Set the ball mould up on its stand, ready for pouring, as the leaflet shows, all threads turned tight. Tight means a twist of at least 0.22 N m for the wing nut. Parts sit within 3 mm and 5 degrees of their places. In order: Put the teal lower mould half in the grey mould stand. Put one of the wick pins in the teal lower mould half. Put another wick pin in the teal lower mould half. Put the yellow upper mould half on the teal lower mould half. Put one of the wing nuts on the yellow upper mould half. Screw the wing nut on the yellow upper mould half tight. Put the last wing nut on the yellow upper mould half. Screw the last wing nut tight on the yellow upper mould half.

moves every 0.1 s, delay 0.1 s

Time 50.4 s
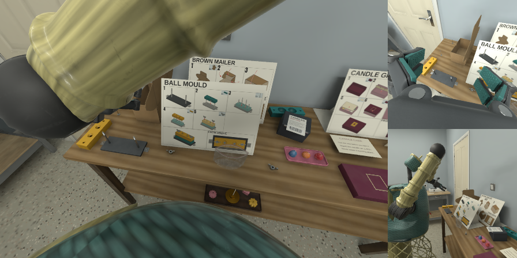C548 R446553335476552582595529509112e566468279

hold
R500499500
R500495500e500495500
R500491500e500490500
R500487500e500486500
R500483500e500483500
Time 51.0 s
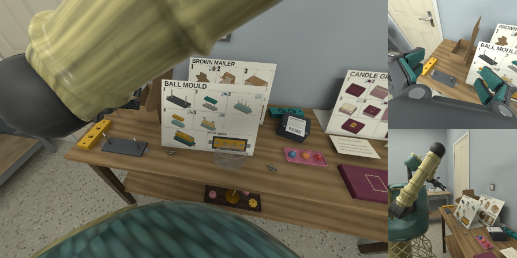C548 R446553335476552582595529509112e566468278

R500478500e501480500
R500475499e501478499
R500475500e501478498
R499478500e500479499
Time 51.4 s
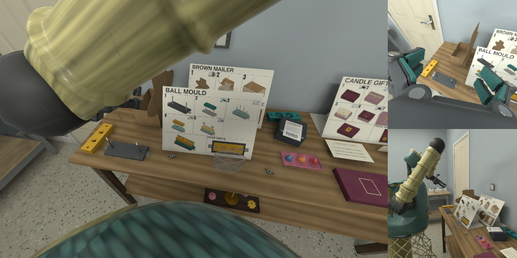C548 R446552335476552582595529509112e566468278

R499480500e500480500
R500480500e500480500
R500480500e500480500
R500481500e500480501
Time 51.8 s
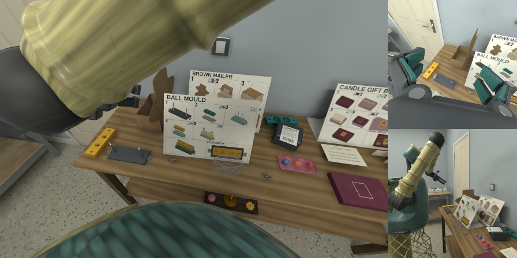C548 R446552335476552582595529509112e566468278

R500480500e500480501
R500479500e500479500
R500480500e500479500
R500479499e500479500
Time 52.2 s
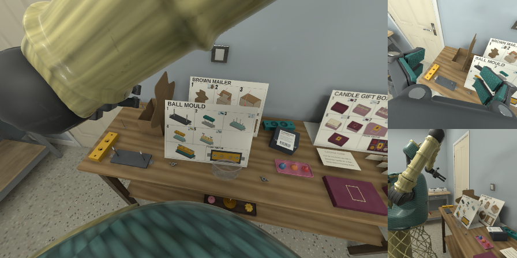C548 R446552335476552582595529509112e566468278

R500478500e500479500
R500478500e500479500
R499481500e499480500
R499481500e499481500
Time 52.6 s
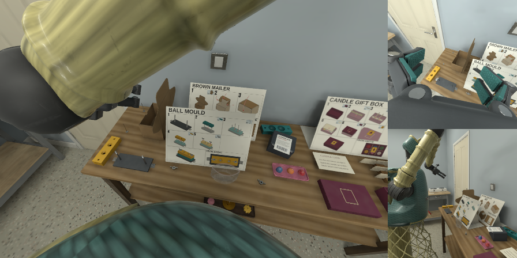C548 R446551335476552582595529509112e566468278

R500481500e500481500
R500481500e500480500
R500480500e500480500
R500480500e500480500
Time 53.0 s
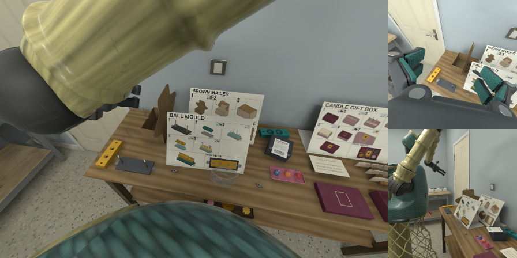C548 R446552335476552582595529509112e566468278

R500480500e500480500
R500480500e500480500
R500480500e500480500
R500481500e499480501
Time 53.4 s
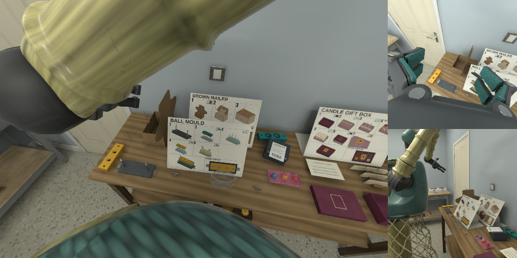C548 R446552335476552582595529509112e566468278

R500485500e498481503
R500489500e498484503
R500493500e499491501
hold
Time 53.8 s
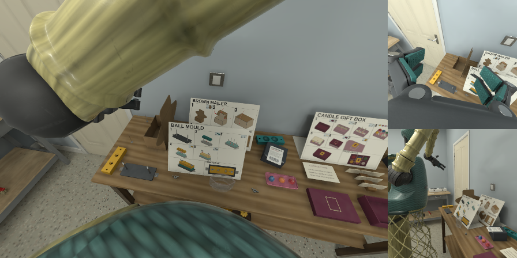C547 R446554335476552582595529509112e566468279

hold
R509504504499502500468
R520510508498504499500
R532517513497507499500
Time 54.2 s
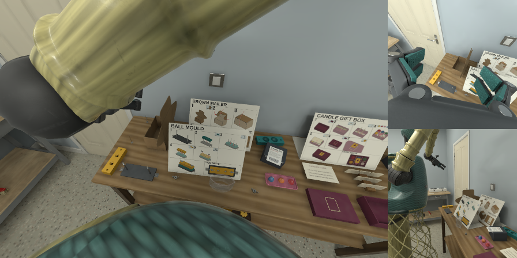C547 R447554336477552582595529508109e567468279

R541522517496509499500
R546525519495511498500
R548526519494512498500
R548526519494513499500
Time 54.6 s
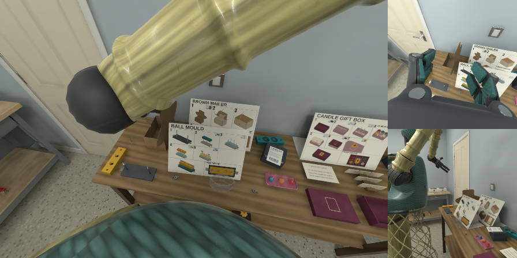C548 R464564343489557581596528494080e574472280

R548526520494513499500
R548526520493514499500e515508504
R548526519493514499500
R548525518493514499500
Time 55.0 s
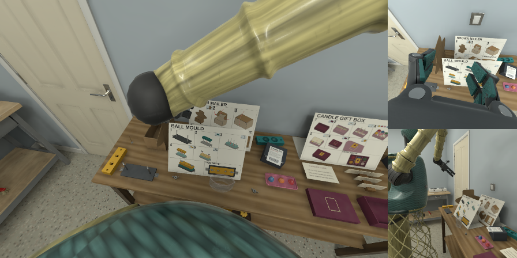C548 R486576352504565576593525473080e583476283

R548526517493514500500
R549526516494514500500
R549526515494513500500
R548526514495511501500
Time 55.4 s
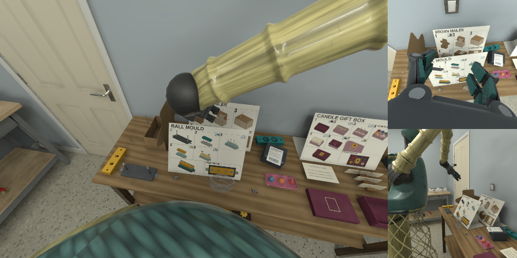C548 R508588359519573566585521452080e592482285

R548527513495511501500
R549527512495510501500
R548528512496509501500
R547528513496509501500
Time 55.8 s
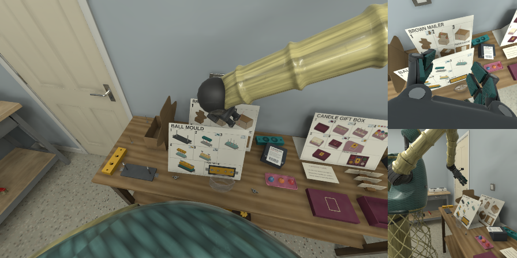C548 R530600365528578556575518437080e603490287

R547529514496509501500
R546530515496509501500
R545531515496510501500
R544531516496511502500
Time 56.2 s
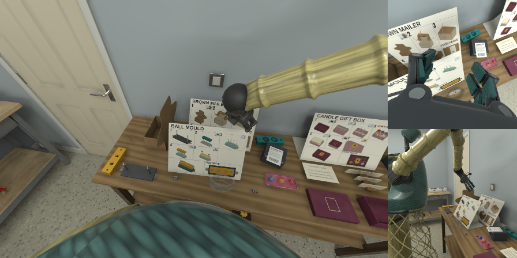C547 R551613372533582547566516426080e613499288

R543532516495511503500
R542534517495511503500
R541535518496512503500
R540535519496512503500
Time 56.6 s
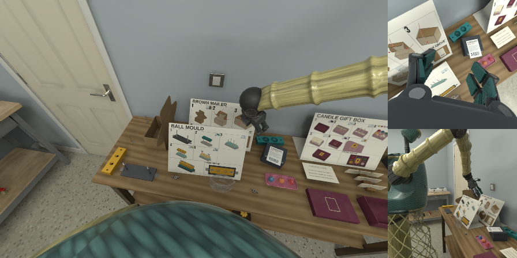C547 R571628379536587534551512415080e621511291

R538535520496512503500
R537537521496512503500
R536537523496511504500
R535537524497511504500
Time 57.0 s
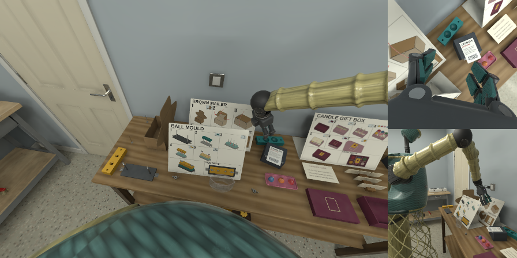C547 R588644388537590521534508406080e626525295

R535537524497511504500
R533537525497511504500
R532537526498510504500
R532538527498510503500
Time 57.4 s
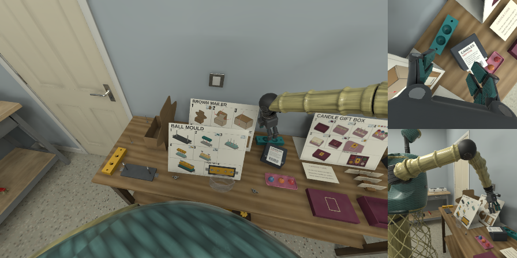C547 R605661399533594509517504401080e628543301

R532538528498510503500
R530536528499509504500
R527532525500508503500
R519523518500505502500
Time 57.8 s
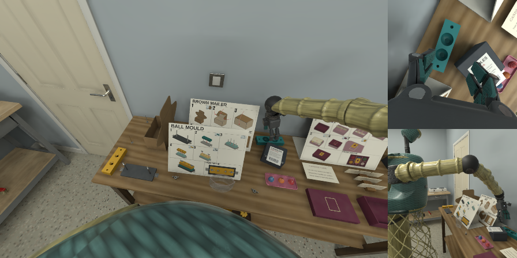C548 R619678410528596501501500400080e625564307

R510514512500503501500
R505506507
R502503504501501500500
hold
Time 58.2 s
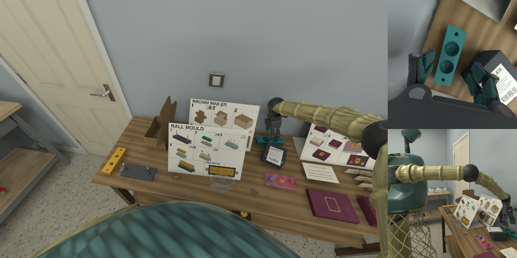C548 R626686416526597498495499400080e622575311

hold
hold
hold
hold
R501507501
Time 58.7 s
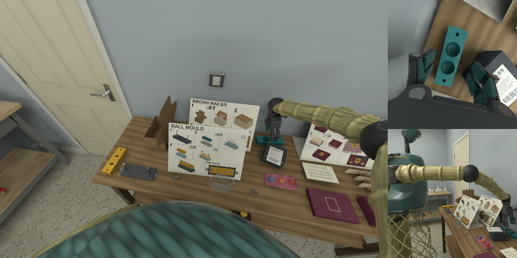C548 R626686416526597499495500400080e622575311

R503514502
R504521503
R505523503
R504526501
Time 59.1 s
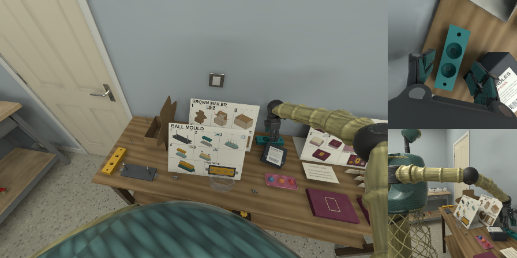C548 R627692417526597499495500400080e620580312

R504524501
R502519500
R501512500
R501506500
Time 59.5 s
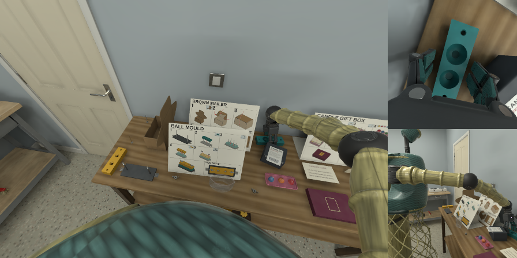C548 R629702418526597498494500400080e617589313

R500502500
R500500500
hold
hold
R500500500500500500465
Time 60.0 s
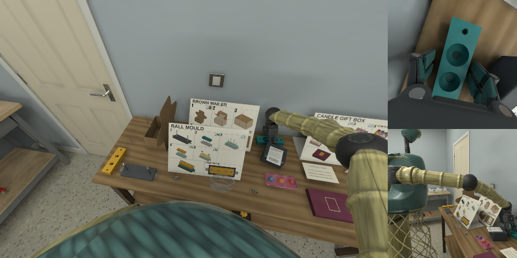C548 R629704418526597499495500400080e616590313

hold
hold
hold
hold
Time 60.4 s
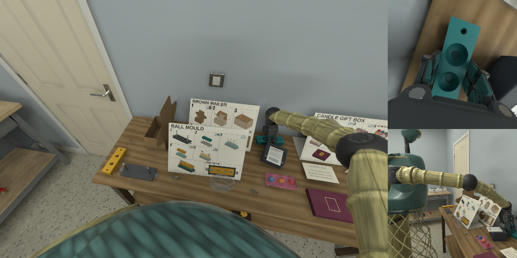C547 R629704418526597499495500400056e616590313

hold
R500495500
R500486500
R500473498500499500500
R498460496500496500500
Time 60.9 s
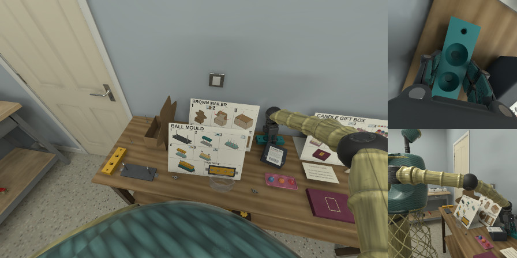C548 R629702418526597499495500400056e617588313

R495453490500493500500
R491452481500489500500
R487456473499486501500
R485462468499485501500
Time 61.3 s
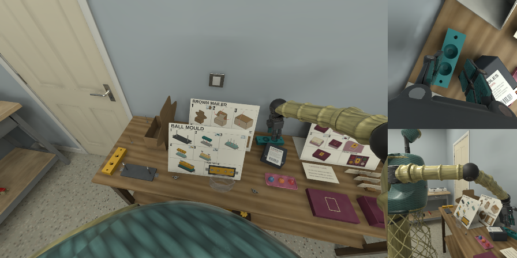C548 R627683413527596502505501400045e627570307

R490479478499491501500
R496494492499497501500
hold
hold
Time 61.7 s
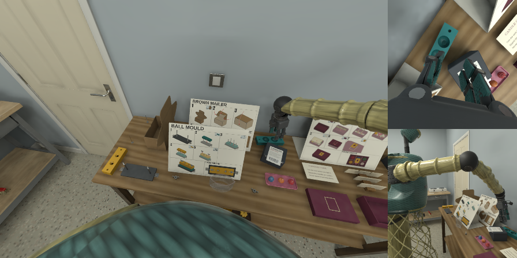C547 R623672405525597506519501402045e634558300

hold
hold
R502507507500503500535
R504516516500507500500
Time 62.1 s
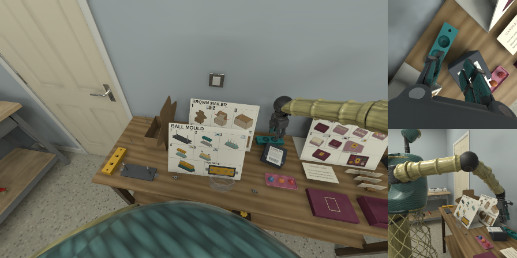C547 R623672405525597505519500402045e634558300

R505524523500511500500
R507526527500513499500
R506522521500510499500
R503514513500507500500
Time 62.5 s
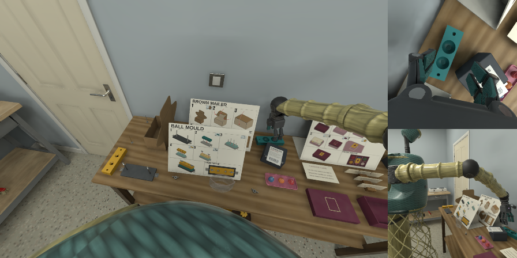C548 R625682414526597501504500400080e626570308

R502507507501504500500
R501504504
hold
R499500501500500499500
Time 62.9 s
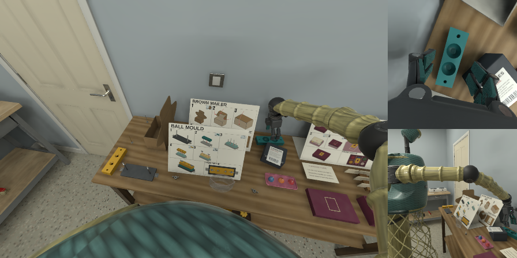C547 R627686418525597499497500400080e621576311

hold
R500499500
hold
hold
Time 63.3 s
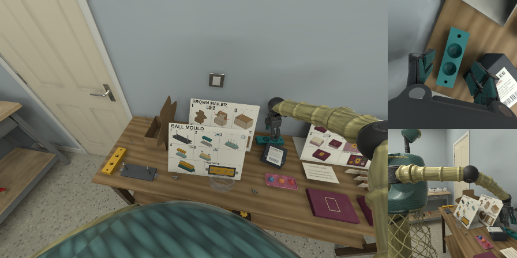C548 R627686418526597499497500400080e621576311

R501507500
R502514500
R503521499
R504524499
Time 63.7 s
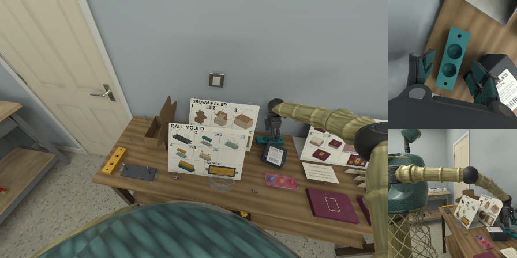C547 R627689418526597499497500400080e620579312

R504526499
R503524500
R501518500
R501511500
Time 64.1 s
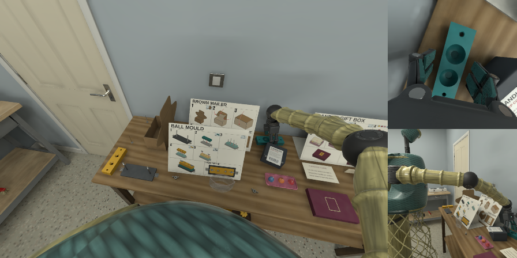C548 R629700418526597499497500400080e618587313

R501506499
R500503499
hold
hold
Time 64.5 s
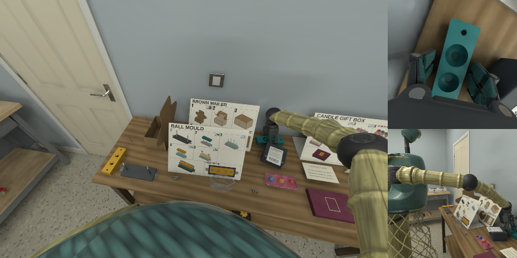C547 R629704417526597499497500400080e617590313

hold
hold
R500500500500501500465
hold
hold
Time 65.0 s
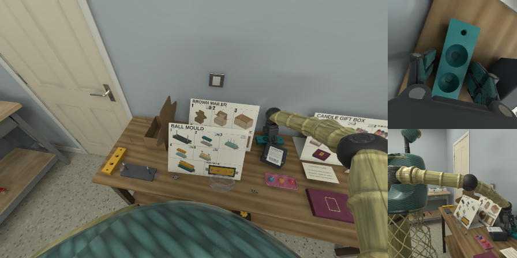C547 R629704417526597499497500400072e617590313

hold
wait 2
R500498500
R500490500
R500480500500499500500
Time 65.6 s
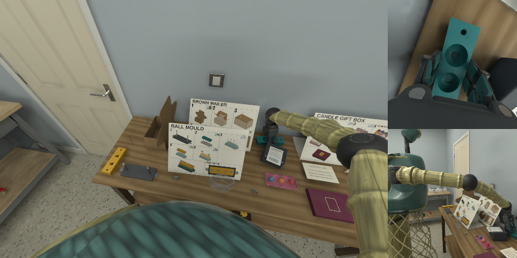C548 R629704417526597499497500400056e617590313

R499466498500497500500
R496456494500495500500
R493450486500492501500
R489451477500488501500
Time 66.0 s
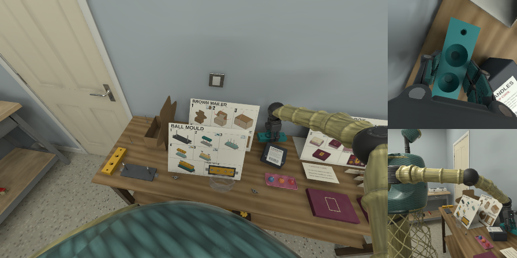C548 R629691416527596501501500400056e622579310

R486456468500485500500
R482461462499484500500
R480466459499484501500
R479469457499485501500
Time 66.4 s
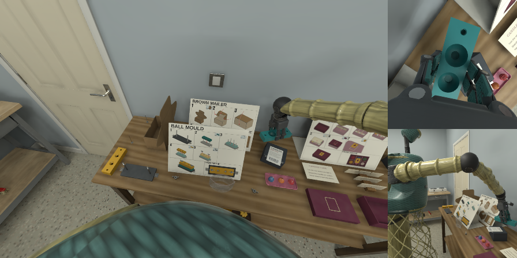C547 R622672404526596507522501403056e634557299

R479471455499486501500
R479471455499487501500
R478472455499487500500
R478472455499486500500
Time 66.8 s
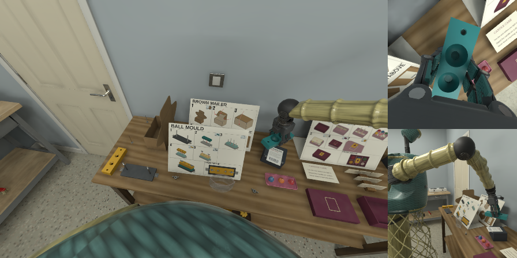C548 R613659384523596512543501410056e643541285

R478472455499486500500
R478471455499486501500
R478471455499485501500
R479472455499485500500
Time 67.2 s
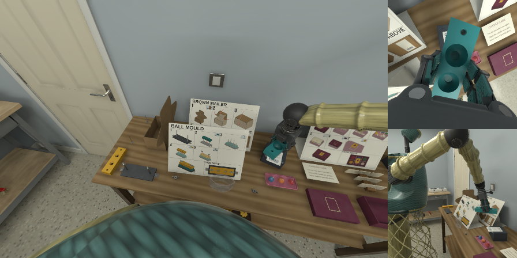C548 R604647365521596517561501421056e649528270

R479473455499485500500
R478473455499486500500
R479475456499487501500
R481478460499488501500e507489469
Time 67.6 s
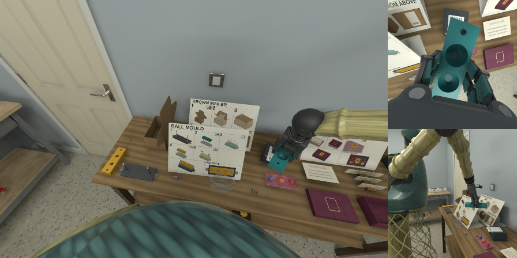C548 R594635345517596521577500437056e652518255

R485483470499491500500
R490489480499495500500
R494495491
R498498498
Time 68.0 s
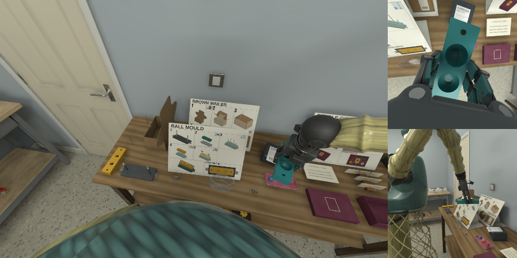C547 R588628331514596522585500448056e654514245

hold
hold
hold
B500500504
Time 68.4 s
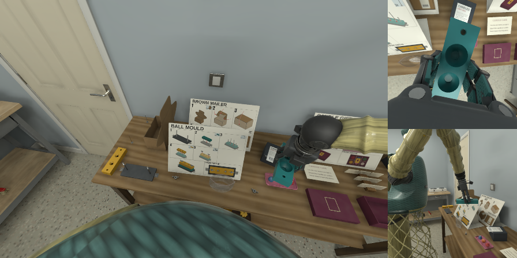C547 R587628331513597522585500448056e654514244

B500500510
B500500517
B500500524
R499499501500499500500 B500500531
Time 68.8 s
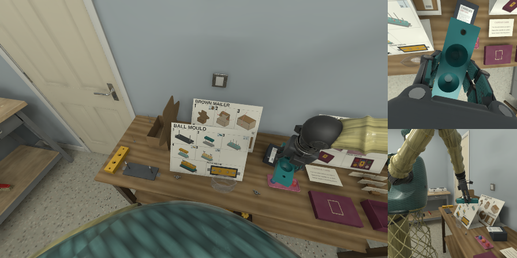C547 R587628331513597522585500448056e654514245

B500500537
B500500544
R498499500 B500500550
B500500555
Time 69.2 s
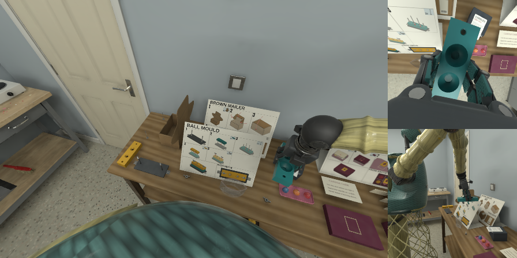C547 R587628331513597522586500449056e654514244

B500500560
R499499501 B500500564
B500500568
B500500573
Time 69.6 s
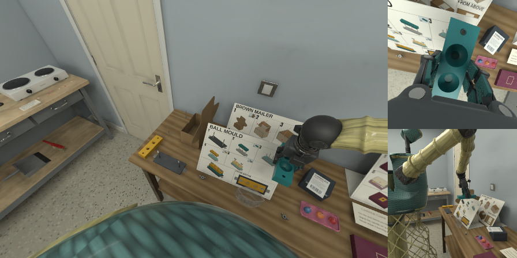C547 R587628331513597522586500449056e654514245

B500500576
B500500578
B500500580
B500500581
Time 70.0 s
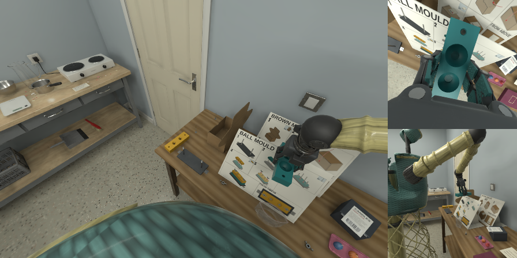C548 R587628331513597522586500449056e654514245

B500500582
B500500583
B500500582
B500500581
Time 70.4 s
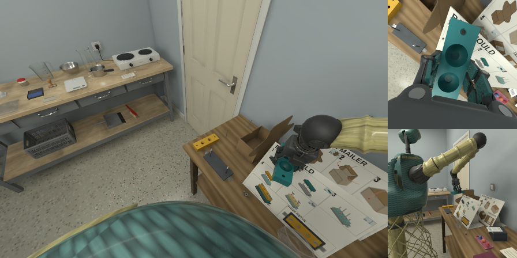C548 R587628331513597522586500449056e654514245

B500500580
B500500577
B500500574
B500500571
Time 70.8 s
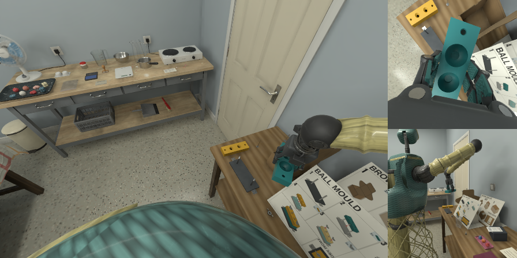C548 R587628331513597522586500449056e654514245

B500500567
B500500562
B500500557
B500500552
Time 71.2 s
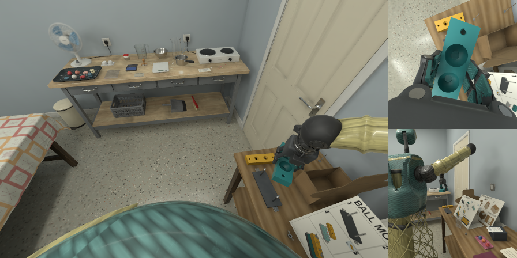C548 R587628331513597522586500449056e654514245

B500500547
B500500541
R500499499 B500500535
B500500528
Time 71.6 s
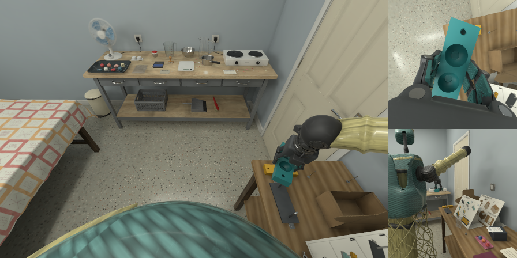C548 R587628331513597522586500449056e654514245

R500498499 B500500521
R500498499 B500500514
R500499499 B500500507
R500499499
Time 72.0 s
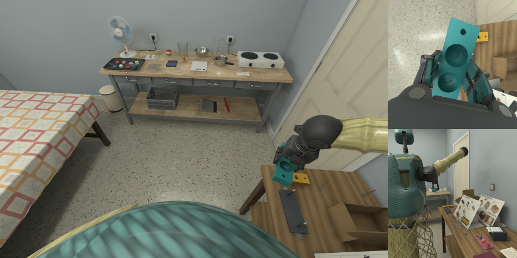C548 R587628331513597522586500449056e654514244

hold
hold
hold
R500500499
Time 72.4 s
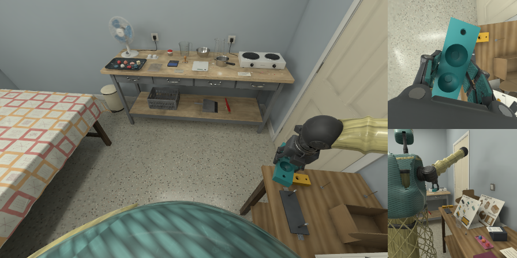C547 R587628331513597522586500449056e654514244

R504508495500498500500
R508518490500495500500
R514530484500492500500
R518538479500490500500
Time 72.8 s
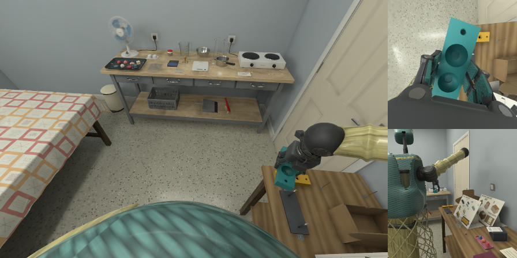C548 R590634328512597523589500453056e657516243

R521543476500488500500
R521544474500488500500
R521544474500488500500e518533475
R521544476500488500500
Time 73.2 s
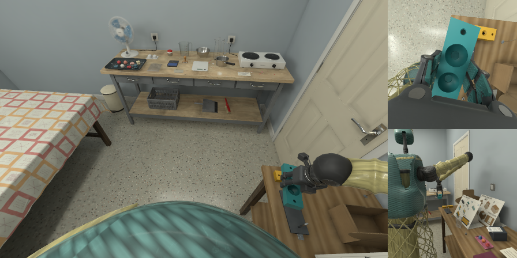C547 R599653317508597525595500470056e664529234

R518542479500488500500
R514538483500488500500
R507529491500492500500
R502519497
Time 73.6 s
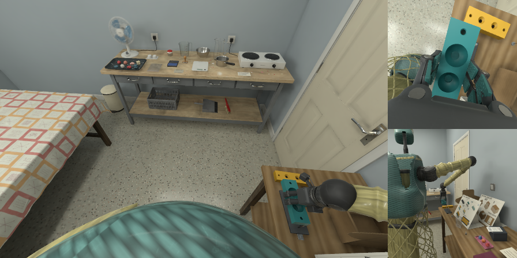C547 R607672309503597526599500488056e670541226

R499510500
R499504500
R499501500500499500500
hold
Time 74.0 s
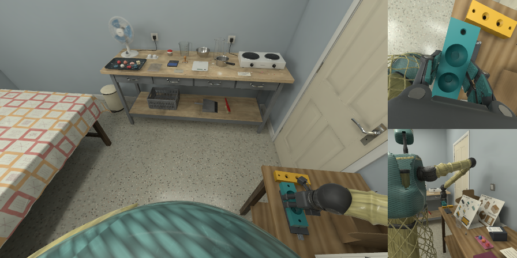C548 R607677308503597526599500489056e671545227

hold
hold
R500498500
R501498500
R507500500
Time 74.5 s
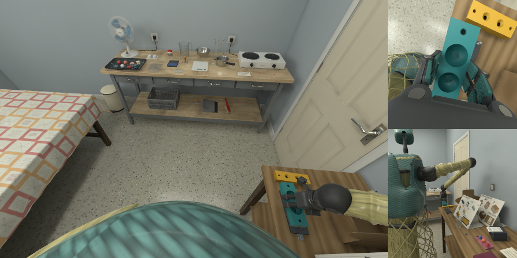C547 R608677308503597526599500490056e671545227

R515502500
R524503500500501499500
R528503501
R524503500
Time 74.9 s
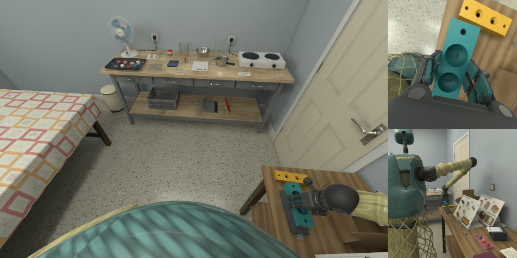C547 R616678308503597526599500489056e671545224

R518504501
R510505500
R504506500
R500506500
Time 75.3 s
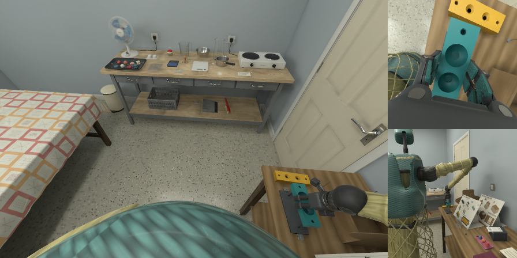C547 R623681308504597526599499489056e672544220

R499506500
R499507500
R499509500
R499513500
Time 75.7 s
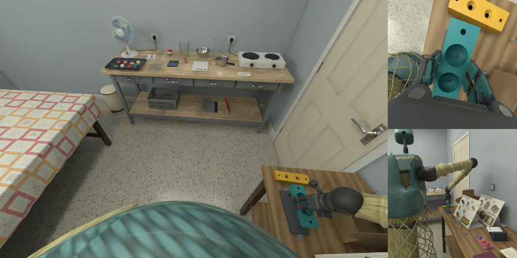C547 R623684308504597526599499489056e672547222

R500518500
R500521500e502518506
R499522500e502520506
R499521500e502518505
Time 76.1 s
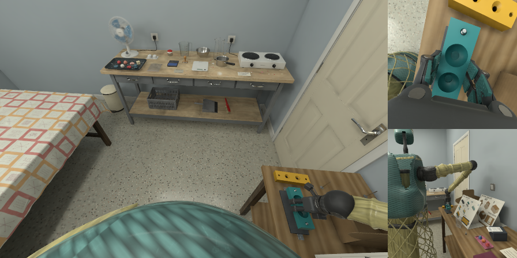C547 R623693308504597526599499489056e673553225

R499519500
R499515500
R500510500
hold
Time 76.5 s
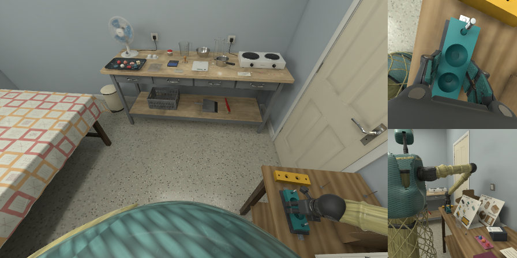C547 R623701309504597526599499489056e673560227

R499500499
hold
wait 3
R499498501
hold
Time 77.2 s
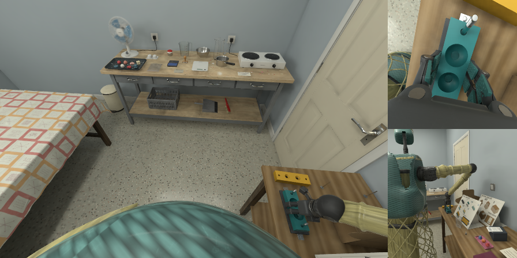C547 R623702308504597526599499489056e673561227

hold
hold
R499500500500500500516
hold
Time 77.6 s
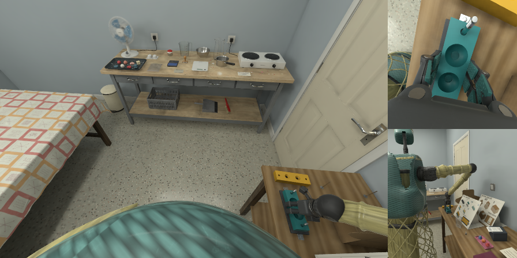C547 R623702309504597526599499489056e673561228

R499499500
hold
R500495500
R500487500
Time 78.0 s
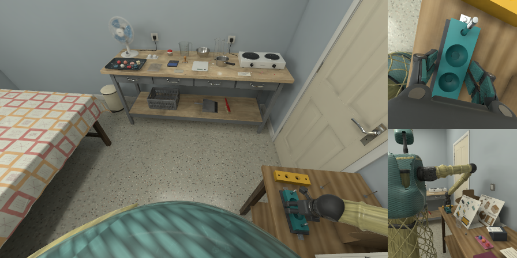C547 R622702309504597526599499489072e673561228

R501477500501504500500
R503468501503512499500
R508466502505519498500
R517468505507526498500
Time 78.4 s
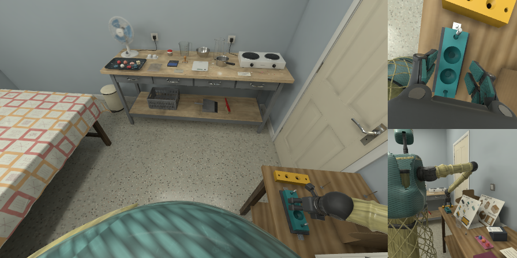C547 R624690309508596528597499477072e674557222

R525474509508530497500
R531480513508530495500
R534487518507530494500
R533494523506530494500
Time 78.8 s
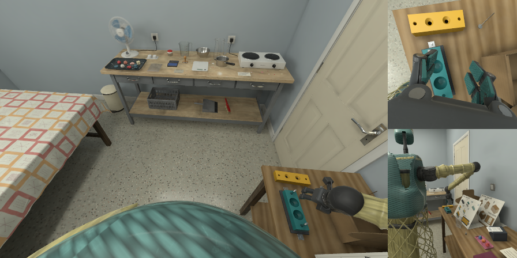C547 R635680313526591532578499438072e675558213

R531498525506531493500
R529499525505531492500
R527500524504530491500
R527501524503530491500
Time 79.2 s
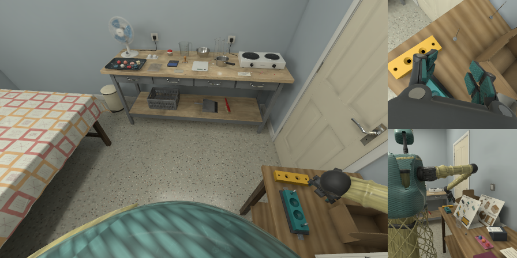C547 R649678323548585521541500409072e674562224

R528502525502530490500
R528503525501530490500
R527504525500530491500
R525504523499528491500
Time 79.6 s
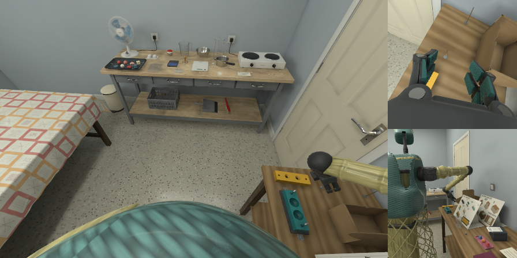C548 R662679334563578497496499400072e670567243

R520504519499522492500
R513503513499515495500
R507501507499509497500
R503500503500504498500
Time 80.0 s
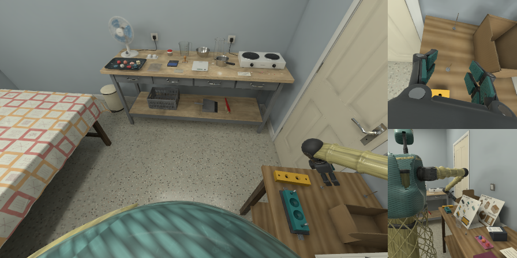C548 R670681340566572476467499406072e664573259

R501500503
R500500501500501499500
R500500500
R500500500500500500500
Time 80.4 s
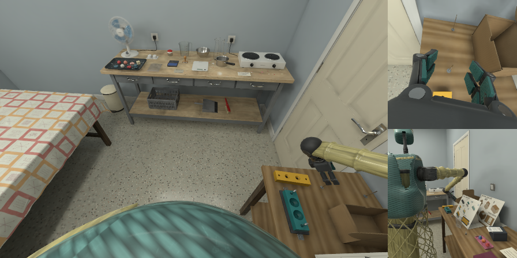C547 R671681341566570474464500407072e663574261

hold
hold
R502508498500500500462
R505517495
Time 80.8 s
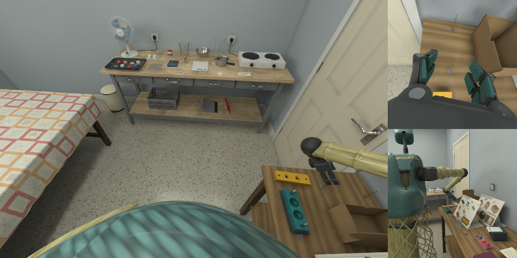C547 R671681341566571475464500407072e663574261

R508525493e501516497
R509527493e501519496
R508522495e500515499
R505515498
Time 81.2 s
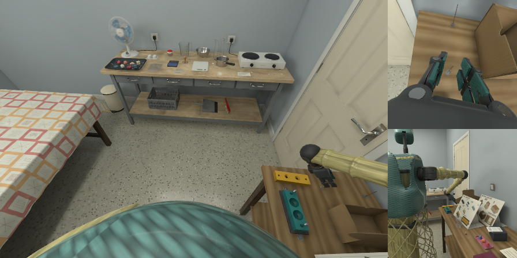C547 R674693338566571474464500407034e663581260

R502508499
R501503499
hold
hold
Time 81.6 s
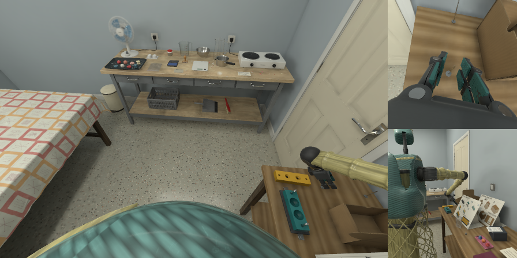C547 R676695338566571474464500407034e664582260

hold
R499500500500500500466
hold
hold
hold
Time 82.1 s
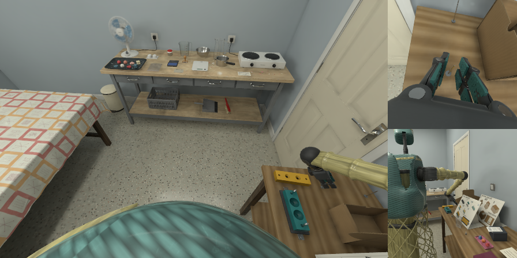C547 R676695338566571474464500407016e663582260

hold
hold
R500495500
R500487500
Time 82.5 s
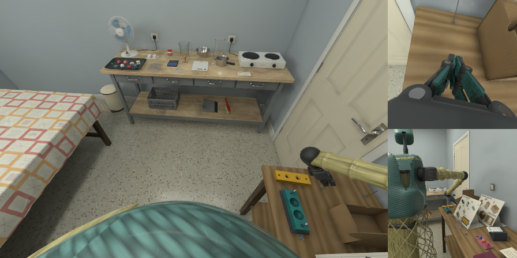C547 R676695338566571474464500407002e663582260

R498482499500499500500
R495482498500497500500
R486485493500496500500
R473488487500496500500
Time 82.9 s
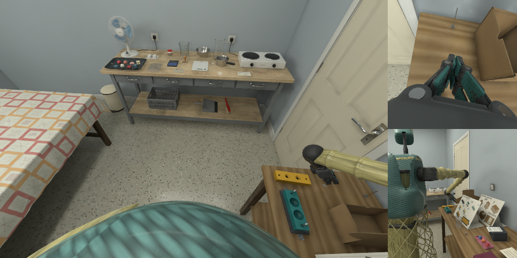C547 R674688337567571477467500406002e665578258

R462490482500495500500
R456491478499495500500
R453490476499496500500
R452489477499497500500
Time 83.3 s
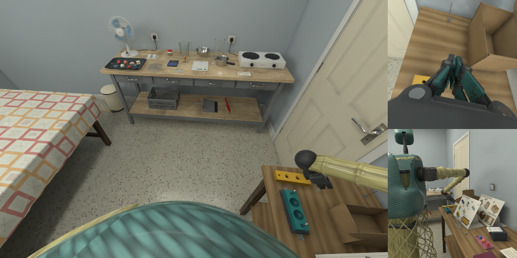C547 R657684329568571482474500403002e666574255

R452490477500496500500
R452490478500496500500
R454489479499496500500
R457489481499496500500
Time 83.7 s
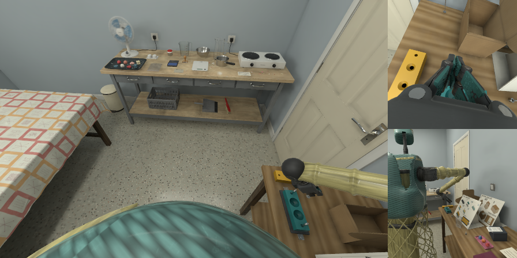C547 R636679319570571487481501402002e666572255

R466494485499496500500
R477501491499495500500
R487508495500495500500
R495512498
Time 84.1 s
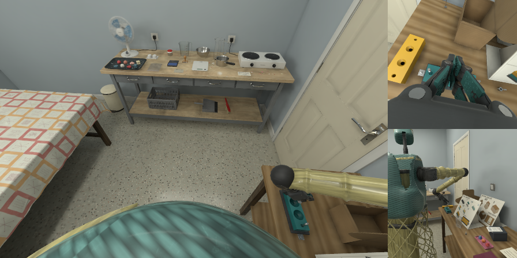C547 R623678313571570492489500401002e664572259

R499511500
R500506501
Re500504499
R500500500
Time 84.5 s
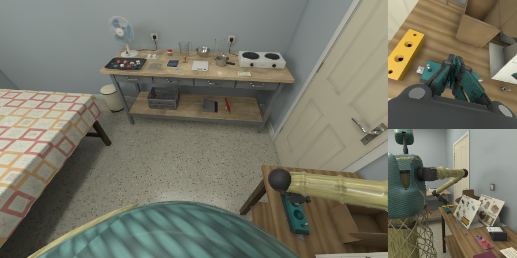C548 R622682313571571493490500401002e664575260

R500501500
hold
hold
hold
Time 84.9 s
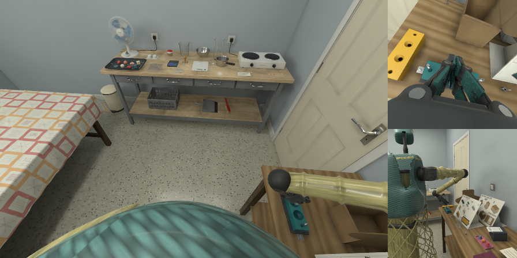C547 R622682313570571493490500401002e664576260

hold
R499501491
R498502481
R497503476
R497504476500500501500
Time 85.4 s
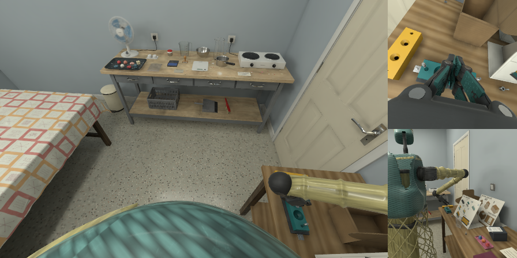C548 R622683309570571493490500401002e665576257

R498508483
R499512492
R499513498
R499513500
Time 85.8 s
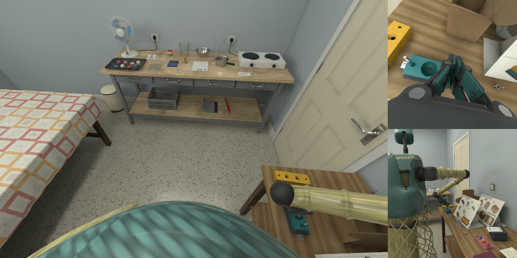C547 R621687301570571493490500401002e666579254

R499510500
R500507500
R500503500
hold
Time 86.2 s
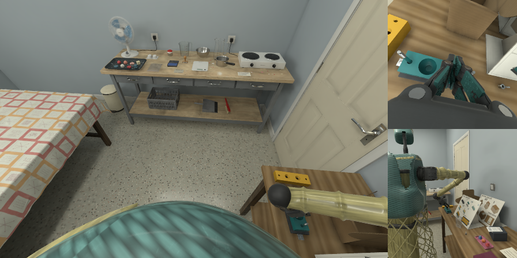C547 R621691301570571493490500401002e666582256

hold
R500500500500500500524
hold
hold
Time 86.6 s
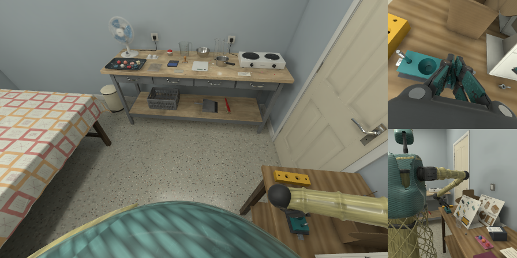C547 R621692301570571493490500401014e666582255

hold
R499495500
R499486500
R500479500
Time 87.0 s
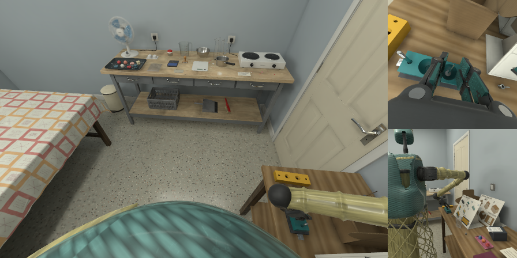C548 R621690301570571493490500401030e666582255

R500475500
R505477502500503500500
R513482507500505499500
R525489513500507499500
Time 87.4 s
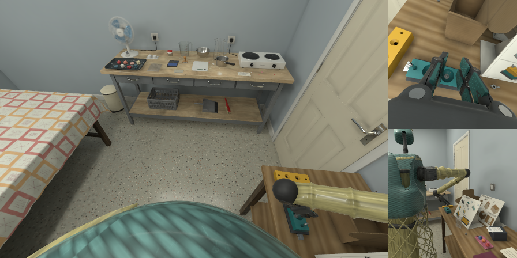C547 R623680302570571491487501401030e667575252

R537492520500509500500
R545494523499509500500
R548494525500507500500
R549494525500506500500
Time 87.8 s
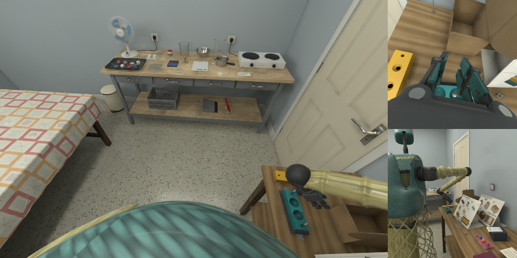C547 R640677311568571482474500403030e669571248

R549495524500506499500
R550497523500506499500
R551498521500506500500
R552500517501506500500e501504497
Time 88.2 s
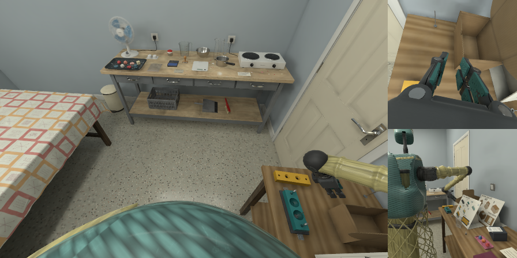C547 R663675321566571475465499406030e669568246

R553503513501506499500e502506495
R554505510500506499500
R555506509500507500500
R554507508501507500500
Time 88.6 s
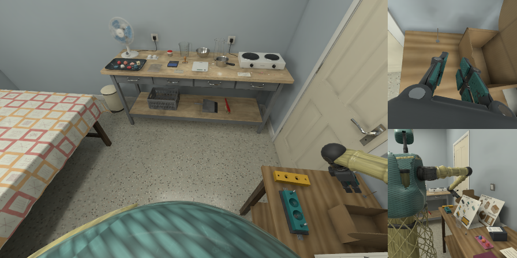C547 R687677326563571468455499411030e670571245

R554507507501507499500
R552508507500507499500
R549508508500506499500
R540507506500504499500
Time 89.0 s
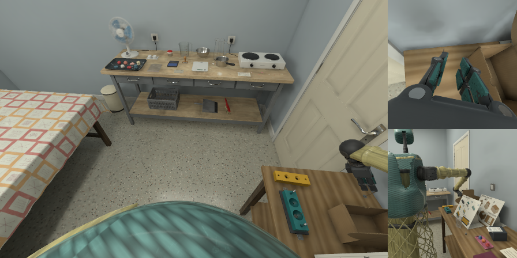C547 R711680329558571461445499417030e668575249

R526504504500503499500
R514501502
R506501501
R502501501
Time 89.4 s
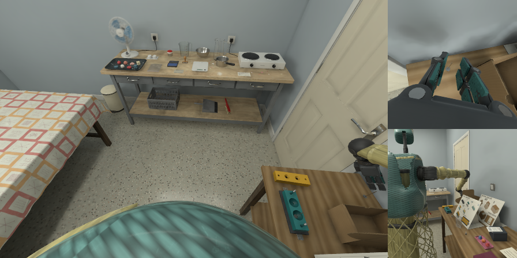C547 R721682330557571458441499419030e666579254

R500500501500500500500
hold
hold
hold
R502508497501500500504
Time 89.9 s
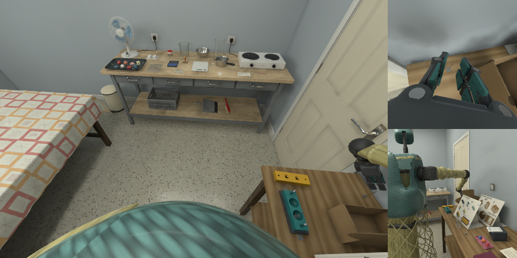C547 R722682330557571458441499419030e666580254

R506517493
R509524491
R509526491
R506523494
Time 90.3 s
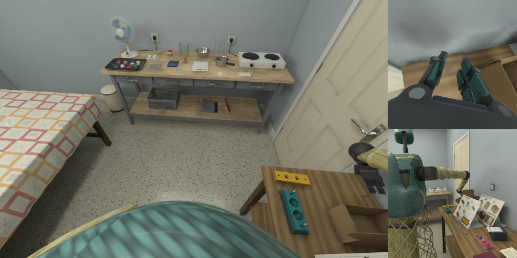C547 R725688328557571458441500419034e666583254

R504514496
R502507498
R501503499
hold
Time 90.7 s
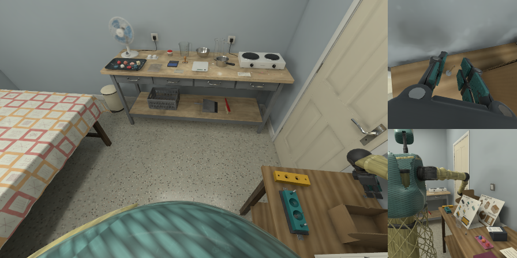C547 R727696326557571458441500419034e666588254

hold
hold
R499499499500500500466
hold
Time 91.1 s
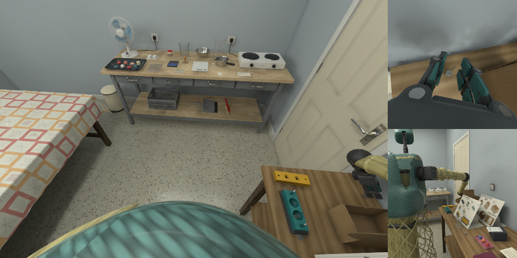C547 R727696326557571459441500419034e665588254

R500500500
hold
hold
hold
R499495500
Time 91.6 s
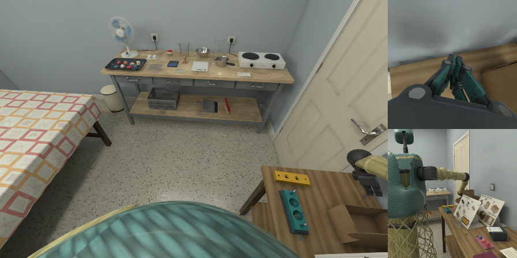C547 R727696326557571458441500419002e666588254

R499486500
R496479500500499500500
R490480500500497500500
R477484499499494500500
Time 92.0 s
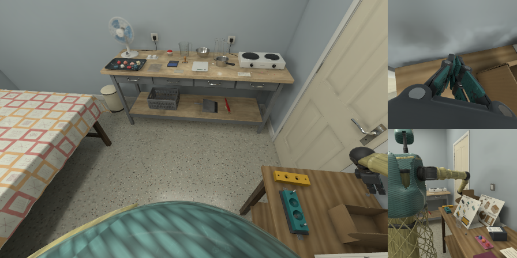C547 R726690326558571460442500418002e667584252

R461485498499490500500e508484482
R449486498500487500500
R444487497500486500500
R441488497500486500500
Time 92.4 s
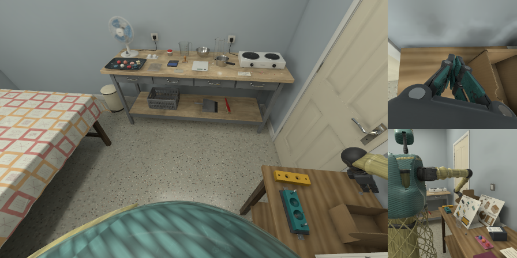C547 R708683325564571470457501410002e670576244

R440490497499486500500
R441490495499487501500
R442490493500488501500
R442492489500489500500
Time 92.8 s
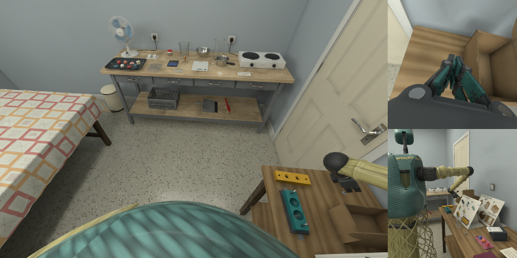C548 R682679323569571484477500403002e671569239

R442493485499490500500
R443495481499491500500
R445497477500490500500
R448499472500489501500
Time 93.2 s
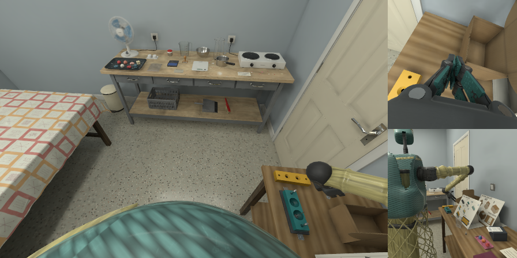C548 R657676316571570495493500400002e671566239

R452501469499488501500e502503494
R460504472499488500500e502507495
R471508479500490500500
R484512487500493500500
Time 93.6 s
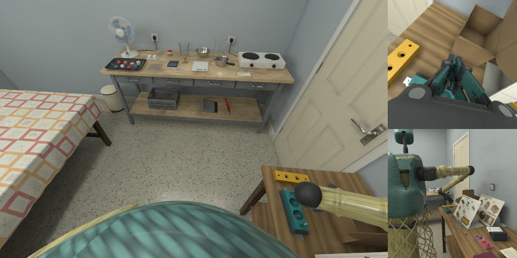C547 R637677304570571508511500401002e672568237

R494514495
R499512499
R500508500
hold
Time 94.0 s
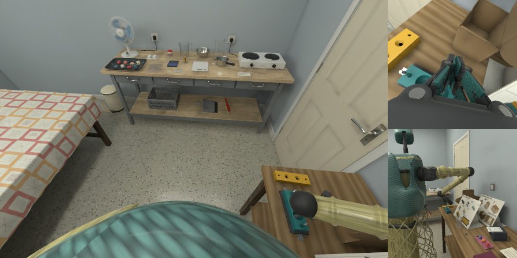C548 R635683302570571511515500401002e672571237

R499500500
hold
hold
R494501507
R487502514
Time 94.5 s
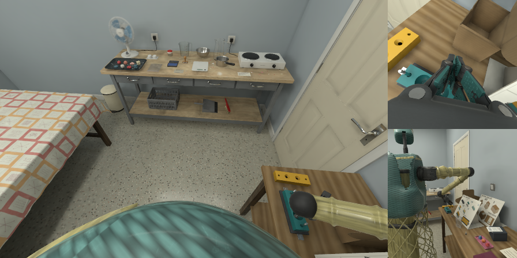C547 R635683302570571511515500401002e672572237

R482503519
R479503522500500501500
R479503522
R483504518
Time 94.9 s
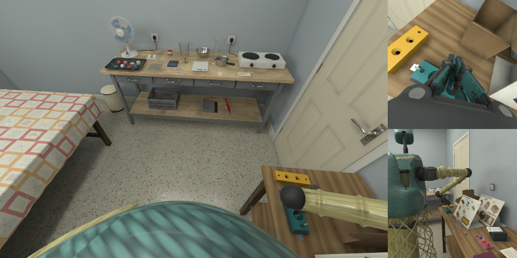C548 R627684310570571511515500401002e669575248

R490507511
R496512504
R499513501
R499512500
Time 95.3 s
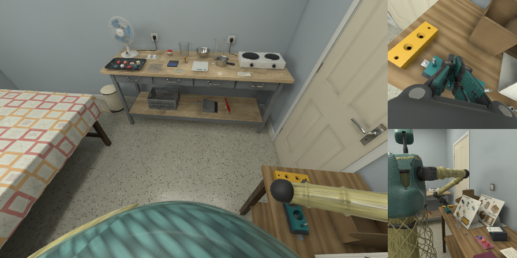C548 R623688315569571511515500401002e666578256

R499510500
R500507500
R500503500
hold
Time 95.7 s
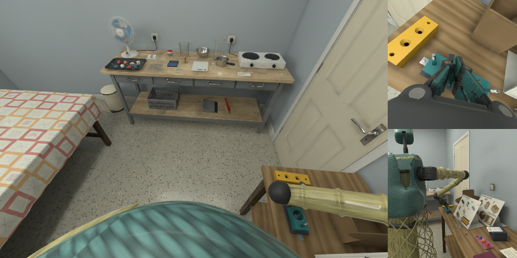C548 R623692315569571511515500401002e665581257

hold
R499500500500500500524
hold
R500500500
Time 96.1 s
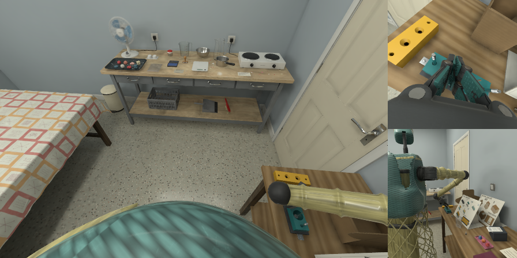C547 R622693315569571511515501401007e665582257

hold
hold
hold
R499494500
R500484500
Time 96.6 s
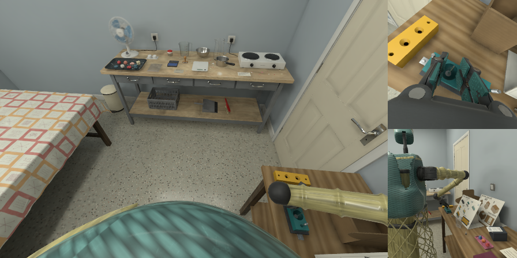C547 R623693315569571511515501401030e665582257

R500476501
R500472501500502500500
R502474509500505500500
R505481523499507501500
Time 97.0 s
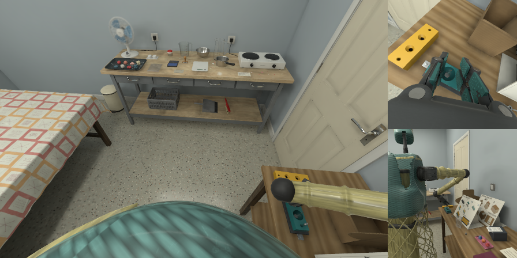C547 R623683315569571510514501401030e666576255

R509492537499510501500
R514501548500513501500
R516510553500513502500
R515516552500512502500
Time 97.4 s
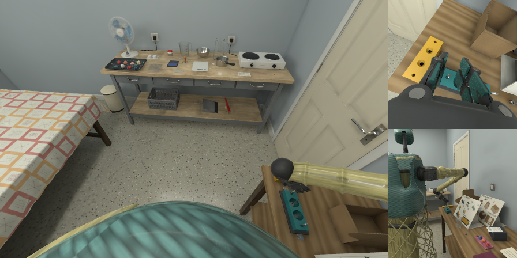C547 R627679330569573500499500400030e663574262

R511516542500509501500
R506512528500505500500
R502507515501503500500
R500503507
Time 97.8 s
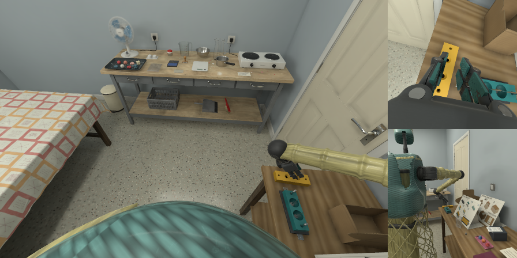C548 R632685348566574489484499401030e656580273

R500502504
hold
hold
R500500499
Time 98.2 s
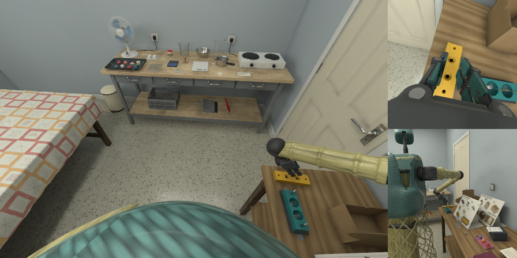C547 R632686351566574489483500401030e655582275

hold
hold
hold
R501505499500500500540
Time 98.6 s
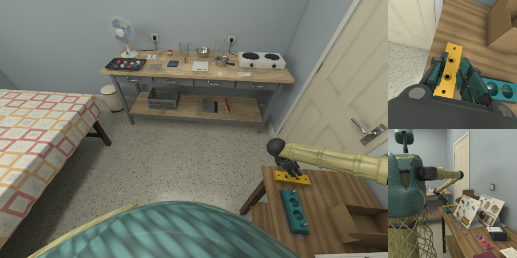C547 R632686351566574489483500401030e656582275

R504511498500500500540
R506516498500500500540
R507519498500500500540
R508523498500500500540
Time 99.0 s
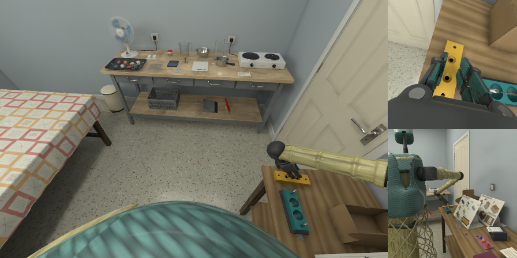C547 R634692350566574489483500401036e655584275

R509526498500500500534
R508522498
R505514499
R502508500
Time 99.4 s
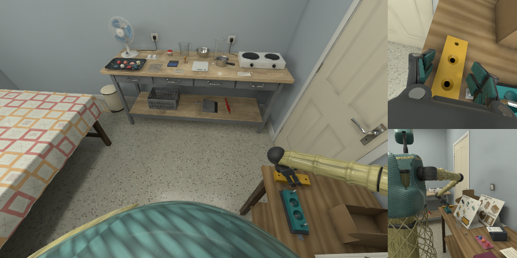C548 R638702349566574488483500401080e655590274

R501504500
hold
hold
hold
R499499500500500500465
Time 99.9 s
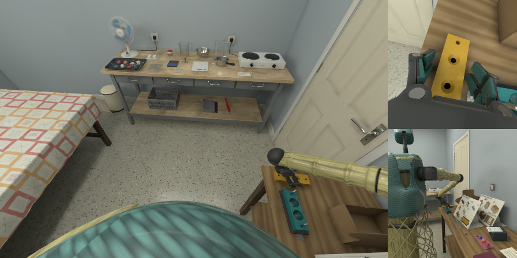C547 R639704349566574488483500401080e655591274

hold
R500500500
hold
hold
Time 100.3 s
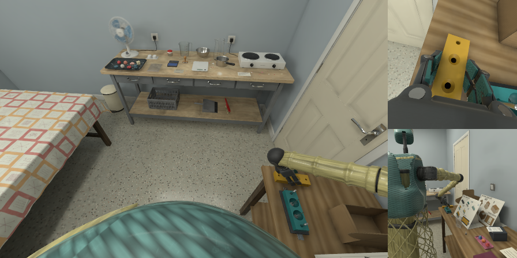C547 R639703349566574488483500401056e655591274

hold
R500495500
R500486500
R496480500500498500500
R490481501500494500500
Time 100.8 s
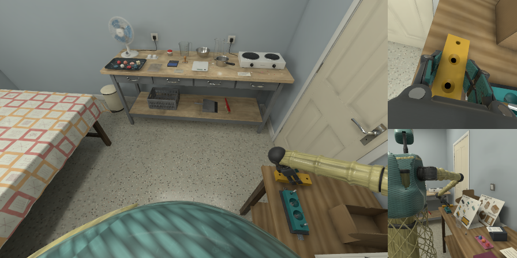C548 R638700349566574489484500401056e655589274

R478484503500487500500
R462486505500478500500
R450487506500472500500
R444488506500470500500
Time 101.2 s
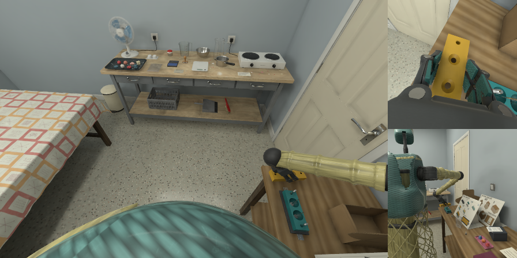C548 R626693351567574506510500400056e655583275

R442488506500469500500
R442488507500469501500
R442488508500469501500
R442487508500470500500
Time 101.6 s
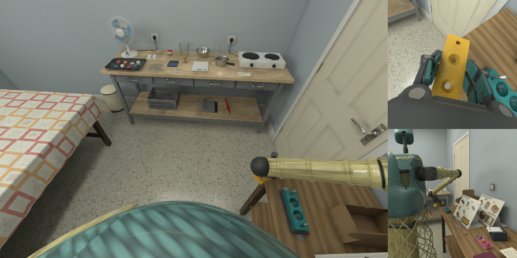C548 R600688354556574537554500416056e652576281

R441487508500470500500
R442487509500471501500
R442488509500471501500
R442488510500471500500
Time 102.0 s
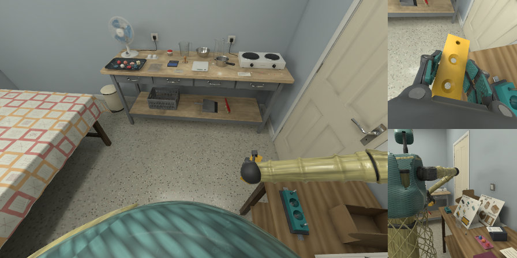C548 R575683358535574558586500449056e646570288

R441488510500471500500
R441489509500470501500e480481518
R441489508500469501500
R441488507500468501500
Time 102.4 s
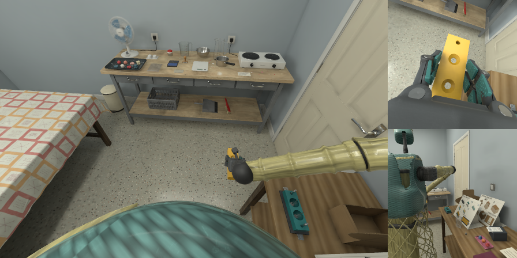C548 R549678362506574567600499491056e638563297

R441488507500468501500
R440490507500468501500
R442491507500468500500e469476520
R444491506500470500500e464475521
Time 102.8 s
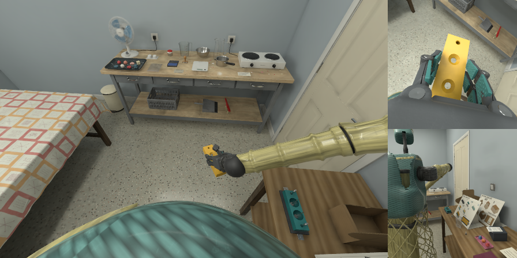C547 R522674364474574562592500539056e627555305

R453492505499475501500
R467494504499482501500
R481496503500489500500
R493497502
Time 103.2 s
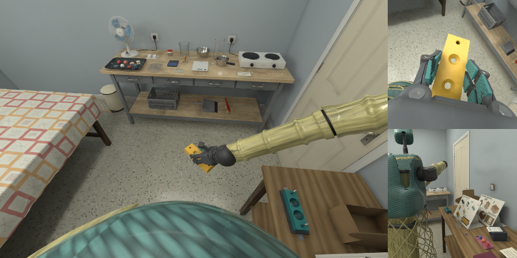C548 R504671366455575549574500568056e614545312

hold
R501499501500500501500
hold
hold
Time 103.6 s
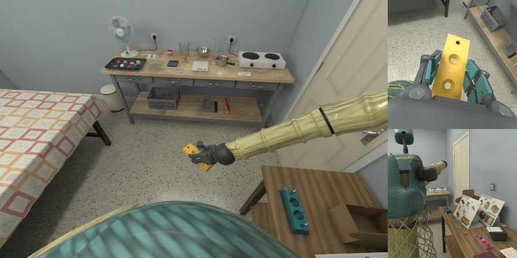C548 R503671366453574548572500569056e613545313

B500500498
B500500491
B500500480
B500500468
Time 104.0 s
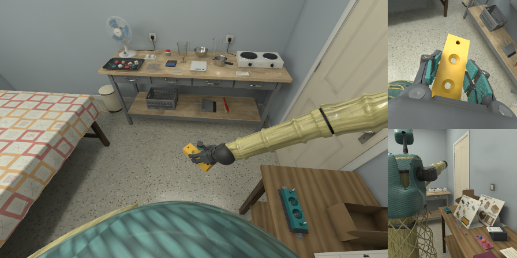C548 R503671366453574548572500569056e612545314

B500500458
R502499499 B500500450
B500500443
B500500436
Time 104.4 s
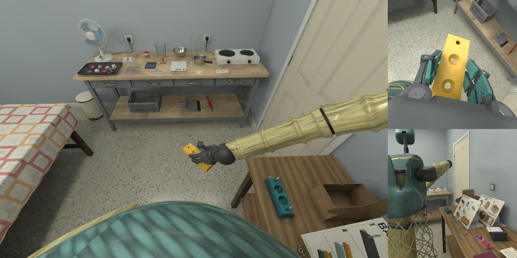C548 R504671366453574548572500569056e611545315

B500500430
B500500426
B500500423
R500499500 B500500422
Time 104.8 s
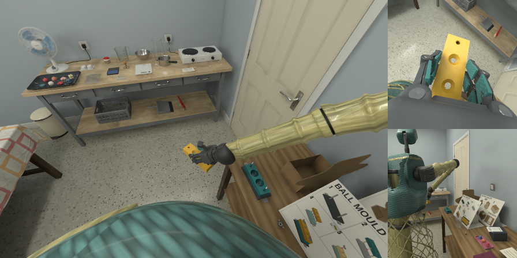C548 R504671366453574548572500569056e610545316

B500500422
B500500425
B500500429
B500500433
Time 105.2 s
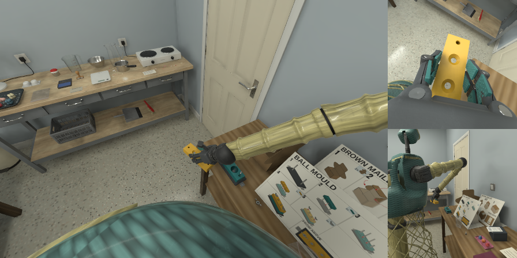C547 R504671367453574548572501569056e611545316

B500500439
B500500447
B500500456
R499499500 B500500465
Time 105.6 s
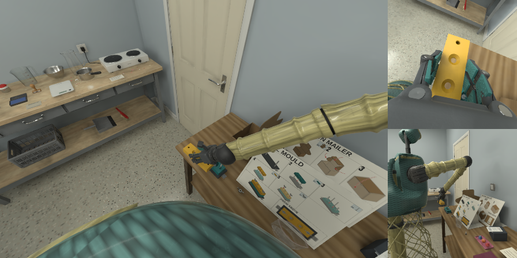C547 R504671367453574548572501569056e612545315

R498499500 B500500475
B500500486
hold
R499499500
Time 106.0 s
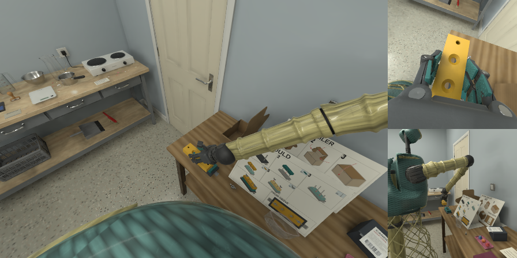C547 R503671367453574548572500569056e613545313

hold
hold
hold
R500499498
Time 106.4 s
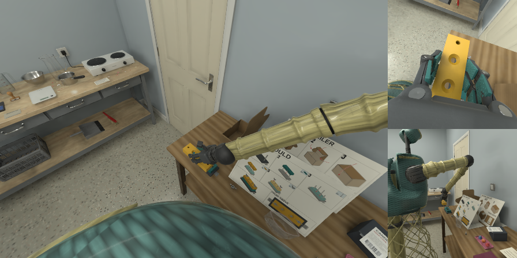C548 R503670366453574548572500569056e613545313

R499500496
R499505497
R500510499
R500509500
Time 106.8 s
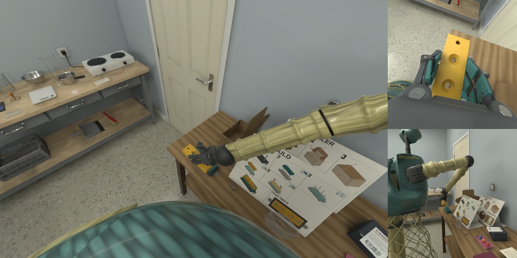C547 R503672366453574548572500569056e613546313

R500505500
hold
hold
hold
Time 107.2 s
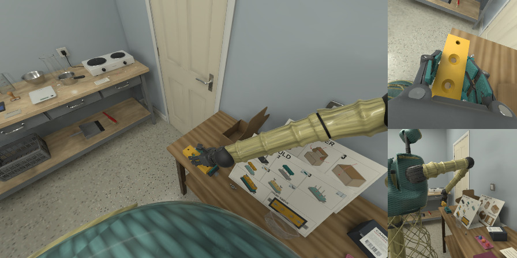C548 R503674366453574548572500569056e614549313

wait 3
R500499499
R501500499
R501500499
hold
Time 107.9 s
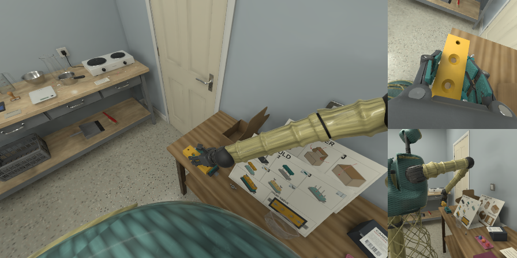C548 R503674365453574548572500569056e614549313

hold
R504500507
R510502515
R515503522501500500500
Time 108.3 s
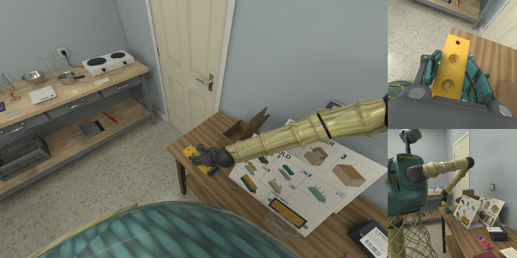C547 R504675367453574548572500569056e614549313

R517504525
R515504523
R512504518
R507506511501500499500
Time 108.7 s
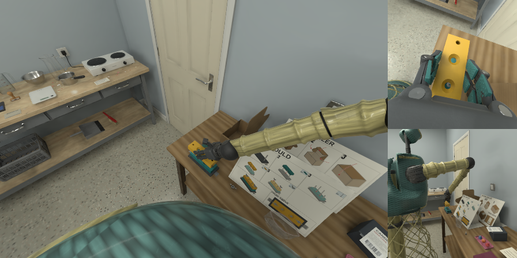C548 R511677377453574548572500570056e615550313

R503508505
R501509501
R500510499
R500512499
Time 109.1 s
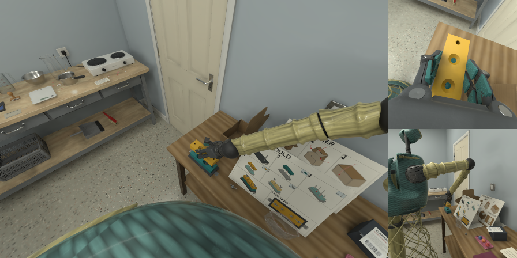C548 R513680380454574549572499570056e616554313

R500516500
R500520500
R500520500e499518503
R500517500e497516503
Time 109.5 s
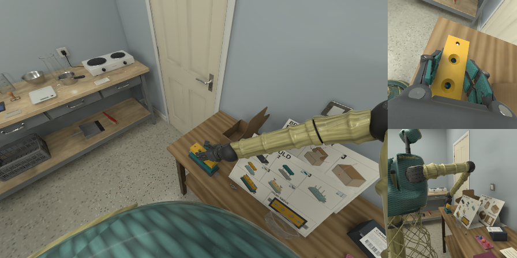C548 R513687380454574549572499570056e616561314

R500512501
hold
hold
R500501501
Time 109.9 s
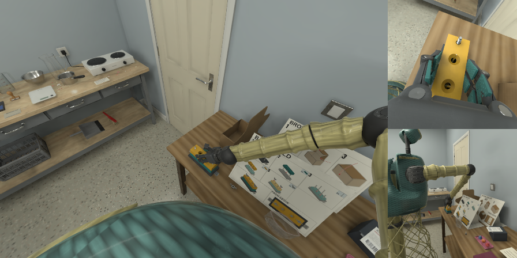C547 R513692380453573549572500569056e617566314

hold
R500499500500500500500
hold
hold
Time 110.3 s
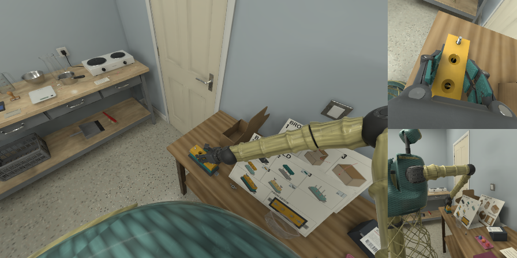C547 R513692380453573549572500569056e617566314

hold
R500500500500500500516
hold
hold
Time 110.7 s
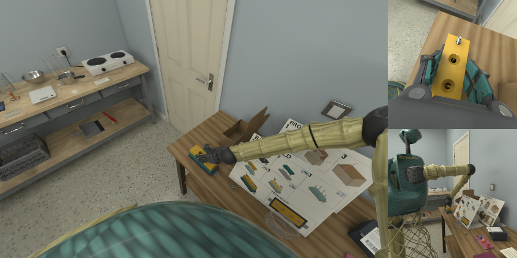C547 R513692380453574549572500569062e617566314

hold
hold
R499500500500499499500e502503499
Re507510496
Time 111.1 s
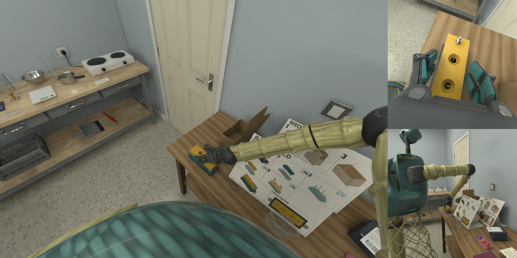C548 R513692380453574549572500569072e617566314

Re513518492
Re517522490
Re516521489
Re515521489
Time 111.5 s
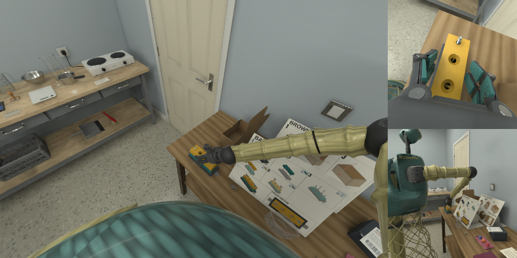C547 R513692380454574549572499569072e621572311

Re515523488
Re516526486
Re515530485
R500498500e513527486
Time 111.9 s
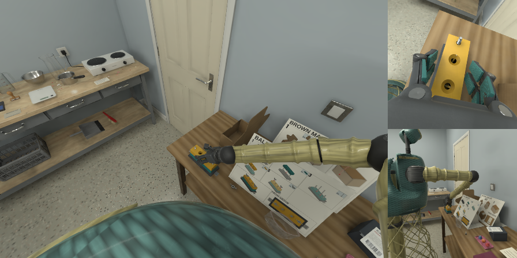C547 R513692380454574549572499570072e628582306

R500490500e509510491
R500484500
R501480500
R504482497500500499500
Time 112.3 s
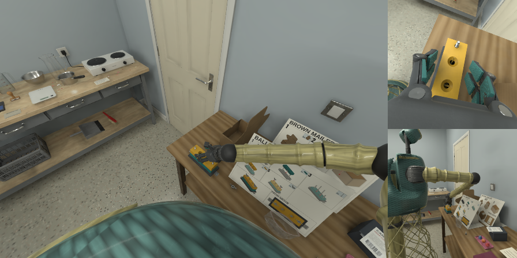C547 R513687380454574549572499570072e632587302

R512491489498500498500
R520501481495499496500
R528505472490499491500
R535505466486499486500e485432510
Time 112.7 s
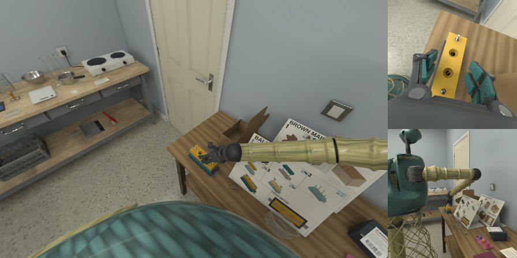C547 R519685373457578545571499570072e634577301

R539506463483498483500e473426514
R541507461481498482500e459425518
R542509462481498481500e455436518
R541512463482498481500e462459515
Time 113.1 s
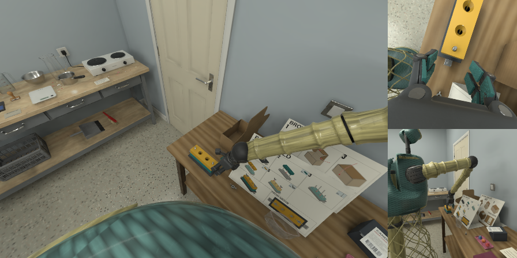C547 R537687357477595523570500572072e624548306

R536515465485499484500
R529516468488499488500
R520514476492499492500
R511509485496499496500
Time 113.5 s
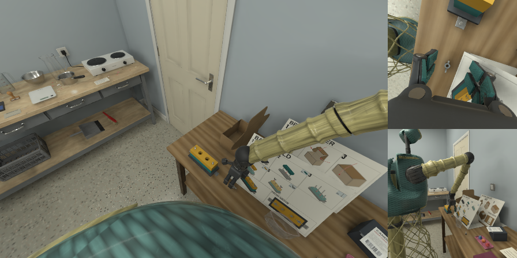C547 R551694343497600503568500573072e614538310

R504505492498500498500
R502502497
R501501499499500499500
hold
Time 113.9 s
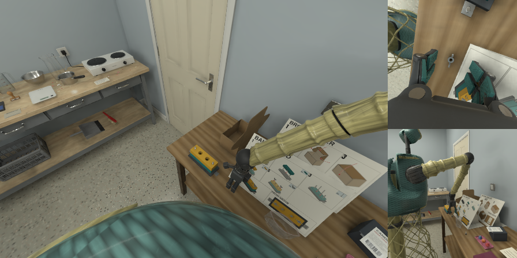C547 R553696340500600501568500573072e614539310

hold
hold
hold
R499505499500500500460
R498510498500501500500
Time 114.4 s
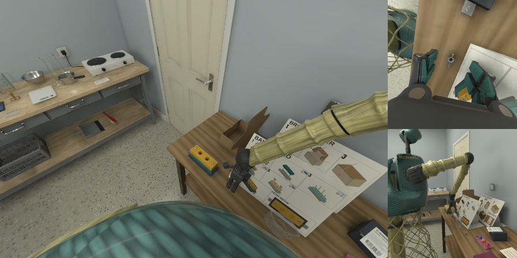C547 R553696339500600500568500573072e614539311

R498513498
R498513499500501500500
R499513500
R499512500
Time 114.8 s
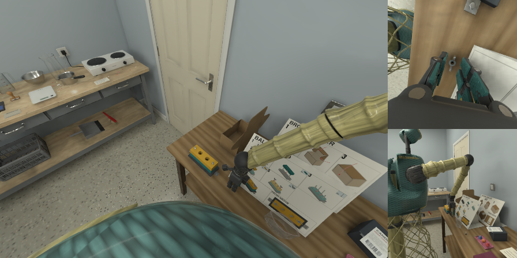C548 R552701339500600500569500572032e613543313

R499509500
R500504500
hold
hold
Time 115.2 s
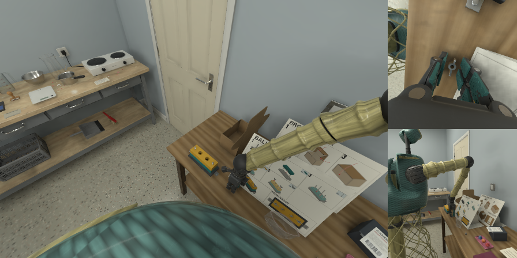C548 R552705339500600500569500572032e612547314

R499500500
hold
hold
hold
R500500499500500500468
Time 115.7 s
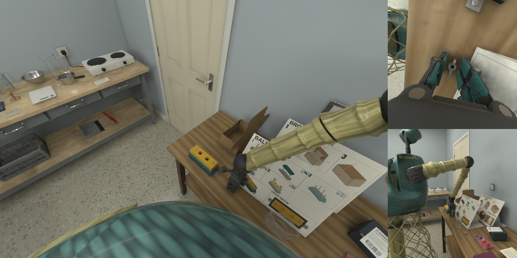C548 R552705339500600500569500572032e612547314

hold
R500500500
hold
hold
hold
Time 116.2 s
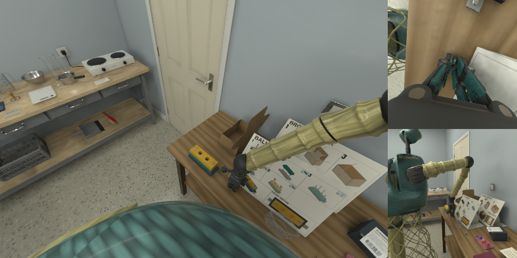C548 R552705339500600500569500572012e612547314

R500495500
R500487500
R499481502500499500500
R497479505500496500500
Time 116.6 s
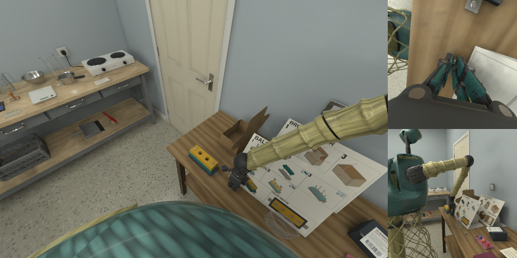C548 R552702339500600500569500572012e613545313

R492478513500493500500
R485476524500491500500
R479474531500491500500
R477470534500492500500
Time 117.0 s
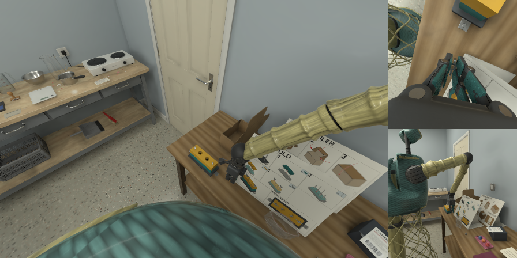C547 R547691347500600500561500579012e611538312

R478469533500493500500
R480471530500493500500
R485479524500493500500
R490491517500493500500
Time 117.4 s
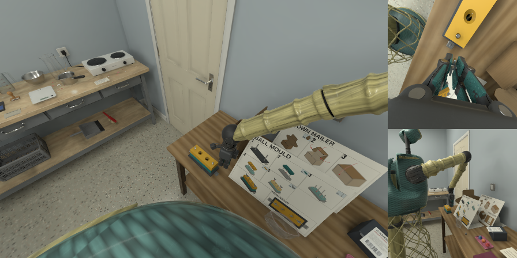C547 R538678361500600500551500586012e607534313

R494502510500494501500
R497509504
R499511500
R500507500
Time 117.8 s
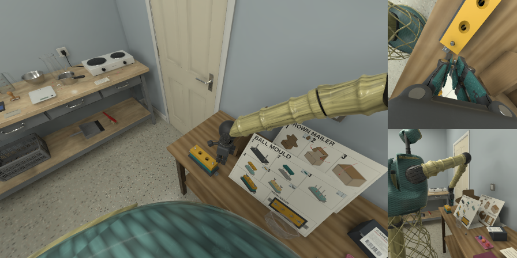C548 R536680364500600499545501589012e606537315

R500503500
hold
hold
hold
R492500501
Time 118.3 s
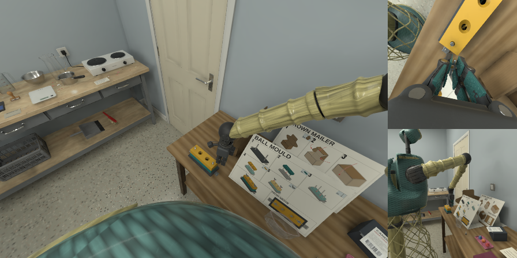C548 R536681364500600500546501589012e605538315

R484500502
R480500503
R479501503e481500509
R484503502e483501508
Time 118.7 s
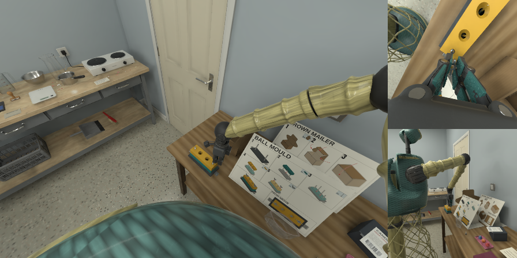C548 R531681365500600500546501589012e602539318

R491505502501500500500e491504505
R496503501
R499501500
hold
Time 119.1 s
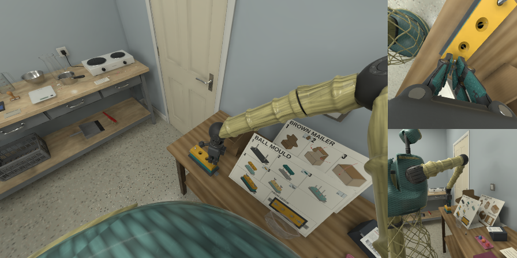C548 R526683366500600500546500589012e597540320

hold
R500501500
R500503500
R500505500
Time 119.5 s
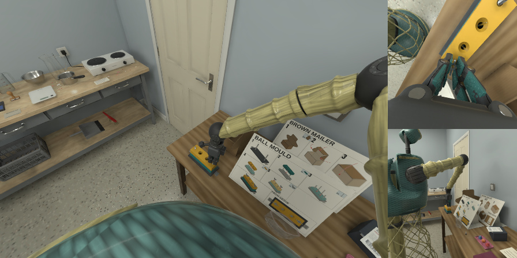C548 R526683366500600500546500589012e597540320

R500506500
R500505500
R500505499
R500505499
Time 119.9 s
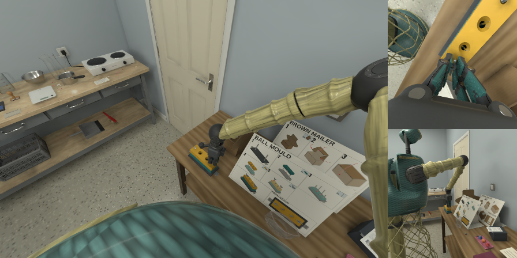C548 R526685366500600500546500589012e596542321

R500505500
R500506500
R500500500
hold
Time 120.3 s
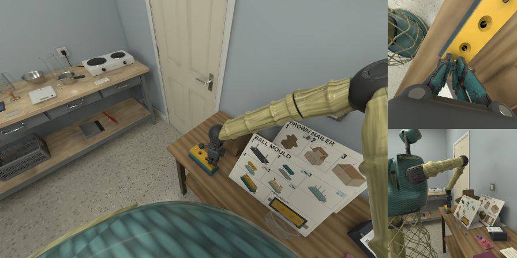C547 R526686366500600500546500589012e596543322

hold
hold
hold
hold
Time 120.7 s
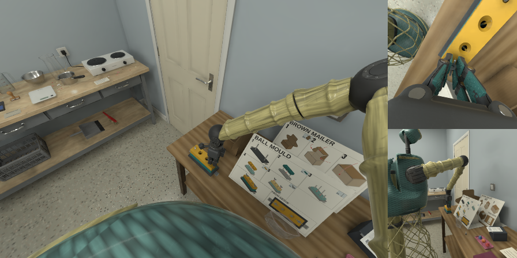C547 R526686366500600500546500589012e596543321

R500500500500515499500
R500501500500532499500
R500501500500543499500e486490503
R500501500500549499500
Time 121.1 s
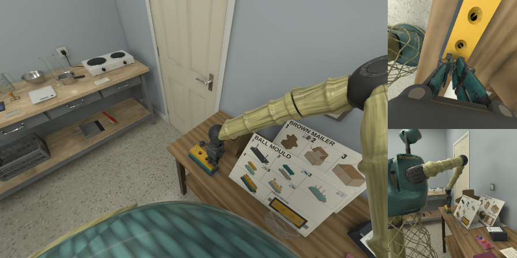C547 R526686366500600500571500570012e595541322

R500501500500552499500e480485503
R500501500500553499500
R500501499500554499500e474483503
R500501499500555499500
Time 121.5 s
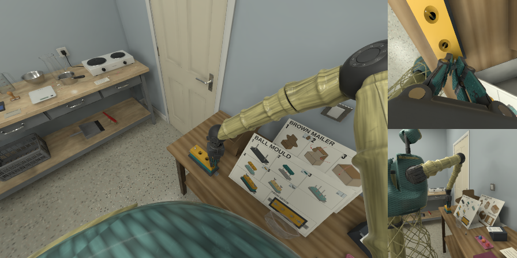C547 R525686366500600500600500498012e587535323

R500501499500556499500e467482503
R501501499500557499500e463482503
R501501499499554498500
R501501499499548498500e480493501
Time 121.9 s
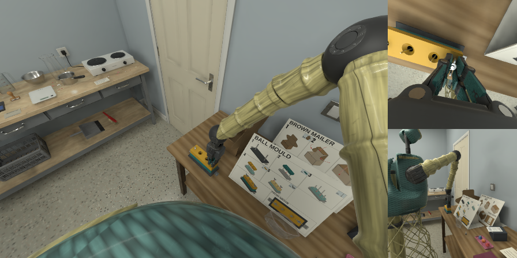C547 R526687366499600501564501423012e574527323

R501501499500544499500e494499500
R501501499500544499500e501503501
R501501499500544499500e497500501
R501501499500536499500e495499501
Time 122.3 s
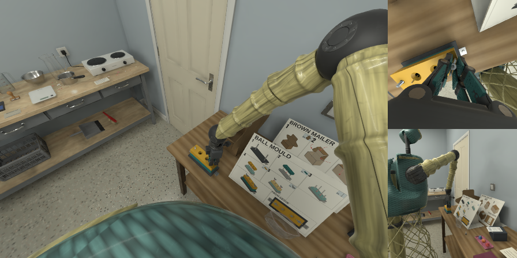C548 R525686366500600500500500400012e570526324

R501501499500518499500
hold
hold
R501500499499500500520
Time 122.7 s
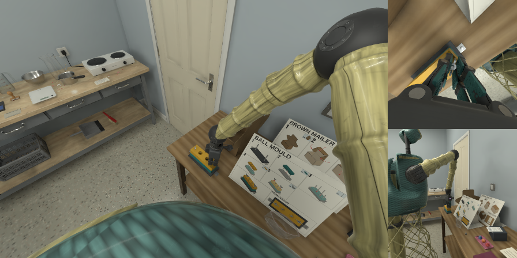C548 R525687366500600501476501403012e569525324

R501497499499499500500
R501491499500493500500
R500487500500484500500
R499487500500468500500
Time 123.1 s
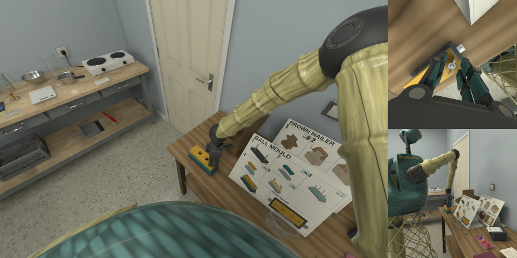C548 R526684366500600500483500401032e571524323

R499490501500454500500
R500495501500448501500e530514497
R500499500500447501500
R499500500500447501500
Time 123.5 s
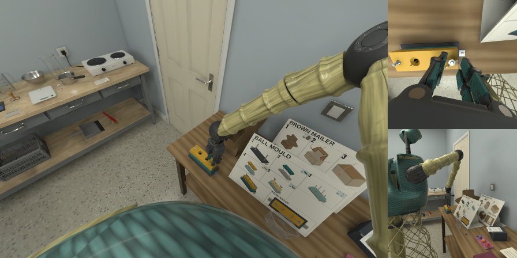C548 R526681366500600500550500413032e582527321

R499499500500448500500
R500500500500448500500
R500501500500448501500
R500500501500448501500e517513497
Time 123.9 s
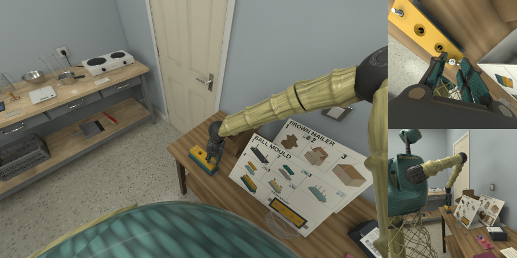C548 R526681366500600500597500476032e593535320

R499500500500449501500
R500500500500449500500
R499500500500448500500
R500499500500448501500
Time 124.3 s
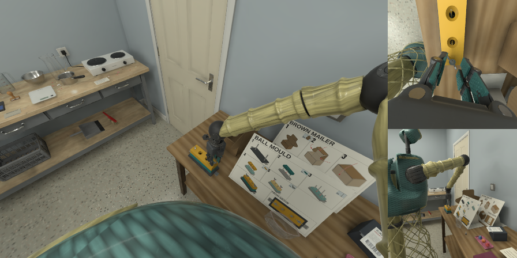C548 R526681366500600500585500552032e600541319

R500500500500449501500
R500500500500450500500e506508499
R500500500500451500500
R499500500500451500500
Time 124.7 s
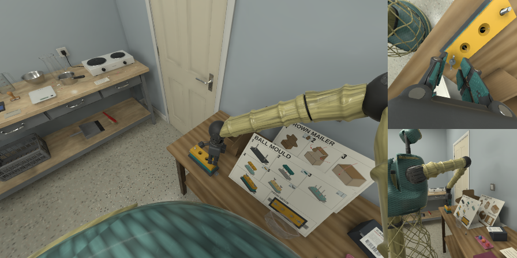C547 R526680366500600500524500597032e604546318

R499500500500450501500
R500500500500450501500
R501500500500451500500
R500500500500451500500
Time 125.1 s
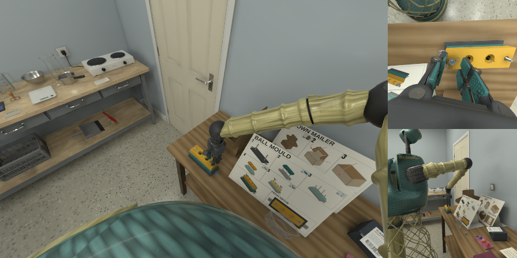C547 R526681366500600500450500587032e608550317

R499500500500450500500
R499500500500450500500
R500500500500451500500
R500500500500451500500
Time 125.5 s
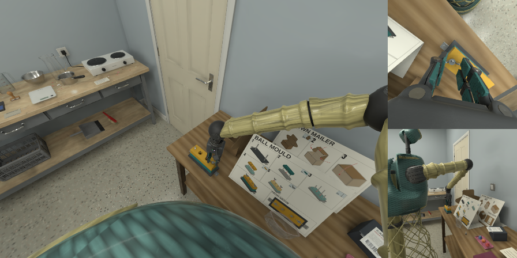C548 R525681366500600500404500529032e610553317

R499500500500450500500
R499500499500450501500
R500500499499451501500
R500501500500453500500
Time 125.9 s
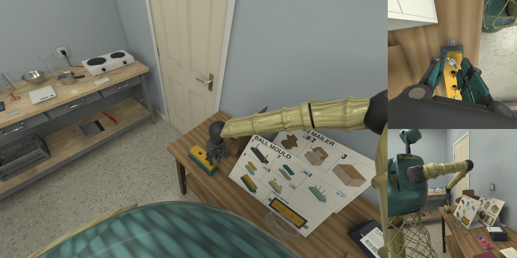C548 R526681366500600500411500455032e611555316

R500508501500467500500
R500515500500482500500
R500514500500492500500
R500508500
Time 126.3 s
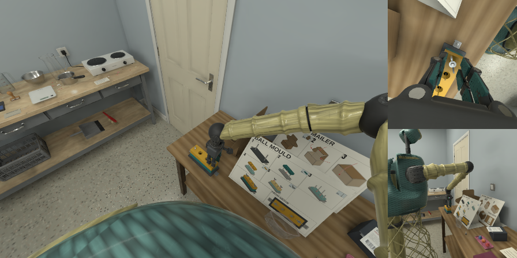C548 R526685366500600500438500421032e612559316

hold
R499500499
hold
R500500500
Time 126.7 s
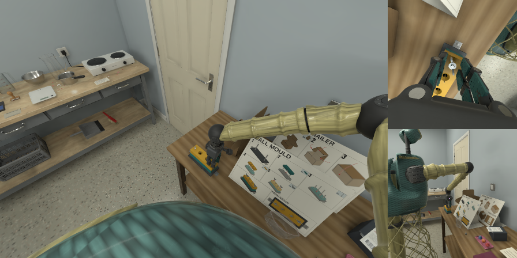C547 R526686366500600500439500421032e611560317

R500500500500501500468
R500500500500502500500
R500500500500505500500
R500500500500515500500
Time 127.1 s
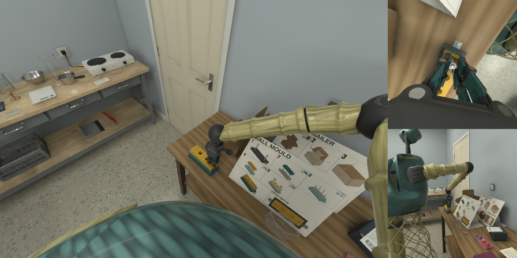C547 R526686366500600500437500423012e611560317

R499500500500527500500
R499500500500539499500
R500500500500547499500
R500500500500550500500
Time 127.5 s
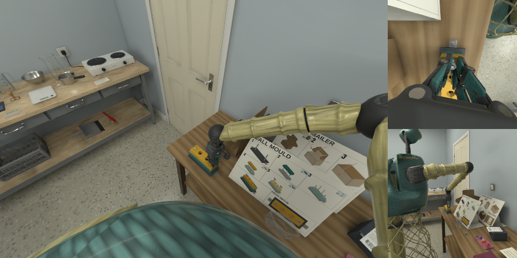C547 R526686366500600500408500460011e611560317

R500500500500550499500
R499500500500550499500e495494502
R499500500500551499500
R499500500500551499500
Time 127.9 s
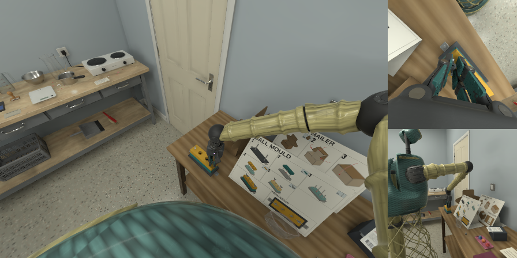C547 R526686366500600500406500535011e610558317

R500500500500550500500
R500500500500550500500
R500500500500551499500
R499500500500551499500
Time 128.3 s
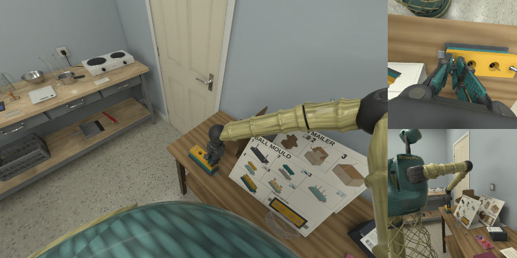C547 R526686366500600500458500591011e609557318

R499500500500550499500
R500500500500550499500
R500500500500551499500
R500500500500551499500e493490502
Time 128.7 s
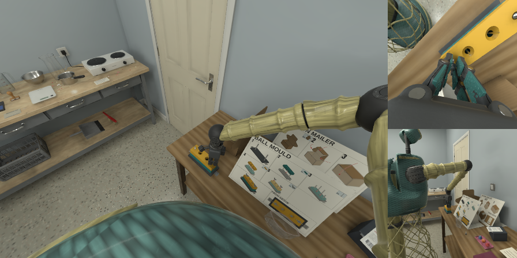C547 R526686366500600500533500594011e607555318

R500500500500550499500
R500500500500550499500
R500500500500551499500
R500500500500551499500
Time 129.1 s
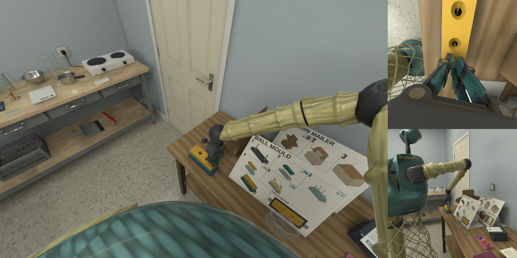C548 R526686366499600500590501544011e605552319

R500500500500550499500
R500500500500550499500
R500500500499551499500
R500500500499551499500
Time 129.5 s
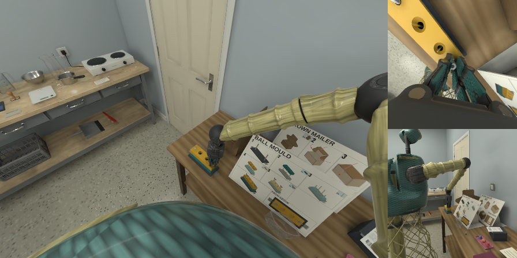C547 R526686366499600501595501469011e603549319

R500500500499550498500
R500500500499550499500
R500500500500551499500e486487503
R500500500500551499500
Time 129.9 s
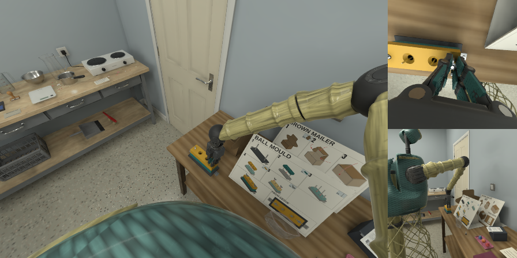C547 R526686366499600500546501411011e599545320

R500500500500547499500
R500500500500540499500
R500500500499529499500
R500500500499513499500
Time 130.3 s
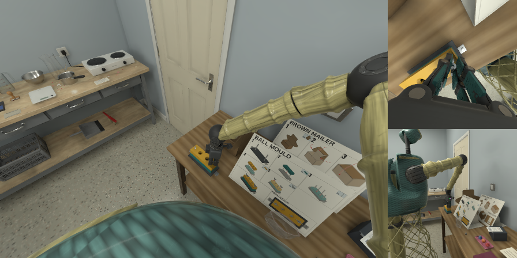C547 R526686366499600500482500402011e593540321

R500500500500503500500
hold
hold
R500500500500500500521
R500498500500499500500
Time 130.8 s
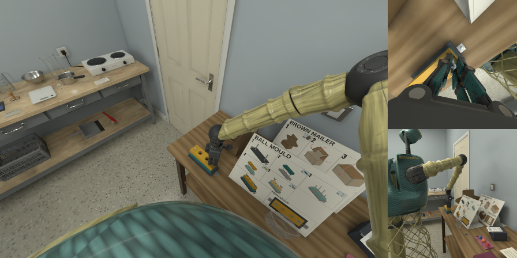C547 R526686366500600500476500403011e592539322

R500492500500493500500
R500487500500484500500
R500487500500469500500
R500490500500455500500
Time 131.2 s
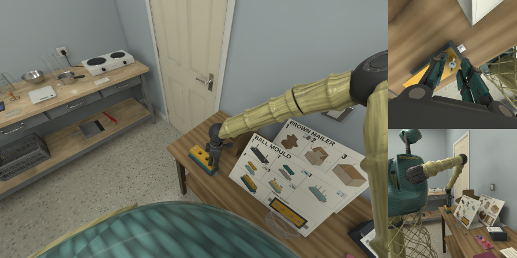C548 R526683366500600500487500401032e594538321

R500495500500449500500e513508497
R500499500500448501500e511510498
R499500500500448501500
R500500500500449500500
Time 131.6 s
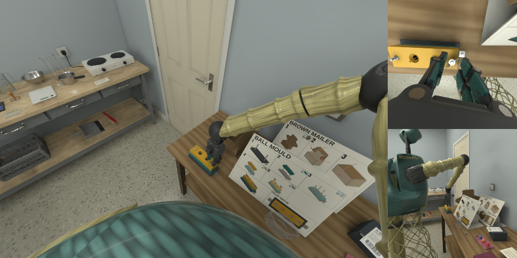C548 R526681366500600500557500418032e600541319

R500500500500449500500
R499500500500450501500
R500500500500450501500
R500500500500450500500
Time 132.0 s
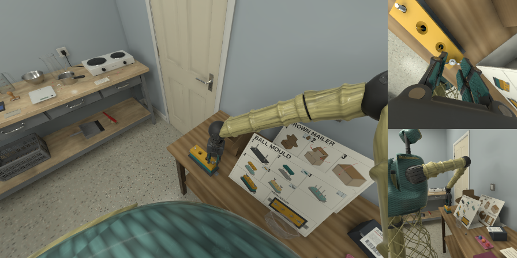C548 R525681366500600500598500482032e604546318

R500500500500451500500
R499500500500451501500
R500500500500450501500
R500500500500450500500
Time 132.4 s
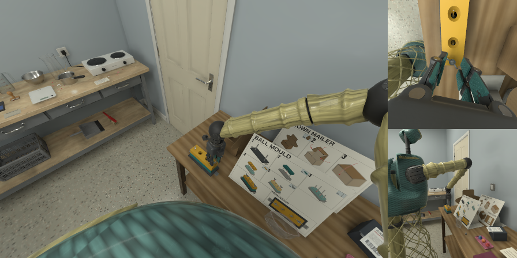C548 R526681366500600500583500555032e608550317

R500500500500451500500
R499500500500451500500
R500500500500451500500
R500500500500450500500
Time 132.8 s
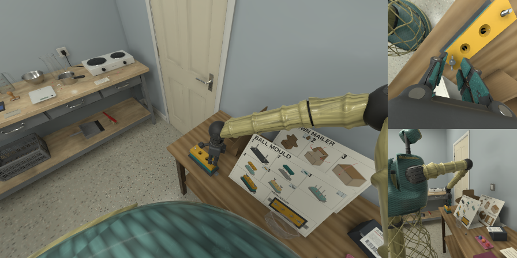C548 R525681366500600500522500597032e609553317

R500500500500450501500
R500500500500451501500
R500500500500451500500
R499499500500450500500
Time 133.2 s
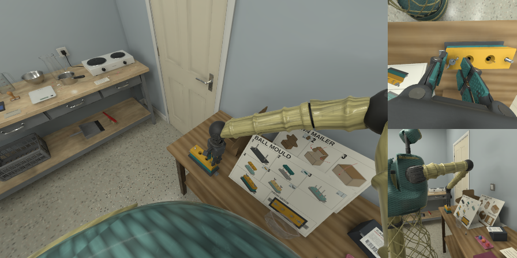C548 R526681366500600500449499586032e611555316

R499499500500450500500
R500500500500451500500
R500500500500451500500
R500500500500451500500
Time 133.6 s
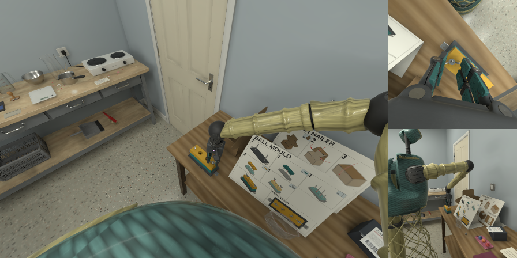C548 R525681366500600500404500527032e612557316

R500500500500450500500
R500500500500450500500
R500500500500451500500
R500505500499461500500
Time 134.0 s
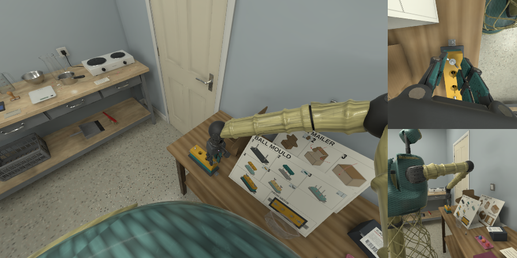C548 R526681366500600500412500453032e613558316

R499514499499476500500
R499516500500489500500
R500510500
R500504499
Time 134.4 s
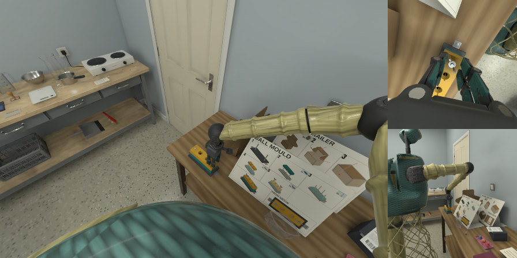C548 R525685366500600500438500421032e612561316

R500501499
hold
hold
R500500500500501500468
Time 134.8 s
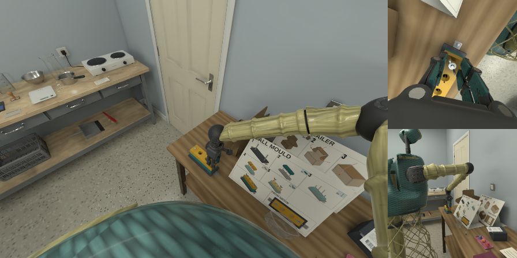C548 R526687366500600500438500421032e612562317

R500500500500505500500
R500500500500516500500
R500500500500527500500
R499500500500539500500
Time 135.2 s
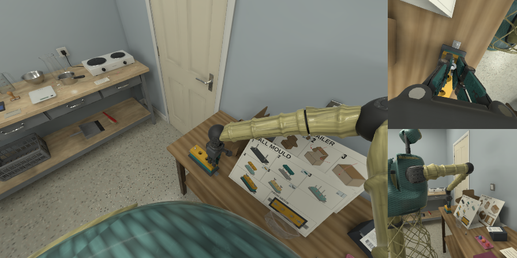C547 R526687366500600500426500433012e612562317

R499500500500547500500
R499500500501550500500
R499500500500550499500
R499500500500550499500
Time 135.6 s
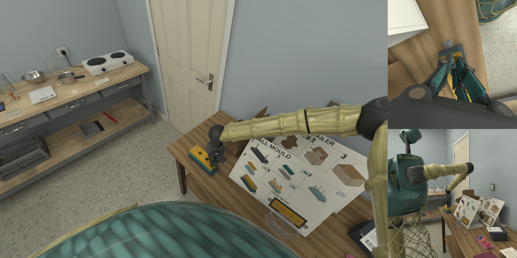C547 R526687366500600500400500498011e612562317

R500500500500550500500
R500500500500551500500
R499500500500551499500
R499500500500550499500
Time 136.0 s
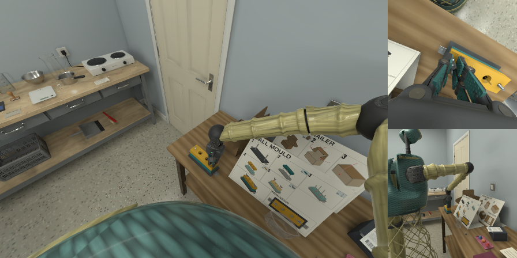C547 R526687366500600500427500568011e611561317

R499500500500550500500
R499500500500551500500
R500500500500551499500
R499500500500550499500
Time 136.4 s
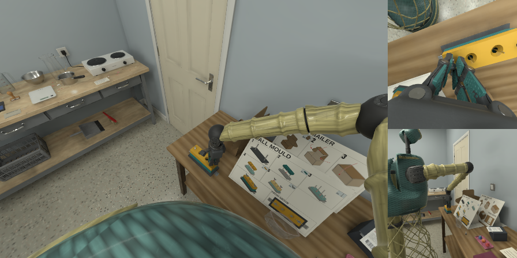C547 R526687366500600500495500600011e611560317

R499500500500550499500
R499500500500551499500e500500500
R499500500501551499500
R500500500501550499500
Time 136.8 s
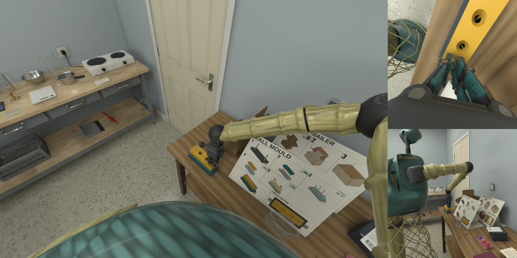C548 R526687366500600500567500574011e610560317

R500500500500550499500
R499500500500551499500
R499500500500551499500
R499500500500550499500
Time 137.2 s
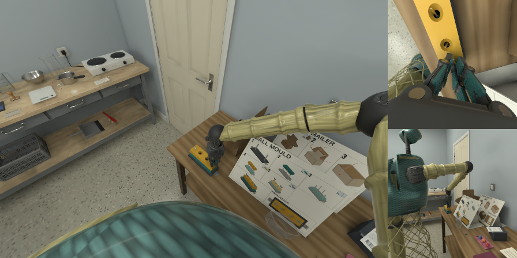C547 R526687366500600500600500507011e610559317

R500500500500550499500
R500500500500550499500
R500500500500551500500
R500500500500551500500
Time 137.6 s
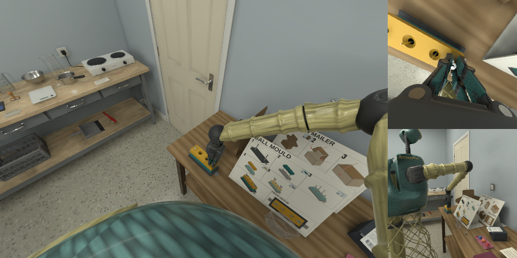C547 R526687366500600500576500435011e609557318

R499500500500550499500
R499500500500550499500
R499500500500547499500
R500500500500540500500
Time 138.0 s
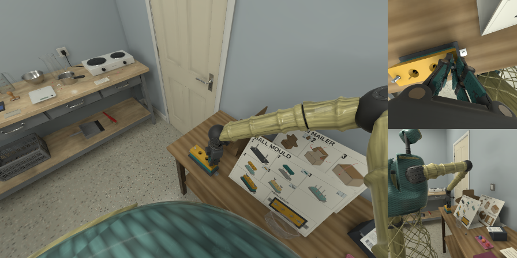C547 R526687366500600500510500401011e608556318

R500500500500529500500
R500500500500514500500
hold
hold
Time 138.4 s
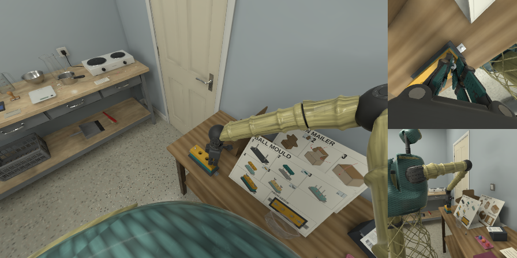C547 R526687366500600500475500403011e607555318

R499499500500500500521
R499498500500499500500
R500492500500493500500
R500487500500484500500
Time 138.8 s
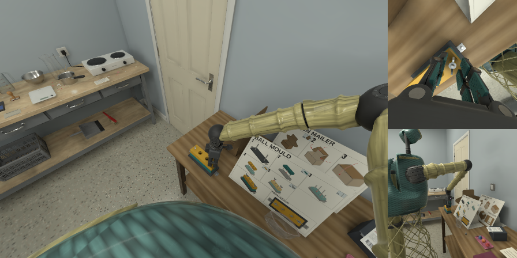C548 R525686366500600500477500403032e607554318

R500487500500470500500
R501491500500457500500
R500495501500452500500
R500498501500451500500
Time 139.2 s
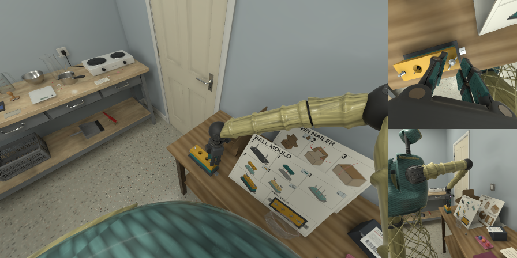C547 R526681366500600500529500404032e609552317

R500500500500450500500
R500500500500450500500
R500500500500450501500
R500500500499451501500
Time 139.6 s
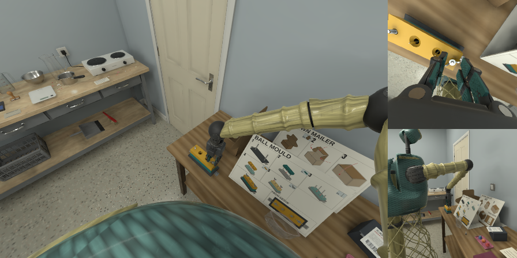C547 R526681366500600500587500451032e610554317

R499500499500451500500
R499500500500450500500
R500500500500450500500
R500500500500451501500
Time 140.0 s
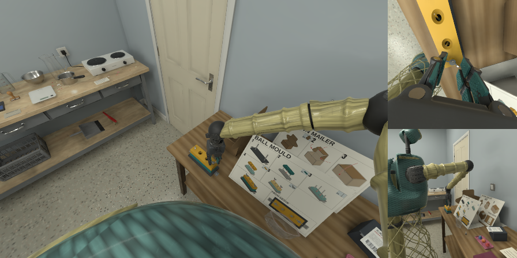C547 R526681366500600500597500524032e611556316

R500500500500451501500
R500500500500450500500
R500500500500450500500
R500500500500451500500
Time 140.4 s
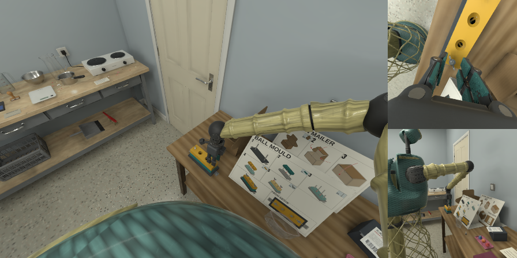C547 R525681366500600500553500585032e612557316

R500500500500451500500
R500500500500450501500
R500499500500450501500
R500499500500451500500
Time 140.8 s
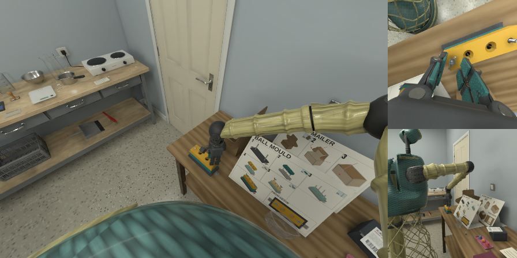C548 R526681366500600500480500598032e613558315

R499500500500451500500
R499500500500450500500
R500500500500450500500
R500500500500451500500
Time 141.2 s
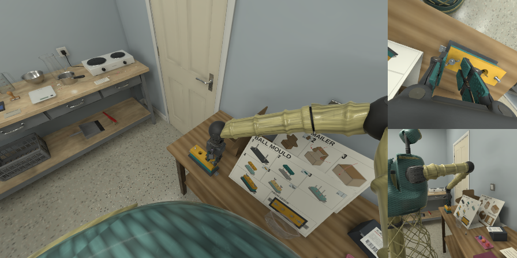C548 R526681366500600500418500557032e614559315

R500500500500451500500
R500499500500451500500
R500500500500450500500
R499500500500450500500
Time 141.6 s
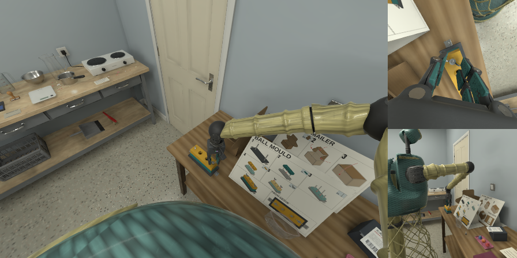C548 R526681366500600500401500486032e614560315

R499500500499451500500
R500503500499457500500
R500511500500471501500
R500516499500485501500
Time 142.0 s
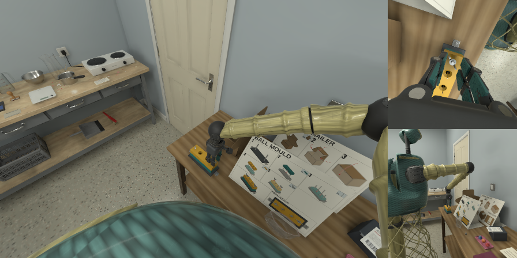C547 R526682366500600500432500427032e614561315

R500512499
R499506500
hold
hold
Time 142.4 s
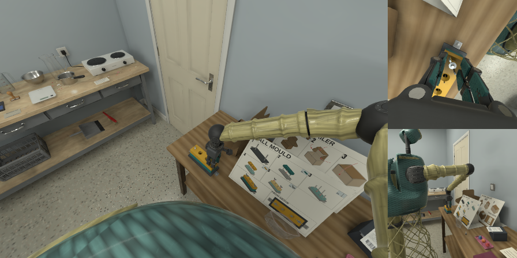C548 R525687366500600500438499421032e613564316

hold
R501500500500501500468
R500500500500505500500
R500500500500516499500e502501499
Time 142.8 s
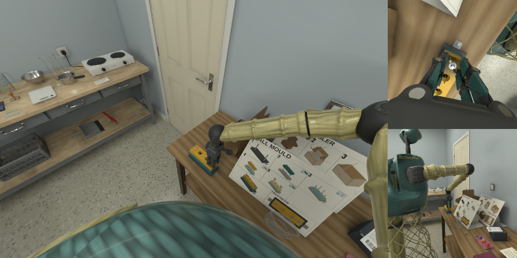C548 R525687366499600500437499422020e613564316

R500499500501527499500
R500499500500539500500
R499499500500547500500
R499499500500550500500
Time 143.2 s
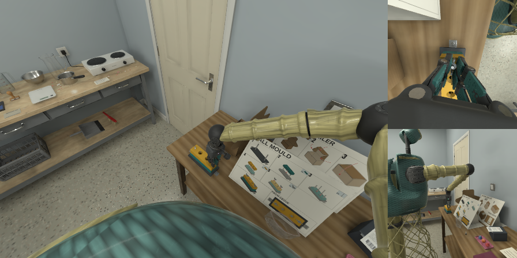C548 R526687366500600500408500460012e614565316

R499499500500550500500
R499499500500550499500
R499499500500550499500e502502499
R499499500500551500500
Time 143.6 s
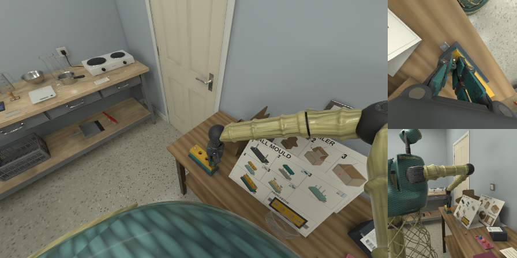C548 R526687366500600500406500535012e613564316

R499499500500551500500
R499499500500550500500
R499499501500550500500
R499499501500551500500
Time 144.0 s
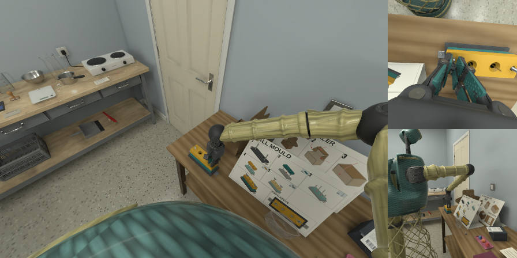C547 R526687366500600500458500591012e614565316

R499499501501551499500
R499499501501550499500
R499499501500550500500e502503499
R499499501500551500500
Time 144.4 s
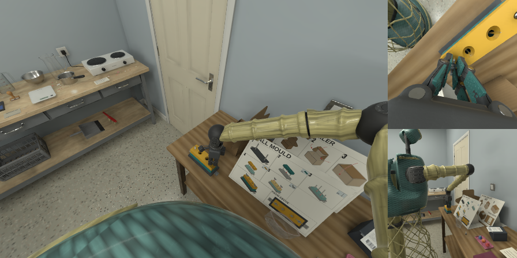C547 R526687366500600500533500594012e614565316

R499499501501551500500
R499499501501550499500
R499499501501550499500
R499499501501551500500e502504499
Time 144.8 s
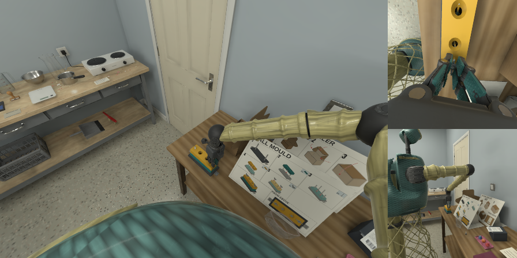C547 R526687366500600500590500544012e614566316

R499499501500551500500
R500499501500550500500
R500499501501550500500
R499499501501550499500
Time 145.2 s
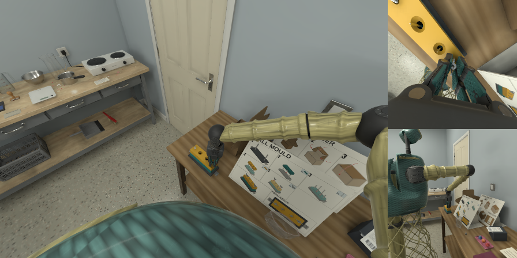C547 R526687366500600500595500469012e615567315

R499499501500551499500
R500499501500551500500
R500499501500550500500
R500499501500550499500e502504499
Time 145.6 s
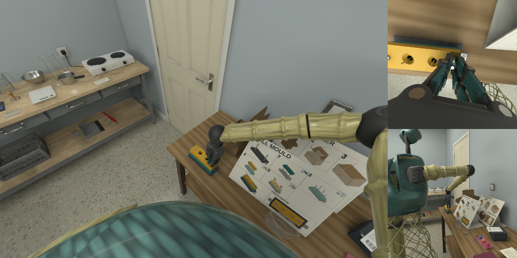C548 R526687366500600500546500411012e615567315

R499499501500547499500
R499499501500540500500
R499499500500529500500
R499499500500514500500
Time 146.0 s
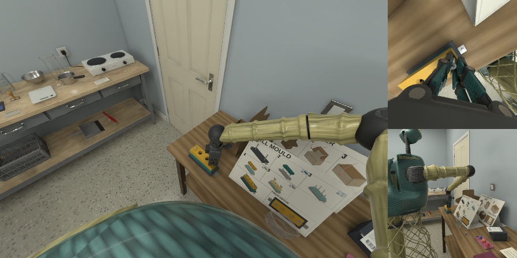C547 R526687366500600500483500402012e616569315

hold
hold
R499499500500500500520
R499497500501499500500
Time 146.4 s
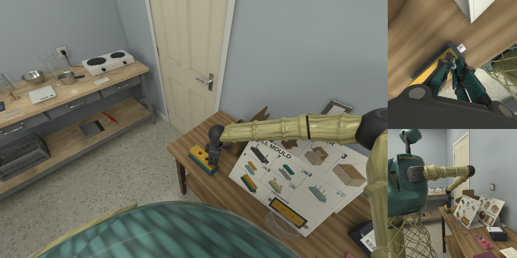C548 R526687366500600500475500403012e616569315

R499492500501492500500
R500487500500484500500
R501487500499470500500
R501491500500457500500
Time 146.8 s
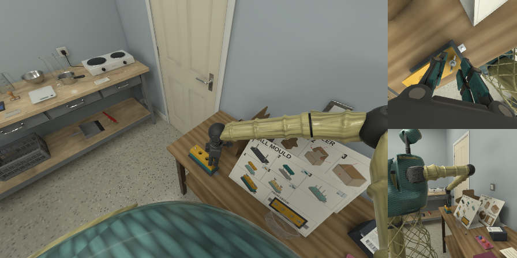C548 R525683366500600500493500400032e616566314

R500496500500451500500
R500498500500450500500
R500499500500451500500
R500500500500451501500
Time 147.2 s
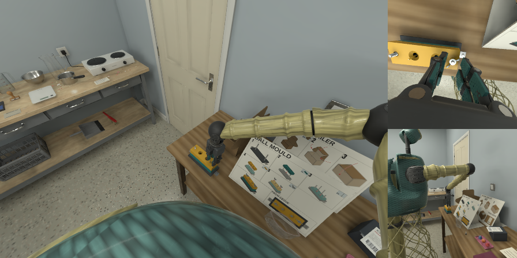C548 R526681366500600500562500422032e616564314

R500500500499450501500e502502499
R500500500500450500500
R500500500500451500500
R500500500500451500500
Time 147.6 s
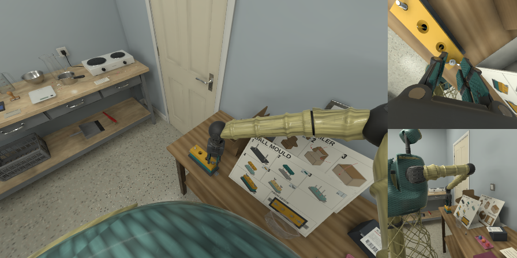C548 R525681366500600500599500486032e616564314

R500500500500450500500
R500500500500450501500
R500499500500451501500e502503499
R500499500500451500500
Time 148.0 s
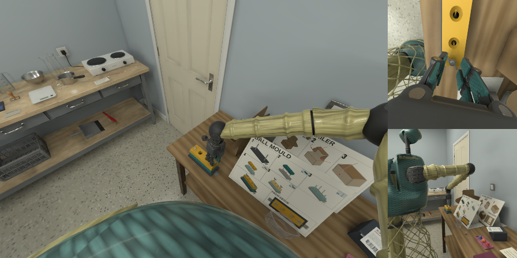C548 R526681366500600500581500558032e616564314

R499500500500450500500
R499500500500450500500
R500500500500451500500
R500500500500451500500
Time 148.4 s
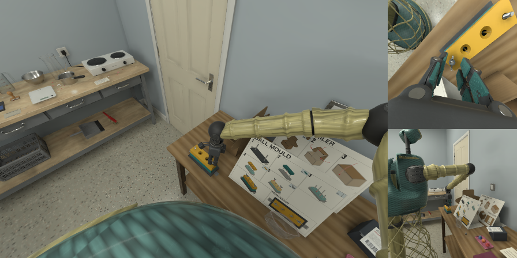C548 R526681366500600500518500598032e616564314

R500500500500450501500
R500500500500450501500
R500500500500451500500e502503499
R500499500500451500500
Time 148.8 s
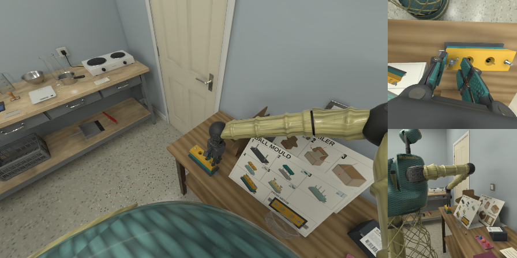C548 R526682366500600500446499584032e616564314

R500499500500450500500
R500500500500450500500
R499500500500451500500
R499500500500451500500
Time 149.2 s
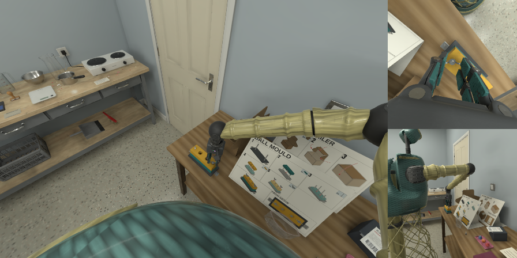C547 R526681366500600500403500523032e616564314

R500500500500450500500
R500500500500450500500
R500500500500451500500
R500503500500457500500e501506500
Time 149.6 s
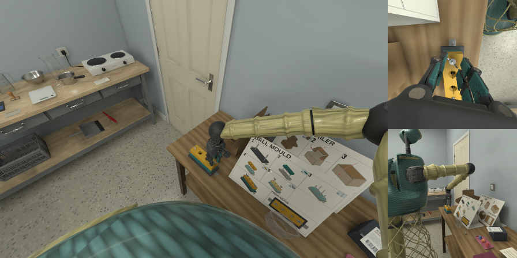C547 R526681366500600500414500450032e616563315

R500511500500471500500
R500515500500485500500
R499512499
R499506499
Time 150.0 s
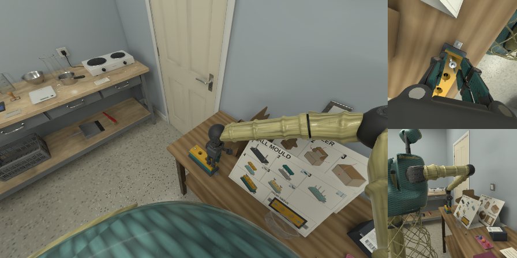C548 R526686366500600500438500421032e615567315

hold
hold
R500500500500501500468
R500500500500505500500
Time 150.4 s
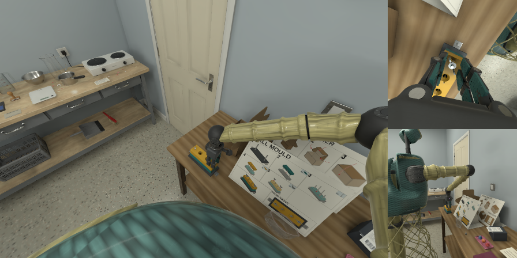C547 R525687366500600500438500421032e615568315

R500500500500516500500
R500500500500528500500
R499500501500539500500
R499500501500546500500
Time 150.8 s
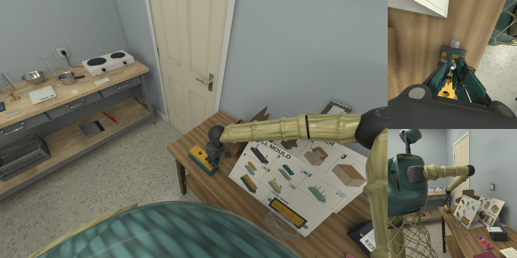C547 R526688366500600500417500445012e615568315

R499500501500550500500
R499499501500551500500
R499499501500551500500
R499499501500550499500
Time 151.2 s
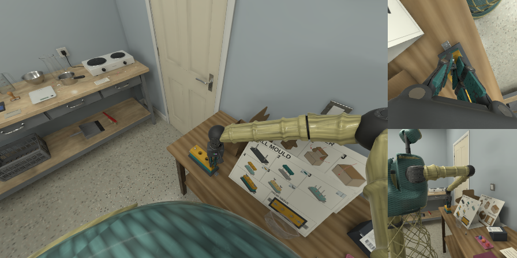C547 R526688366500600500401500517012e615569315

R499499501500550499500e502505499
R499499501500551500500
R499499501501551500500
R499499501501551500500
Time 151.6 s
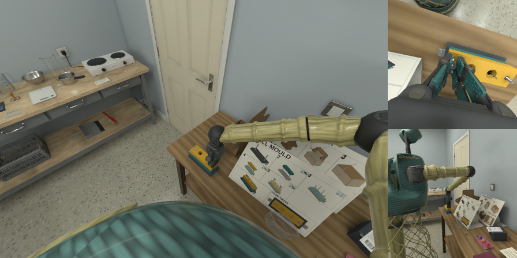C547 R526688366500600500441500581011e616571315

R499499501500550500500
R499499501500550500500
R499499501501551499500
R499499501500548499500
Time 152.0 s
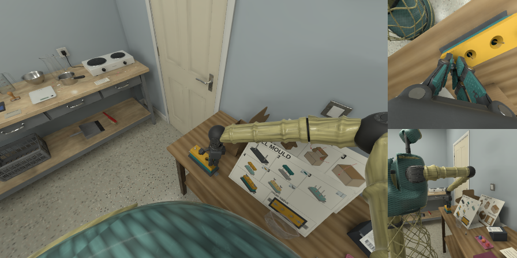C547 R526688366500600500515500599011e617572314

R499499501500541500500e502506499
R499499501501535500500
R499499501501532500500
R499499501500532500500
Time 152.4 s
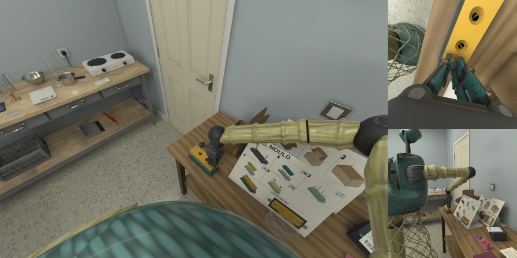C547 R526689366500600500568500573011e617574314

R499499501500532500500
R499499501500530499500
R499499501500522499500
R500500500500489500500
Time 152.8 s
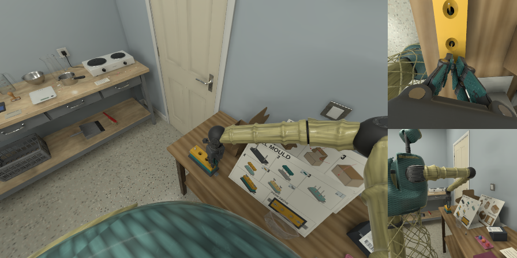C547 R526689366500600500593500538012e618575314

hold
hold
hold
hold
R500500500500499500520
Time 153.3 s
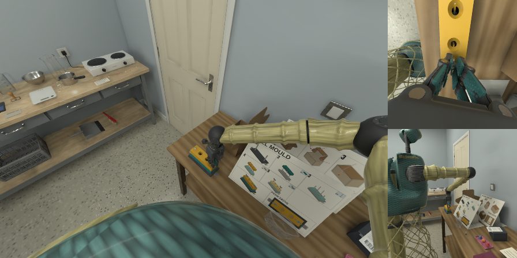C547 R526689366500600500588500548012e618574314

hold
hold
hold
R499495500
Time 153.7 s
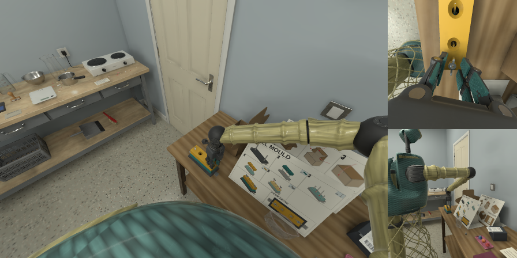C548 R526689366500600500587500549032e618574314

R499485500
R502481498
R505483495
R513488489
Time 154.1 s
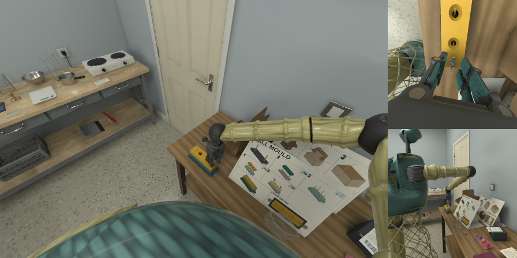C548 R526684365500600500587500549032e619571313

R523493479500501500500
R533497469
R540499464500502500500e538494468
R542499462500503500500
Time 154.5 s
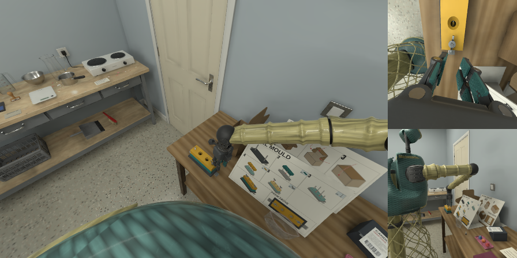C548 R536680356500600500587500549032e628566305

R542499460499503500500
R541497461499503500500
R541496461499503500500e536491456
R542496461499503500500e536493452
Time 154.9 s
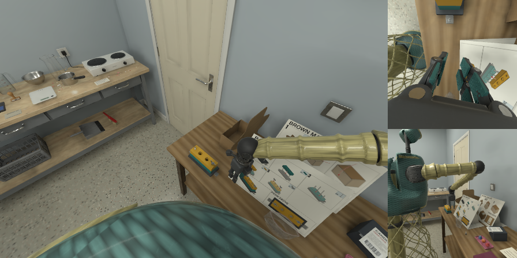C548 R554679339500600500590500544032e645562288

R543495461499503500500e532493450
R542494462500504499500
R541494461500504499500
R541493461499503500500
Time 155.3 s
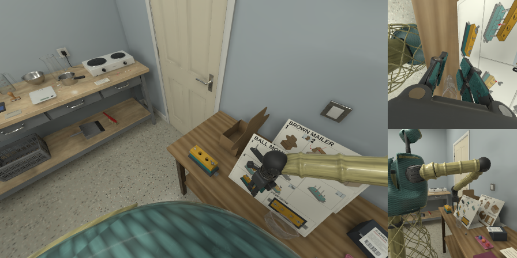C547 R573677322499600501592500540032e660558266

R541494461499502500500e523492439
R542495461499502499500e520494437
R542497461499502499500e517496434
R541498461e514499430
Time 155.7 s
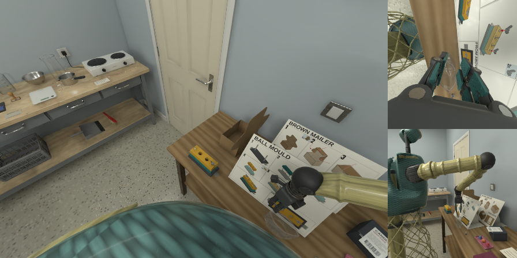C547 R591675304499600500593500536032e670555238

R540500461500501500500
R540505461500502500500
R539510460
R536517460e498513437
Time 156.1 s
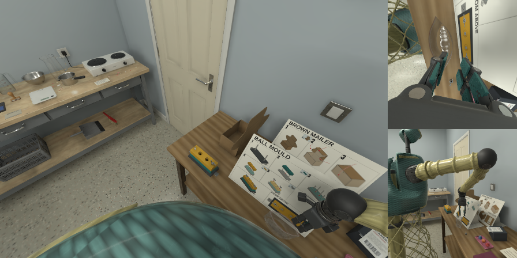C547 R609675286499600501594501534032e675556206

R532525461499500499500e496519444
R526532464e495521457
R520536468
R513532475
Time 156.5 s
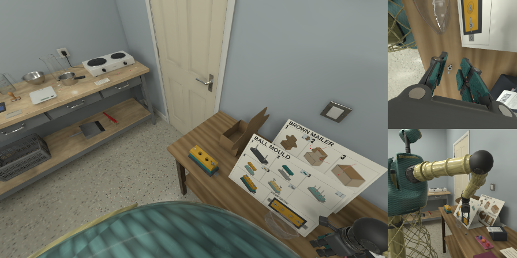C547 R623686269499600501594501534032e673564181

R507523484
R502513492
R500507496
R500503498
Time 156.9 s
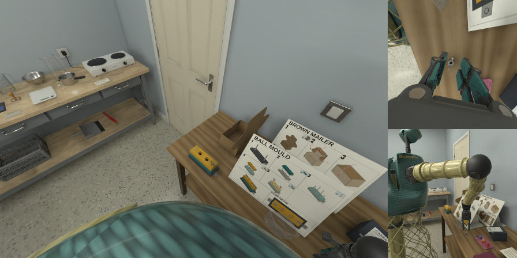C547 R627697261499600500594501534032e672568175

hold
hold
hold
hold
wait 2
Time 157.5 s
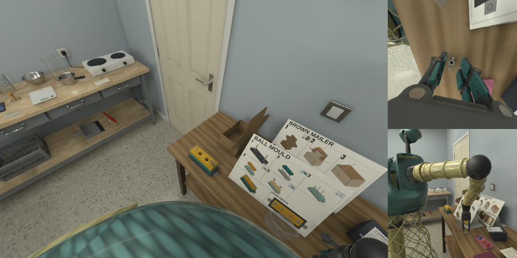C547 R627698260500600500594500534032e672568175

R499500501
hold
hold
hold
R500504499
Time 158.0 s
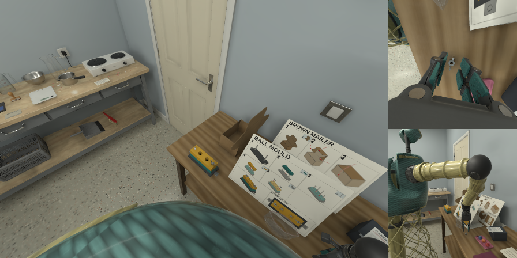C547 R627698260500600500594500534032e672568175

R501510497500501500500
R501515496
R500517497
R500514498
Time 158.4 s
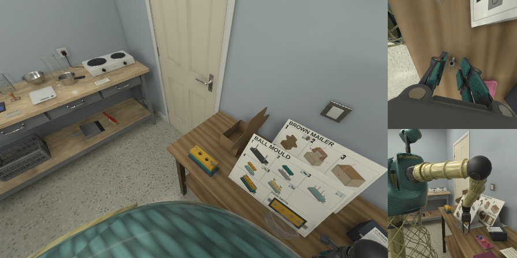C547 R628702259500600500594500533032e673570176

R500509499
R499505500
R499502501
hold
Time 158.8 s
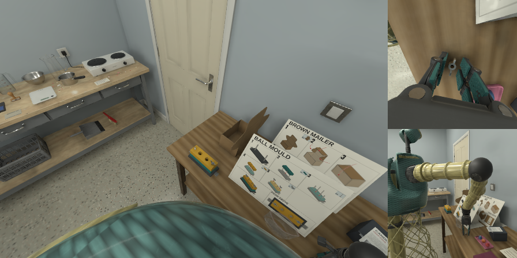C547 R628707259500600500594500533032e673571179

hold
hold
R500500500500500499468
hold
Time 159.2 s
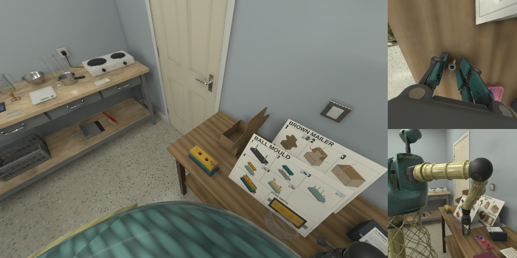C547 R628707259500600500594500533032e673571180

hold
R499499500
hold
hold
R499495500
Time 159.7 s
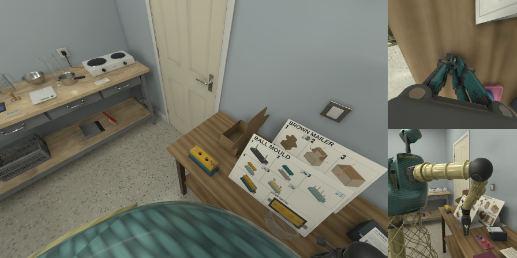C547 R628707259500600500594500533012e673571180

R499485500
R498472502500499500500e496492481
R496461506500496500500e495490481
R490456515499493500500e499486496
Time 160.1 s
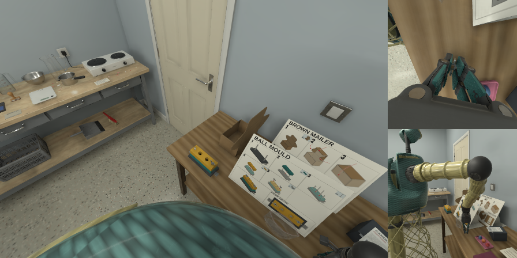C547 R627700259500600500594500534012e672569175

R484458527499491500500e504480522
R477465537499491500500
R472473544499492500500
R469481547500493500500
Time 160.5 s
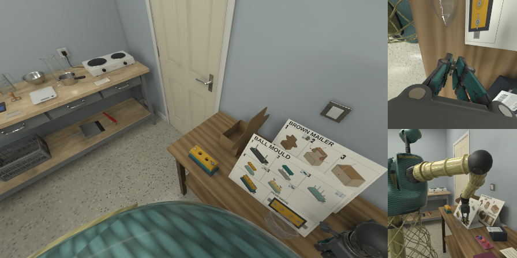C547 R621682270500600500590500545012e673561183

R467486547501493501500e501485570
R466489547501493501500e497491568
R465491547500493501500e492492571
R463493547500493500500e489493570
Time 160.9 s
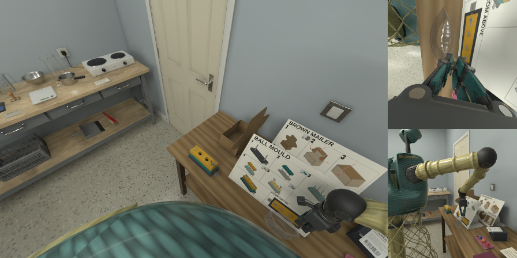C547 R607675291500600500584500554012e674554215

R462495546501493500500
R461496545501493501500
R461497544501494501500
R461498543501494500500e477502558
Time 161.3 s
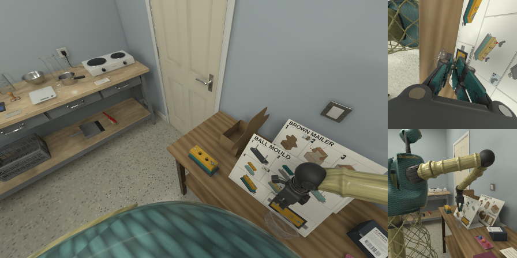C548 R590672311500600499578500563012e667551246

R459499543500494500500e476505555
R458500542500494500500
R458500542501494500500
R457500541501495501500
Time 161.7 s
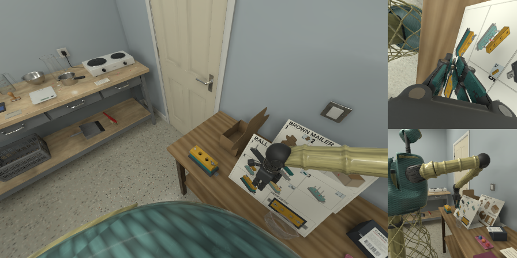C548 R572672330501600499572500570012e655552272

R457501540501496501500e467510544
R457501541501495500500e466511542
R457502540501495500500
R457502540501495500500
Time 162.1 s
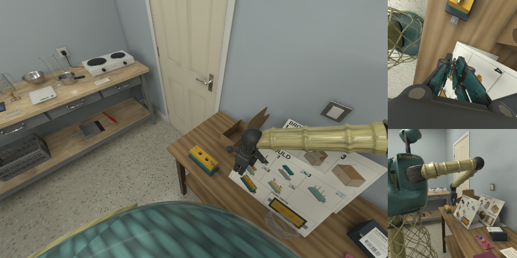C547 R553672348500600499566500575012e640555293

R456502540501494500500
R456503540500494501500
R457503541501493501500
R459504541501492500500
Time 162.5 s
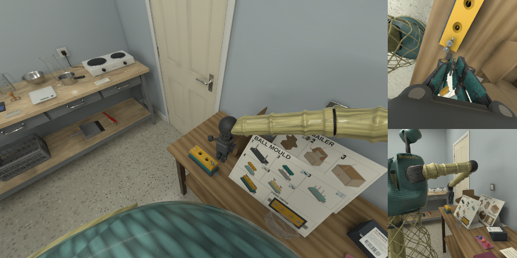C547 R533673366500600499559501581012e622560310

R460505539501492500500
R464507534501493500500
R474509525501495500500
R486511515501497500500
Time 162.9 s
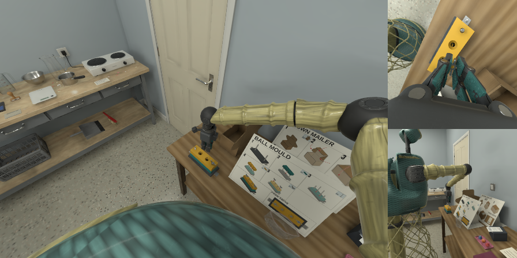C548 R515675383500600499549501587012e604566321

R497512506
R501512501
R501508500
hold
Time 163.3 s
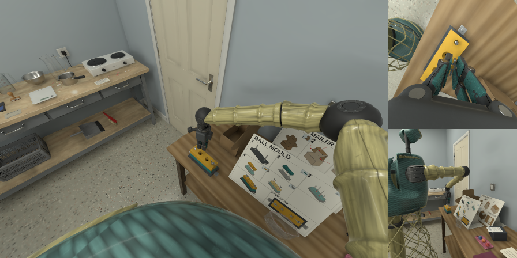C547 R511681387500600500547500588012e599571324

hold
hold
R501500500
hold
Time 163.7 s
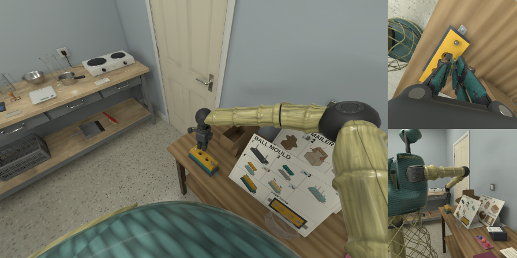C547 R512681387500600500547500588012e599571324

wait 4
R500500499
hold
hold
hold
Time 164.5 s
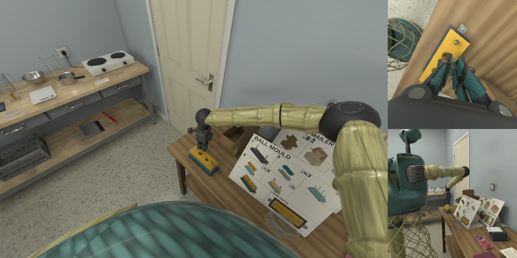C548 R512682387500600500547500588012e599571324

R493500503
R485501506
R479502508
R478502508
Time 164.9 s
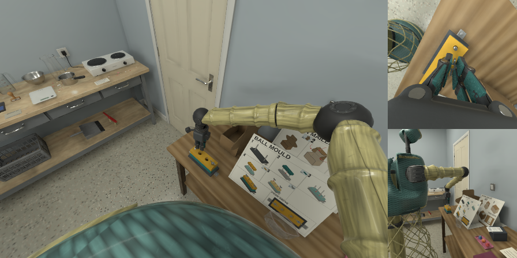C547 R507682389500600500547500588012e596572325

R484504506
R491505503
R496504501
hold
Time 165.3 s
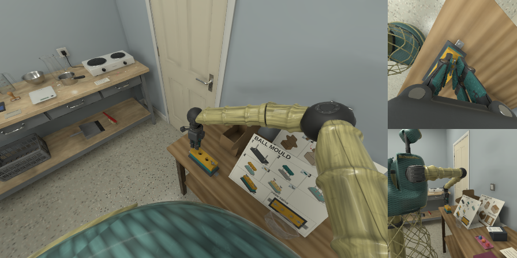C548 R501684391500600500547500588012e589575328

hold
hold
R500501500
R500503500
R500505500
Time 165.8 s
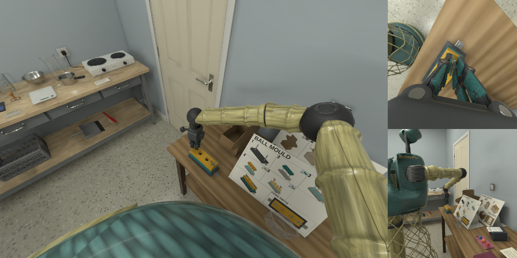C548 R501684391500600500547500588012e589575328

R500506500
R500505500
R500505499
R500505499
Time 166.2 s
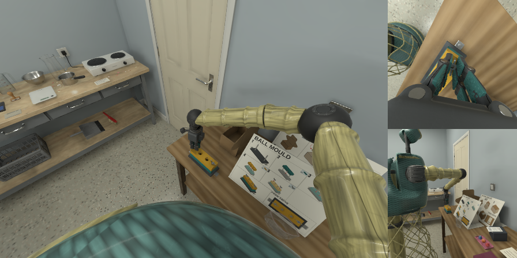C548 R501687392500600500547500588012e588577328

R500506499
R500500500
R500500499
hold
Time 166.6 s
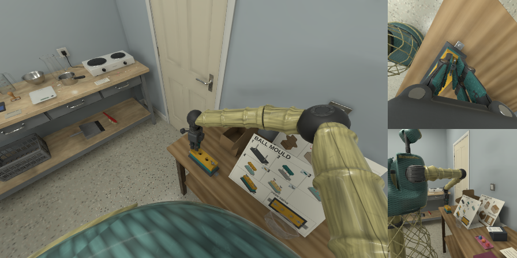C547 R501687392500600500547500588012e588577328

hold
hold
hold
R500500499500515500500
R500501499500532500500
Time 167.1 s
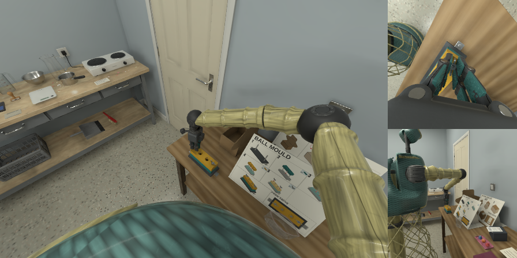C548 R501687392500600500550500587012e588577328

R500501499500542500500
R500501499500548500500
R500501499500551499500
R500501499500551499500
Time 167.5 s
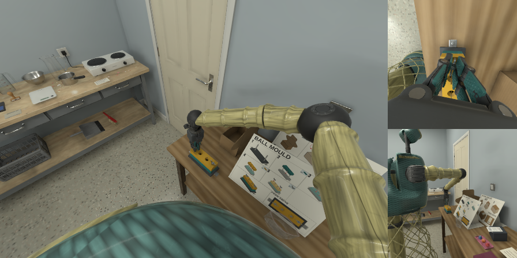C548 R501688392500600500593500538012e588576328

R500501499500551499500
R501501499500551500500
R501501499500551500500
R501501499500551499500
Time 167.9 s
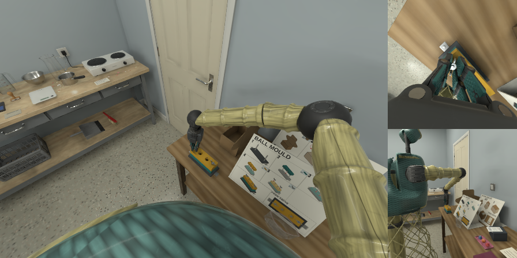C548 R501688392500600500593501463012e587574329

R501501499500551499500
R501501499499551499500
R501501499499551499500
R501501499500551499500
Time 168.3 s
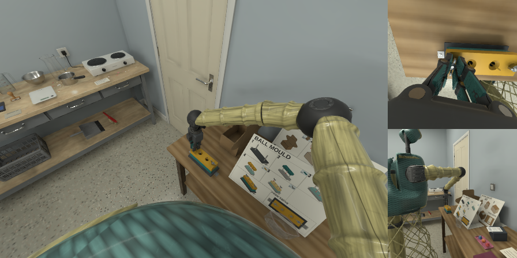C548 R501688392500600500540500408012e586572329

R501501499500551499500
R501501499500545499500
R501501498500528499500
R501501498499512500500
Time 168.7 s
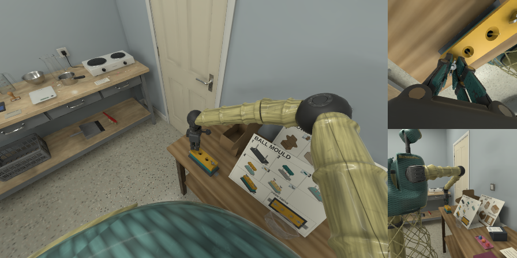C548 R501688392500600500473500404012e584569330

hold
hold
R501499498500500499520
R501497498500499499500
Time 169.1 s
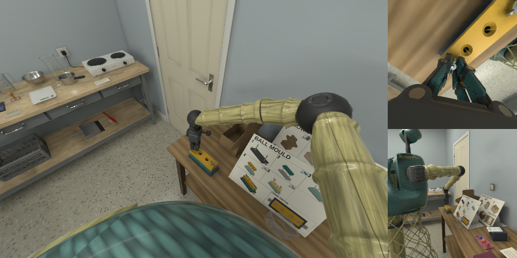C548 R501688392500600500467500405012e584569329

R501491499499493500500
R500486500499485500500
R499487500500470500500e517519495
R499490500500457501500
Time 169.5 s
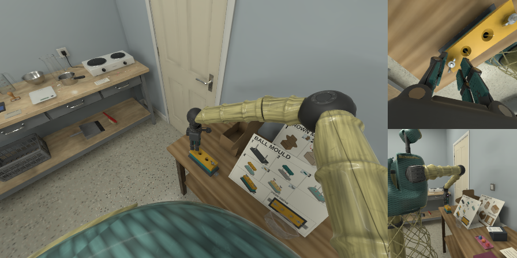C547 R501683392500600500485500401032e584567329

R502495501500452501500
R500498501500450500500
R499501499500450500500
R499500500500451500500
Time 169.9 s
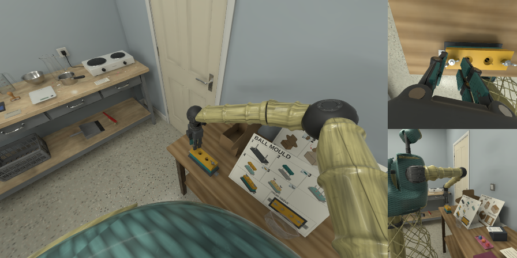C547 R501681392500600500555500417032e589573328

R501500500500451500500
R500500500500450501500
R500500500500450501500e507513497
R500500500500451500500
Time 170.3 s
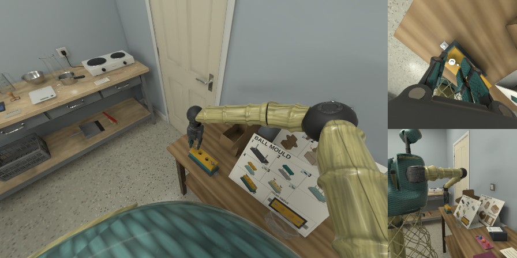C548 R501681392500600500598500478032e590575328

R500501500500451500500
R499500500500450500500
R500499500500450500500
R500499500500451501500
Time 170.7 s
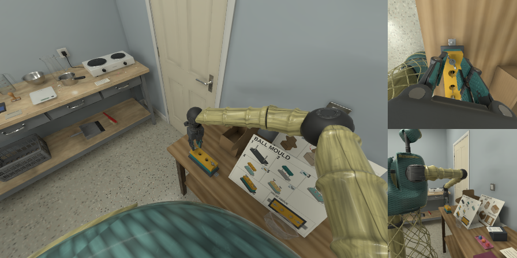C548 R501683392500600500586500551032e591579327

R500500500500451501500
R500500500500450500500
R499500499500450500500
R499500500500451500500
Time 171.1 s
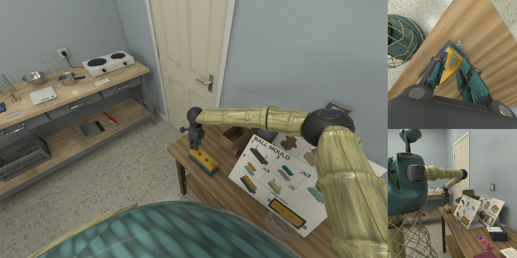C548 R501683392500600500527500596032e591579327

R500500500500451500500e502505499
R500499500499450500500
R500500500499450500500
R500500500500451500500
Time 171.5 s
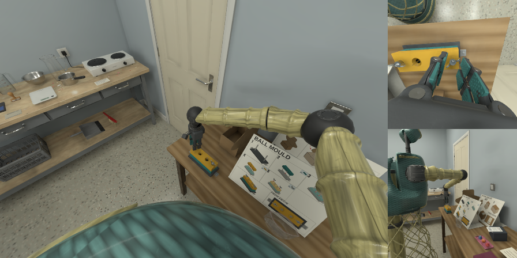C548 R501682392500600500453500588032e592580327

R500500499500451501500
R500500500500450501500
R500500500500450500500
R500500500500451500500
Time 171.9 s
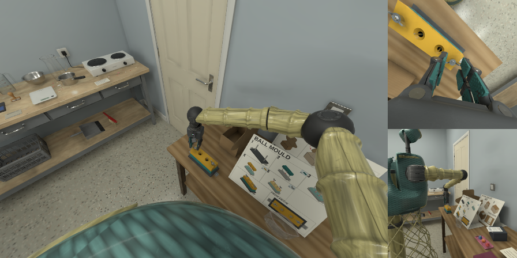C547 R501682392500600500405500531032e592581327

R500500500500451500500
R500500500500450500500
R500500499500450500500
R500503500500457501500
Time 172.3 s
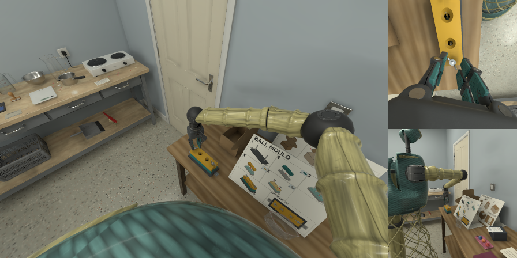C548 R501682392500600500410500457032e592581327

R500511500500472500500
R500515500500486500500
R499512500500494500500
R500506500
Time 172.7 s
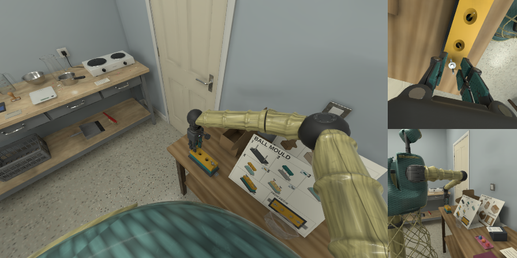C548 R501687392500600500431500427032e591583327

hold
R500500499
hold
hold
R499500500500502500468
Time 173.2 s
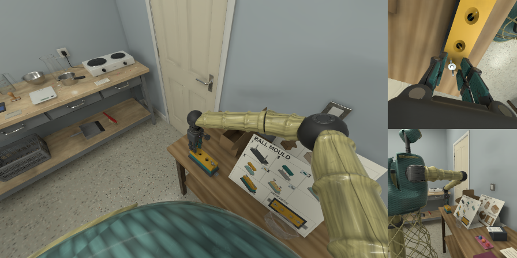C548 R501688391500600500432500427032e591584327

R499500500500505500500
R500500500500515500500
R500500500500528500500
R500499499500539500500e501503500
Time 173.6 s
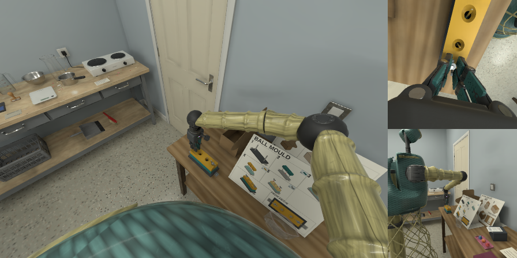C548 R501688392500600500424500435012e591584327

R500499499500547500500
R500499499500550500500
R500499499500550500500
R500499499500550499500
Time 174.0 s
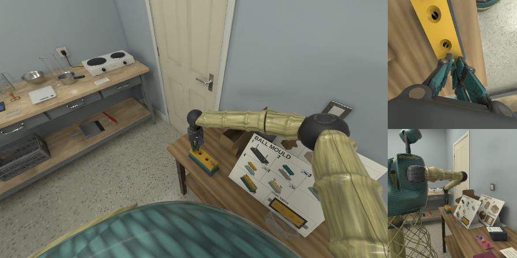C548 R501687391500600500400500497012e591584326

R500499499500551499500
R500499499500551500500
R500499499500550500500
R500499499500550500500e500503500
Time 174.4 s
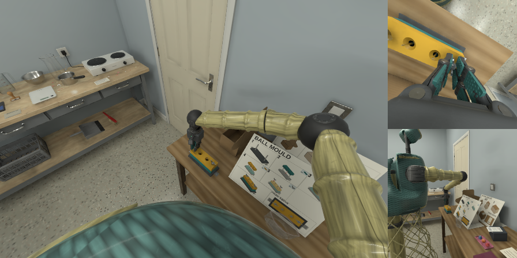C548 R501687392500600500426500568011e591583327

R500499499500550500500
R500499499500551500500
R500499499500551499500
R500499499500550499500
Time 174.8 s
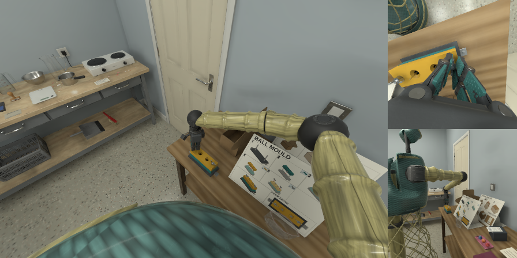C548 R501688392500600500494500600011e592585326

R500499499500550500500
R500499499500551500500
R500499499500551499500
R500499499500550499500
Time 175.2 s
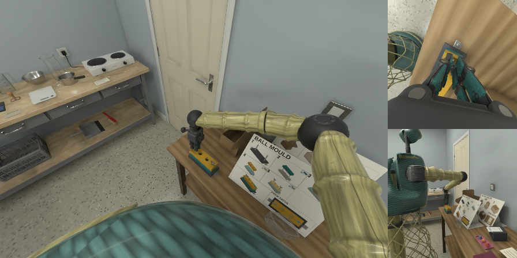C548 R501688392500600500566500575011e591584326

R500499499500550500500
R500499499500551500500e502504499
R500499499499550499500
R500499499499550499500
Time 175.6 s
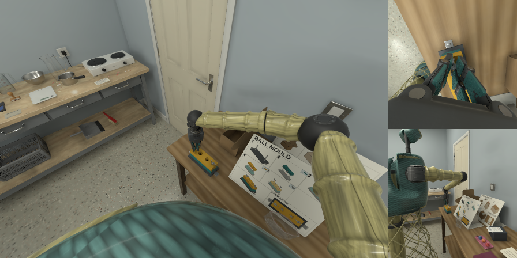C548 R501688392500600500600500508011e592585326

R500499499500551499500
R500499499500551499500
R500499499500550499500
R500499499500550499500
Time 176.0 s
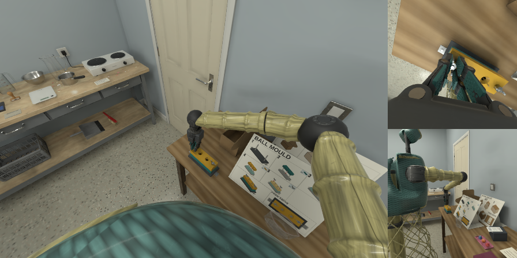C548 R501688392500600500577500436011e592585326

R500499499500550500500
R500499499500551500500
R500499499499547499500
R500499499499540499500
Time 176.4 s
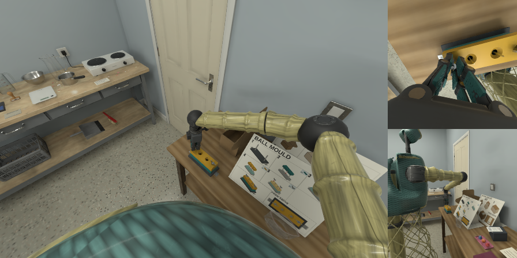C548 R501688392500600500510500401011e592585326

R500499499500529500500
R500499499500514500500
hold
hold
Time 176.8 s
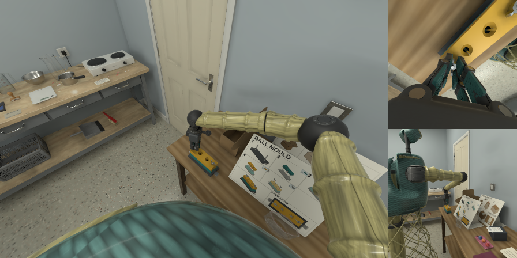C548 R501688392500600500467500406011e592585326

R500499499500499500521
R500497499500498500500
R500491499500493499500
R500487500500485500500
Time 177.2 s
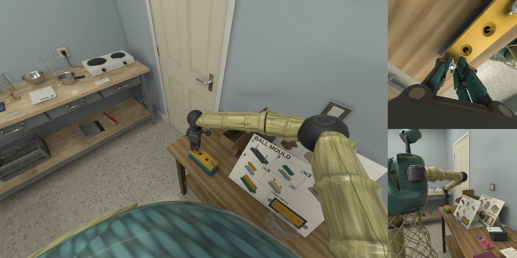C548 R501687391500600500468500405027e592585326

R500488500499470500500
R501491500499456500500e501498500
R500494501500451500500
R500498500500451501500
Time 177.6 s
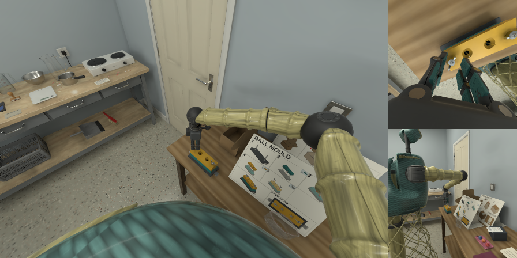C548 R501682391500600500511500401032e593582326

R500499500500451501500
R500500500500450500500
R500500500500450500500
R499500500500451500500
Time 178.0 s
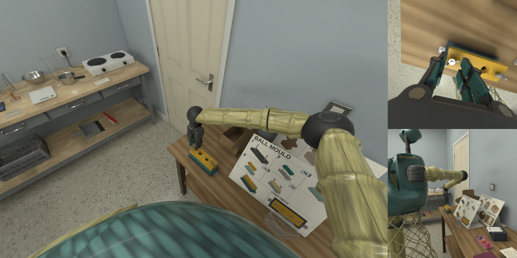C548 R501682392500600500576500436032e593582326

R500500500500451501500
R500500500500450501500
R500500500500450500500
R500500500500451500500
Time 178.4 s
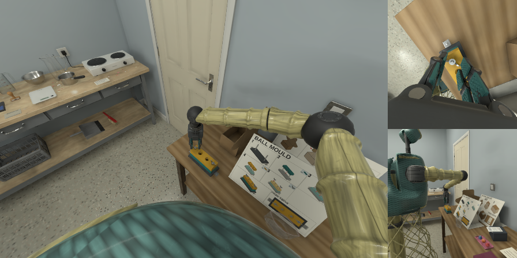C548 R501682392500600500600500506032e593582326

R500500500500451500500
R500500500500450501500
R500499499500450501500
R500500499500451500500e500503500
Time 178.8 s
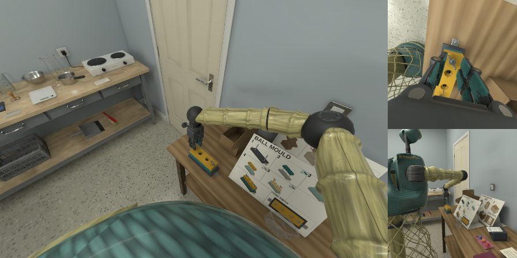C548 R501682392500600500568500573032e593581326

R499500500500451500500
R499500500500450500500
R500499500500450500500
R500499500500451500500
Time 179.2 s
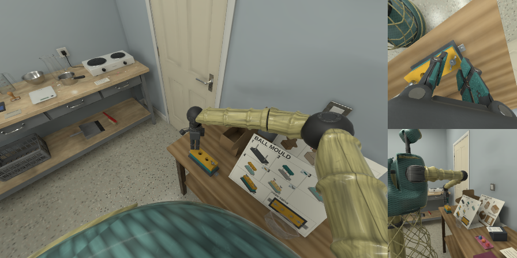C548 R501682391500600500499500600032e593582326

R500500500500451500500
R500500500499450500500
R500500500499450500500
R500500500500451501500
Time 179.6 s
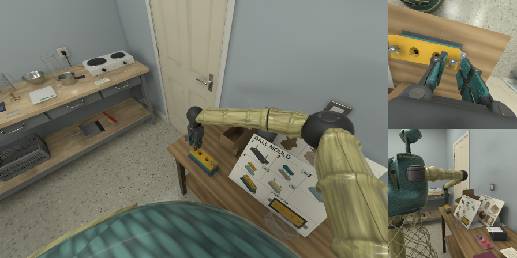C548 R501682391500600500430500571032e592581326

R500500500500451501500
R500500500500450500500
R500500500500450500500
R500500500500451500500
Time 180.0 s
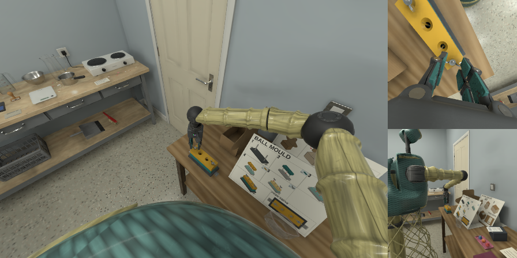C547 R501682392500600500400500504032e592581326

R500499500500451500500e500503500
R500503500500456500500
R500511499500471501500
R500515500500486500500
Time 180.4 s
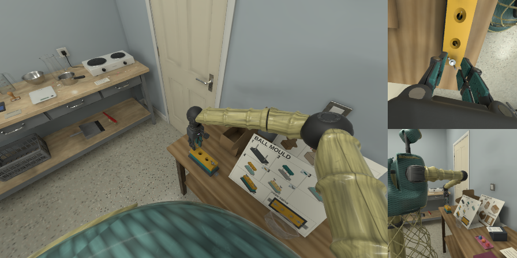C547 R501682392500600500423500436032e592583326

R500512500500495500500
R499507500
hold
R500500499
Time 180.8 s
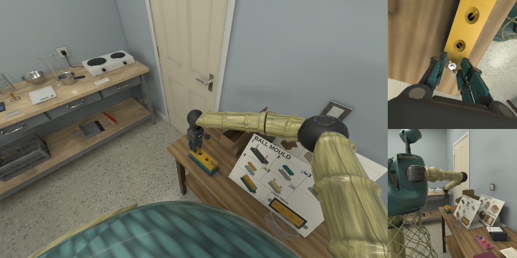C548 R501687392500600500432500427033e592586326

hold
hold
R500500500500501500468
R500500500500505500500
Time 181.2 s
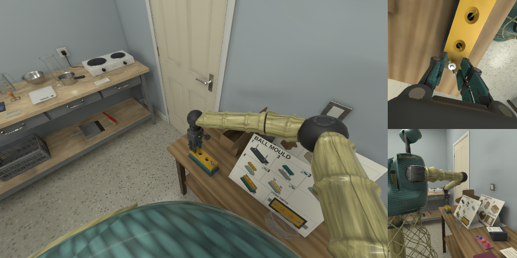C548 R501688391500600500432500427033e592586326

R500500500500516500500
R500499499500528499500
R500499499500539499500
R500499499500546500500
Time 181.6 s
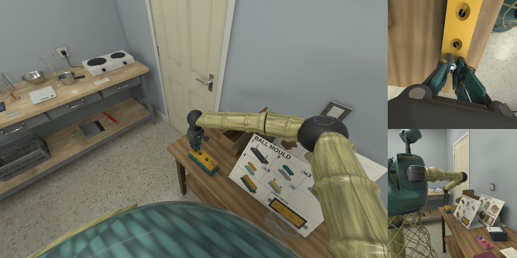C548 R501688391500600500416500445012e592586326

R500499500500550500500
R500499500500551499500
R500499499500550499500e501504499
R500499499500550500500
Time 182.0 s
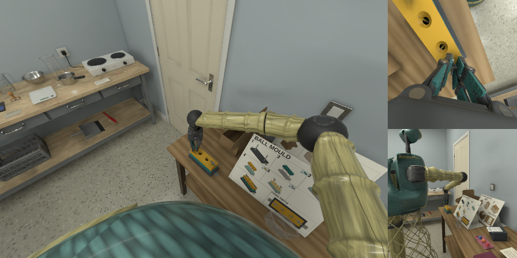C548 R501688392500600500401500516012e591586326

R500499499500551500500
R500499499500551500500
R500499499500550500500
R500499499500550500500
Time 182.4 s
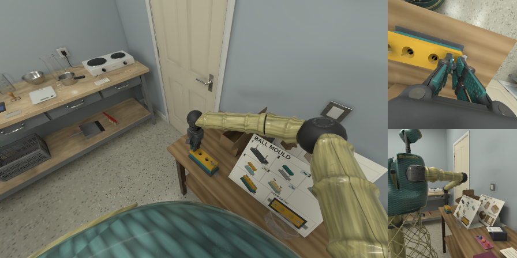C548 R501688392500600500441500581011e592587326

R500499499500550500500
R500499499500551499500
R500499499500551499500
R500499499500550500500
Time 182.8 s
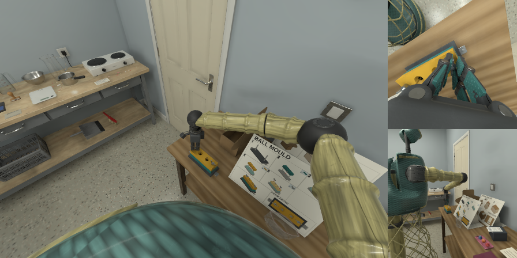C548 R501688392500600500514500599011e592588326

R500499499500550500500
R500499499500551499500
R500499499500551499500e501505499
R500499499500550500500
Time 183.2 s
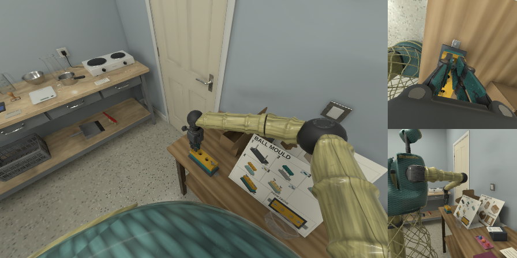C548 R501688392500600500579500561011e592588326

R500499499500550500500
R500499499500551499500
R500499499500551500500
R500499499500550500500
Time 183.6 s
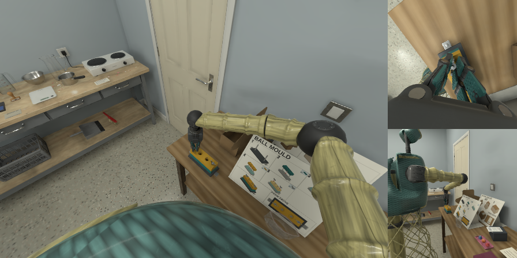C548 R501688392500600500599500489011e593590325

R500499499499550500500
R500499499500551500500
R500499499500551499500
R500499499499550499500
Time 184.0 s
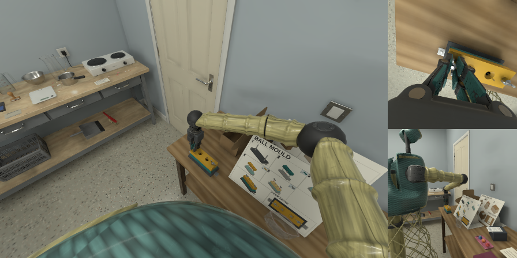C548 R501688391500600500563500422011e593591325

R500499499500550500500e501506499
R500499499500547500500
R500499499500541500500
R500499499500529500500
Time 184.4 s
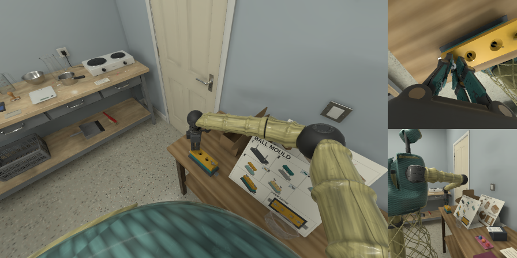C548 R501688391500600500493500400011e594593324

R500499499500513500500
hold
hold
R500499499500500500521
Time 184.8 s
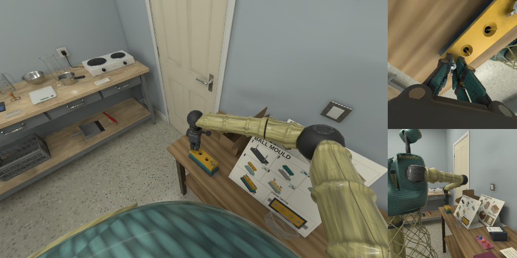C548 R501688391500600500467500405011e594593324

R500497499500499500500
R500491500500493500500
R500487500500484500500
R500488500500470500500
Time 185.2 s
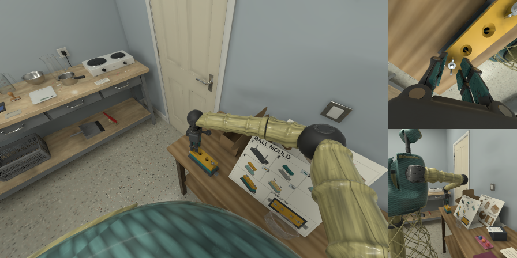C547 R501686392500600500471500404033e594592325

R500491500500457500500
R500494500500451500500
R500498500499451500500
R499500500499451500500e499501500
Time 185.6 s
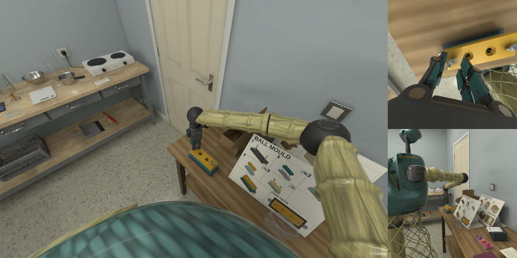C548 R501682391500600500530500404032e595588325

R500500500500450500500
R500500500500450501500
R500500500500451501500
R500500500500451500500
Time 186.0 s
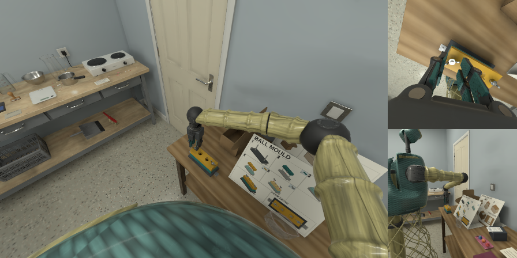C548 R501682391500600500587500451032e594588325

R500500500500450500500
R500500500500450500500
R500499500500451500500
R500499500500451501500
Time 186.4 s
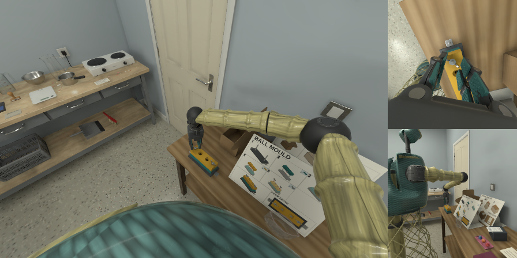C548 R501683391500600500597500525032e594586326

R500500500500450501500e502502499
R500500500500450500500
R500500500500451500500
R500499500500451500500
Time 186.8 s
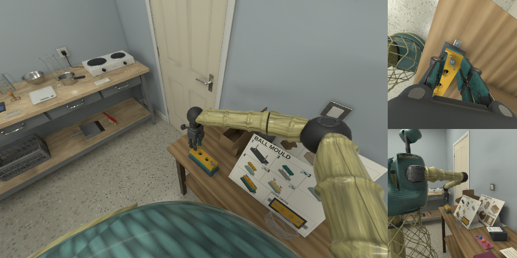C548 R501682391500600500553500585032e594586326

R500500499500451500500
R500500499499450500500
R500500500499450500500
R500500500500450501500e502502499
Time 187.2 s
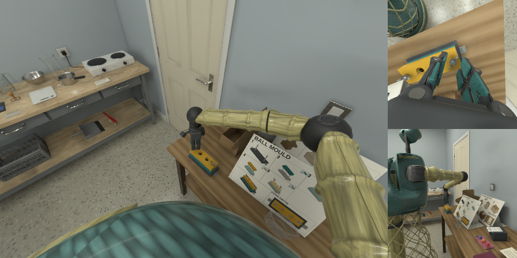C547 R501682391500600500480500598032e593584326

R500500500500451501500
R500500500500451500500
R500500500500450500500
R500500500500450500500
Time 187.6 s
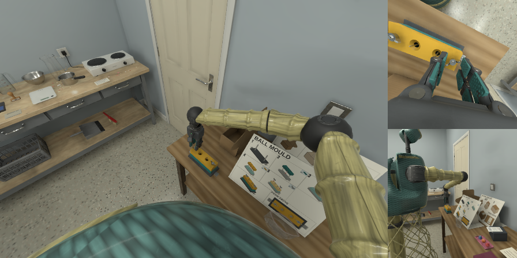C547 R501682392500600500418500557032e593584326

R500500500500451500500
R500499500500451500500
R500499500500451501500e502502499
R500500500500450501500
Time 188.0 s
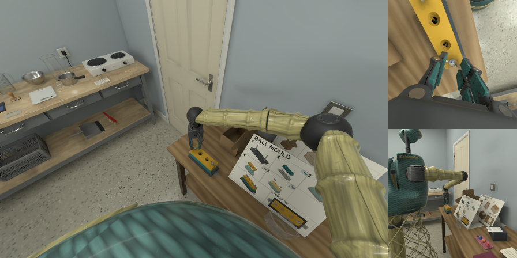C548 R501682392500600500401500485032e593583326

R500504500500456500500
R500511500500472500500
R499515499500486500500
R499512499
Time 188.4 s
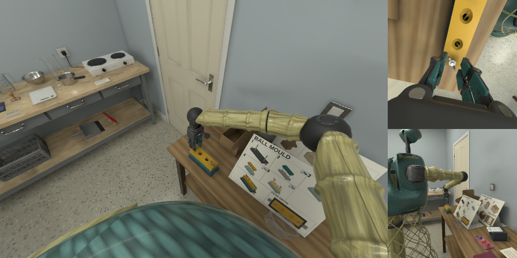C547 R501685392500600500428500430032e593585326

R500506500500499500500
hold
hold
R499500500500501500468
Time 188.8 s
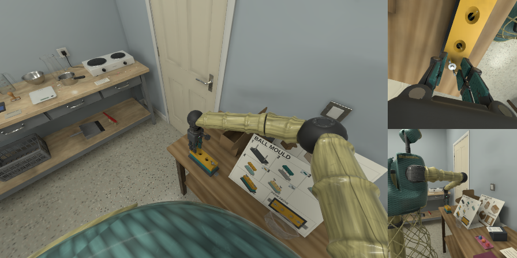C548 R501688392500600500432500427033e592587326

R500500500500505500500
R500500500500516500500
R500499499500528499500
R500499499500539499500
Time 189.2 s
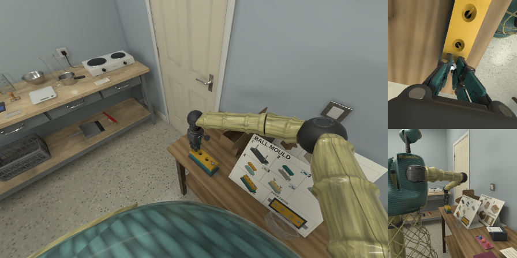C548 R501688392500600500424500435012e592587326

R500499499500546500500e502504499
R500499499500550500500
R500499499500551500500
R500499499500550500500
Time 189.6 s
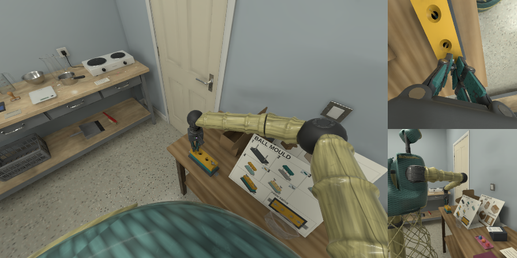C548 R501688392500600500400500497012e592588326

R500499499500550499500
R500499499500551499500
R500499499500551500500e500505500
R500499499500550500500
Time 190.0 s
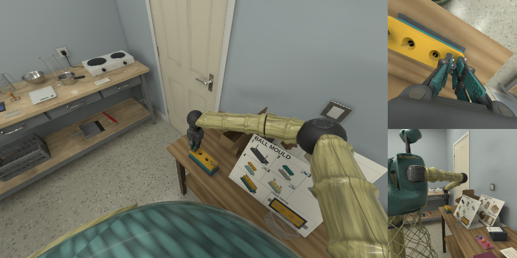C548 R501688392500600500426500567011e592588326

R500499499500550500500
R500499499500551500500
R500499499500551499500
R500499499500550499500e502505498
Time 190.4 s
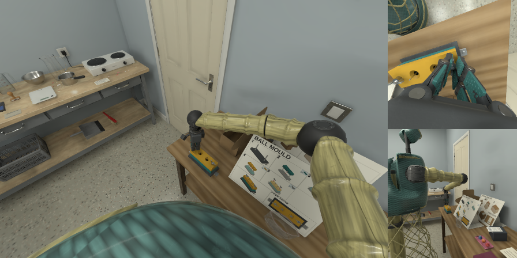C548 R501688392500600500494500600011e593590325

R500499499500550500500
R500499499500551500500
R500499499500551500500
R500499499500550500500
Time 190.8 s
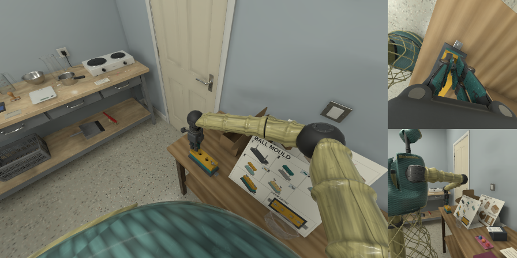C548 R501688392500600500566500575011e593592325

R500499499500550499500
R500499499500551499500
R500499499500551500500
R500499499500550500500e501506499
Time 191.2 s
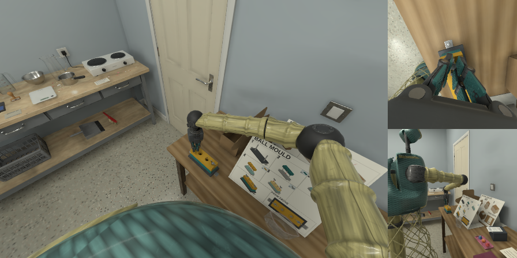C548 R501688391500600500600500508011e594593324

R500499499500550499500
R500499499500550499500
R500499499500550500500e502507498
R500499500500551500500
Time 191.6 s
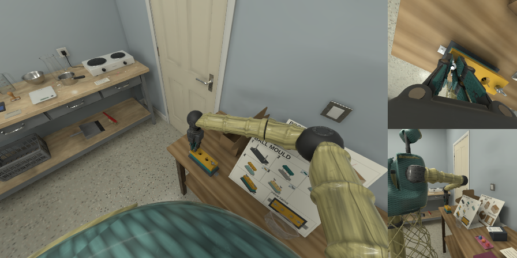C548 R501688391500600500577500436011e594595324

R500499500500551500500
R500499500500550500500
R500499500500547500500
R500499500500540500500e501508498
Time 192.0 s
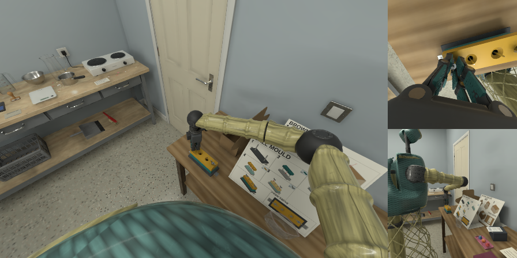C548 R501688392500600500511500401011e595598323

R500499500500529500500
R500499500500514500500
hold
hold
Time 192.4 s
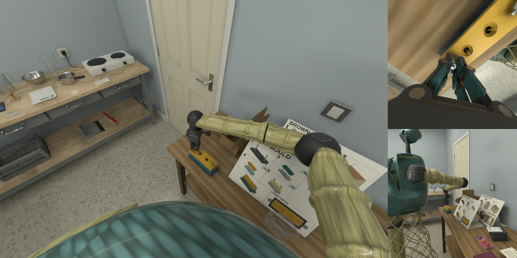C548 R501688391500600500467500405011e595601323

R500498500500500500521
R500497500500499500500
R500491500500493500500
R500487499499485500500
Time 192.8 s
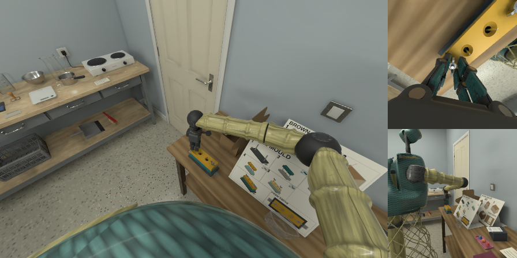C548 R501688392500600500468500405027e595600323

R500488499499470500500
R500491500500457500500
R500494500500451500500
R500498500500450500500
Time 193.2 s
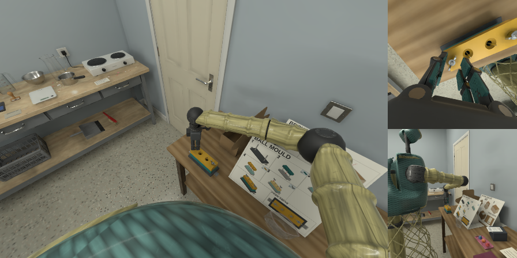C548 R501683392500600500511500401033e596595323

R500500500500451500500e499497501
R500500500500451500500
R500500500500450501500
R500499500500450501500
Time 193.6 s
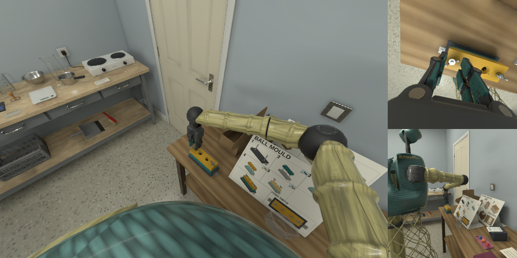C548 R501682391500600500576500435033e595593324

R499500499500451500500
R499500499500451500500
R500500500500450500500e500499500
R500500501500450500500
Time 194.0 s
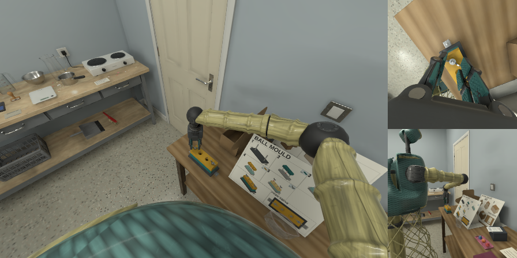C548 R501682391500600500600500506033e595590325

R500500500500451500500
R500499500500451500500
R500499500499450500500
R500500500499450501500
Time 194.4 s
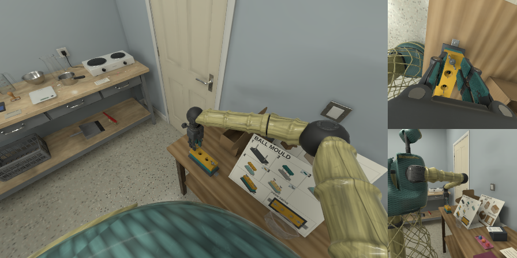C548 R501682392500600500568499573033e594589325

R500500500500451501500
R500500500500451500500e500499500
R500500499500450500500
R500500499500450500500
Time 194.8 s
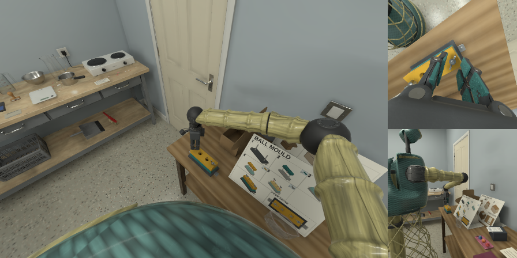C548 R501682392500600500499500600033e594588325

R500500500500451500500
R500500500500451500500
R500499500500450500500
R500499500499450501500e500501500
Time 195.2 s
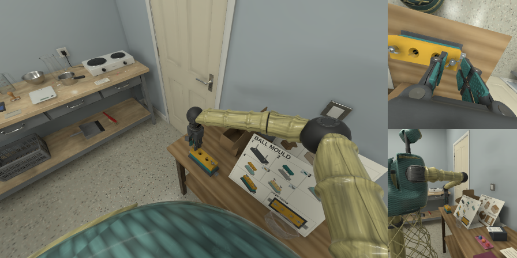C548 R501682391500600500430500572033e594586326

R500500500499451501500
R500500500500451500500
R500500500500450500500
R500500500500451500500
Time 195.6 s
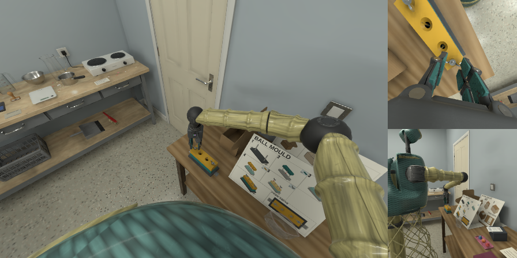C548 R501682391500600500400500504033e593586326

R500500500500451500500
R500503500500456501500
R500511500500471501500
R500516500500486500500
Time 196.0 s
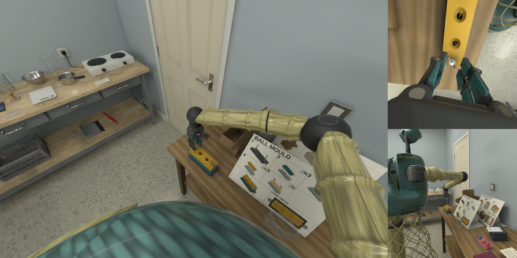C548 R501683392500600500423500436033e593585326

R500512499500495500500
R499506499
hold
R500500500
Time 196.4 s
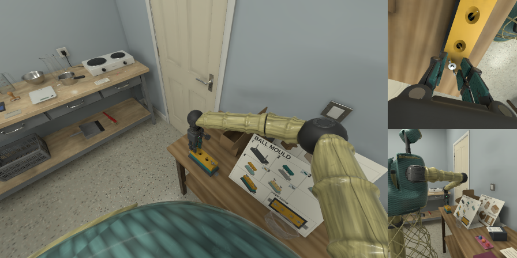C548 R501688391500600500432500427033e592588326

hold
hold
R500500500500501500468e501504499
R500500500500505500500
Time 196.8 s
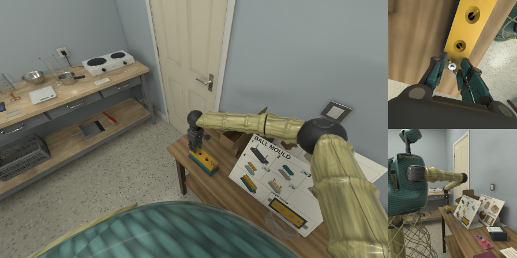C548 R501688392500600500432500427033e592588326

R500500499500516499500
R500499500500528499500
R500499499500539500500
R500499499500547500500
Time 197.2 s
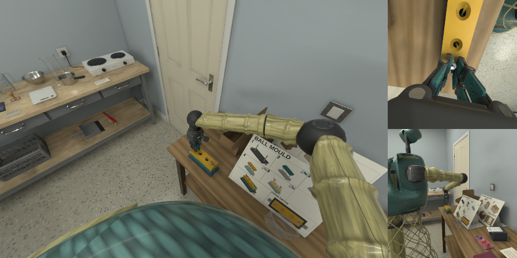C548 R501688391500600500416500445012e592589326

R500499499500550499500
R500499499500550499500e501504499
R500499499500550499500
R500499499500551500500
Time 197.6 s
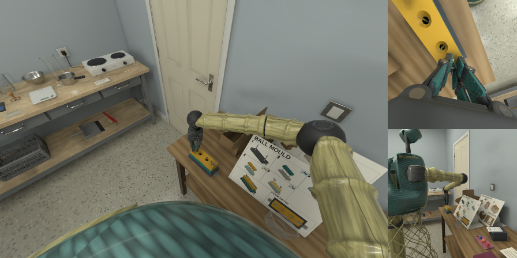C548 R501689391500600500401500516011e593590325

R500499499500551500500
R500499499500550500500
R500499499500550500500
R500499499500550500500e501506499
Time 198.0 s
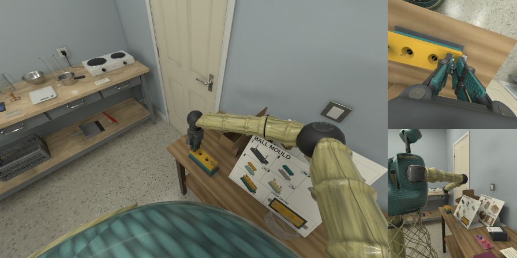C548 R501689391500600500440500580011e593591325

R500499499500550499500
R500499499500547499500
R500499499500539500500
R500499499500533500500
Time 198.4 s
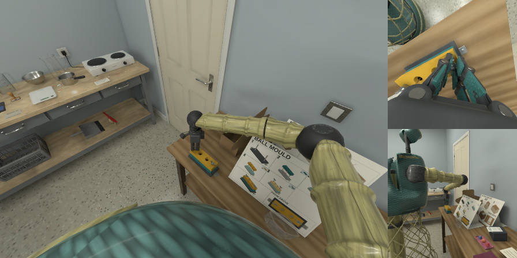C548 R501689391500600500511500599011e594593324

R500499499500532500500
R500499499500532500500e501505499
R500499499500532499500
R500499499500532499500
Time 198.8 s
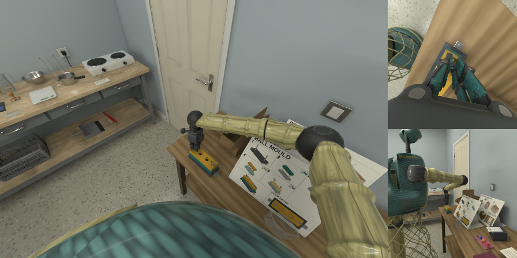C548 R501689391500600500558500582011e594595324

R500499499500532500500
R500499499500527500500
R500499499500519500500
R500500500500497500500
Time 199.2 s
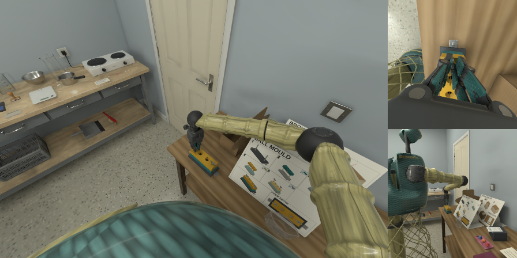C548 R501689391500600500587500549012e594596324

hold
hold
R500500500500498500500
hold
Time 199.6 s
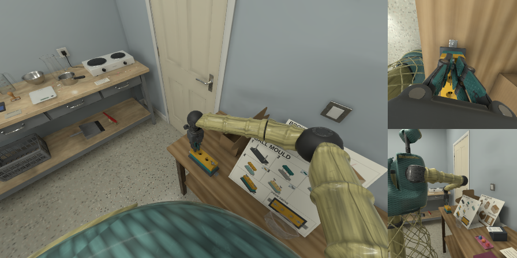C547 R501689392500600500587500550011e594596324

R500500500500499500521
hold
hold
hold
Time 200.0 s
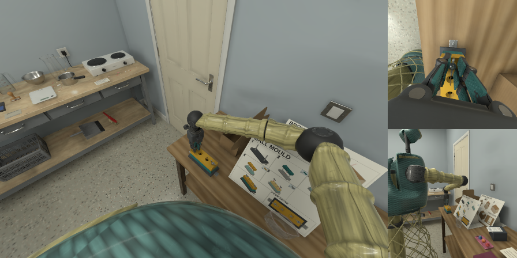C548 R501689392500600500586500551027e594596324

R500498499
R500490499
R500481500
R500471500
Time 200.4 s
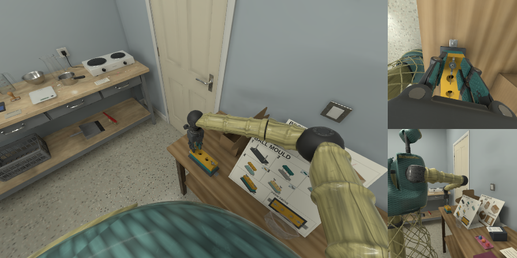C548 R501687391500600500586500551032e595595324

R500464500
R500459500
R501458500
R500460500e504479500
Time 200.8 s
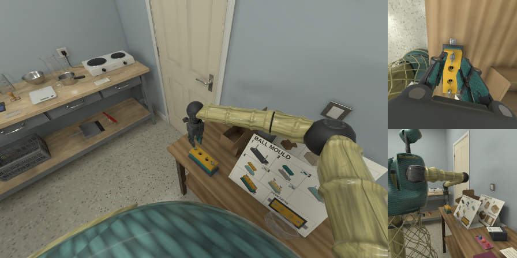C548 R501672391500600501586500551032e597586324

R500464500e504483499
R500473500e503487501
R500483500e501491500
R499491500e501496501
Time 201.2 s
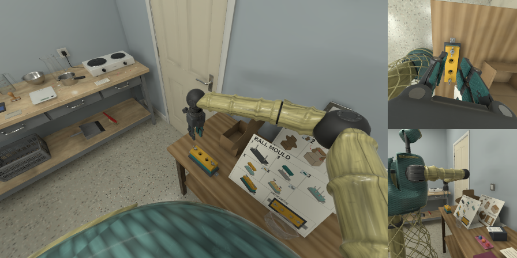C547 R501656391500600501586500551032e599577324

R500494501
hold
hold
hold
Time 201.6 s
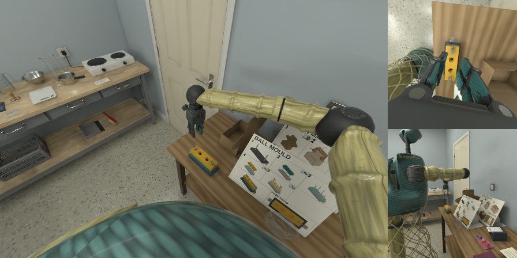C548 R501653392500600500586500551032e599576324

hold
hold
hold
hold
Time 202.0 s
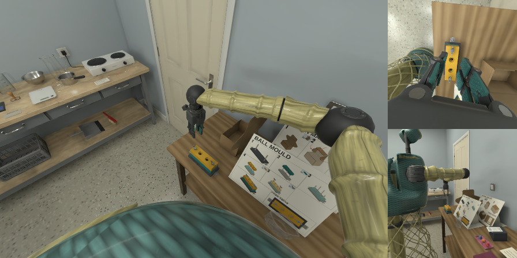C548 R501653392500600500586500551032e599576324

hold
hold
hold
hold
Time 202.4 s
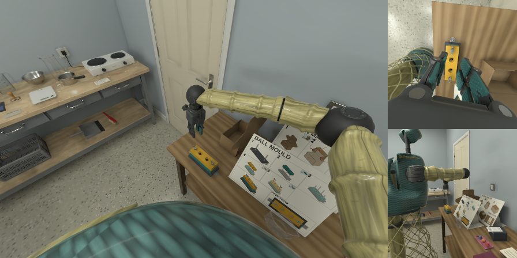C548 R501653392500600500586500551032e599576324

done
